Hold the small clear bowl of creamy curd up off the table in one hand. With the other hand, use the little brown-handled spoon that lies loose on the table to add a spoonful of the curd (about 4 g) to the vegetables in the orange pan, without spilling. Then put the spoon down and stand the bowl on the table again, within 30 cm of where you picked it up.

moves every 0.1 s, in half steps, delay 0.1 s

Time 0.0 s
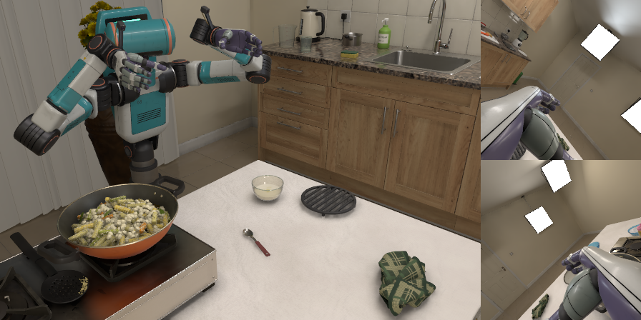C526 R442572536595528484484497401093t515490622i521603619m504605623r487605619l472601598e348618544 L500565584514516402401500486093t515510622i521397619m504395623r487394619l472399598e517605673

hold
Lt500502500i500498499m500499500
Lt500509498i500490495m500494497r500497499
Lt498518493i500480488m500485491r500494497l499494496
Lt500522487i500475482m500479485r500481488l499489492
Lt502519486i500484486m500480485r500475482l498483485
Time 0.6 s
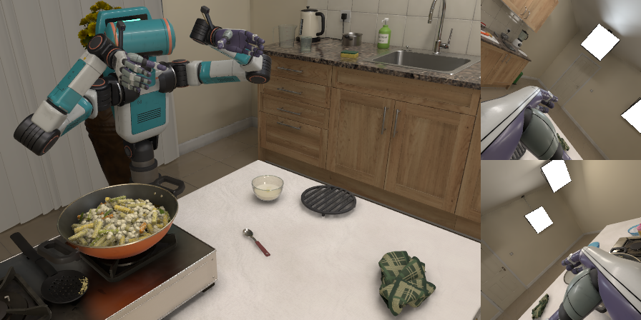C526 R442572536595528484484497401093t515490622i521603619m504605623r487605619l472601598e348618545 L500565584514516402401500486093t514522619i521383612m504385618r487390618l471396597e517605673

Lt500511489m500489490r500483487l498484484
Lt500505494i500497496m500493494r500493493
Lt499501497m500497497r500497495
Li500499498m500498498l499497496
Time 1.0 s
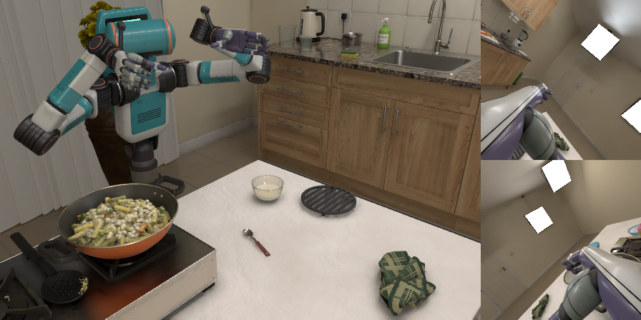C526 R442572536595528484484497401093t515490622i521603619m504605623r487605619l472601598e348618545 L500565584514516402401500486093t515537606i521370600m504369605r487370603l469378580e517605673

Rm500499500 Lt500500499r500498497
Ri498500500m500485501r500493502l500498501
Ri496500500m500461494r500464501l501481507
Ri495500500m501442477r501442485l504457503
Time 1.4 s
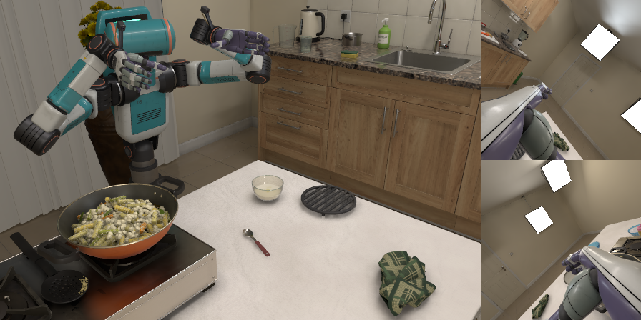C526 R442572536595528484484497401093t515490622i520603619m504597624r487602621l472600599e348618544 L500565584514516402401500486093t515537605i521370599m504368603r487368599l468376577e517605673

Rm502448466r503438464l509439482
Rm502469470r504460461l509451468
Ri499500500m501488483r503483471l507473470
Rm501497493r501497489l503492483
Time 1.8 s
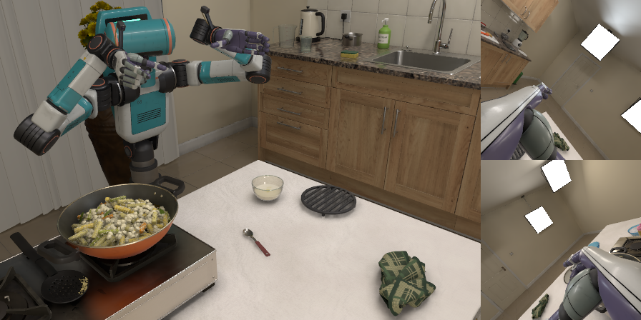C526 R442572536595528484484497401066t515490622i516603619m506538591r491534587l480537582e348618544 L500565584514516402401500486093t515537605i521370599m504368603r487368599l468376577e517605673

Rm500499497r500499494 Lt501500500m500501500r500500501l500501501
R506508499493496505500t500504500i500497501r500499497l501499497 L503508501502502499500t500497503i500504504m500504504r500504504l501503504
R519522494486490513500t500508500i500494502 L506522499504504498500t500495503i500505505m500505505r500505505l501503505
R532538489476484521500t500510500i499491503 L511534500506506499500m500505504r500505505l501502503
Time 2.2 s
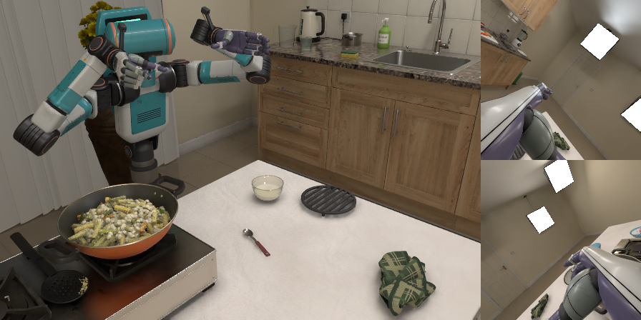C526 R443574536594531485487493401063t515492622i516602619m506537587r491532579l481532571e348619545 L501566584513517402401501487093t515536606i521372601m504370605r487370601l469378579e517605673

R541550485468480527500t500511499i499490502 L513540499508508499500t500495502i500505504m500506504r500505504l501502503
R548556484462476529500t500510496i499490497 L513546499508508499500t500499500i500501500m500501500r500504504l501503504
R550558485461476532500t500511489i500490492 L517554499510510498500t501493505i500504503m500503502e509530535
R550560485463476531500t500510487i500490487 L519560498512512497500t501498501i500501501m500500501r500501501l500501501e510530544
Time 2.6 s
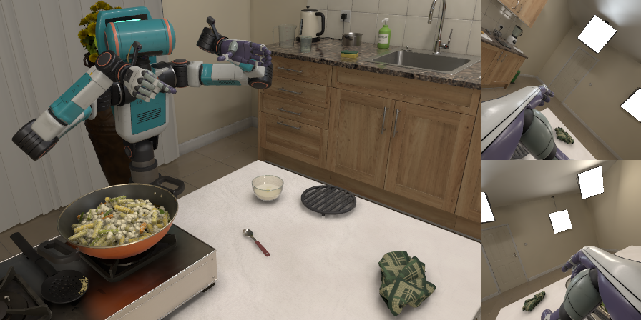C526 R453586532588547490507467406043t515506620i515589620m506537587r491531579l481532571e346623545 L504577584508522403400502493093t514530609i521376604m504375609r487375607l470381584e519612678

R549558488463476531500t501510489i502490487 L517562499512512497500t501497502i500499500m500500501r500501500l500501501e506530541
R550560485461476532500t501509492i502490491 L519562498512510497500t500489506i500504502m500503501
R551560487461476532500t501510495i502490496 L519560498510510498500t500501499i500501501m500501501
R552560489463476531500t501510497i501491499 L520562500511512500500m500501501
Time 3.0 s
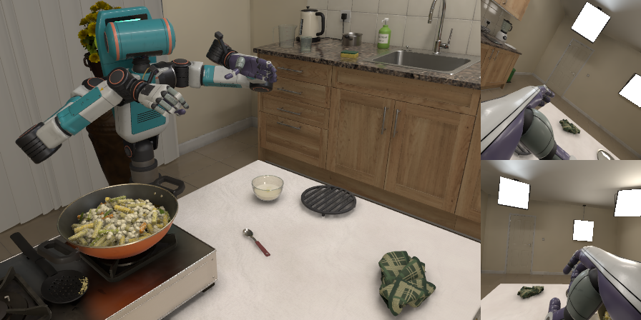C526 R464600529576564489534447422023t516518606i517576606m506536587r491531579l481532571e347625545 L508591583500531405400505501093t515523614i521378606m504377610r487377607l470383585e521619687

R552558489463474531500t501504498 L520562500513512499500t500506496
R549558488461474532500t501503499i501496499 L519562498512510497500e500520537
R548560486461476532500t500502499i500498499 L518562497512510497500e499516533
R550560485463478531500t500502500 L518560497512512497500e499518533
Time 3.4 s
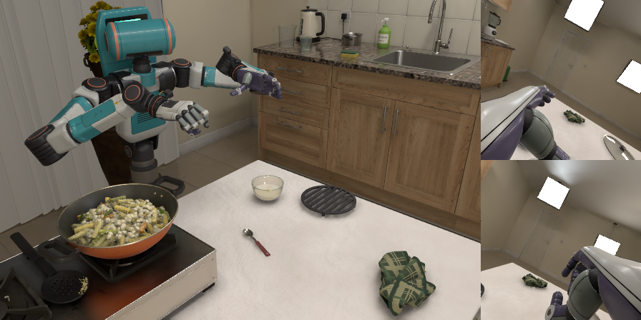C526 R475614526561577481561439449013t517525604i518569605m506536587r491531579l481532571e354627544 L512605583493539408401506510093t515527611i521378607m504377611r487377607l470383585e521625695

R552562489463476531500t500502499i501495498m500499499r500499498l501500499 L518562497512512497500e498518527
R550562490461476532500t500500501i500499500m500500501r500500499l501500500e543492495 L517562499512510497500e498518527
R546558491461476532500t500501500i500498500m501500500 L517560499510510498500e497514523
R550558490461476532500i499502501m500501501 L519560498511512500500
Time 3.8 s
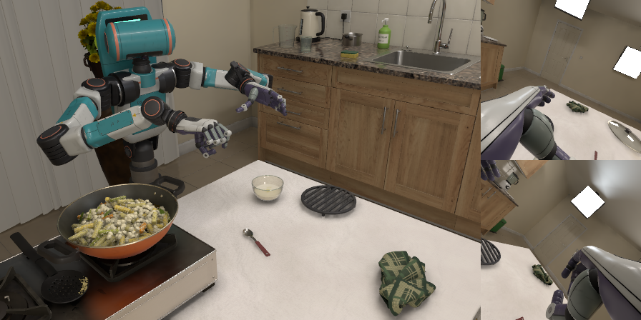C526 R485628522546583468582446479009t517527604i518566604m506536586r491531578l482532570e363626543 L515619583486548413402507519093t515528611i521378607m504377611r487377607l470383585e520629701

R553566486461476532500 L521562498513512499500
R553564486463476531500 L521562498512510497500
R552562489463476531500 L520560496512510497500
R550562490461476532500 L518562497512512497500
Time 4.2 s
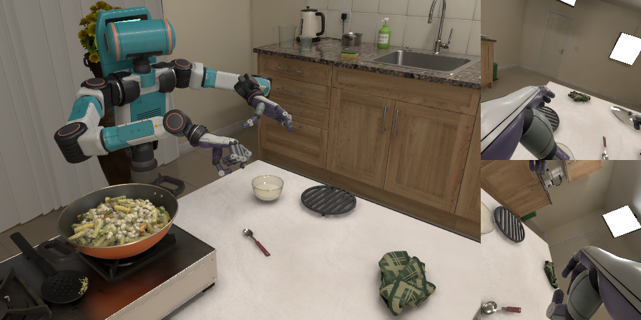C526 R497643519533581451594467508010t517528604i517568605m506537587r491531578l482532570e376625543 L520634582479555419404506529093t515528611i521378607m504377611r487377607l470383585e519632705

R547564489461476532500 L519562498510512498500
R542572480467478529500 L515554500510510498500e499504507
R535584465473482523500 L513546499510508498500e499500503
R523582458482488514500 L512538497508506499500e499502498
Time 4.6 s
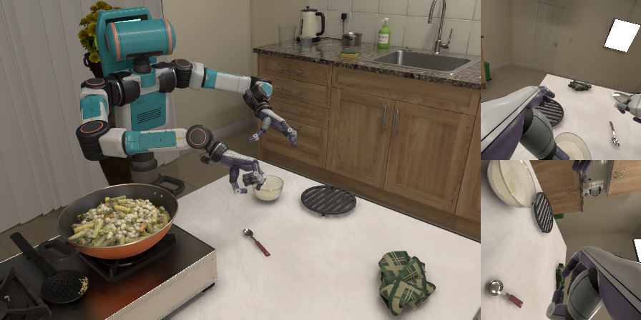C526 R507658514525572436595494531010t517528604i517568605m506537587r491531578l482532570e390625546 L524647582474562426407504537093t515528611i521378607m504377611r487377607l470383585e519634707

R509568459 L509536496506506499500e499504498
R502542473498500501500 L506524499504504498500
R500514489
hold
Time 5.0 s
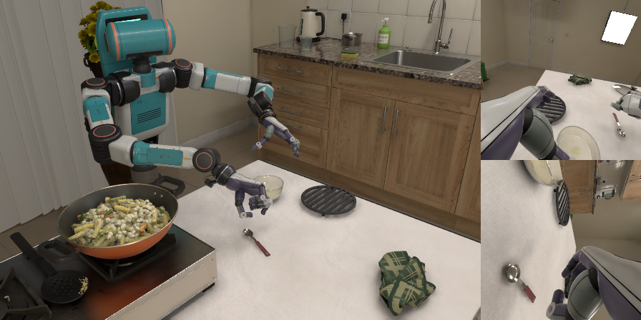C526 R509671507524570432594500534010t517528604i517568605m506537587r491531578l482532570e397629549 L525654581471565430409504541093t515528611i521378607m504377611r487377607l470383585e519635707

R498498501
hold
hold
hold
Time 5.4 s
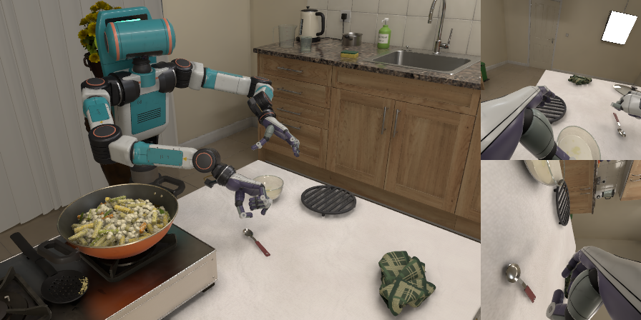C526 R509671507524570432594500534010t517528604i517568605m506537587r491531578l482532570e397629549 L525654581472565430409504540093t515528611i521378607m504377611r487377607l470383585e519635707

R498496501
L498498501
hold
hold
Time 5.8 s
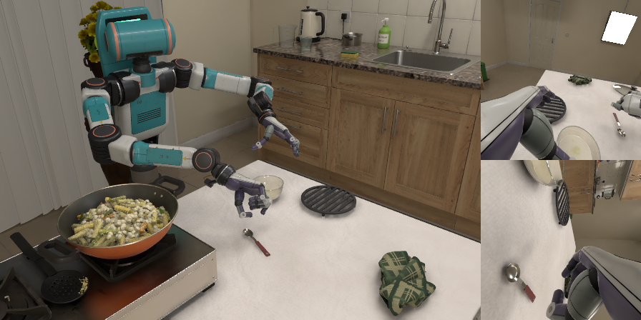C526 R509671507524570432594500534010t517528604i517568605m506537587r491531578l482532570e397629549 L525654581472565430409504540093t515528611i521378607m504377611r487377607l470383585e519635707

R500502500 L500498500
R501514491
R500530480
R500546470
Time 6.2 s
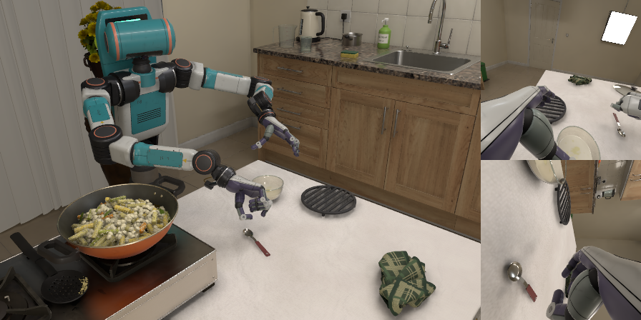C526 R509673505524570432594500534010t517528604i517568605m506537587r491531578l482532570e397630549 L525654581472565430409504540093t515528611i521378607m504377611r487377607l470383585e519635707

R500556465
R502550473
R500540485
R499528494
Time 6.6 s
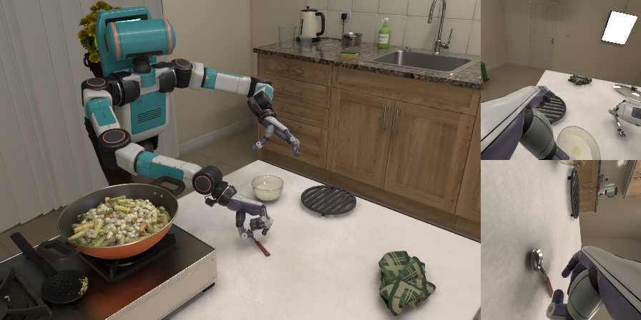C526 R510684499524570433594500534010t517528604i517568605m506537587r491531578l482532570e402635552 L525654581472565430409504540093t515528611i521378607m504377611r487377607l470383585e519635707

R499524498
R500518500
R500514500
hold
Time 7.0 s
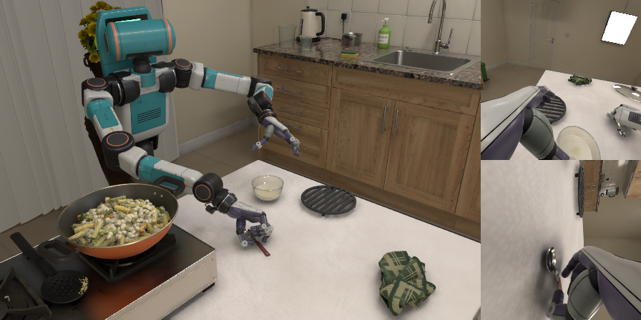C526 R510689498524570432594500534010t517528604i517568605m506537587r491531578l482532570e404637554 L525654581472565430409504540093t515528611i521378607m504377611r487377607l470383585e519635707

hold
R498500501t500501500i500498500
Rt500505500i500495499
hold
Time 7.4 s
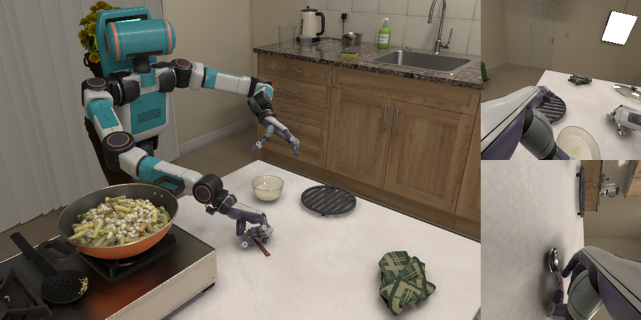C526 R510690498524570432594500534009t517528604i518567605m506537587r491531578l482532570e404638554 L525654581472565430409504540093t515528611i521378607m504377611r487377607l470383585e519635707

Ri500495499
Ri500496499
Rt500501500i500496499
Rt500501500i500496499
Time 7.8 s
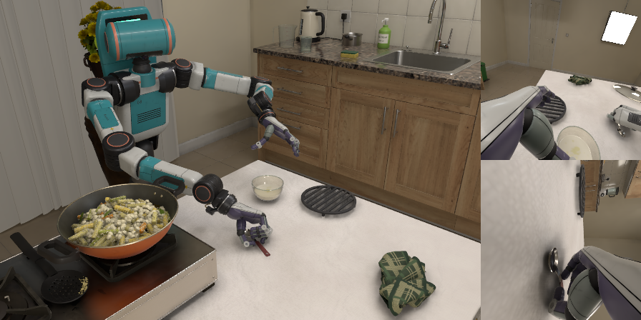C526 R510690498524570432594500534002t517533604i518562604m506537587r491531578l482532570e404638554 L525654581472565430409504540093t515528611i521378607m504377611r487377607l470383585e519635707

Rt500503500i500496499
Rt500503500i500496499
Rt500504500i500496500
Rt500500499i500499500
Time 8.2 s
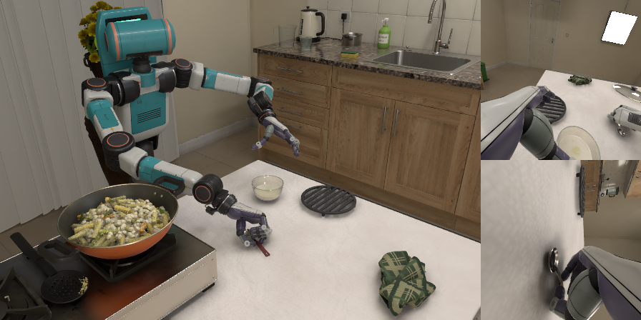C526 R509690498524570432594500534000t517535604i519559604m506537587r491531578l482532570e404638554 L525654581472565430409504540093t515528611i521378607m504377611r487377607l470383585e519635707

Rt501502498i501497498m500499497r500499497l501500498
Rt501505496i501494496m500498496r500499496l502499496
Rt501506497m500498496r500499496
Rm500498496r500499496l502499496
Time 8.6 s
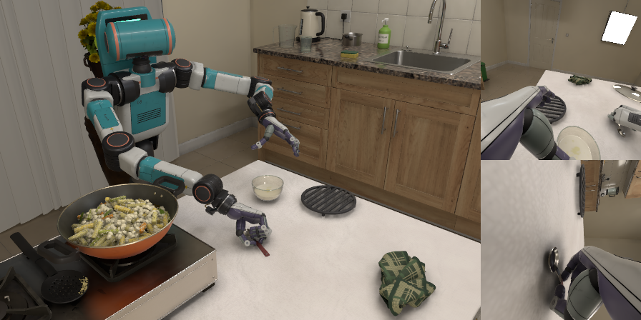C526 R509690498524570432594500534000t517536603i519558603m506535584r491531576l482531567e404638554 L525654581472565430409504540093t515528611i521378607m504377611r487377607l470383585e519635707

Rt501503499i501497499m500498496r500499496l501499496
Rt500502499m500498496r500499496l501499496
Rm500499496r500499496l501500497
Rt500503498i500496498m500499496r500499496
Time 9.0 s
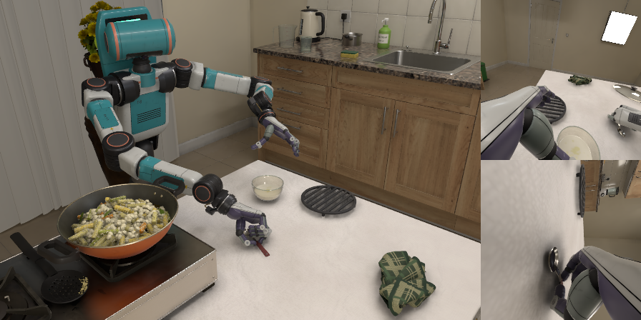C526 R509690498524570432594500534000t517537604i519558603m506533580r492530572l483530563e404638554 L525654581472565430409504540093t515528611i521378607m504377611r487377607l470383585e519635707

R499500503t501504498i501495498m501499496r500499496l501501498
R496496510503502501500i501494497m501499496r500499496l500500498e491490493
R487494521503506501500t501502499i501496498m500499496r500499496e478486485
R477494534505512502500m500500497r500500497l500501499
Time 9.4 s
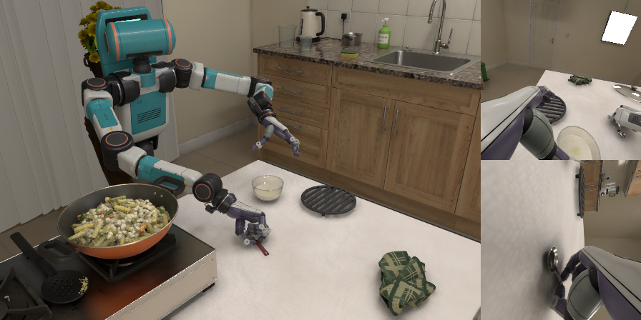C526 R509690500523571433595500533000t518537604i520558604m507532575r492528568l483530559e403637553 L525654581472565430409504540093t515528611i521378607m504377611r487377607l470383585e519635707

R471496545510518502500i500497499m500501499r500501498l501501501
R470500547516522502500t500503498
R470500543519526503500t500504498i500497499r500501498l501500501
R473500538520528502500t501504497i501496498m500500498r500500497l500500499
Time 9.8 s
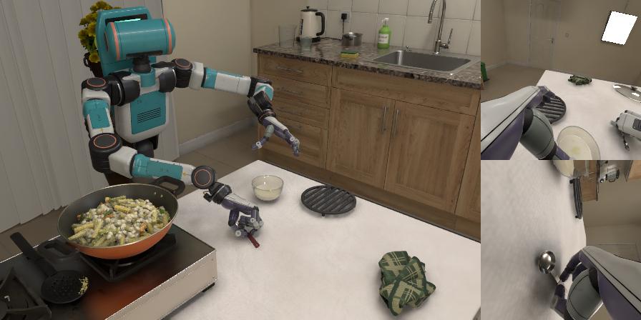C526 R502689509513577437598499519000t517537604i519557603m507533573r492529567l483531559e395637550 L525654581472565430409504540093t515528611i521378607m504377611r487377607l470383585e519635707

R476500534522530501500t501505497i501495497r500500496
R477500534522528501500t501506496i501494497
R479500533522528501500m500500498
R481500532523528499500l501500500
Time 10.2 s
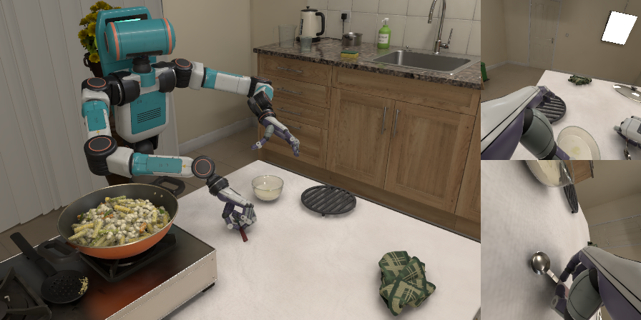C526 R496689517499586449600499497000t517537604i519557603m507533571r492529565l483531557e392639550 L525654581472565430409504540093t515528611i521378607m504377611r487377607l470383585e519635707

R480500530523526497500
R479500528524526496500
R481500528524526496500t501505496i501496498
R481500528524526494500i501497498
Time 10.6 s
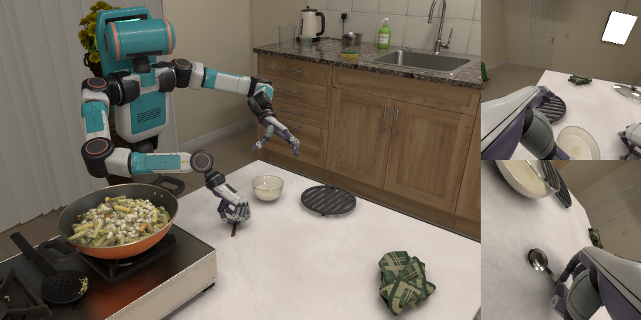C526 R492690525493594467597499476000t518537604i519557603m507533570r492529564l483531557e390641550 L525654581472565430409504540093t515528611i521378607m504377611r487377607l470383585e519635707

R479500528523526492500t500504497i500498499e483504496
R479502528523526492500t500504497i500497498
R481500528522524491500t500502500i500497499m500500501l501500502
R480500530523524488500t500500501i500498499m500500503r499500500
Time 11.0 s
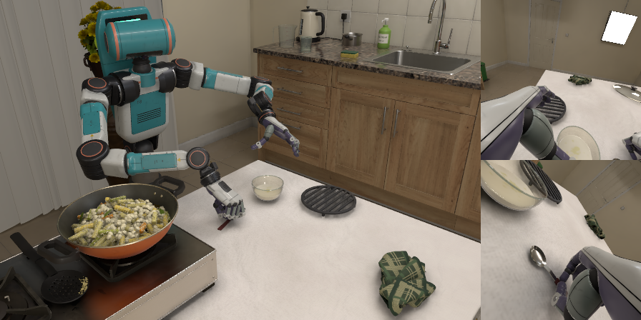C526 R487690532494599485590499457000t518541601i520555602m507533570r492529564l483531557e386642549 L525654581472565430409504540093t515528611i521378607m504377611r487377607l470383585e519635707

R480500530521524489500t500501501m500500504r499500501l501500503
R482500525518520490500i500498500
R486500519514514492500t500502500i500497499
hold
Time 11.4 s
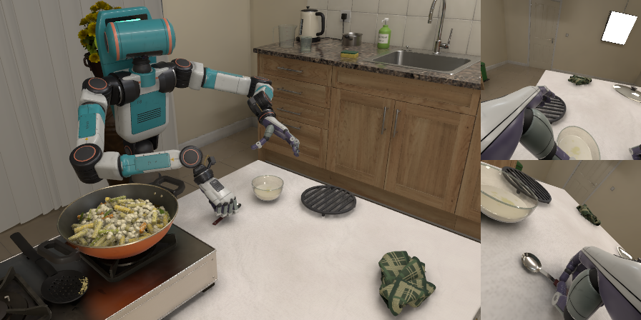C526 R484690538501600500582500443000t518541602i520554602m507533573r492529566l483531559e380645549 L525654581472565430409504540093t515528611i521378607m504377611r487377607l470383585e519635707

R497502503502502499500t500502500
hold
hold
R501500502l500500502
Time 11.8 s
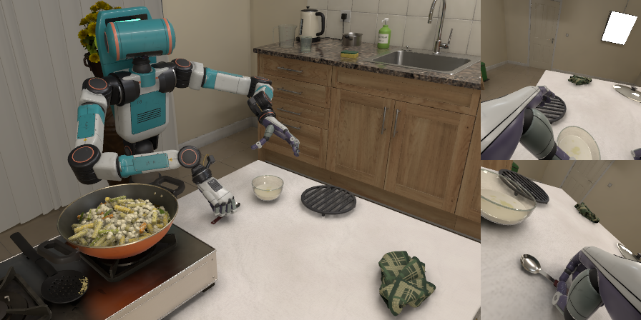C526 R483690539502600503581500441000t518542602i520554602m507533574r492529567l483531559e379646549 L525654581472565430409504540093t515528611i521378607m504377611r487377607l470383585e519635707

R501498502t500498501i500501500m499501503r500501502
R500496500t500492502i499508502m499502507r500500505l500500505
R498494501502498499500t499489501i498513503m499501509r500502509l500501509
R497488499505500496500t500489501i498512502m500503509l500501506
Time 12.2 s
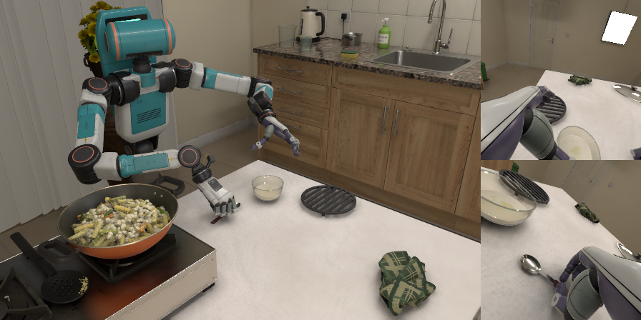C526 R483690539502600503581500441000t517538603i519558603m506534578r492529570l483531562e379646549 L525654581472565430409504540093t515528611i521378607m504377611r487377607l470383585e519635707

R499482498509500492500t501491502m500502507r499502506l500501504
R497480497518500486500t500495501m500501503l500501502
R493482494526502480500t500498500m500501502l500501504
R491486495530502479500
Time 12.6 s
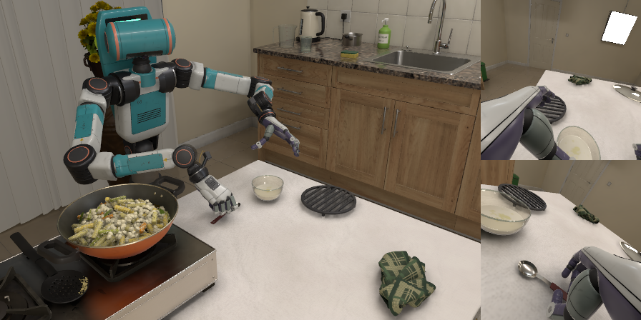C526 R483686539510599513581500441009t518528605i518568605m506536586r491531578l482532568e376646549 L525654581472565430409504540093t515528611i521378607m504377611r487377607l470383585e519635707

R490490498530502479500
R492492497524502481500
R494496496518500486500e480500500
R497498499
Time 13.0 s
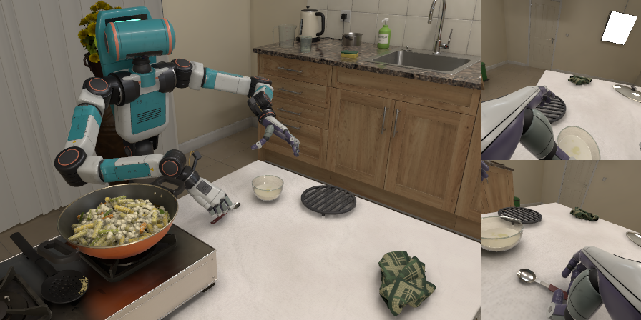C526 R482684539525591533580500440010t517528604i518568605m507536587r491532579l482532570e369648549 L525654581472565430409504540093t515528611i521378607m504377611r487377607l470383585e519635707

hold
hold
hold
R498504501500502500500 L495516493
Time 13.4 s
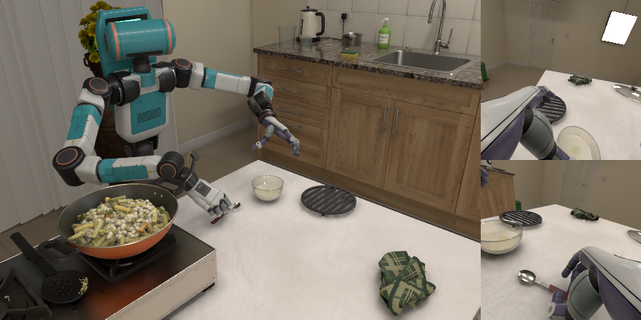C526 R482684539526590535580500440010t517528604i518568605m507536587r491532579l482532570e368647549 L525654581472565430409504540093t515528611i521378607m504377611r487377607l470383585e519635707

R498508501 L492534486
R498510501500502500500 L489550479
R498510501500502500500 L485558476
R498512501 L486556478
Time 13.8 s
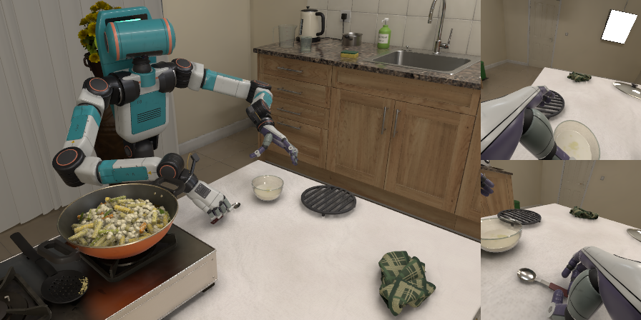C526 R481686539527590534579500439010t517528604i518568605m507536587r491532579l482532570e367648549 L523662578471565430409504541093t515528611i521378607m504377611r487377607l470383585e518639704

R500514500 L489546479
R500514500 L491538478e495518478
R498514501 L491534478
R498512501 L491532480
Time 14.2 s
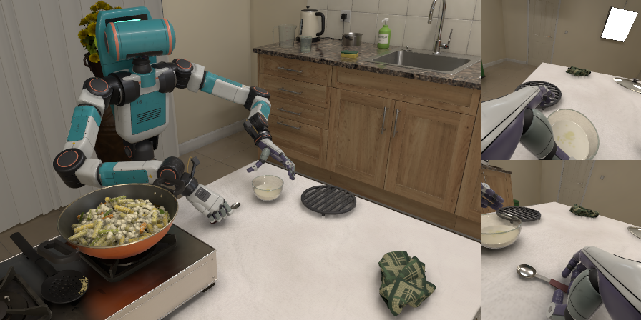C526 R481689539527590534579500439010t517528604i518568605m507536587r491532579l482532570e367649550 L521672572472565430409504541093t515528611i521378607m504377611r487377607l470383585e516645699

R500510500 L490530482
R501510502 L493526483
R500508500 L495520487
hold
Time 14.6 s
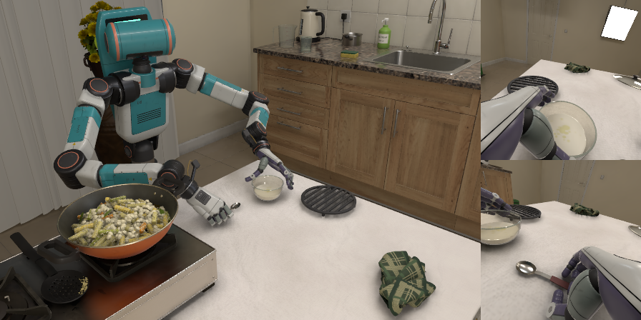C526 R481691539527590534579500439009t517528604i518567604m507536587r491532579l482532570e367651550 L519679568472565430409504541093t515528611i521378607m504377611r487377607l470383585e514650695

Ri500501501 L499502498
L500500500
Li500503503m500503503r500502502l501501502
Li500506505m500507505r500506505l501504504
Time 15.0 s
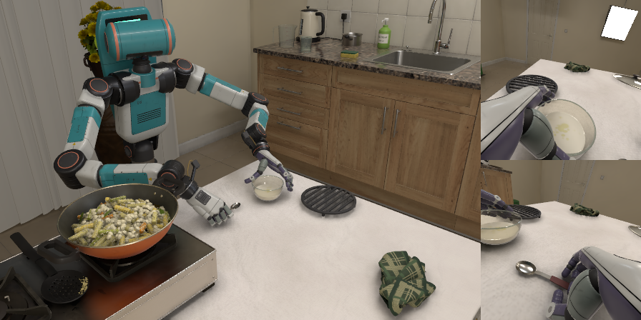C526 R481691539527590534579500439009t518528604i518567604m507536587r491532579l482532570e367651550 L519680568472565430409504540093t515528611i521378607m504377611r487377607l470383585e513651694

Ri499501502 Li500509507m500510507r500509507l501507507
Li500511507m500511507r500511507l501509508
Li500511507m500511507r500511507l501510508
Li500501500m500511505r500511506l501510507
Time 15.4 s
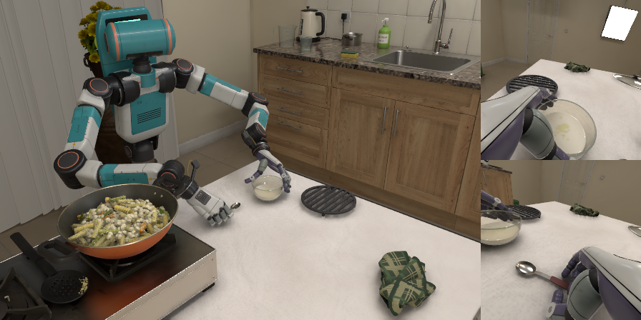C526 R481691538527590534579499439009t517528604i518567605m507536587r491532579l482532570e367651550 L519680568472565430409504540093t515528611i522387614m504388619r487387615l471391593e513651694

Ri499502501 Lm500511503r500511503l500508505
Lt501491506i499509503m500500499r500503501l500503502
Lt501482510i499515506m500500499
Ri499503502 Lt501474511i499519507m500503500
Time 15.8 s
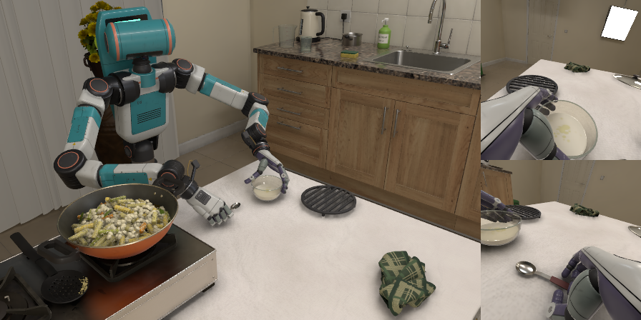C526 R481691539527590534579499439009t517528604i518567605m507536587r491532579l482532570e367651550 L519680568472565430409504540093t516524616i522390615m504395622r488397619l472399599e513651694

Lt501478507i499515504
Lt502482506i499521506m500512503r500503500l500502501
Lt500478504i498524506m500512502r500506500l500504502
Lt498474502i498526506m500511501r500509500l500506503
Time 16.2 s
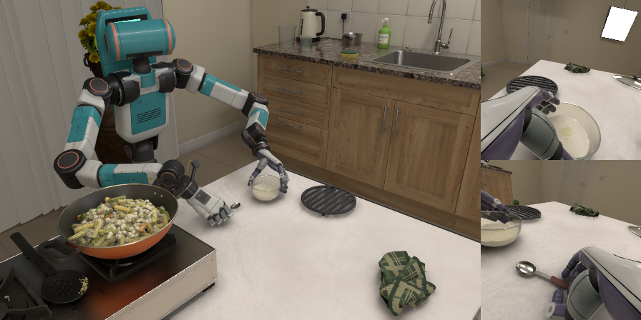C526 R481691539527590534579499439009t517528604i518567605m507536587r491532579l482532570e367651550 L519679568472565430409504540093t517512622i523395618m504401623r488397619l472400599e513651694

Ri499503502 Lt498472501i497527505r500509500l500507503
Rt500503500i500497500 Li497524505m500507500
Rt500505500i501495499 Li497522505
hold
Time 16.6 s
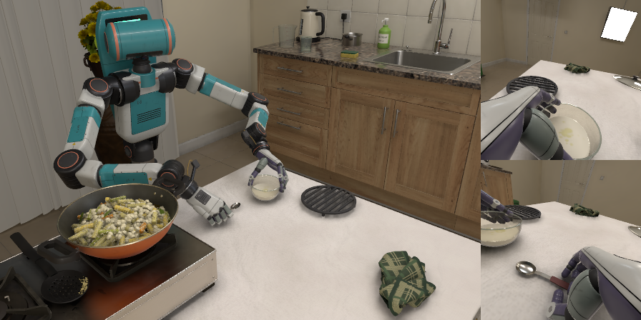C526 R481691538527590534579499439008t517529604i518567605m507536587r491532579l482532570e367651550 L519679568472565429409505540093t517511621i523396619m504403624r488406619l472407602e513651694

Ri501495499
Ri500496500
Rt500502501i500496500
Rt500502501i501496500
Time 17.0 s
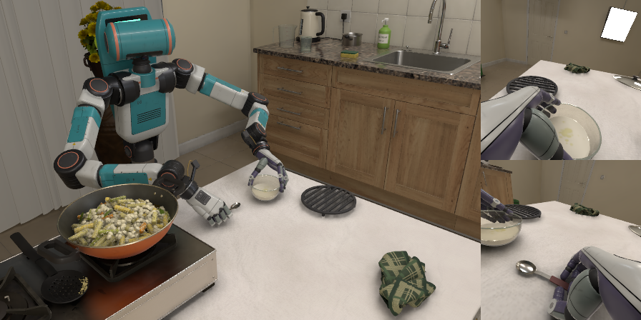C526 R481691539527590534579500439001t518532603i519561604m507536587r491532579l482532570e367651550 L519679568472565429409505540093t517511621i523396619m504403624r488407619l472407602e513651694

Rt500504500i501495499 Lt498473502m501508500
Ri501495498
Rt499501499i500498498
Rt500505498i501495497m500499497r500499496l501500498
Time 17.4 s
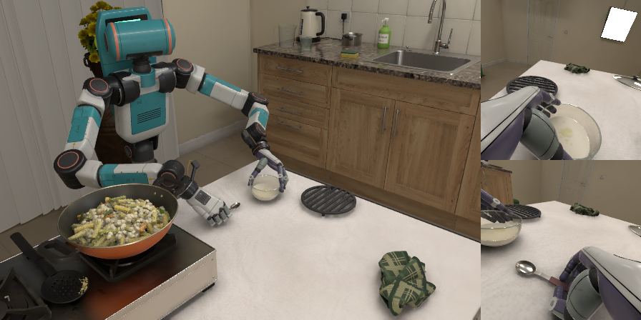C526 R481691539527590534579500439000t518534604i519557604m507536587r491532579l482532570e367651550 L519679568472565429409505540093t516511621i523396619m504403623r488407619l472407602e513651694

Rt500508496i501492495m500498496l501499496
Rt500506497i501494497m500498496 Lt497474501m501509500
Rt500503498i501497499m500498496r501499496l501499496
Rm500498496r501499496l501499496
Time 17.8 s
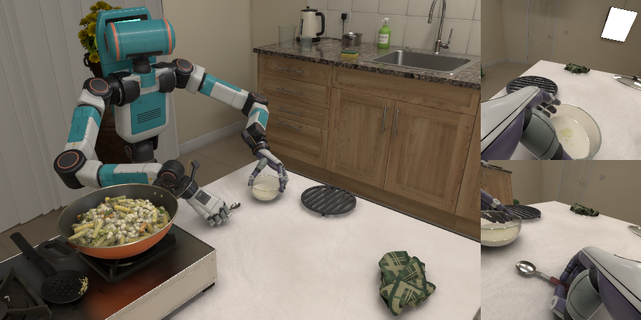C526 R481691539527590534579500439000t518536604i519556603m507535583r491531575l483531566e367651550 L519679568472565429409505540093t516511621i523396619m504403623r488407619l472407602e513651694

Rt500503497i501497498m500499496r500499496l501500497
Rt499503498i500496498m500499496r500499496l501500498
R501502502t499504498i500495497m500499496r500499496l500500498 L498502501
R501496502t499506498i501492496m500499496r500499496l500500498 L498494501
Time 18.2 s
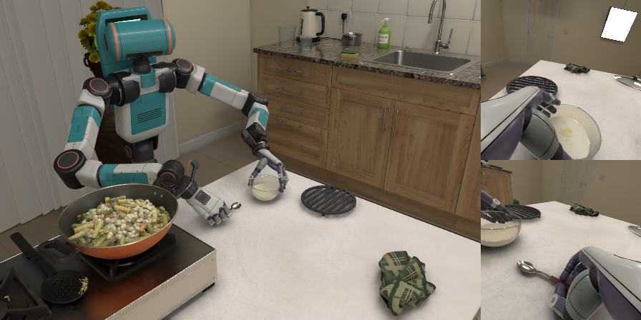C526 R481691539527590534579500439000t519538602i519557603m507533578r492530571l484531562e367651550 L519679568472565429409504540093t516511621i523396619m504403623r488407619l472407602e513651694

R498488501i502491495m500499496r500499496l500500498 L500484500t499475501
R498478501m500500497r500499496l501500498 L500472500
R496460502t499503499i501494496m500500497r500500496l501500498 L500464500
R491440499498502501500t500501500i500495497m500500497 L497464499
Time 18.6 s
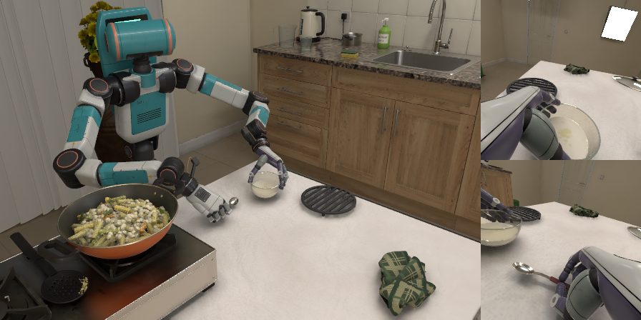C526 R481688539527590534579500439000t518539602i520556604m507532574r492528567l483530559e367650550 L519675568472565430409504540093t514511621i522397619m503403623r488407619l472407602e514649694

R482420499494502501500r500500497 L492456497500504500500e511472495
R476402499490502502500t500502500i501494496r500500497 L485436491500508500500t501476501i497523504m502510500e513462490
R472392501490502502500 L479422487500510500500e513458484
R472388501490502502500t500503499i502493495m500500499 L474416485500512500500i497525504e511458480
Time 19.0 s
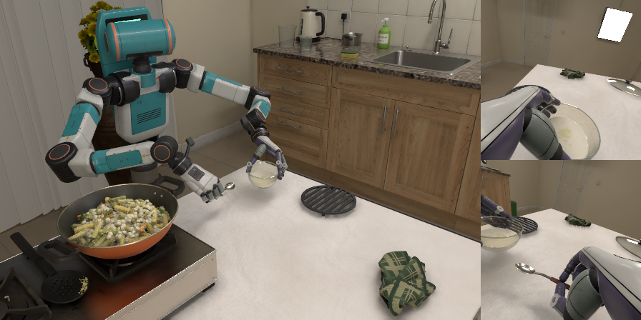C526 R477669538527592529578497437000t518538603i519557604m507532571r492528565l483531557e364643547 L517663566469565431410504544093t515511621i522396619m504403623r488407619l472407602e516643693

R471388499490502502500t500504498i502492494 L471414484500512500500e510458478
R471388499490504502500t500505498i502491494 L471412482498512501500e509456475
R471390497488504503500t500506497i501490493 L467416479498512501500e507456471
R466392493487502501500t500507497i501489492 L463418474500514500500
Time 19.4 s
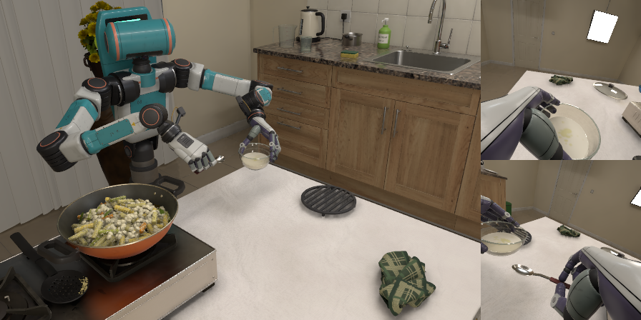C526 R471644538526594520576493436000t518538603i521556604m507532570r492528565l483531557e362632544 L510645563463565434415504552093t515511621i522396619m504403623r488407619l472407602e519634688

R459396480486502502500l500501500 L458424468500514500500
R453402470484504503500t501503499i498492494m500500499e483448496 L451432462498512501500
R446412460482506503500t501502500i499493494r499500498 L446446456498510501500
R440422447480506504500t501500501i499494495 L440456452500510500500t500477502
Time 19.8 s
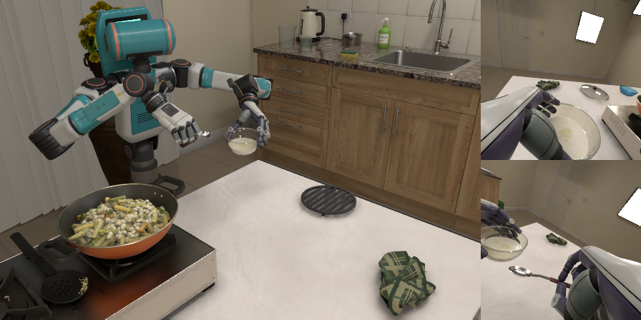C526 R461622532525596508574486435000t518539602i520556605m507532570r492529564l483531557e359621543 L500629555456565438420504560093t515511621i522396619m504403623r488407619l472407602e518626679

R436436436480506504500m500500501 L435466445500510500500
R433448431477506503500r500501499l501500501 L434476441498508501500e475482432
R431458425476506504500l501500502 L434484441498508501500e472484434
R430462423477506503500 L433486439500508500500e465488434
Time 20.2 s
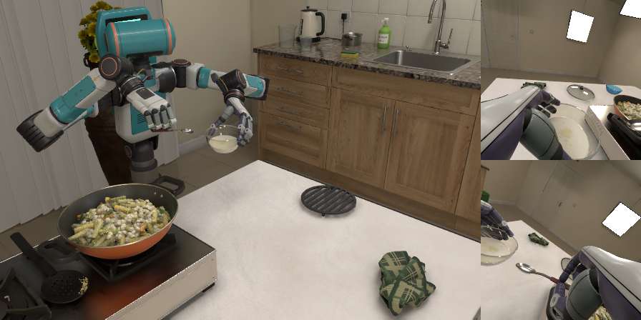C526 R447609517523597491572477434000t519538603i519557604m507532570r492529564l483531556e352615544 L486623542451564441425504566093t516511621i522397619m504403623r488407619l472407602e514621664

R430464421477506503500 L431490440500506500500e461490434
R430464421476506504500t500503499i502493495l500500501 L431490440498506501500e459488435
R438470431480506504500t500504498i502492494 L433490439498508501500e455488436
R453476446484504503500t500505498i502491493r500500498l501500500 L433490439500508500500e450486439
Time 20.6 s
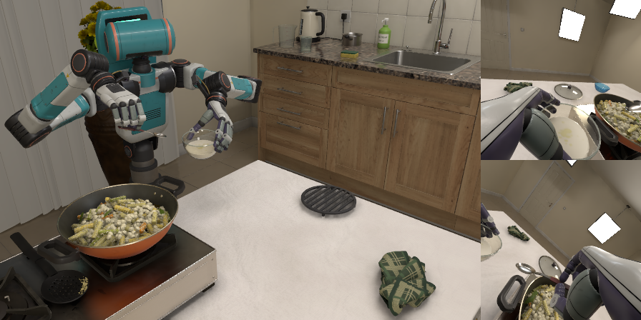C526 R431601498519594473570468436000t519538603i519556604m507532571r492529565l483531557e343613546 L470621529448564444429503570093t516511621i522397619m504403623r488407619l472407602e505618649

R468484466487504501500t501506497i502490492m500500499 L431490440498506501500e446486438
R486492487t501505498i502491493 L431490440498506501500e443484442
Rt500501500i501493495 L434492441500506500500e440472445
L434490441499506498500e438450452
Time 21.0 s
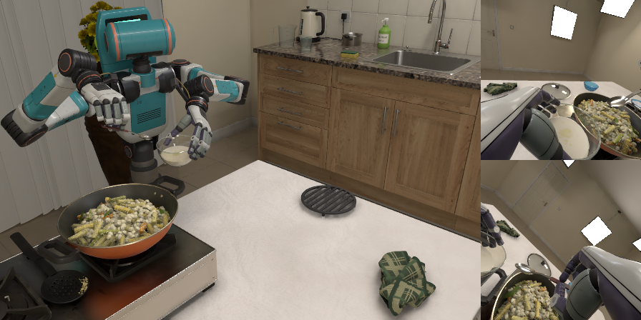C526 R426598492518593467569464437000t519538603i520556604m507532570r492529564l483531557e339612547 L455619515444564447433503574093t516511621i522397619m504403623r488407619l472407602e493615635

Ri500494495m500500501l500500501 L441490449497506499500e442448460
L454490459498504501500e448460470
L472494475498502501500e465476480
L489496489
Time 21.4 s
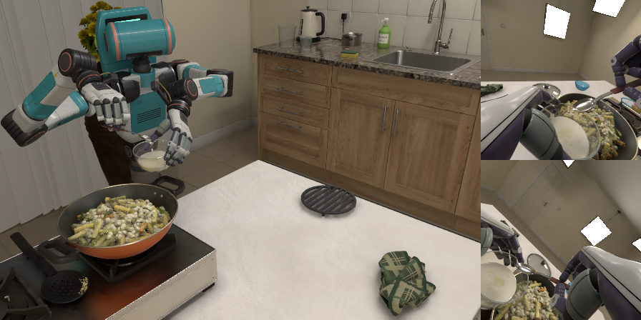C526 R426598492518593466569464437000t519538603i519557604m507532570r492529564l483531557e339612547 L443618504442564449436504577093t516511621i522397619m504403623r488407619l472407602e480605626

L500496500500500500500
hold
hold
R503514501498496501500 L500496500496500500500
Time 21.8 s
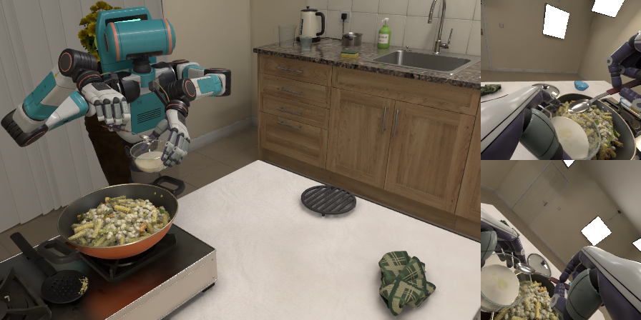C526 R426598492518593466569464437000t519538603i519557604m507532571r492529564l483531557e339612547 L443617504442564449436504577093t516511621i522397619m504403623r488407619l472407602e478604625

R506530504496494502500 L501494502494500501500e509496505
R509542505494492502500 L503496501492500501500e509486507
R511548506491492504500 L501494502491500499500e509490507
R507542506489494509500 Li497524505m502510501
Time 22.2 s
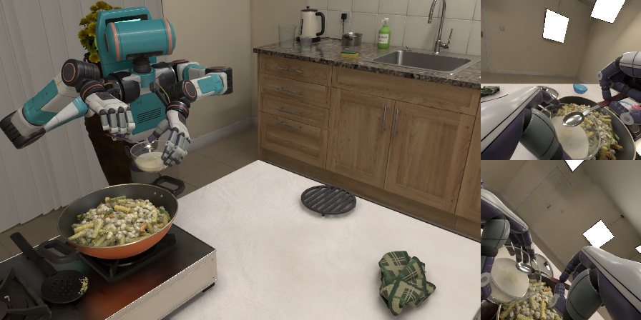C526 R428605492518592464572463442000t519538603i519557604m507532571r492529564l483531557e337614548 L443617503442561446436508577093t516511621i522397619m504403623r488407619l472407602e480603626

R507534506490498513500
R512520508491500515500
R514512512491500515500 Lt499477501i497522504
R514506512493500509500
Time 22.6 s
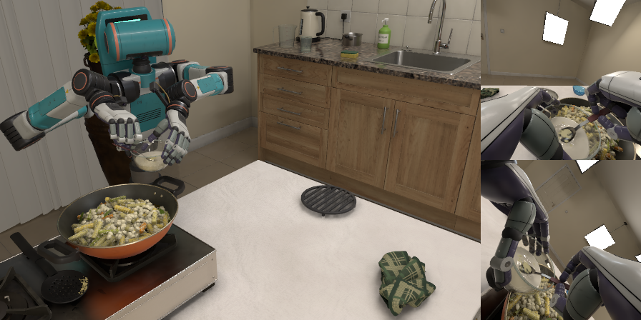C526 R429612493509590457577466446000t519538603i519557604m507532571r492529564l483531557e336616548 L443617503442561445436509577093t516512621i521397619m503403624r488407619l472407602e480603626

R511504511
R511502511501500497500
R510502509507500491500
R504500505511500485500
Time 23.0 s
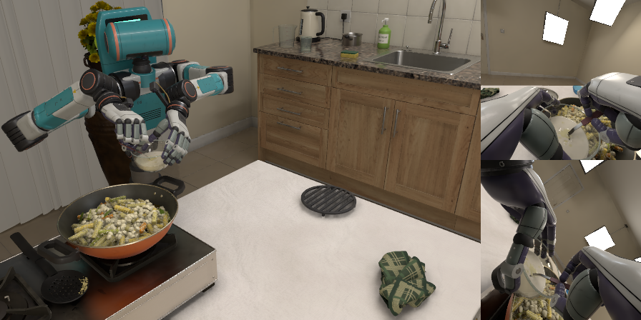C526 R432613495509590456577466446000t519538603i519557604m507532571r492529564l483531557e338617547 L443617503442561445436509577093t515512621i521397619m503403624r488407619l472407602e480603626

R498496501512500482500
R495496498514500481500
R494496496516500480500
R492496497515500478500
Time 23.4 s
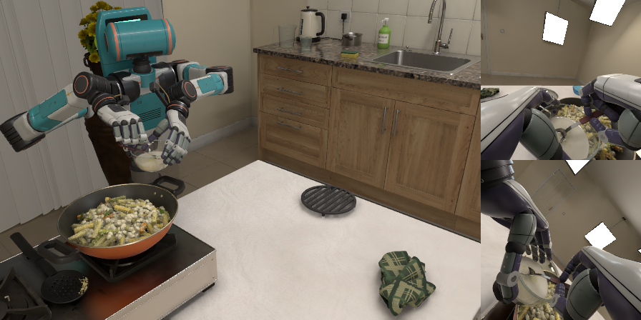C526 R432613496521592466572462442000t519538603i519557604m507532571r492529564l483531557e336617548 L443617503442561445436509577093t514512621i521397619m503403624r488407619l472407602e480603626

R492496497514500477500
R492496497516500476500
R494498496516500476500e473496514
R493500494516500476500
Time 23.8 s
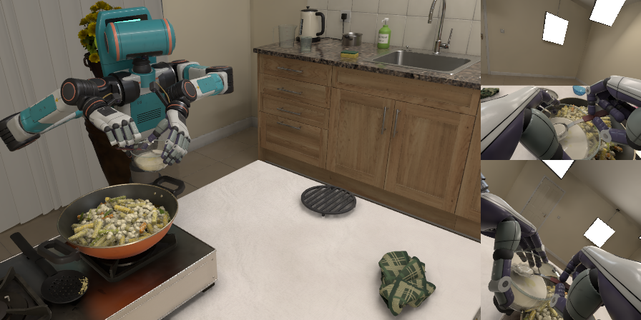C526 R431613495537590477565457437000t519538603i519557604m507532571r492529564l483531557e331618550 L443617503442561445436509577093t515512621i521397619m503403624r488407619l472407602e480603626

R492498497518500475500
R491500495518500477500
R491500495517500478500
R492498497514500481500
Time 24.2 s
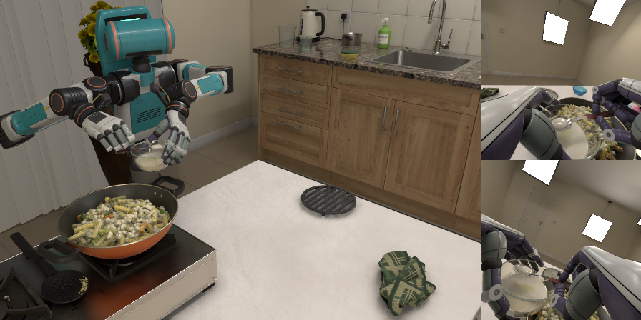C526 R430613494553584488557455431000t519538603i519557604m507532571r492529564l483531557e326617553 L443617503442561445436509577093t515512621i521397619m503403624r488407619l472407602e480602626

R495496498509500485500
R497498499505500491500
hold
hold
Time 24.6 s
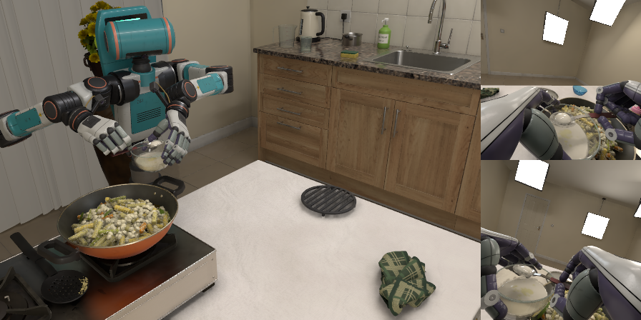C526 R430612494560579493552454428000t519538603i519557604m507532571r492529564l483531557e323617555 L443617503442561445436509577093t515512621i521397619m503403624r488407619l472407602e480602626

hold
hold
hold
hold
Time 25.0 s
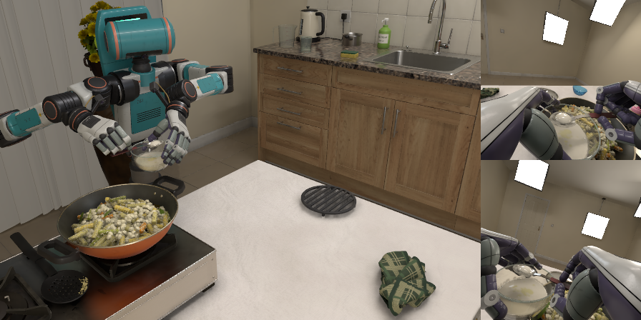C526 R430612494560579493552454428000t519538603i519557604m507532571r492529564l483531557e323617555 L443617503442561445436509577093t515512621i521397619m503403624r488407619l472407602e480602626

hold
hold
hold
R492488497498500501500
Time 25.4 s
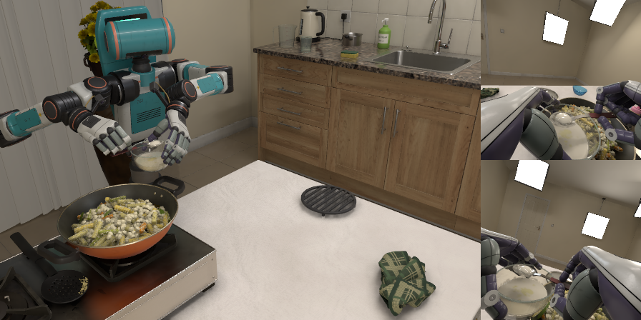C526 R430612494560579493553454428000t519538603i519557604m507532571r492529564l483531557e323617555 L443617503442561445436509577093t515512621i521397619m503403624r488407619l472407602e480602626

R485480489
R478476474499500503500
R474480459
R473492446499500503500
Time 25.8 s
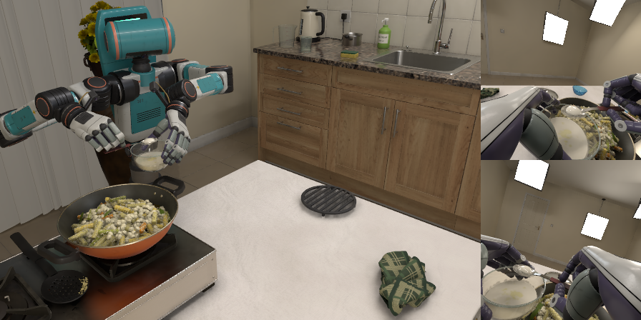C526 R426608489559580493553454429000t519538603i519557604m507532571r492529564l483531557e324616554 L443617503442561445436509577093t515512621i521397619m503403624r488407619l472407602e480602626

R474498439t499501500i502493495l501500501
R473502437498500501500t499502499i502492494
R475504437496500502500t499504499i502491494
R475502437t500505498i501490493l501500500
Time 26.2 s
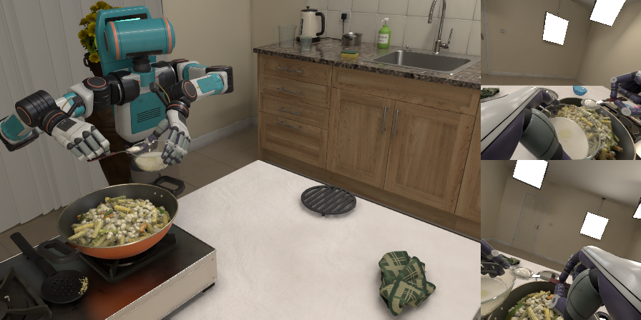C526 R420609476558581492554454429000t518538604i520556604m507532571r492529564l483531557e330618551 L443617503442561445436509577093t515512621i521397619m503403624r488407619l472407602e480602626

R475502437499500503500t501506497m500500499e540496483
R473504437495502504500t501507496i500489492
R476504443490502507500 Lt501477501i498521504m501510500
R488512466477500516500t501507497
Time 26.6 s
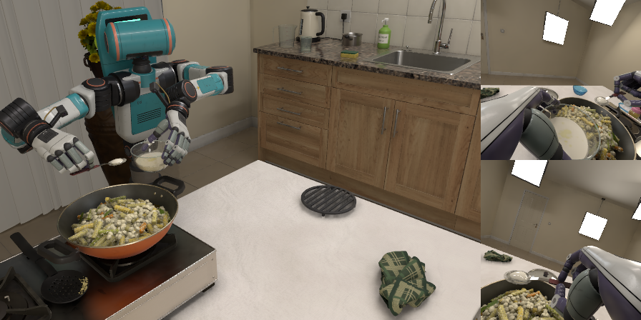C526 R415610461556582490555454431000t518538603i521556604m507532570r492529564l483531557e339618547 L443617503442561445436509577093t515512621i521397619m503403624r488407619l472407602e480603626

R498518490462500527500i501489492
R504520505454500530500
R507518512452500531500t501503499i501492493
R509512516453500533500t501500501i501494495 Lt498477501i498522504m502509500
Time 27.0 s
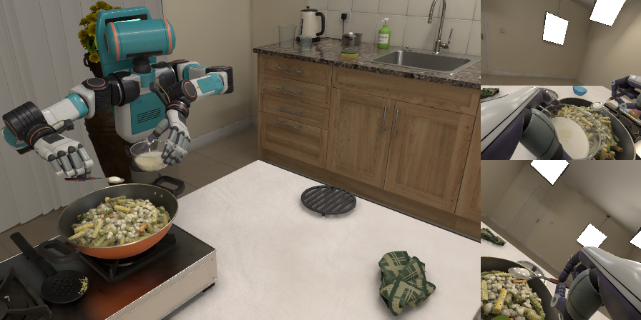C526 R414614458540585466565448445000t518538603i520556604m507532570r492529564l483531556e338619548 L443617503442561445436509577093t516512621i521397619m503403624r488407619l472407602e480603626

R512502517455500532500i501494495m500500501
R513494521454498530500l500500501
R514492522454498530500
R515494524456500530500
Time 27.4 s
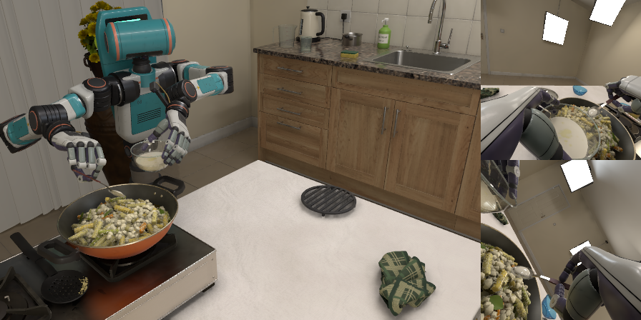C526 R416614461520575436579449465000t519537604i520556604m507532570r492529564l483531557e331619550 L443617503442561445436509577093t515511621i521396619m503403624r488407619l472407602e480603626

R517496525456500530500
R517500525455498532500
R517502525454498530500
R514500522463500525500t500502499m500500501l501500501
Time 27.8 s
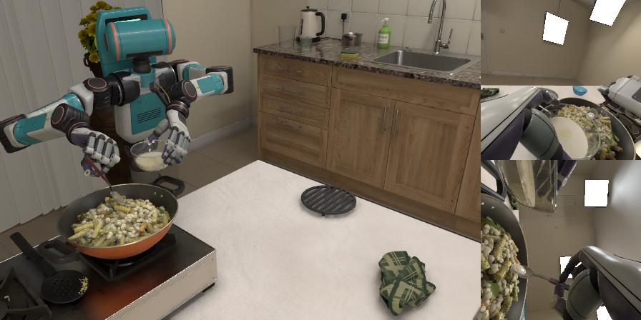C526 R419613465505551414590460482000t519537604i520556604m507532571r492529564l483531557e328620552 L443617503442561445436509577093t515511621i521396619m503403624r488407619l472407602e480603626

R510500518473500518500
R504500509485500511500
hold
R500498500
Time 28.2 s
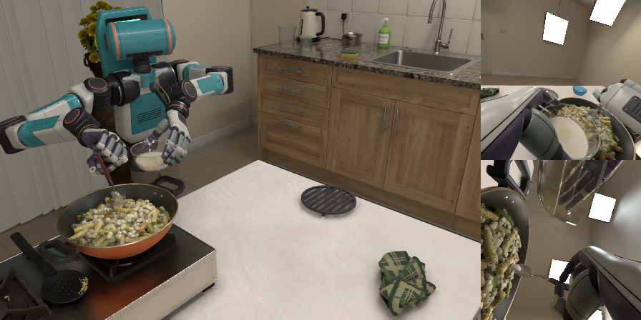C526 R421613468500536407594468488000t519537604i520556604m507532571r492529564l483531557e327621552 L443617503442561445436509577093t515511621i521396619m503403624r488407619l472407602e480603626

hold
hold
hold
hold
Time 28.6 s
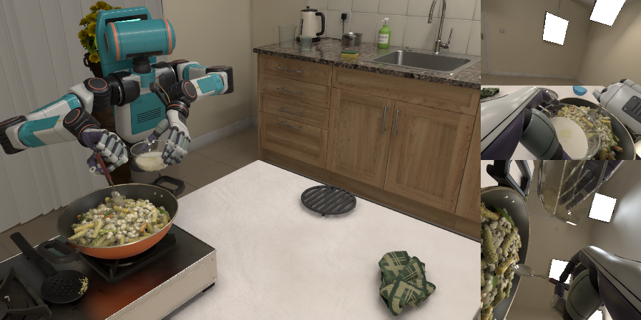C526 R421613468500536407594468488000t519537604i520556604m507532571r492529564l483531557e327621552 L443617503442561445436509577093t515511621i521396619m503403624r488407619l472407602e480603626

hold
hold
Rt500503498i501495496r499500499
Lt498477501m502510500
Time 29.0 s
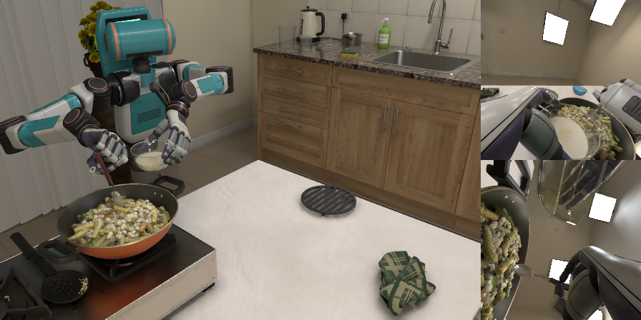C526 R421613468500536407594468488000t519537604i520556604m507532571r492529564l483531557e327621552 L443617503442561445436509577093t515511621i521396619m503403624r488407619l472407602e480603626

hold
hold
hold
hold
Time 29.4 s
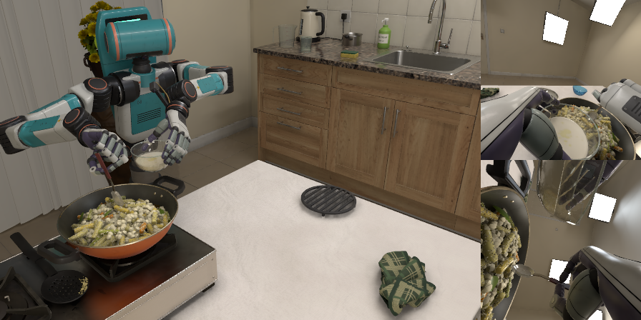C526 R421613468500536407594468488000t519537604i520556604m507532571r492529564l483531557e327621552 L443617503442561445436509577093t515511621i521396619m503403624r488407619l472407602e480603626

hold
hold
hold
hold
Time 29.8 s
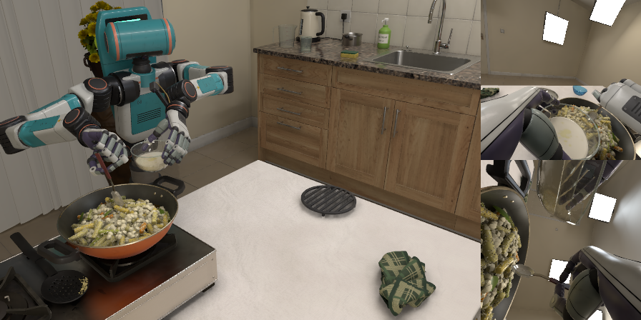C526 R421613468500536407594468488000t519537604i520556604m507532571r492529564l483531557e327621552 L443617503442561445436509577093t515511621i521396619m503403624r488407619l472407602e480603626

hold
hold
hold
hold
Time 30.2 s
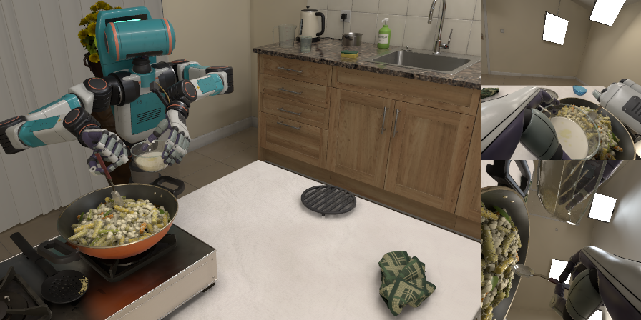C526 R421613468500536407594468488000t519537604i520556604m507532571r492529564l483531557e327621552 L443617503442561445436509577093t515511621i521396619m503403624r488407619l472407602e480603626

hold
hold
hold
hold
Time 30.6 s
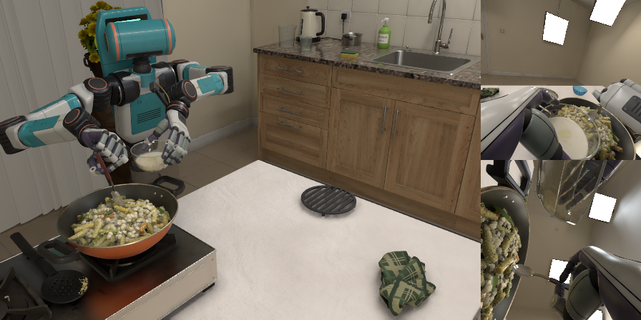C526 R421613468500536407594468488000t519537604i520556604m507532571r492529564l483531557e327621552 L443617503442561445436509577093t515511621i521396619m503403624r488407619l472407602e480603626

hold
hold
hold
hold
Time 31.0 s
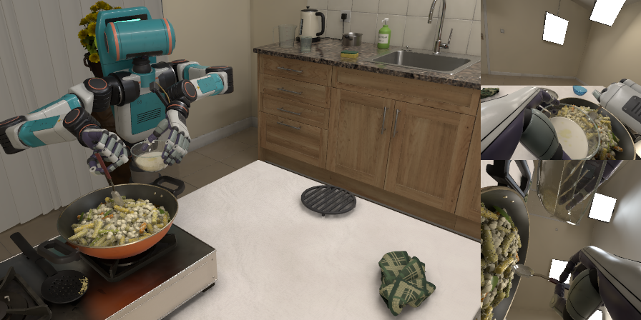C526 R421613468500536407594468488000t519537604i520556604m507532571r492529564l483531557e327621552 L443617503442561445436509577093t515511621i521396619m503403624r488407619l472407602e480603626

hold
hold
hold
Lt500477501
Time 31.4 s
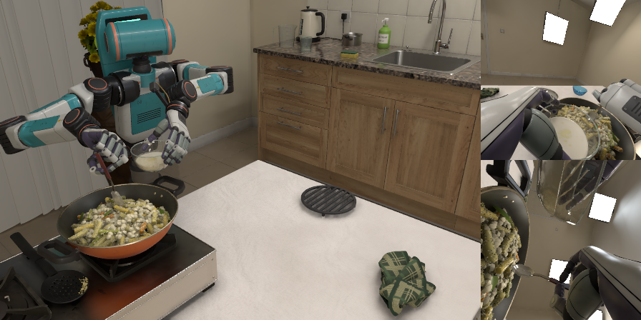C526 R421613468500536407594468488000t519537604i520556604m507532571r492529564l483531557e327621552 L443617503442561445436509577093t515511621i521396619m503403624r488407619l472407602e480603626

hold
hold
hold
hold
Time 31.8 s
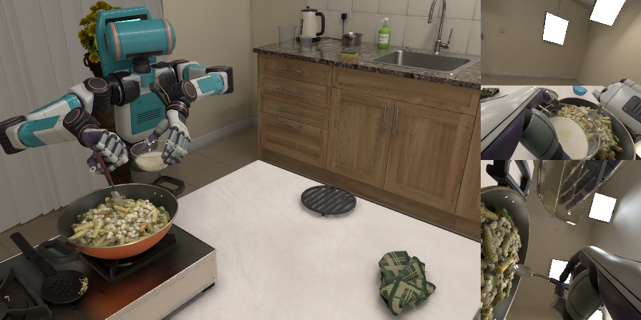C526 R421613468500536407594468488000t519537604i520556604m507532571r492529564l483531557e327621552 L443617503442561445436509577093t515511621i521396619m503403624r488407619l472407602e480603626

hold
hold
hold
hold
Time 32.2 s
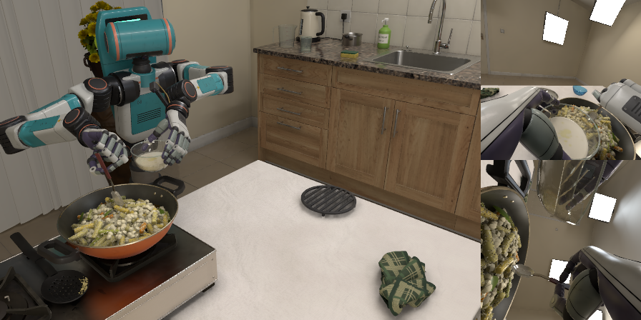C526 R421613468500536407594468488000t519537604i520556604m507532571r492529564l483531557e327621552 L443617503442561445436509577093t515511621i521396619m503403624r488407619l472407602e480603626

hold
hold
hold
hold
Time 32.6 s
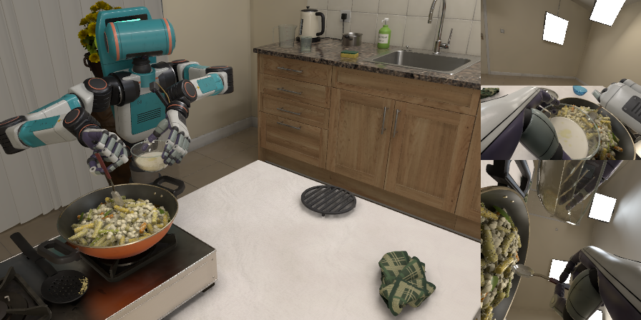C526 R421613468500536407594468488000t519537604i520556604m507532571r492529564l483531557e327621552 L443617503442561445436509577093t515511621i521396619m503403624r488407619l472407602e480603626

hold
hold
hold
hold
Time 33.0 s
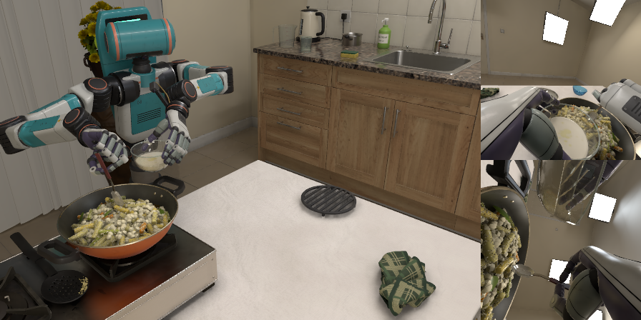C526 R421613468500536407594468488000t519537604i520556604m507532571r492529564l483531557e327621552 L443617503442561445436509577093t515511621i521396619m503403624r488407619l472407602e480603626

hold
hold
hold
hold
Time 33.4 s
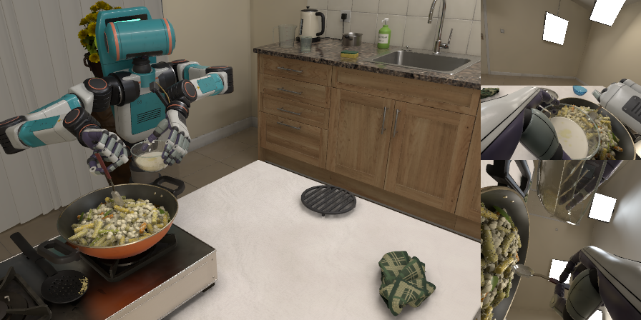C526 R421613468500536407594468488000t519537604i520556604m507532571r492529564l483531557e327621552 L443617503442561445436509577093t515511621i521396619m503403624r488407619l472407602e480603626

hold
hold
hold
hold
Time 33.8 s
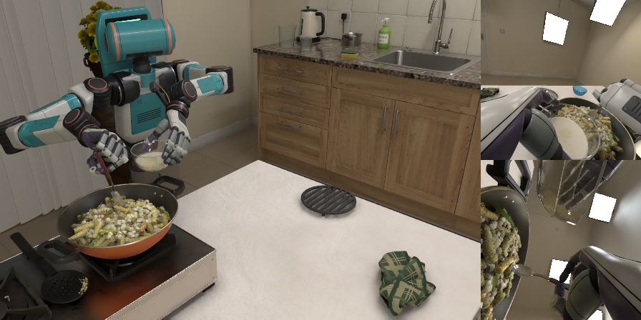C526 R421613468500536407594468488000t519537604i520556604m507532571r492529564l483531557e327621552 L443617503442561445436509577093t515511621i521396619m503403624r488407619l472407602e480603626

hold
hold
hold
hold
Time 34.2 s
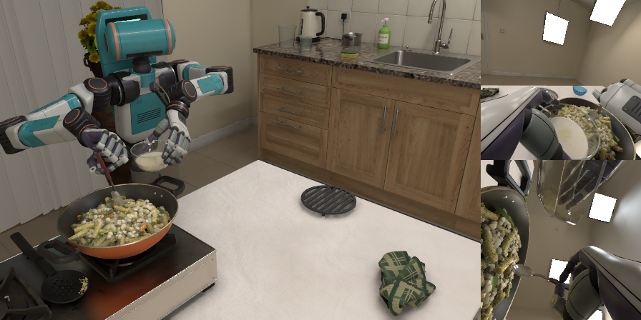C526 R421613468500536407594468488000t519537604i520556604m507532571r492529564l483531557e327621552 L443617503442561445436509577093t515511621i521396619m503403624r488407619l472407602e480603626

Ri500495497
hold
hold
hold
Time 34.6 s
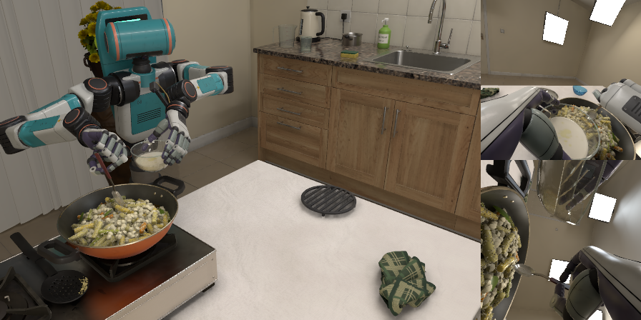C526 R421613468500536407594468488000t519538603i519556604m507532571r492529564l483531557e327621552 L443617503442561445436509577093t515511621i521396619m503403624r488407619l472407602e480603626

hold
hold
hold
hold
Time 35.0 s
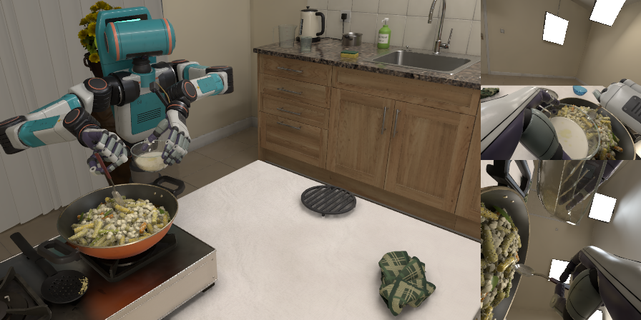C526 R421613468500536407594468488000t519538603i519556604m507532571r492529564l483531557e327621552 L443617503442561445436509577093t515511621i521396619m503403624r488407619l472407602e480603626

hold
hold
hold
hold
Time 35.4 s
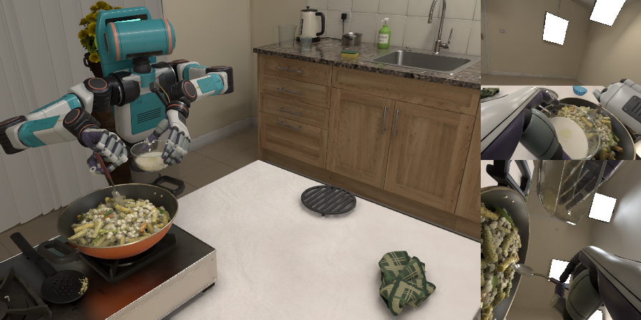C526 R421613468500536407594468488000t519538603i519556604m507532571r492529564l483531557e327621552 L443617503442561445436509577093t515511621i521396619m503403624r488407619l472407602e480603626

hold
hold
Lt501477501i497522504
hold
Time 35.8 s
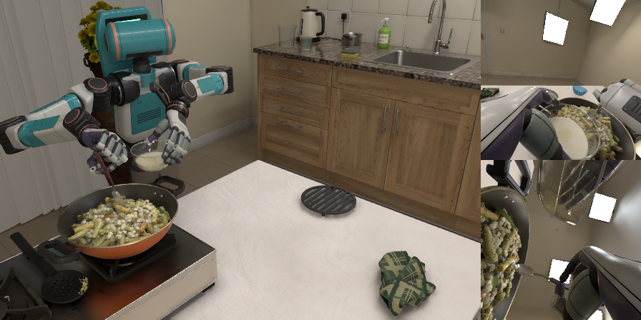C526 R421613468500536407594468488000t519538603i519556604m507532571r492529564l483531557e327621552 L443617503442561445436509577093t515511621i521396619m503403624r488407619l472407602e480603626

hold
hold
hold
hold
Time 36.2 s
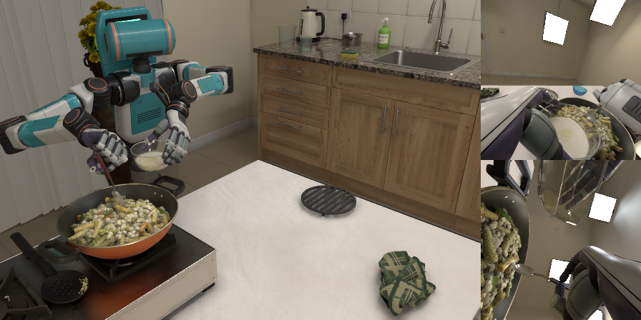C526 R421613468500536407594468488000t519538603i519556604m507532571r492529564l483531557e327621552 L443617503442561445436509577093t516511621i520396619m503403624r488407619l472407602e480603626

Lt498477501
hold
hold
hold
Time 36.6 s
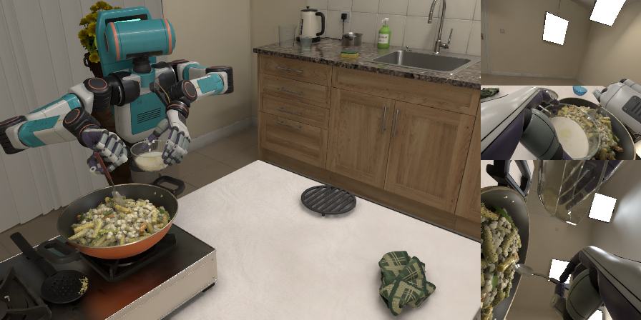C526 R421613468500536407594468488000t519538603i519556604m507532571r492529564l483531557e327621552 L443617503442561445436509577093t516511621i520396619m503403624r488407619l472407602e480603626

hold
hold
hold
hold
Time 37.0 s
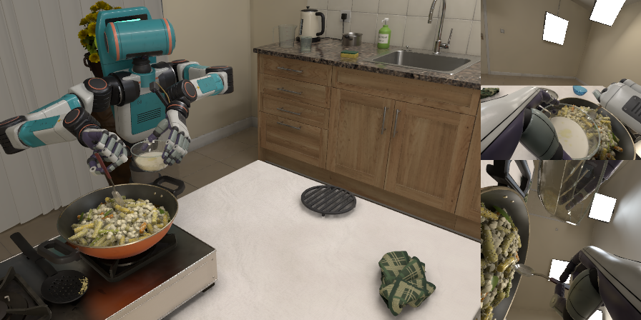C526 R421613468500536407594468488000t519538603i519556604m507532571r492529564l483531557e327621552 L443617503442561445436509577093t516511621i520396619m503403624r488407619l472407602e480603626

Lt497477501i499522504
Rt499502499
hold
hold
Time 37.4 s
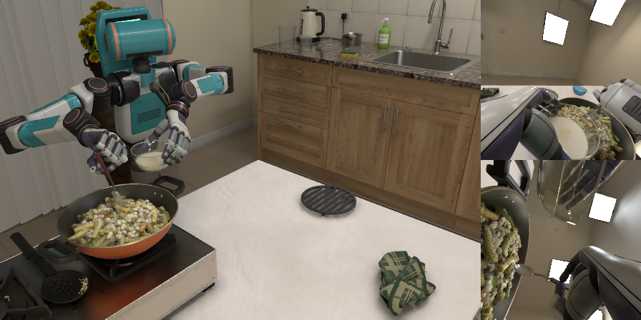C526 R421613468500536407594468488000t519538603i519557604m507532571r492529564l483531557e327621552 L443617503442561445436509577093t514511621i521396619m503402624r488407619l472407602e480603626

hold
hold
hold
hold
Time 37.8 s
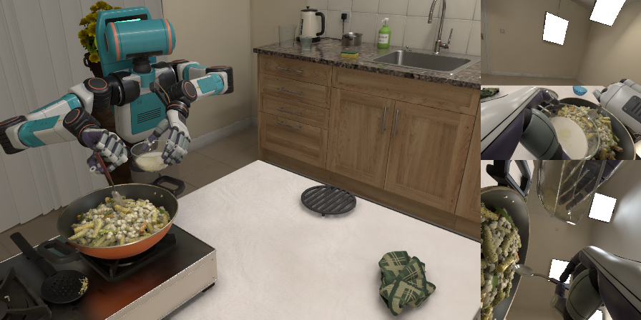C526 R421613468500536407594468488000t518538603i519557604m507532571r492529564l483531557e327621552 L443617503442561445436509577093t514511621i521396619m503402623r488407619l472407602e480603626

Lt500478502m502511501
hold
hold
hold
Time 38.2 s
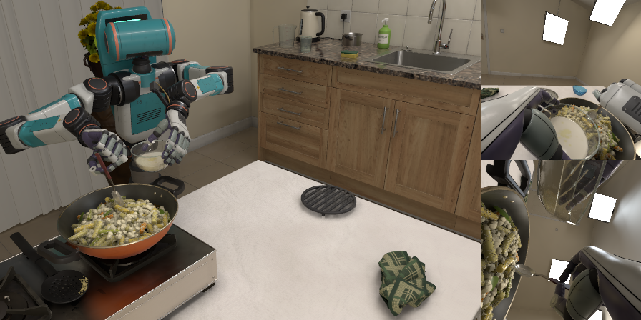C526 R421613468500536407594468488000t518538603i519557604m507532571r492529564l483531557e327621552 L443617503442561445436509577093t514511621i521396619m503402624r488407619l472407602e480603626

hold
hold
Lt501477501
hold
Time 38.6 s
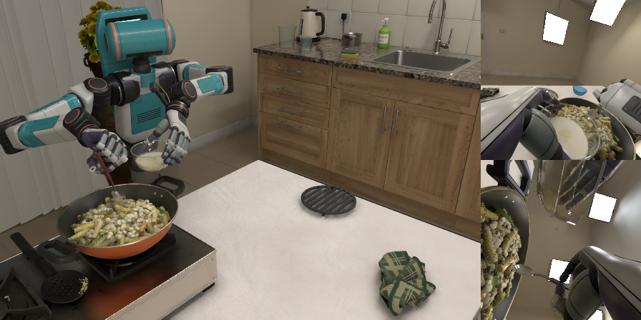C526 R421613468500536407594468488000t518538603i519557604m507532571r492529564l483531557e327621552 L443617503442561445436509577093t514511621i521396619m503402624r488407619l472407602e480603626

hold
hold
hold
hold
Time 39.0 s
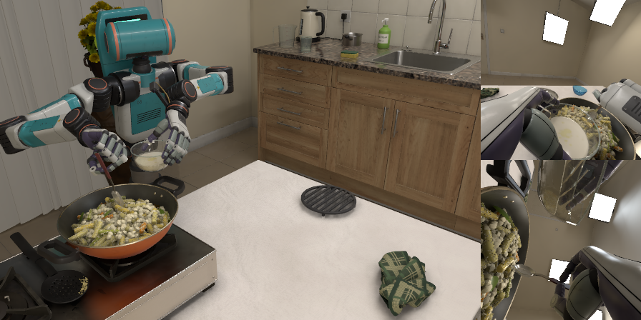C526 R421613468500536407594468488000t518538603i519557604m507532571r492529564l483531557e327621552 L443617503442561445436509577093t515511621i521396619m503403624r488407619l472407602e480603626

hold
hold
hold
hold
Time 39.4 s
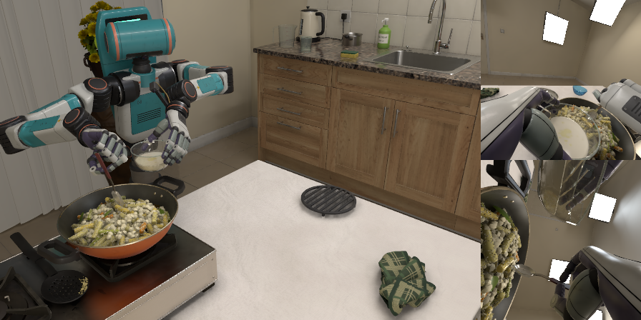C526 R421613468500536407594468488000t518538603i519557604m507532571r492529564l483531557e327621552 L443617503442561445436509577093t515511621i521396619m503403624r488407619l472407602e480603626

hold
hold
hold
hold
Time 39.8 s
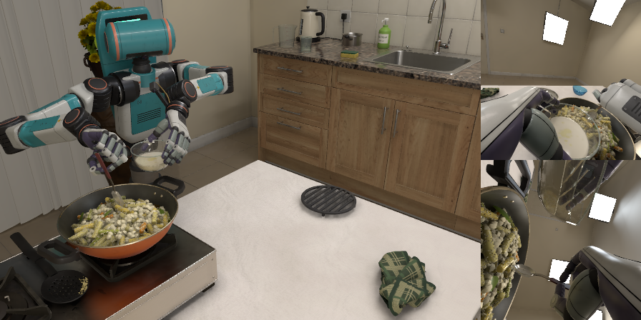C526 R421613468500536407594468488000t518538603i519557604m507532571r492529564l483531557e327621552 L443617503442561445436509577093t515511621i521396619m503403624r488407619l472407602e480603626

hold
hold
hold
hold
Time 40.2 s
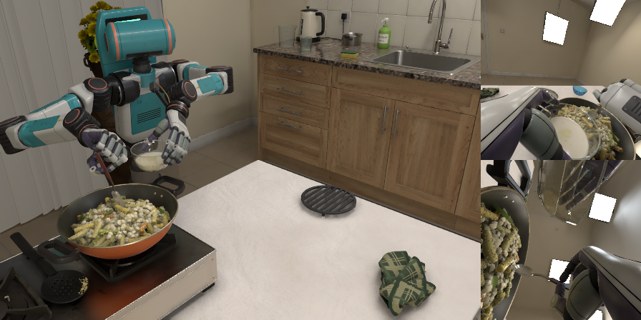C526 R421613468500536407594468488000t518538603i519557604m507532571r492529564l483531557e327621552 L443617503442561445436509577093t515511621i521396619m503403624r488407619l472407602e480603626

hold
hold
hold
hold
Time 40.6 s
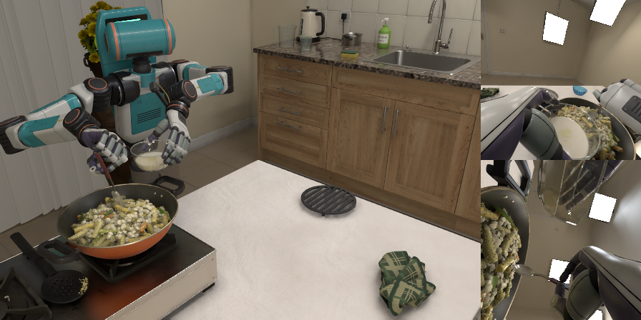C526 R421613468500536407594468488000t518538603i519557604m507532571r492529564l483531557e327621552 L443617503442561445436509577093t515511621i521396619m503403624r488407619l472407602e480603626

hold
hold
hold
hold
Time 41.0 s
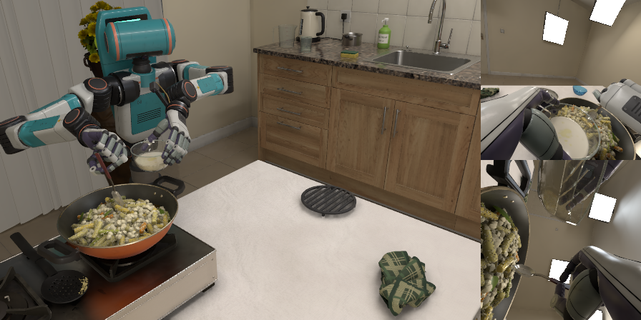C526 R421613468500536407594468488000t518538603i519557604m507532571r492529564l483531557e327621552 L443617503442561445436509577093t515511621i521396619m503403624r488407619l472407602e480603626

hold
hold
hold
Lt499478501
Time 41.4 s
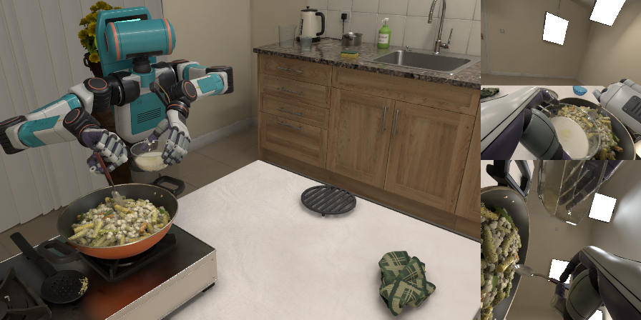C526 R421613468500536407594468488000t518538603i519557604m507532571r492529564l483531557e327621552 L443617503442561445436509577093t515511621i521396619m503403624r488407619l472407602e480603626

hold
hold
hold
hold
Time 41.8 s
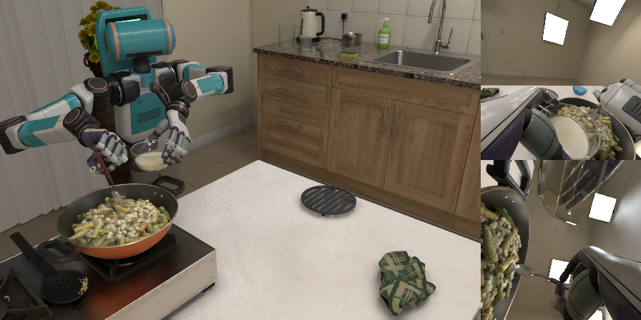C526 R421613468500536407594468488000t518538603i519557604m507532571r492529564l483531557e327621552 L443617503442561445436509577093t515511621i521396619m503403624r488407619l472407602e480603626

hold
hold
hold
hold
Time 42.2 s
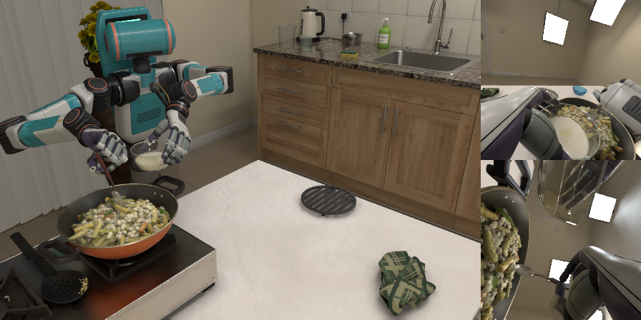C526 R421613468500536407594468488000t518538603i519557604m507532571r492529564l483531557e327621552 L443617503442561445436509577093t515511621i521396619m503403624r488407619l472407602e480603626

Rt499502499i502494496
hold
hold
hold
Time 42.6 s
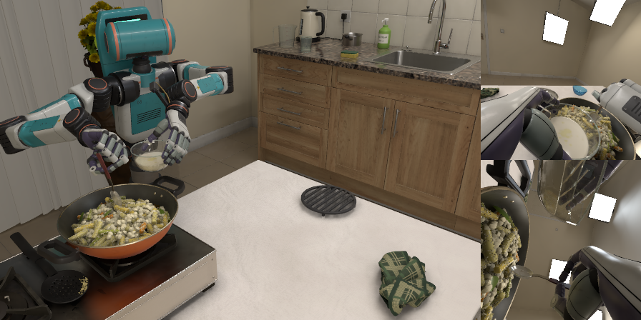C526 R421613468500536407594468488000t518538603i521556604m507532571r492529564l483531557e327621552 L443617503442561445436509577093t515511621i521396619m503403624r488407619l472407602e480603626

hold
hold
hold
hold
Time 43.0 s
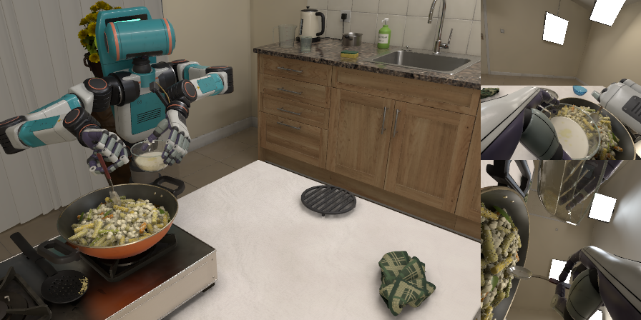C526 R421613468500536407594468488000t518538603i521556604m507532571r492529564l483531557e327621552 L443617503442561445436509577093t515511621i521396619m503403624r488407619l472407602e480603626

hold
hold
hold
hold
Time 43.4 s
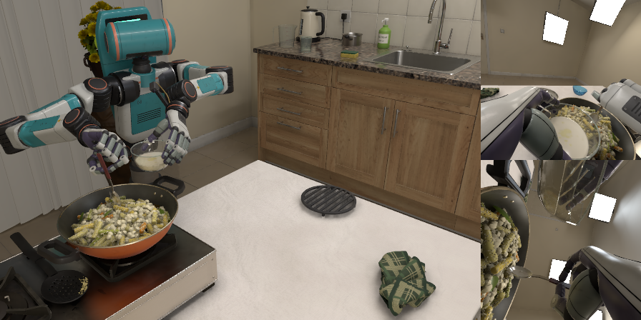C526 R421613468500536407594468488000t518538603i521556604m507532571r492529564l483531557e327621552 L443617503442561445436509577093t515511621i521396619m503403624r488407619l472407602e480603626

hold
hold
hold
hold
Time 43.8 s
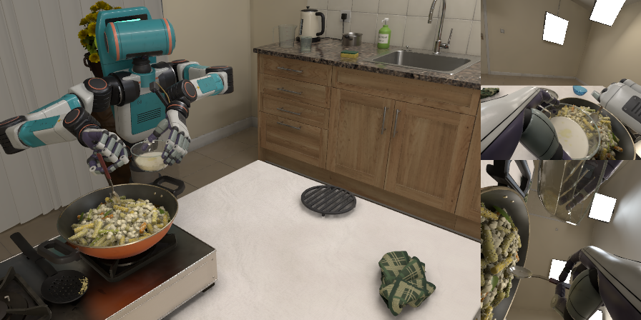C526 R421613468500536407594468488000t518538603i521556604m507532571r492529564l483531557e327621552 L443617503442561445436509577093t515511621i521396619m503403624r488407619l472407602e480603626

hold
hold
hold
Rt501502500i500494496
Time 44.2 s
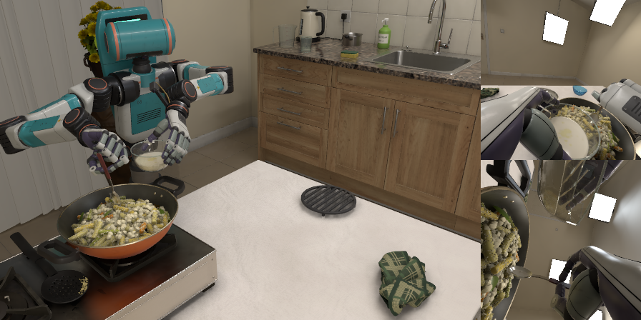C526 R421613468500536407594468488000t518538603i521556604m507532571r492529564l483531557e327621552 L443617503442561445436509577093t515511621i521396619m503403624r488407619l472407602e480603626

hold
hold
hold
hold
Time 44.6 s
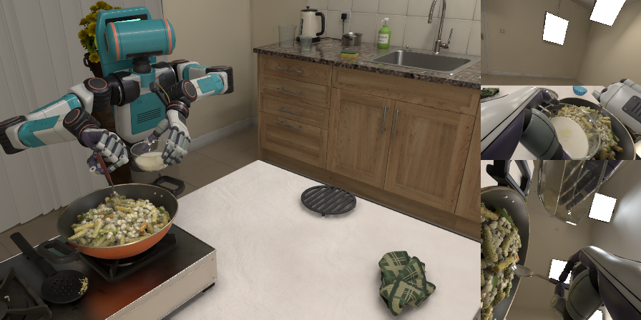C526 R421613468500536407594468488000t519537604i520556604m507532571r492529564l483531557e327621552 L443617503442561445436509577093t515511621i521396619m503403624r488407619l472407602e480603626

Lt498477501
hold
hold
hold
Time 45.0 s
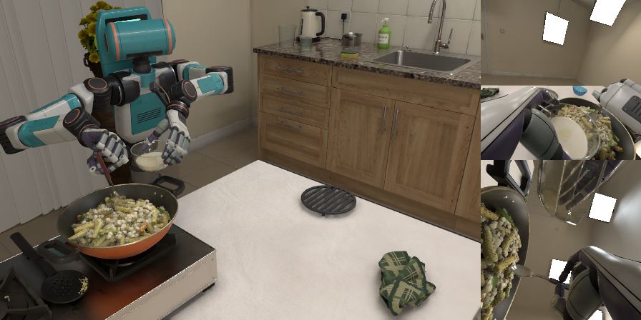C526 R421613468500536407594468488000t519537604i520556604m507532571r492529564l483531557e327621552 L443617503442561445436509577093t515511621i521396619m503402624r488407619l472407602e480603626

hold
hold
hold
hold
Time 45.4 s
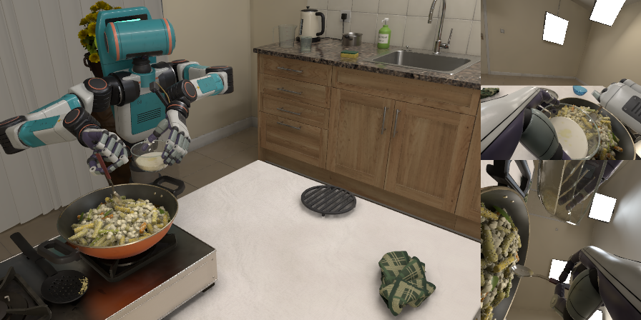C526 R421613468500536407594468488000t519537604i520556604m507532571r492529564l483531557e327621552 L443617503442561445436509577093t515511621i521396619m503402624r488407619l472407602e480603626

hold
hold
hold
hold
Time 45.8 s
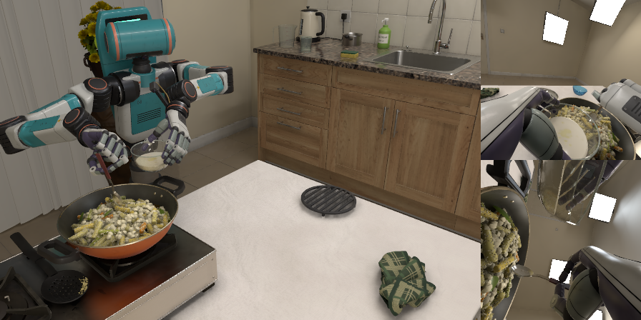C526 R421613468500536407594468488000t519537604i520556604m507532571r492529564l483531557e327621552 L443617503442561445436509577093t515511621i521396619m503402624r488407619l472407602e480603626

hold
hold
hold
hold
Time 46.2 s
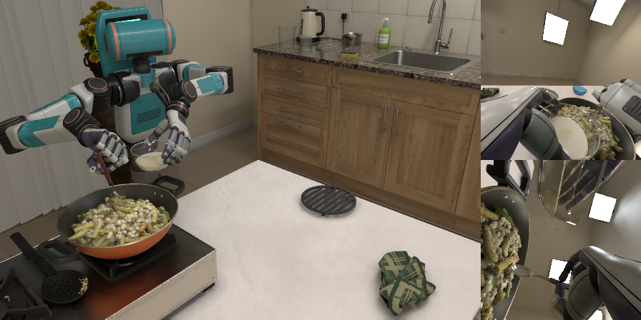C526 R421613468500536407594468488000t519537604i520556604m507532571r492529564l483531557e327621552 L443617503442561445436509577093t515511621i521396619m503402624r488407619l472407602e480603626

Lt500478501
hold
Rt501503498
hold
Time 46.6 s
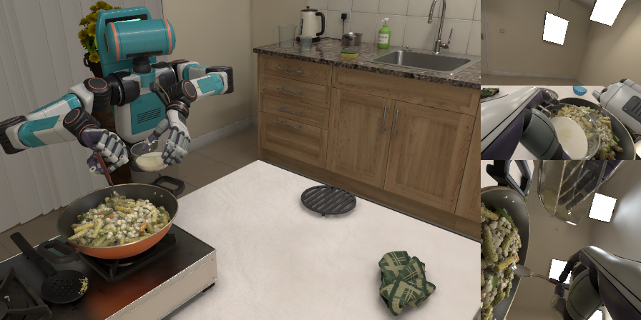C526 R421613468500536407594468488000t519537604i520556604m507532571r492529564l483531557e327621552 L443617503442561445436509577093t515511621i521396619m503402624r488407619l472407602e480603626

hold
hold
hold
hold
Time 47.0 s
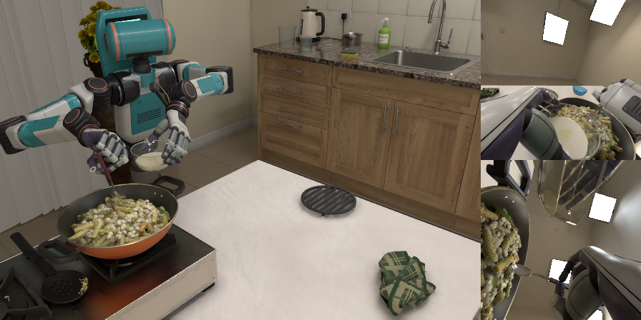C526 R421613468500536407594468488000t519538603i520556604m507532571r492529564l483531557e327621552 L443617503442561445436509577093t515511621i521396619m503402624r488407619l472407602e480603626

hold
hold
hold
hold
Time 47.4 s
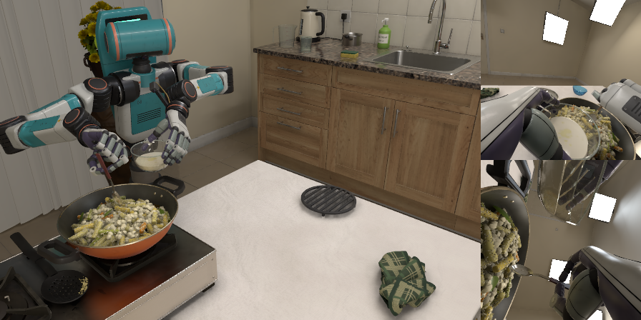C526 R421613468500536407594468488000t519538603i520556604m507532571r492529564l483531557e327621552 L443617503442561445436509577093t515511621i521396619m503402624r488407619l472407602e480603626

hold
hold
hold
hold
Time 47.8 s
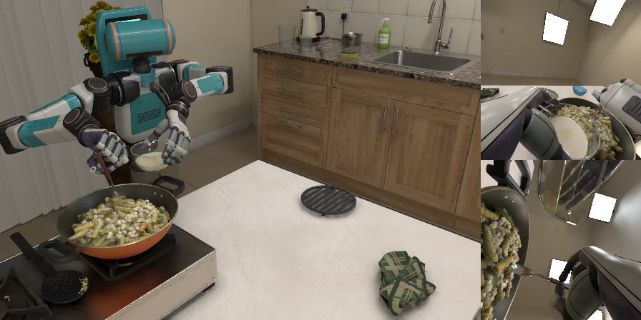C526 R421613468500536407594468488000t519538603i520556604m507532571r492529564l483531557e327621552 L443617503442561445436509577093t515511621i521396619m503402624r488407619l472407602e480603626

hold
hold
hold
hold
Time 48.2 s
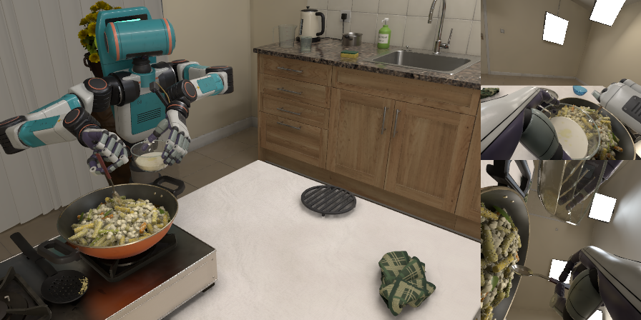C526 R421613468500536407594468488000t519538603i520556604m507532571r492529564l483531557e327621552 L443617503442561445436509577093t515511621i521396619m503402624r488407619l472407602e480603626

hold
hold
hold
hold
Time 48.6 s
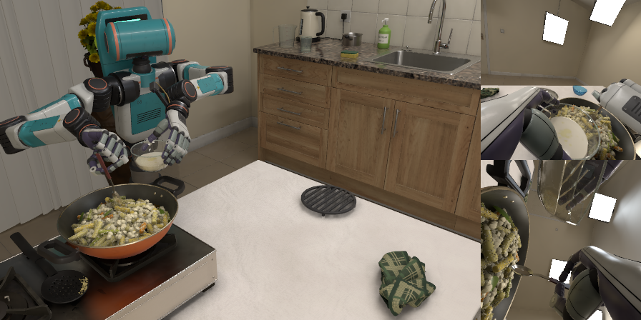C526 R421613468500536407594468488000t519538603i520556604m507532571r492529564l483531557e327621552 L443617503442561445436509577093t515511621i521396619m503402624r488407619l472407602e480603626

hold
hold
hold
hold
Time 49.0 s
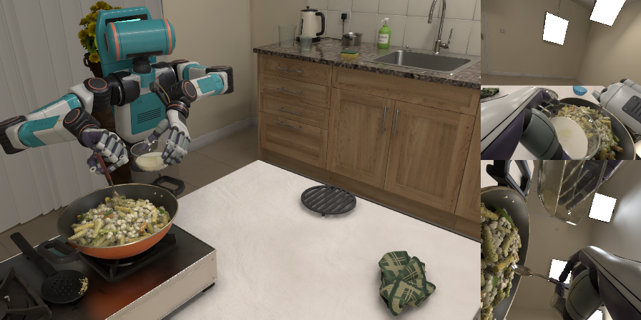C526 R421613468500536407594468488000t519538603i520556604m507532571r492529564l483531557e327621552 L443617503442561445436509577093t515511621i521396619m503402624r488407619l472407602e480603626

hold
hold
hold
hold
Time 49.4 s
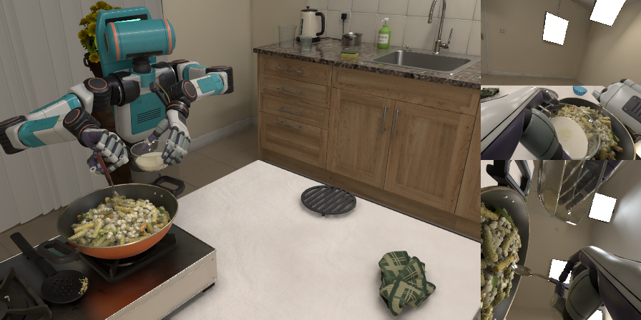C526 R421613468500536407594468488000t519538603i520556604m507532571r492529564l483531557e327621552 L443617503442561445436509577093t515511621i521396619m503402624r488407619l472407602e480603626

hold
hold
hold
hold
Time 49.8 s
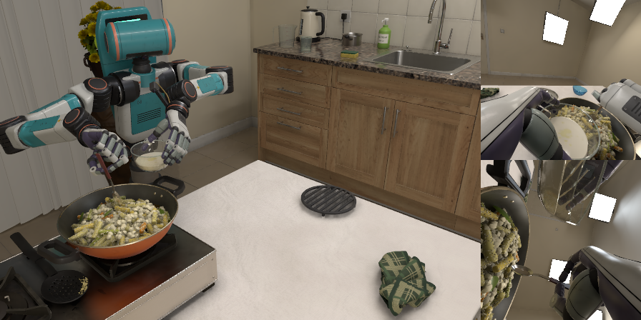C526 R421613468500536407594468488000t519538603i520556604m507532571r492529564l483531557e327621552 L443617503442561445436509577093t515511621i521396619m503402624r488407619l472407602e480603626

hold
hold
hold
hold
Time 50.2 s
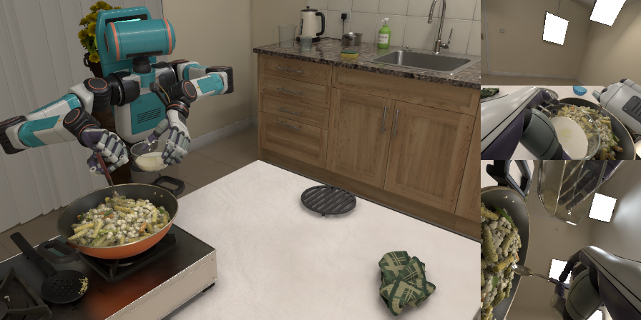C526 R421613468500536407594468488000t519538603i520556604m507532571r492529564l483531557e327621552 L443617503442561445436509577093t515511621i521396619m503402624r488407619l472407602e480603626

hold
hold
hold
hold
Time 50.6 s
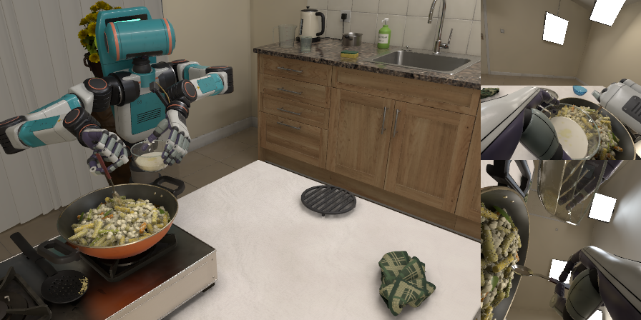C526 R421613468500536407594468488000t519538603i520556604m507532571r492529564l483531557e327621552 L443617503442561445436509577093t515511621i521396619m503402624r488407619l472407602e480603626

hold
hold
hold
hold
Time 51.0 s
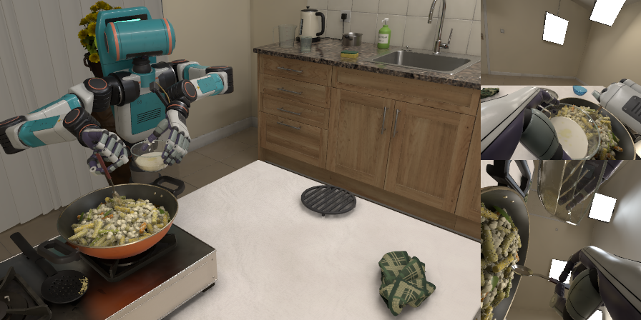C526 R421613468500536407594468488000t519538603i520556604m507532571r492529564l483531557e327621552 L443617503442561445436509577093t515511621i521396619m503402624r488407619l472407602e480603626

hold
hold
hold
hold
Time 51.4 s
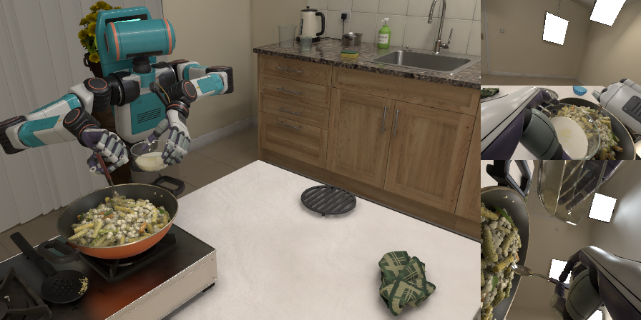C526 R421613468500536407594468488000t519538603i520556604m507532571r492529564l483531557e327621552 L443617503442561445436509577093t515511621i521396619m503402624r488407619l472407602e480603626

hold
hold
hold
hold
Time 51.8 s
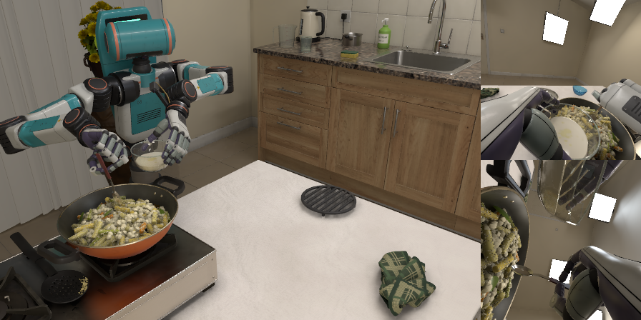C526 R421613468500536407594468488000t519538603i520556604m507532571r492529564l483531557e327621552 L443617503442561445436509577093t515511621i521396619m503402624r488407619l472407602e480603626

hold
hold
hold
hold
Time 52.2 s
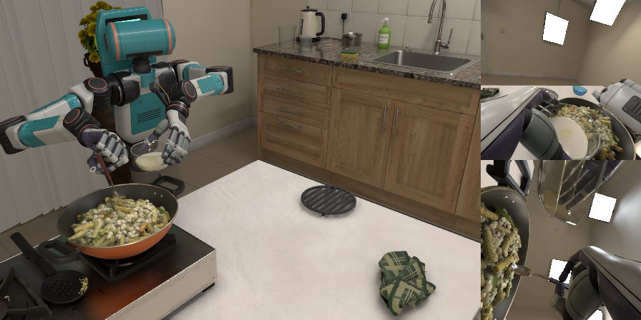C526 R421613468500536407594468488000t519538603i520556604m507532571r492529564l483531557e327621552 L443617503442561445436509577093t515511621i521396619m503402624r488407619l472407602e480603626

hold
hold
hold
hold
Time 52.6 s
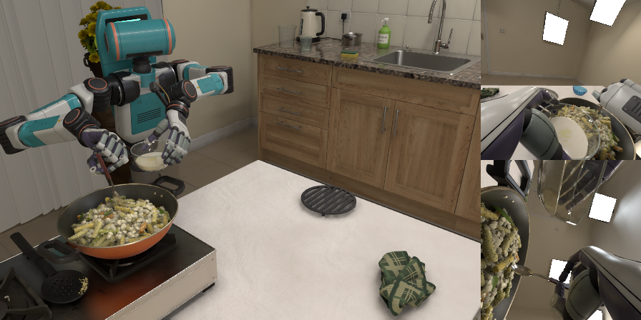C526 R421613468500536407594468488000t519538603i520556604m507532571r492529564l483531557e327621552 L443617503442561445436509577093t515511621i521396619m503402624r488407619l472407602e480603626

hold
R498496501502500499500
R498484501512502497500e507486495
R500470500524502494500
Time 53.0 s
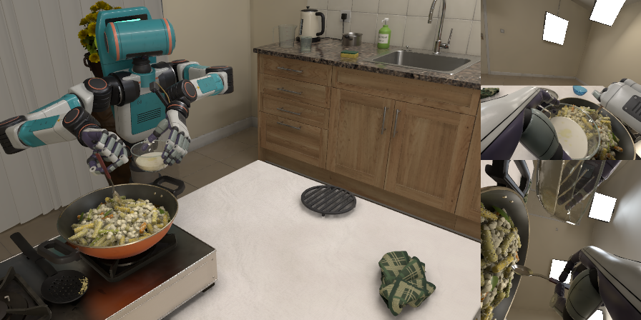C526 R420613468500538408594468487000t519538603i520556604m507532571r492529564l483531557e327621552 L443617503442561445436509577093t515511621i521396619m503402624r488407619l472407602e480603626

R501456502533504490500t500502499
R501448506542506486500i500494496 L503498503
R505450522545506483500t500502500 L515498515500498500500
R509458537543510479500 L531496528
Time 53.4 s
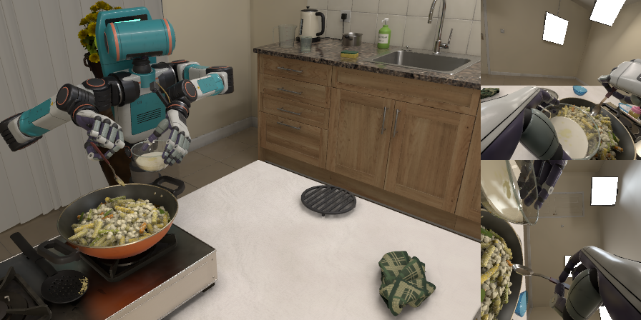C526 R421604469502562421590465474000t519538603i520556604m507532571r492529564l483531557e333617549 L443617504442561445436509576093t515511621i521396619m503402624r488407619l472407602e481603626

R510462550543514478500 L546496541500496500500e551496537
R510466554540514476500t500502499 L553496549500494500500e557492547
R511470556540514476500t500503499 L558496556500494500500e559494551
R514472559540514476500t500502499 L561496557500494500500e557496556
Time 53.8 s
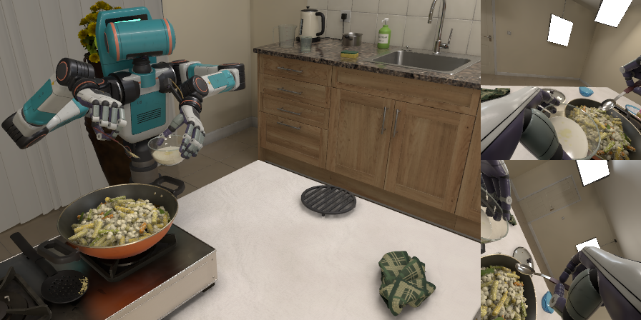C526 R423597481508583444580461454000t519537604i519556604m507532571r492529564l483531557e339614547 L454616513445560443433509574093t515511621i521396619m503402624r488407619l472407602e491602634

R526480567541512478500 L564498558501494502500
R537490576540510481500 L564496558501494502500
R554512581536502487500 L564496558500494500500
R566528583530496494500t500503498m500500499 L563496556500494500500e543500560
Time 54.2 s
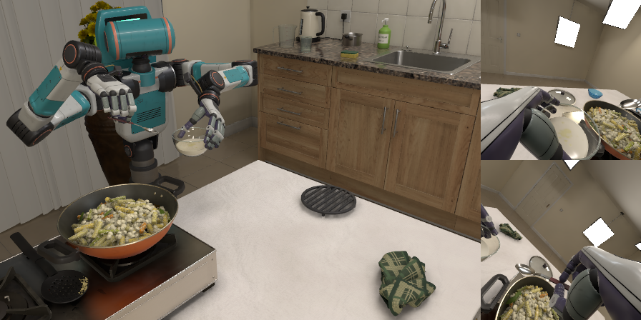C526 R431595497519594471570466437000t519537604i519556604m507532571r492529564l483531557e344611545 L468616526447560440429508570093t515511621i521396619m503402624r488407619l472407602e503603647

R570534583524494496500t500502499r500500499 L561498557500494500500e539496562
R572536582523494497500t500503498 L562498558502494499500e535500561
R570542579523494497500t500504498i502493495 L562498558500494500500e531502563
R569550575524492496500t500505497i502492494l501500500 L561506557500492500500e528508562
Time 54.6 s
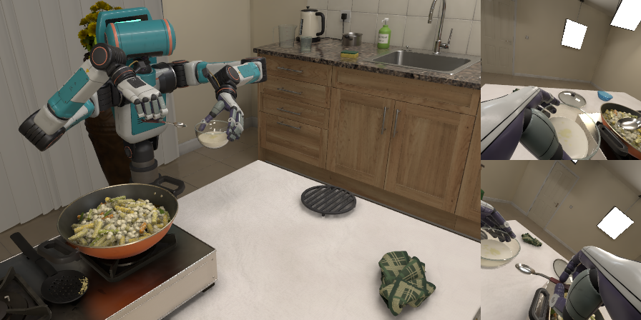C526 R447603516522597490572477434000t519538603i519556604m507532571r492529564l483531557e353614543 L482615538451560437426509566093t515511621i521396619m503402624r488407619l472407602e512603661

R566562568524492496500t500506497i502491493 L560518555502492499500e525514559
R564574559523494497500t500507497i501490493m500500499 L560524553500492500500e522512562
R556584550520494496500t500505498 L556528550500492500500
R550594542518494497500t500502500i500493495r500500498 L553538547500492500500
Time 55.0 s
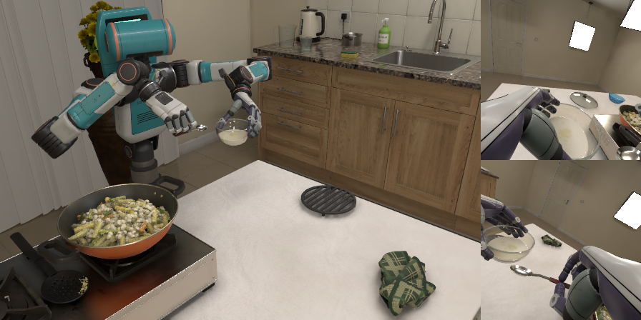C526 R461618531525597508575486435000t519538603i521556604m507532570r492529564l483531557e362620543 L496620550455560434422509561093t515511621i521396619m503402624r488407619l472407602e518605675

R541604526514496498500 L547552539500492500500
R536608517512496497500t500501500i500494495m500500501r500500499 L544560536500490500500
R529610512512496497500i501494496l501500501e496546510 L537566532500490500500
R527612506512498497500e494544511 L534568529500490500500
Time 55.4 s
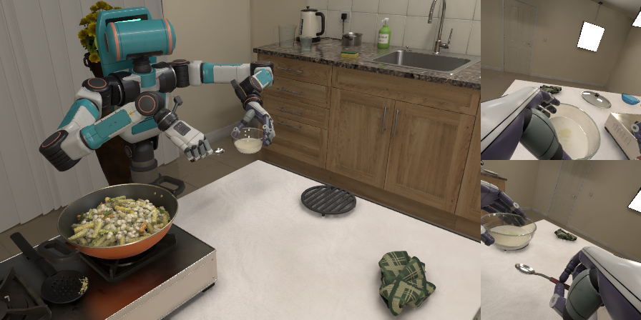C526 R470641537526595520577493436000t519538604i519556604m507532570r492529564l483531556e364632544 L507632559460560431417509556093t515511621i521396619m503402624r488407619l472407602e521613685

R529612503512498497500t500502499 L533572525500490500500
R534614503513496499500t500503499i502493495 L532574523502488499500e499540524
R534612503512496497500i501494495 L532572523500488500500e498540520
R531608502512498497500i501493495 L531572522500488500500e496544521
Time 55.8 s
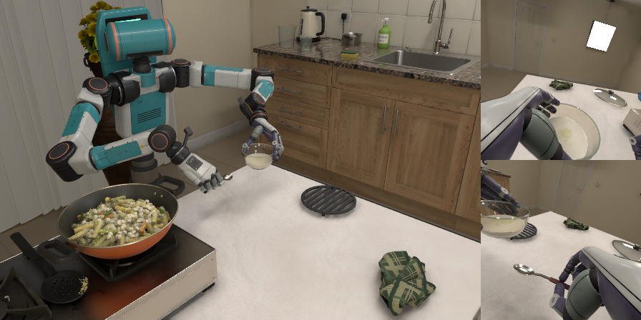C526 R478667538526592530578498438000t519538604i520556604m507532571r492529564l483531557e365642547 L515649564466561428413509548093t515511621i521396619m503402624r488407619l472407602e521622692

R520590500508500499500t500505498i501492494m500500499 L528572519500488500500e494544516
R507568501t500506497i502491494 L522564515500490500500
R501550502t500505498i502492495 L512558512500492500500
R500536500t500502500i500494496 L508552508
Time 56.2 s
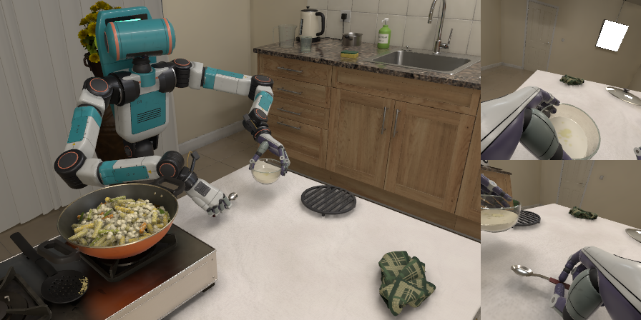C526 R481685539527590535579501438000t519538603i521556604m507532570r492529564l483531557e368651551 L520664568472560425409509541093t515511621i521396619m503402624r488407619l472407602e520632695

R499524498m500500501 L503542503
R498516501 L500528500
Rt500502499 L498514501
hold
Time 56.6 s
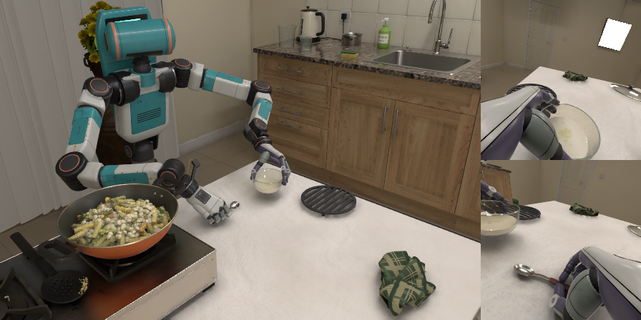C526 R481691539527590534579500438000t519537604i520556604m507532571r492529564l483531557e368653552 L521673568473560425409509540093t515511621i521396619m503402624r488407619l472407602e518638696

hold
hold
hold
hold
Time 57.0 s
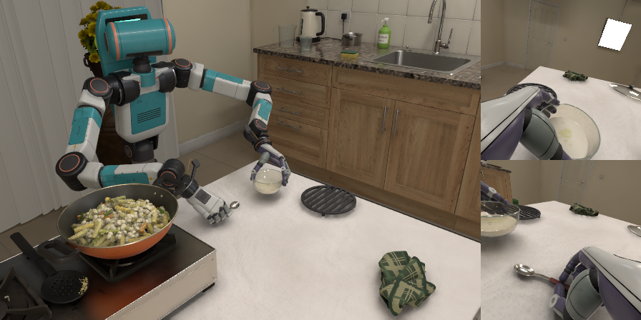C526 R481691539527590534579500438000t519537604i519556604m507532571r492529564l483531557e368653552 L521673568473560425409509540093t515511621i521396619m503402624r488407619l472407602e518639696

hold
Ri501495497 L498504501
Rt500501500i500498499l500500501 L498510501
Rt500499500i500501500r500500501l500500501 L500518500
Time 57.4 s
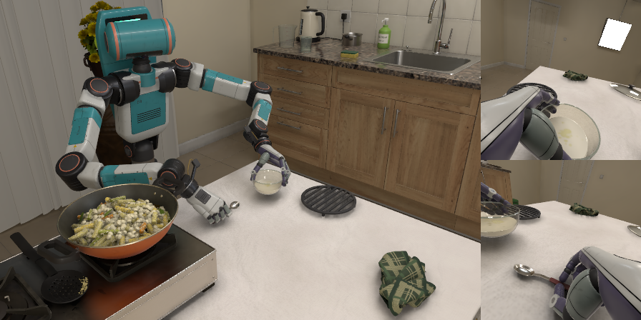C526 R481691539527590534579500438000t519537604i520556604m507532571r492529564l483531557e368653552 L521674568473560425409509540093t515511621i521396619m503402624r488407619l472407602e518639696

Rr501500500l501500500 L500520500e498508496
Rt500499500i500501500r500500499l501500500 L500518500e499506498
Rt500498500i500501500r500500499 L498512501e497506499
Rt500497502i499503501
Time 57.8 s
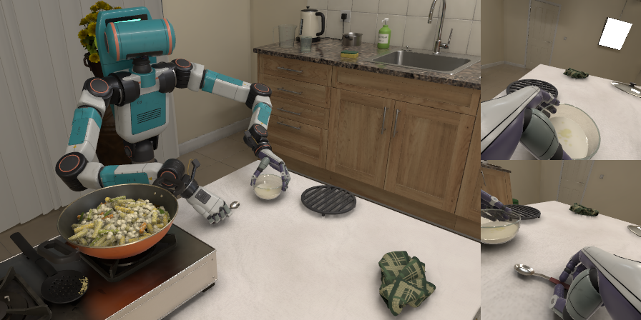C526 R481691539527590534579500438000t519536604i519557604m507532571r493529564l483531557e368653552 L521678568473561425409509540093t515511621i521396619m503402624r488407619l472407602e517641695

Rt500494500i499507501m500500503r499500503l500500502 L500500500t500483502i498516504m501508500l501502501
Rt499492500i499510501m500502509l499500508 Lt500494501i499505502m500503500l500500501
Rt499491501i499510501r499501509l499500506 Lt500501500i500500499m500499500l500499500
Rt499495500i499506500m499503509r499501506l500501509 Lr500499500l500498499
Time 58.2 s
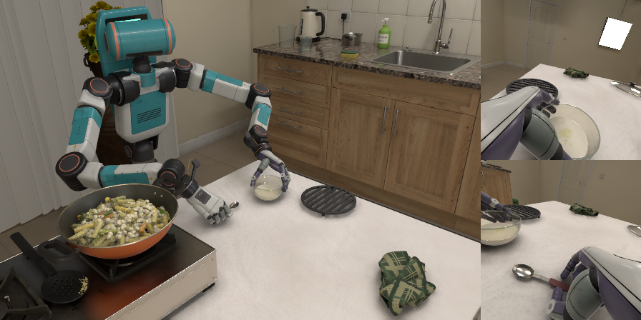C526 R481691539527590534579500438006t519529604i518565605m507533576r492529567l482530561e368653552 L521679568473560425409509540093t516511621i521395618m503402624r488407619l472408603e517642695

Rt499499499m499502508l500501507 Lt500501499i500499499m501499500r500498500l499496498
Rr500501503l500501506 Lt500501499i500498499l500497499
Rm500501503r500501503 Lt500503498i500498498m500497500r500496500l499495498
Rm500501502r500501503 Lt501507496i500496496m500490497r500493500l500490494
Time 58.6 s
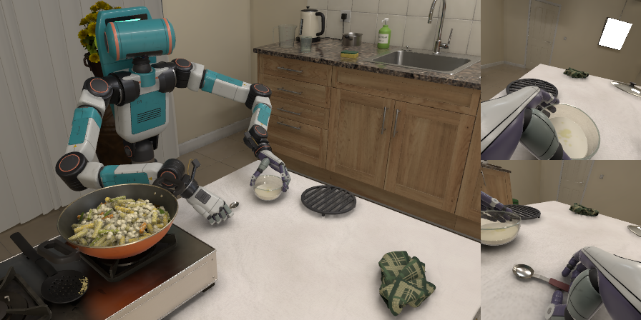C526 R481691539527590534579500438012t518526604i518570605m506535585r492530575l482531568e368653552 L521679568473560425409509540093t515513620i521393618m503400624r488405619l471404602e517641695

Rr500501503l501501502 Lt500511494i500489493m500484493r500489499l500486491
Lt500511495i500488492m501483490r500483494l499484488
Lt499511493i500489492m501490493r500480490l498486487
Lt499507495i500495496m501492494r500486492l499491491
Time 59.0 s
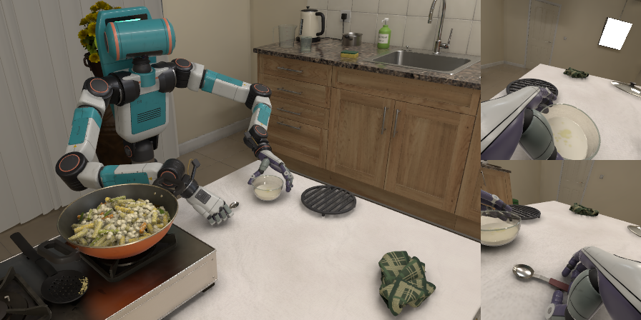C526 R481691539527590534579500438012t518526604i518570605m506536586r492531578l482532570e368653552 L521679568473560425409509540093t516524615i521382610m504383616r487390616l471388591e517641695

Lm500495496r500492494l500496496
Lt500497500r500495496
Lt500498500
R500488500 Lr500498499
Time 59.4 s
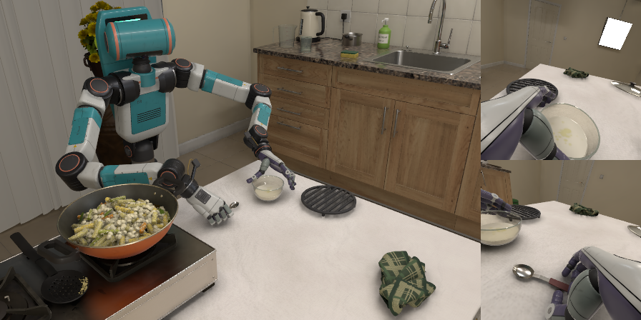C526 R481691539527590534579500438012t518526604i518570605m506536586r492531578l482532570e368653552 L521679568473560425409509540093t515529611i521378607m504377611r487378608l470382585e517641695

R498476501
R498464501
R497456497
R492446491 Lt501499500
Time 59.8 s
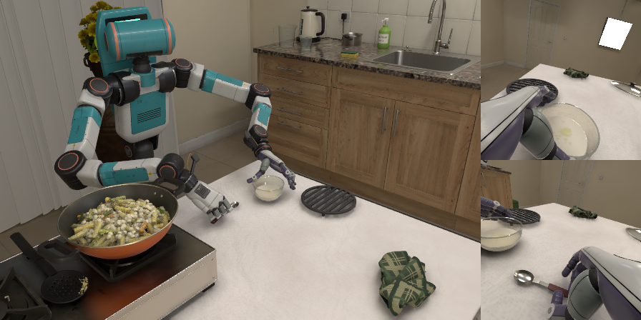C526 R481685539527590534579500438012t518526604i518570605m506536586r492531578l482532570e368652551 L521679568473560425409509540093t515528611i521378607m504377611r487377608l470382585e517641695

R486440482
R481438476
R476436469 L499496503
R473438468 L500484511503500501500t501501499
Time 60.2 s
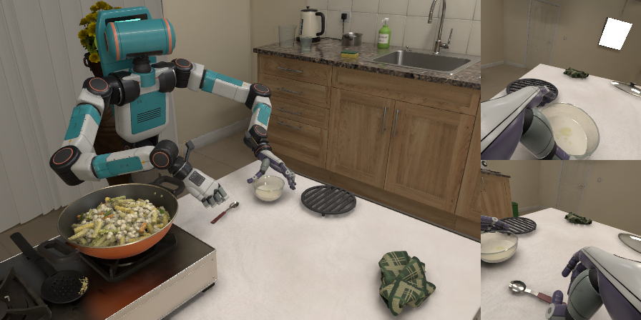C526 R478672534527590534578500438012t518526604i518570605m506536586r492531578l482532570e366646549 L521679568473560425409509540093t515527611i521378607m504377611r487377608l470382585e517641695

R474438470 L503470518505500502500t500502499
R478448474 L505454528510500502500
R485462480 L507442536510500502500
R492478491e496484495 L512434543507500501500
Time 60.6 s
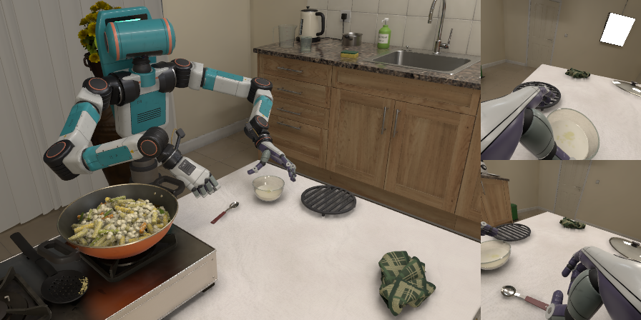C526 R473660528527590534579500438012t518526604i518570605m506536586r492531578l482532570e364641547 L522671573472564428409505540093t515528611i521379607m504377611r487377608l470382585e519636698

R497494497 L515428546504500500500
L519428550e505444552
L524434555
L521450550
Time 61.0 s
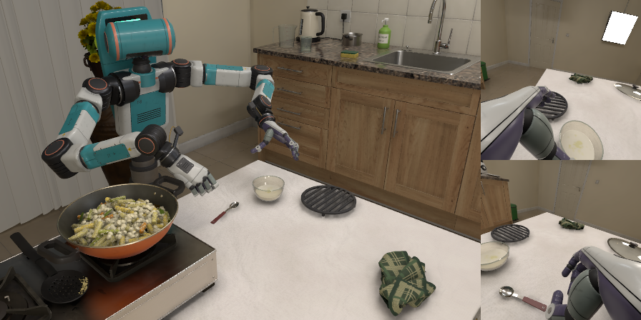C526 R472658527527590534579500438012t518526604i518570605m506536586r492531578l482532570e363639546 L526656584472565430408504540093t515528611i521379607m504377611r487377608l470382585e520624708

L515466539
L509482520
hold
hold
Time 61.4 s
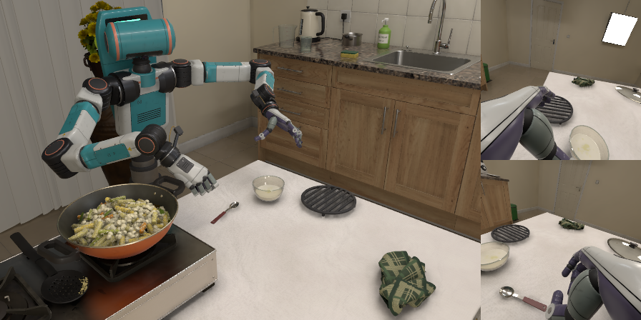C526 R472658527527590534579500438012t518526604i518570605m506536586r492531578l482532570e363639546 L529650591472565430409504540093t515528611i521379607m504377611r487377608l470382585e520619717

hold
hold
hold
hold
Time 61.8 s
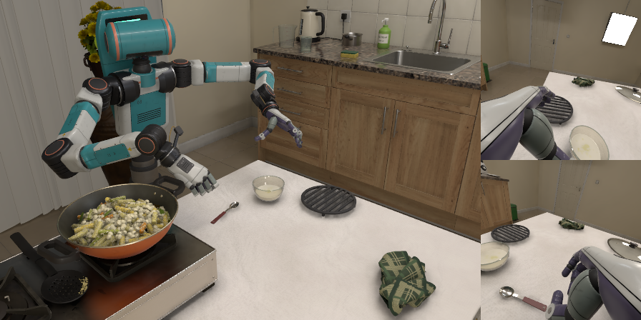C526 R472658527527590534579500438012t518526604i518570605m506536586r492531578l482532570e363639546 L529650591472565430409504540093t515528611i521379607m504377611r487377608l470382585e520619717

hold
L499498503
hold
hold
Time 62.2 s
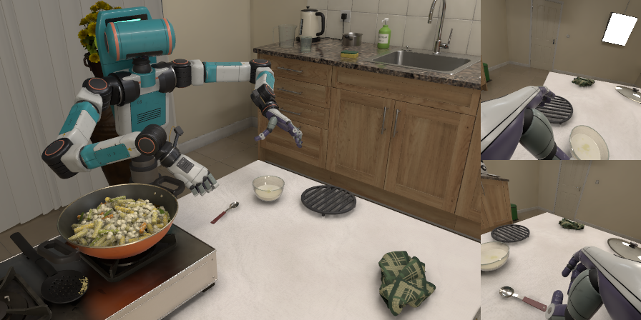C526 R472658527527590534579500438012t518526604i518570605m506536586r492531578l482532570e363639546 L529650591472565430409504540093t515528611i521379607m504377611r487377608l470382585e520619717

hold
hold
hold
hold
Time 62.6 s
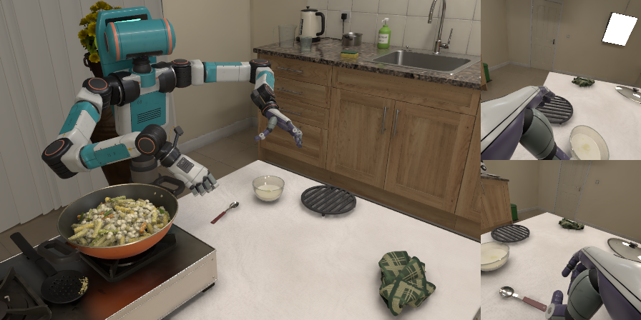C526 R472658527527590534579500438012t518526604i518570605m506536586r492531578l482532570e363639546 L529650591472565430409504540093t515528611i521379607m504377611r487377608l470382585e520619717

hold
hold
hold
hold
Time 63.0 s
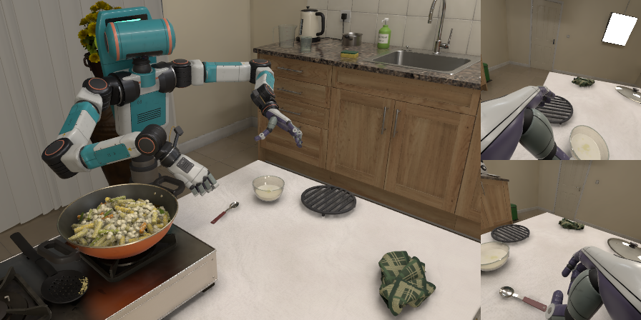C526 R472658527527590534579500438012t518526604i518570605m506536586r492531578l482532570e363639546 L529650591472565430409504540093t515528611i521379607m504377611r487377608l470382585e520619717

hold
hold
hold
hold
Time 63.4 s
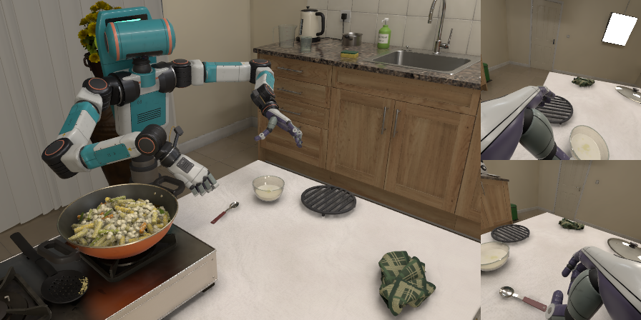C526 R472658527527590534579500438012t518526604i518570605m506536586r492531578l482532570e363639546 L529650591472565430409504540093t515528611i521379607m504377611r487377608l470382585e519619717

hold
hold
hold
hold
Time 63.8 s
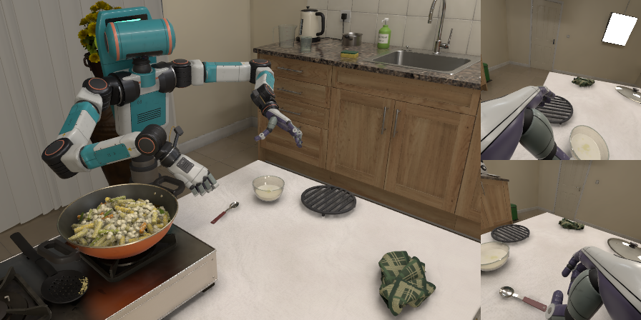C526 R472658527527590534579500438012t518526604i518570605m506536586r492531578l482532570e363639546 L529650591472565430409504540093t515528611i521379607m504377611r487377608l470382585e519619717

hold
hold
hold
hold
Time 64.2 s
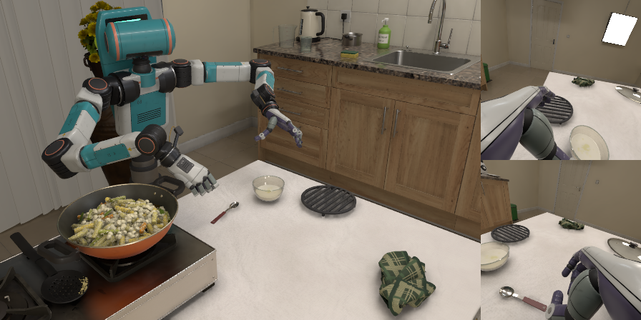C526 R472658527527590534579500438012t518526604i518570605m506536586r492531578l482532570e363639546 L529650591472565430409504540093t515528611i521379607m504377611r487377608l470382585e519619717

hold
hold
hold
hold
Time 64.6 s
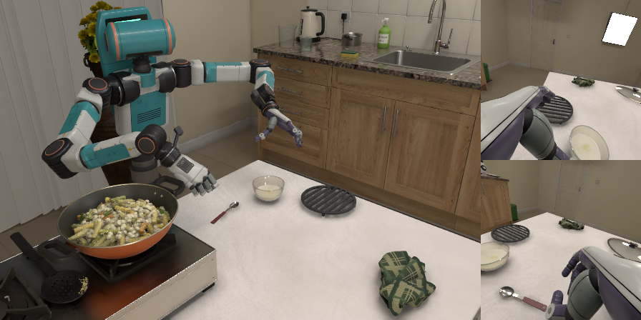C526 R472658527527590534579500438012t518526604i518570605m506536586r492531578l482532570e363639546 L529650591472565430409504540093t515528611i521379607m504377611r487377608l470382585e519619717

hold
hold
hold
hold
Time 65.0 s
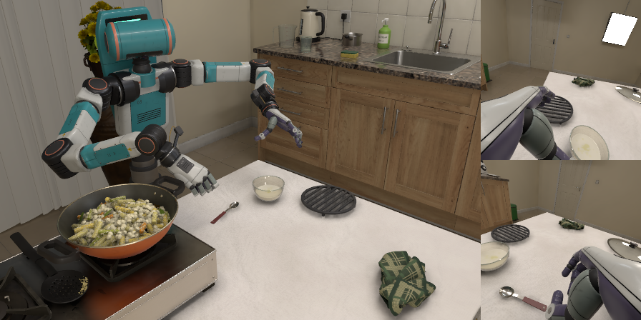C526 R472658527527590534579500438012t518526604i518570605m506536586r492531578l482532570e363639546 L529650591472565430409504540093t515528611i521379607m504377611r487377608l470382585e519619717

hold
hold
hold
hold
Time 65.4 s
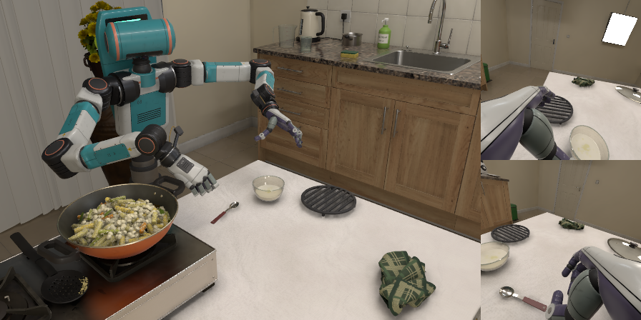C526 R472658527527590534579500438012t518526604i518570605m506536586r492531578l482532570e363639546 L529650591472565430409504540093t515528611i521379607m504377611r487377608l470382585e519619717

hold
hold
hold
hold
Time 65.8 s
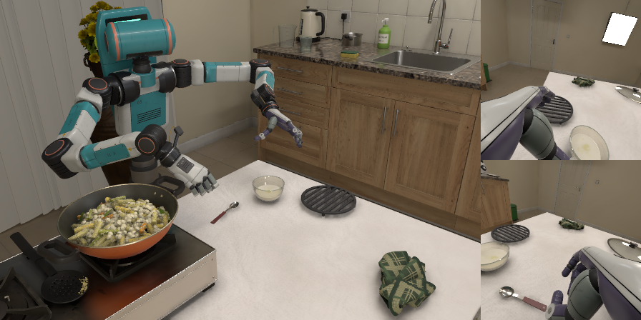C526 R472658527527590534579500438012t518526604i518570605m506536586r492531578l482532570e363639546 L529650591472565430409504540093t515528611i521379607m504377611r487377608l470382585e519619717

hold
hold
hold
hold
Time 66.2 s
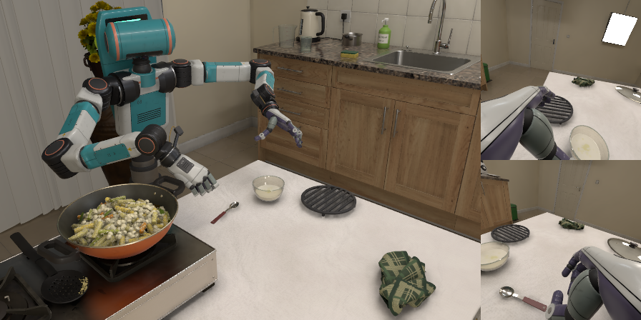C526 R472658527527590534579500438012t518526604i518570605m506536586r492531578l482532570e363639546 L529650591472565430409504540093t515528611i521379607m504377611r487377608l470382585e519619717

hold
hold
hold
hold
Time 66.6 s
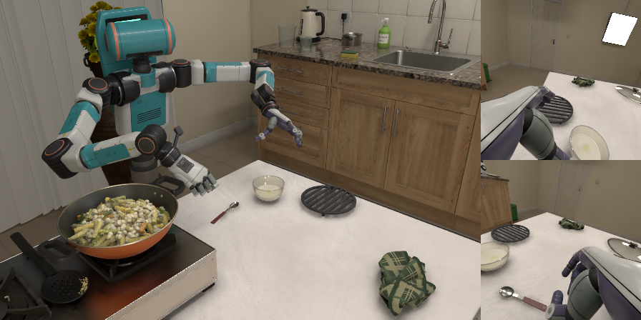C526 R472658527527590534579500438012t518526604i518570605m506536586r492531578l482532570e363639546 L529650591472565430409504540093t515528611i521379607m504377611r487377608l470382585e519619717

hold
hold
hold
hold
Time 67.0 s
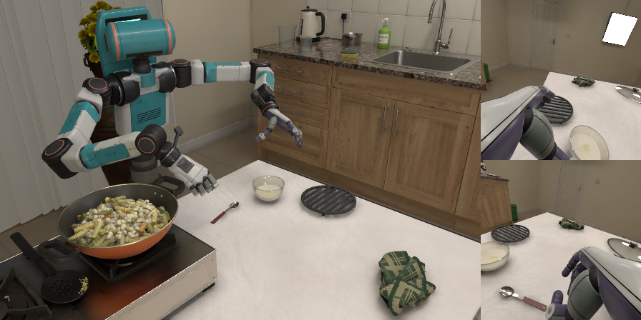C526 R472658527527590534579500438012t518526604i518570605m506536586r492531578l482532570e363639546 L529650591472565430409504540093t515528611i521379607m504377611r487377608l470382585e519619717

hold
hold
hold
hold
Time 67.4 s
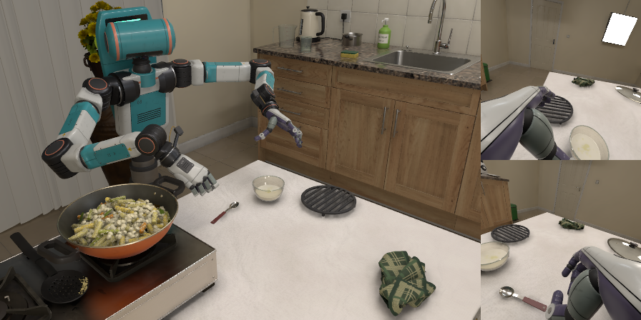C526 R472658527527590534579500438012t518526604i518570605m506536586r492531578l482532570e363639546 L529650591472565430409504540093t515528611i521379607m504377611r487377608l470382585e519619717

hold
hold
hold
hold
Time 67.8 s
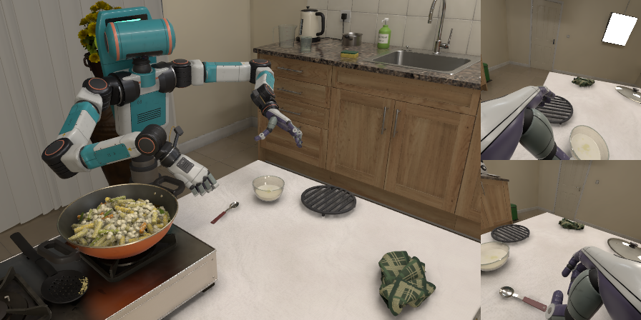C526 R472658527527590534579500438012t518526604i518570605m506536586r492531578l482532570e363639546 L529650591472565430409504540093t515528611i521379607m504377611r487377608l470382585e519619717

hold
hold
hold
hold
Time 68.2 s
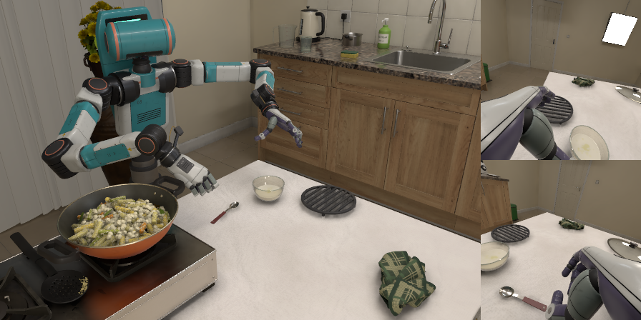C526 R472658527527590534579500438012t518526604i518570605m506536586r492531578l482532570e363639546 L529650591472565430409504540093t515528611i521379607m504377611r487377608l470382585e519619717

hold
hold
hold
hold
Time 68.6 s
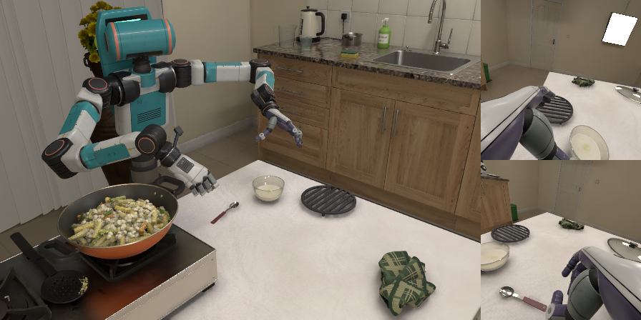C526 R472658527527590534579500438012t518526604i518570605m506536586r492531578l482532570e363639546 L529650591472565430409504540093t515528611i521379607m504377611r487377608l470382585e519619717

hold
hold
hold
hold
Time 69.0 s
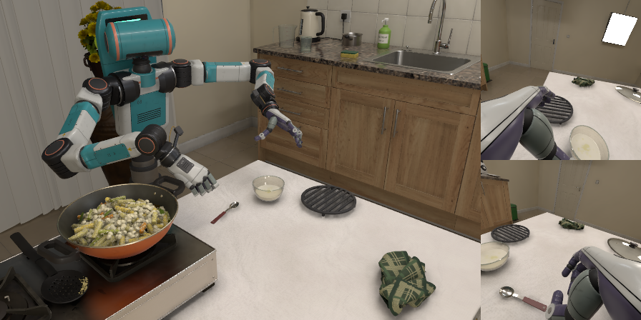C526 R472658527527590534579500438012t518526604i518570605m506536586r492531578l482532570e363639546 L529650591472565430409504540093t515528611i521379607m504377611r487377608l470382585e519619717

hold
hold
hold
hold
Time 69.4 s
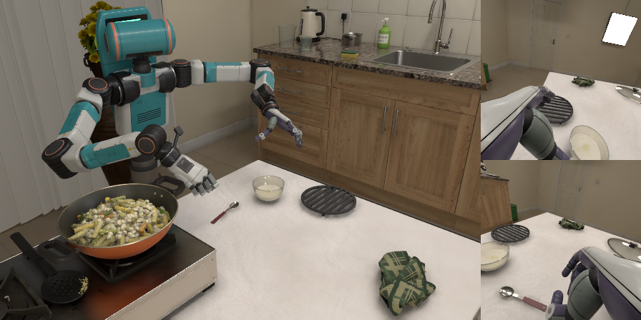C526 R472658527527590534579500438012t518526604i518570605m506536586r492531578l482532570e363639546 L529650591472565430409504540093t515528611i521379607m504377611r487377608l470382585e519619717

hold
hold
hold
hold
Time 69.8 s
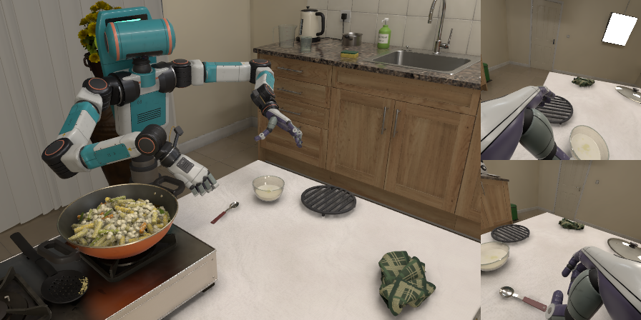C526 R472658527527590534579500438012t518526604i518570605m506536586r492531578l482532570e363639546 L529650591472565430409504540093t515528611i521379607m504377611r487377608l470382585e519619717

done
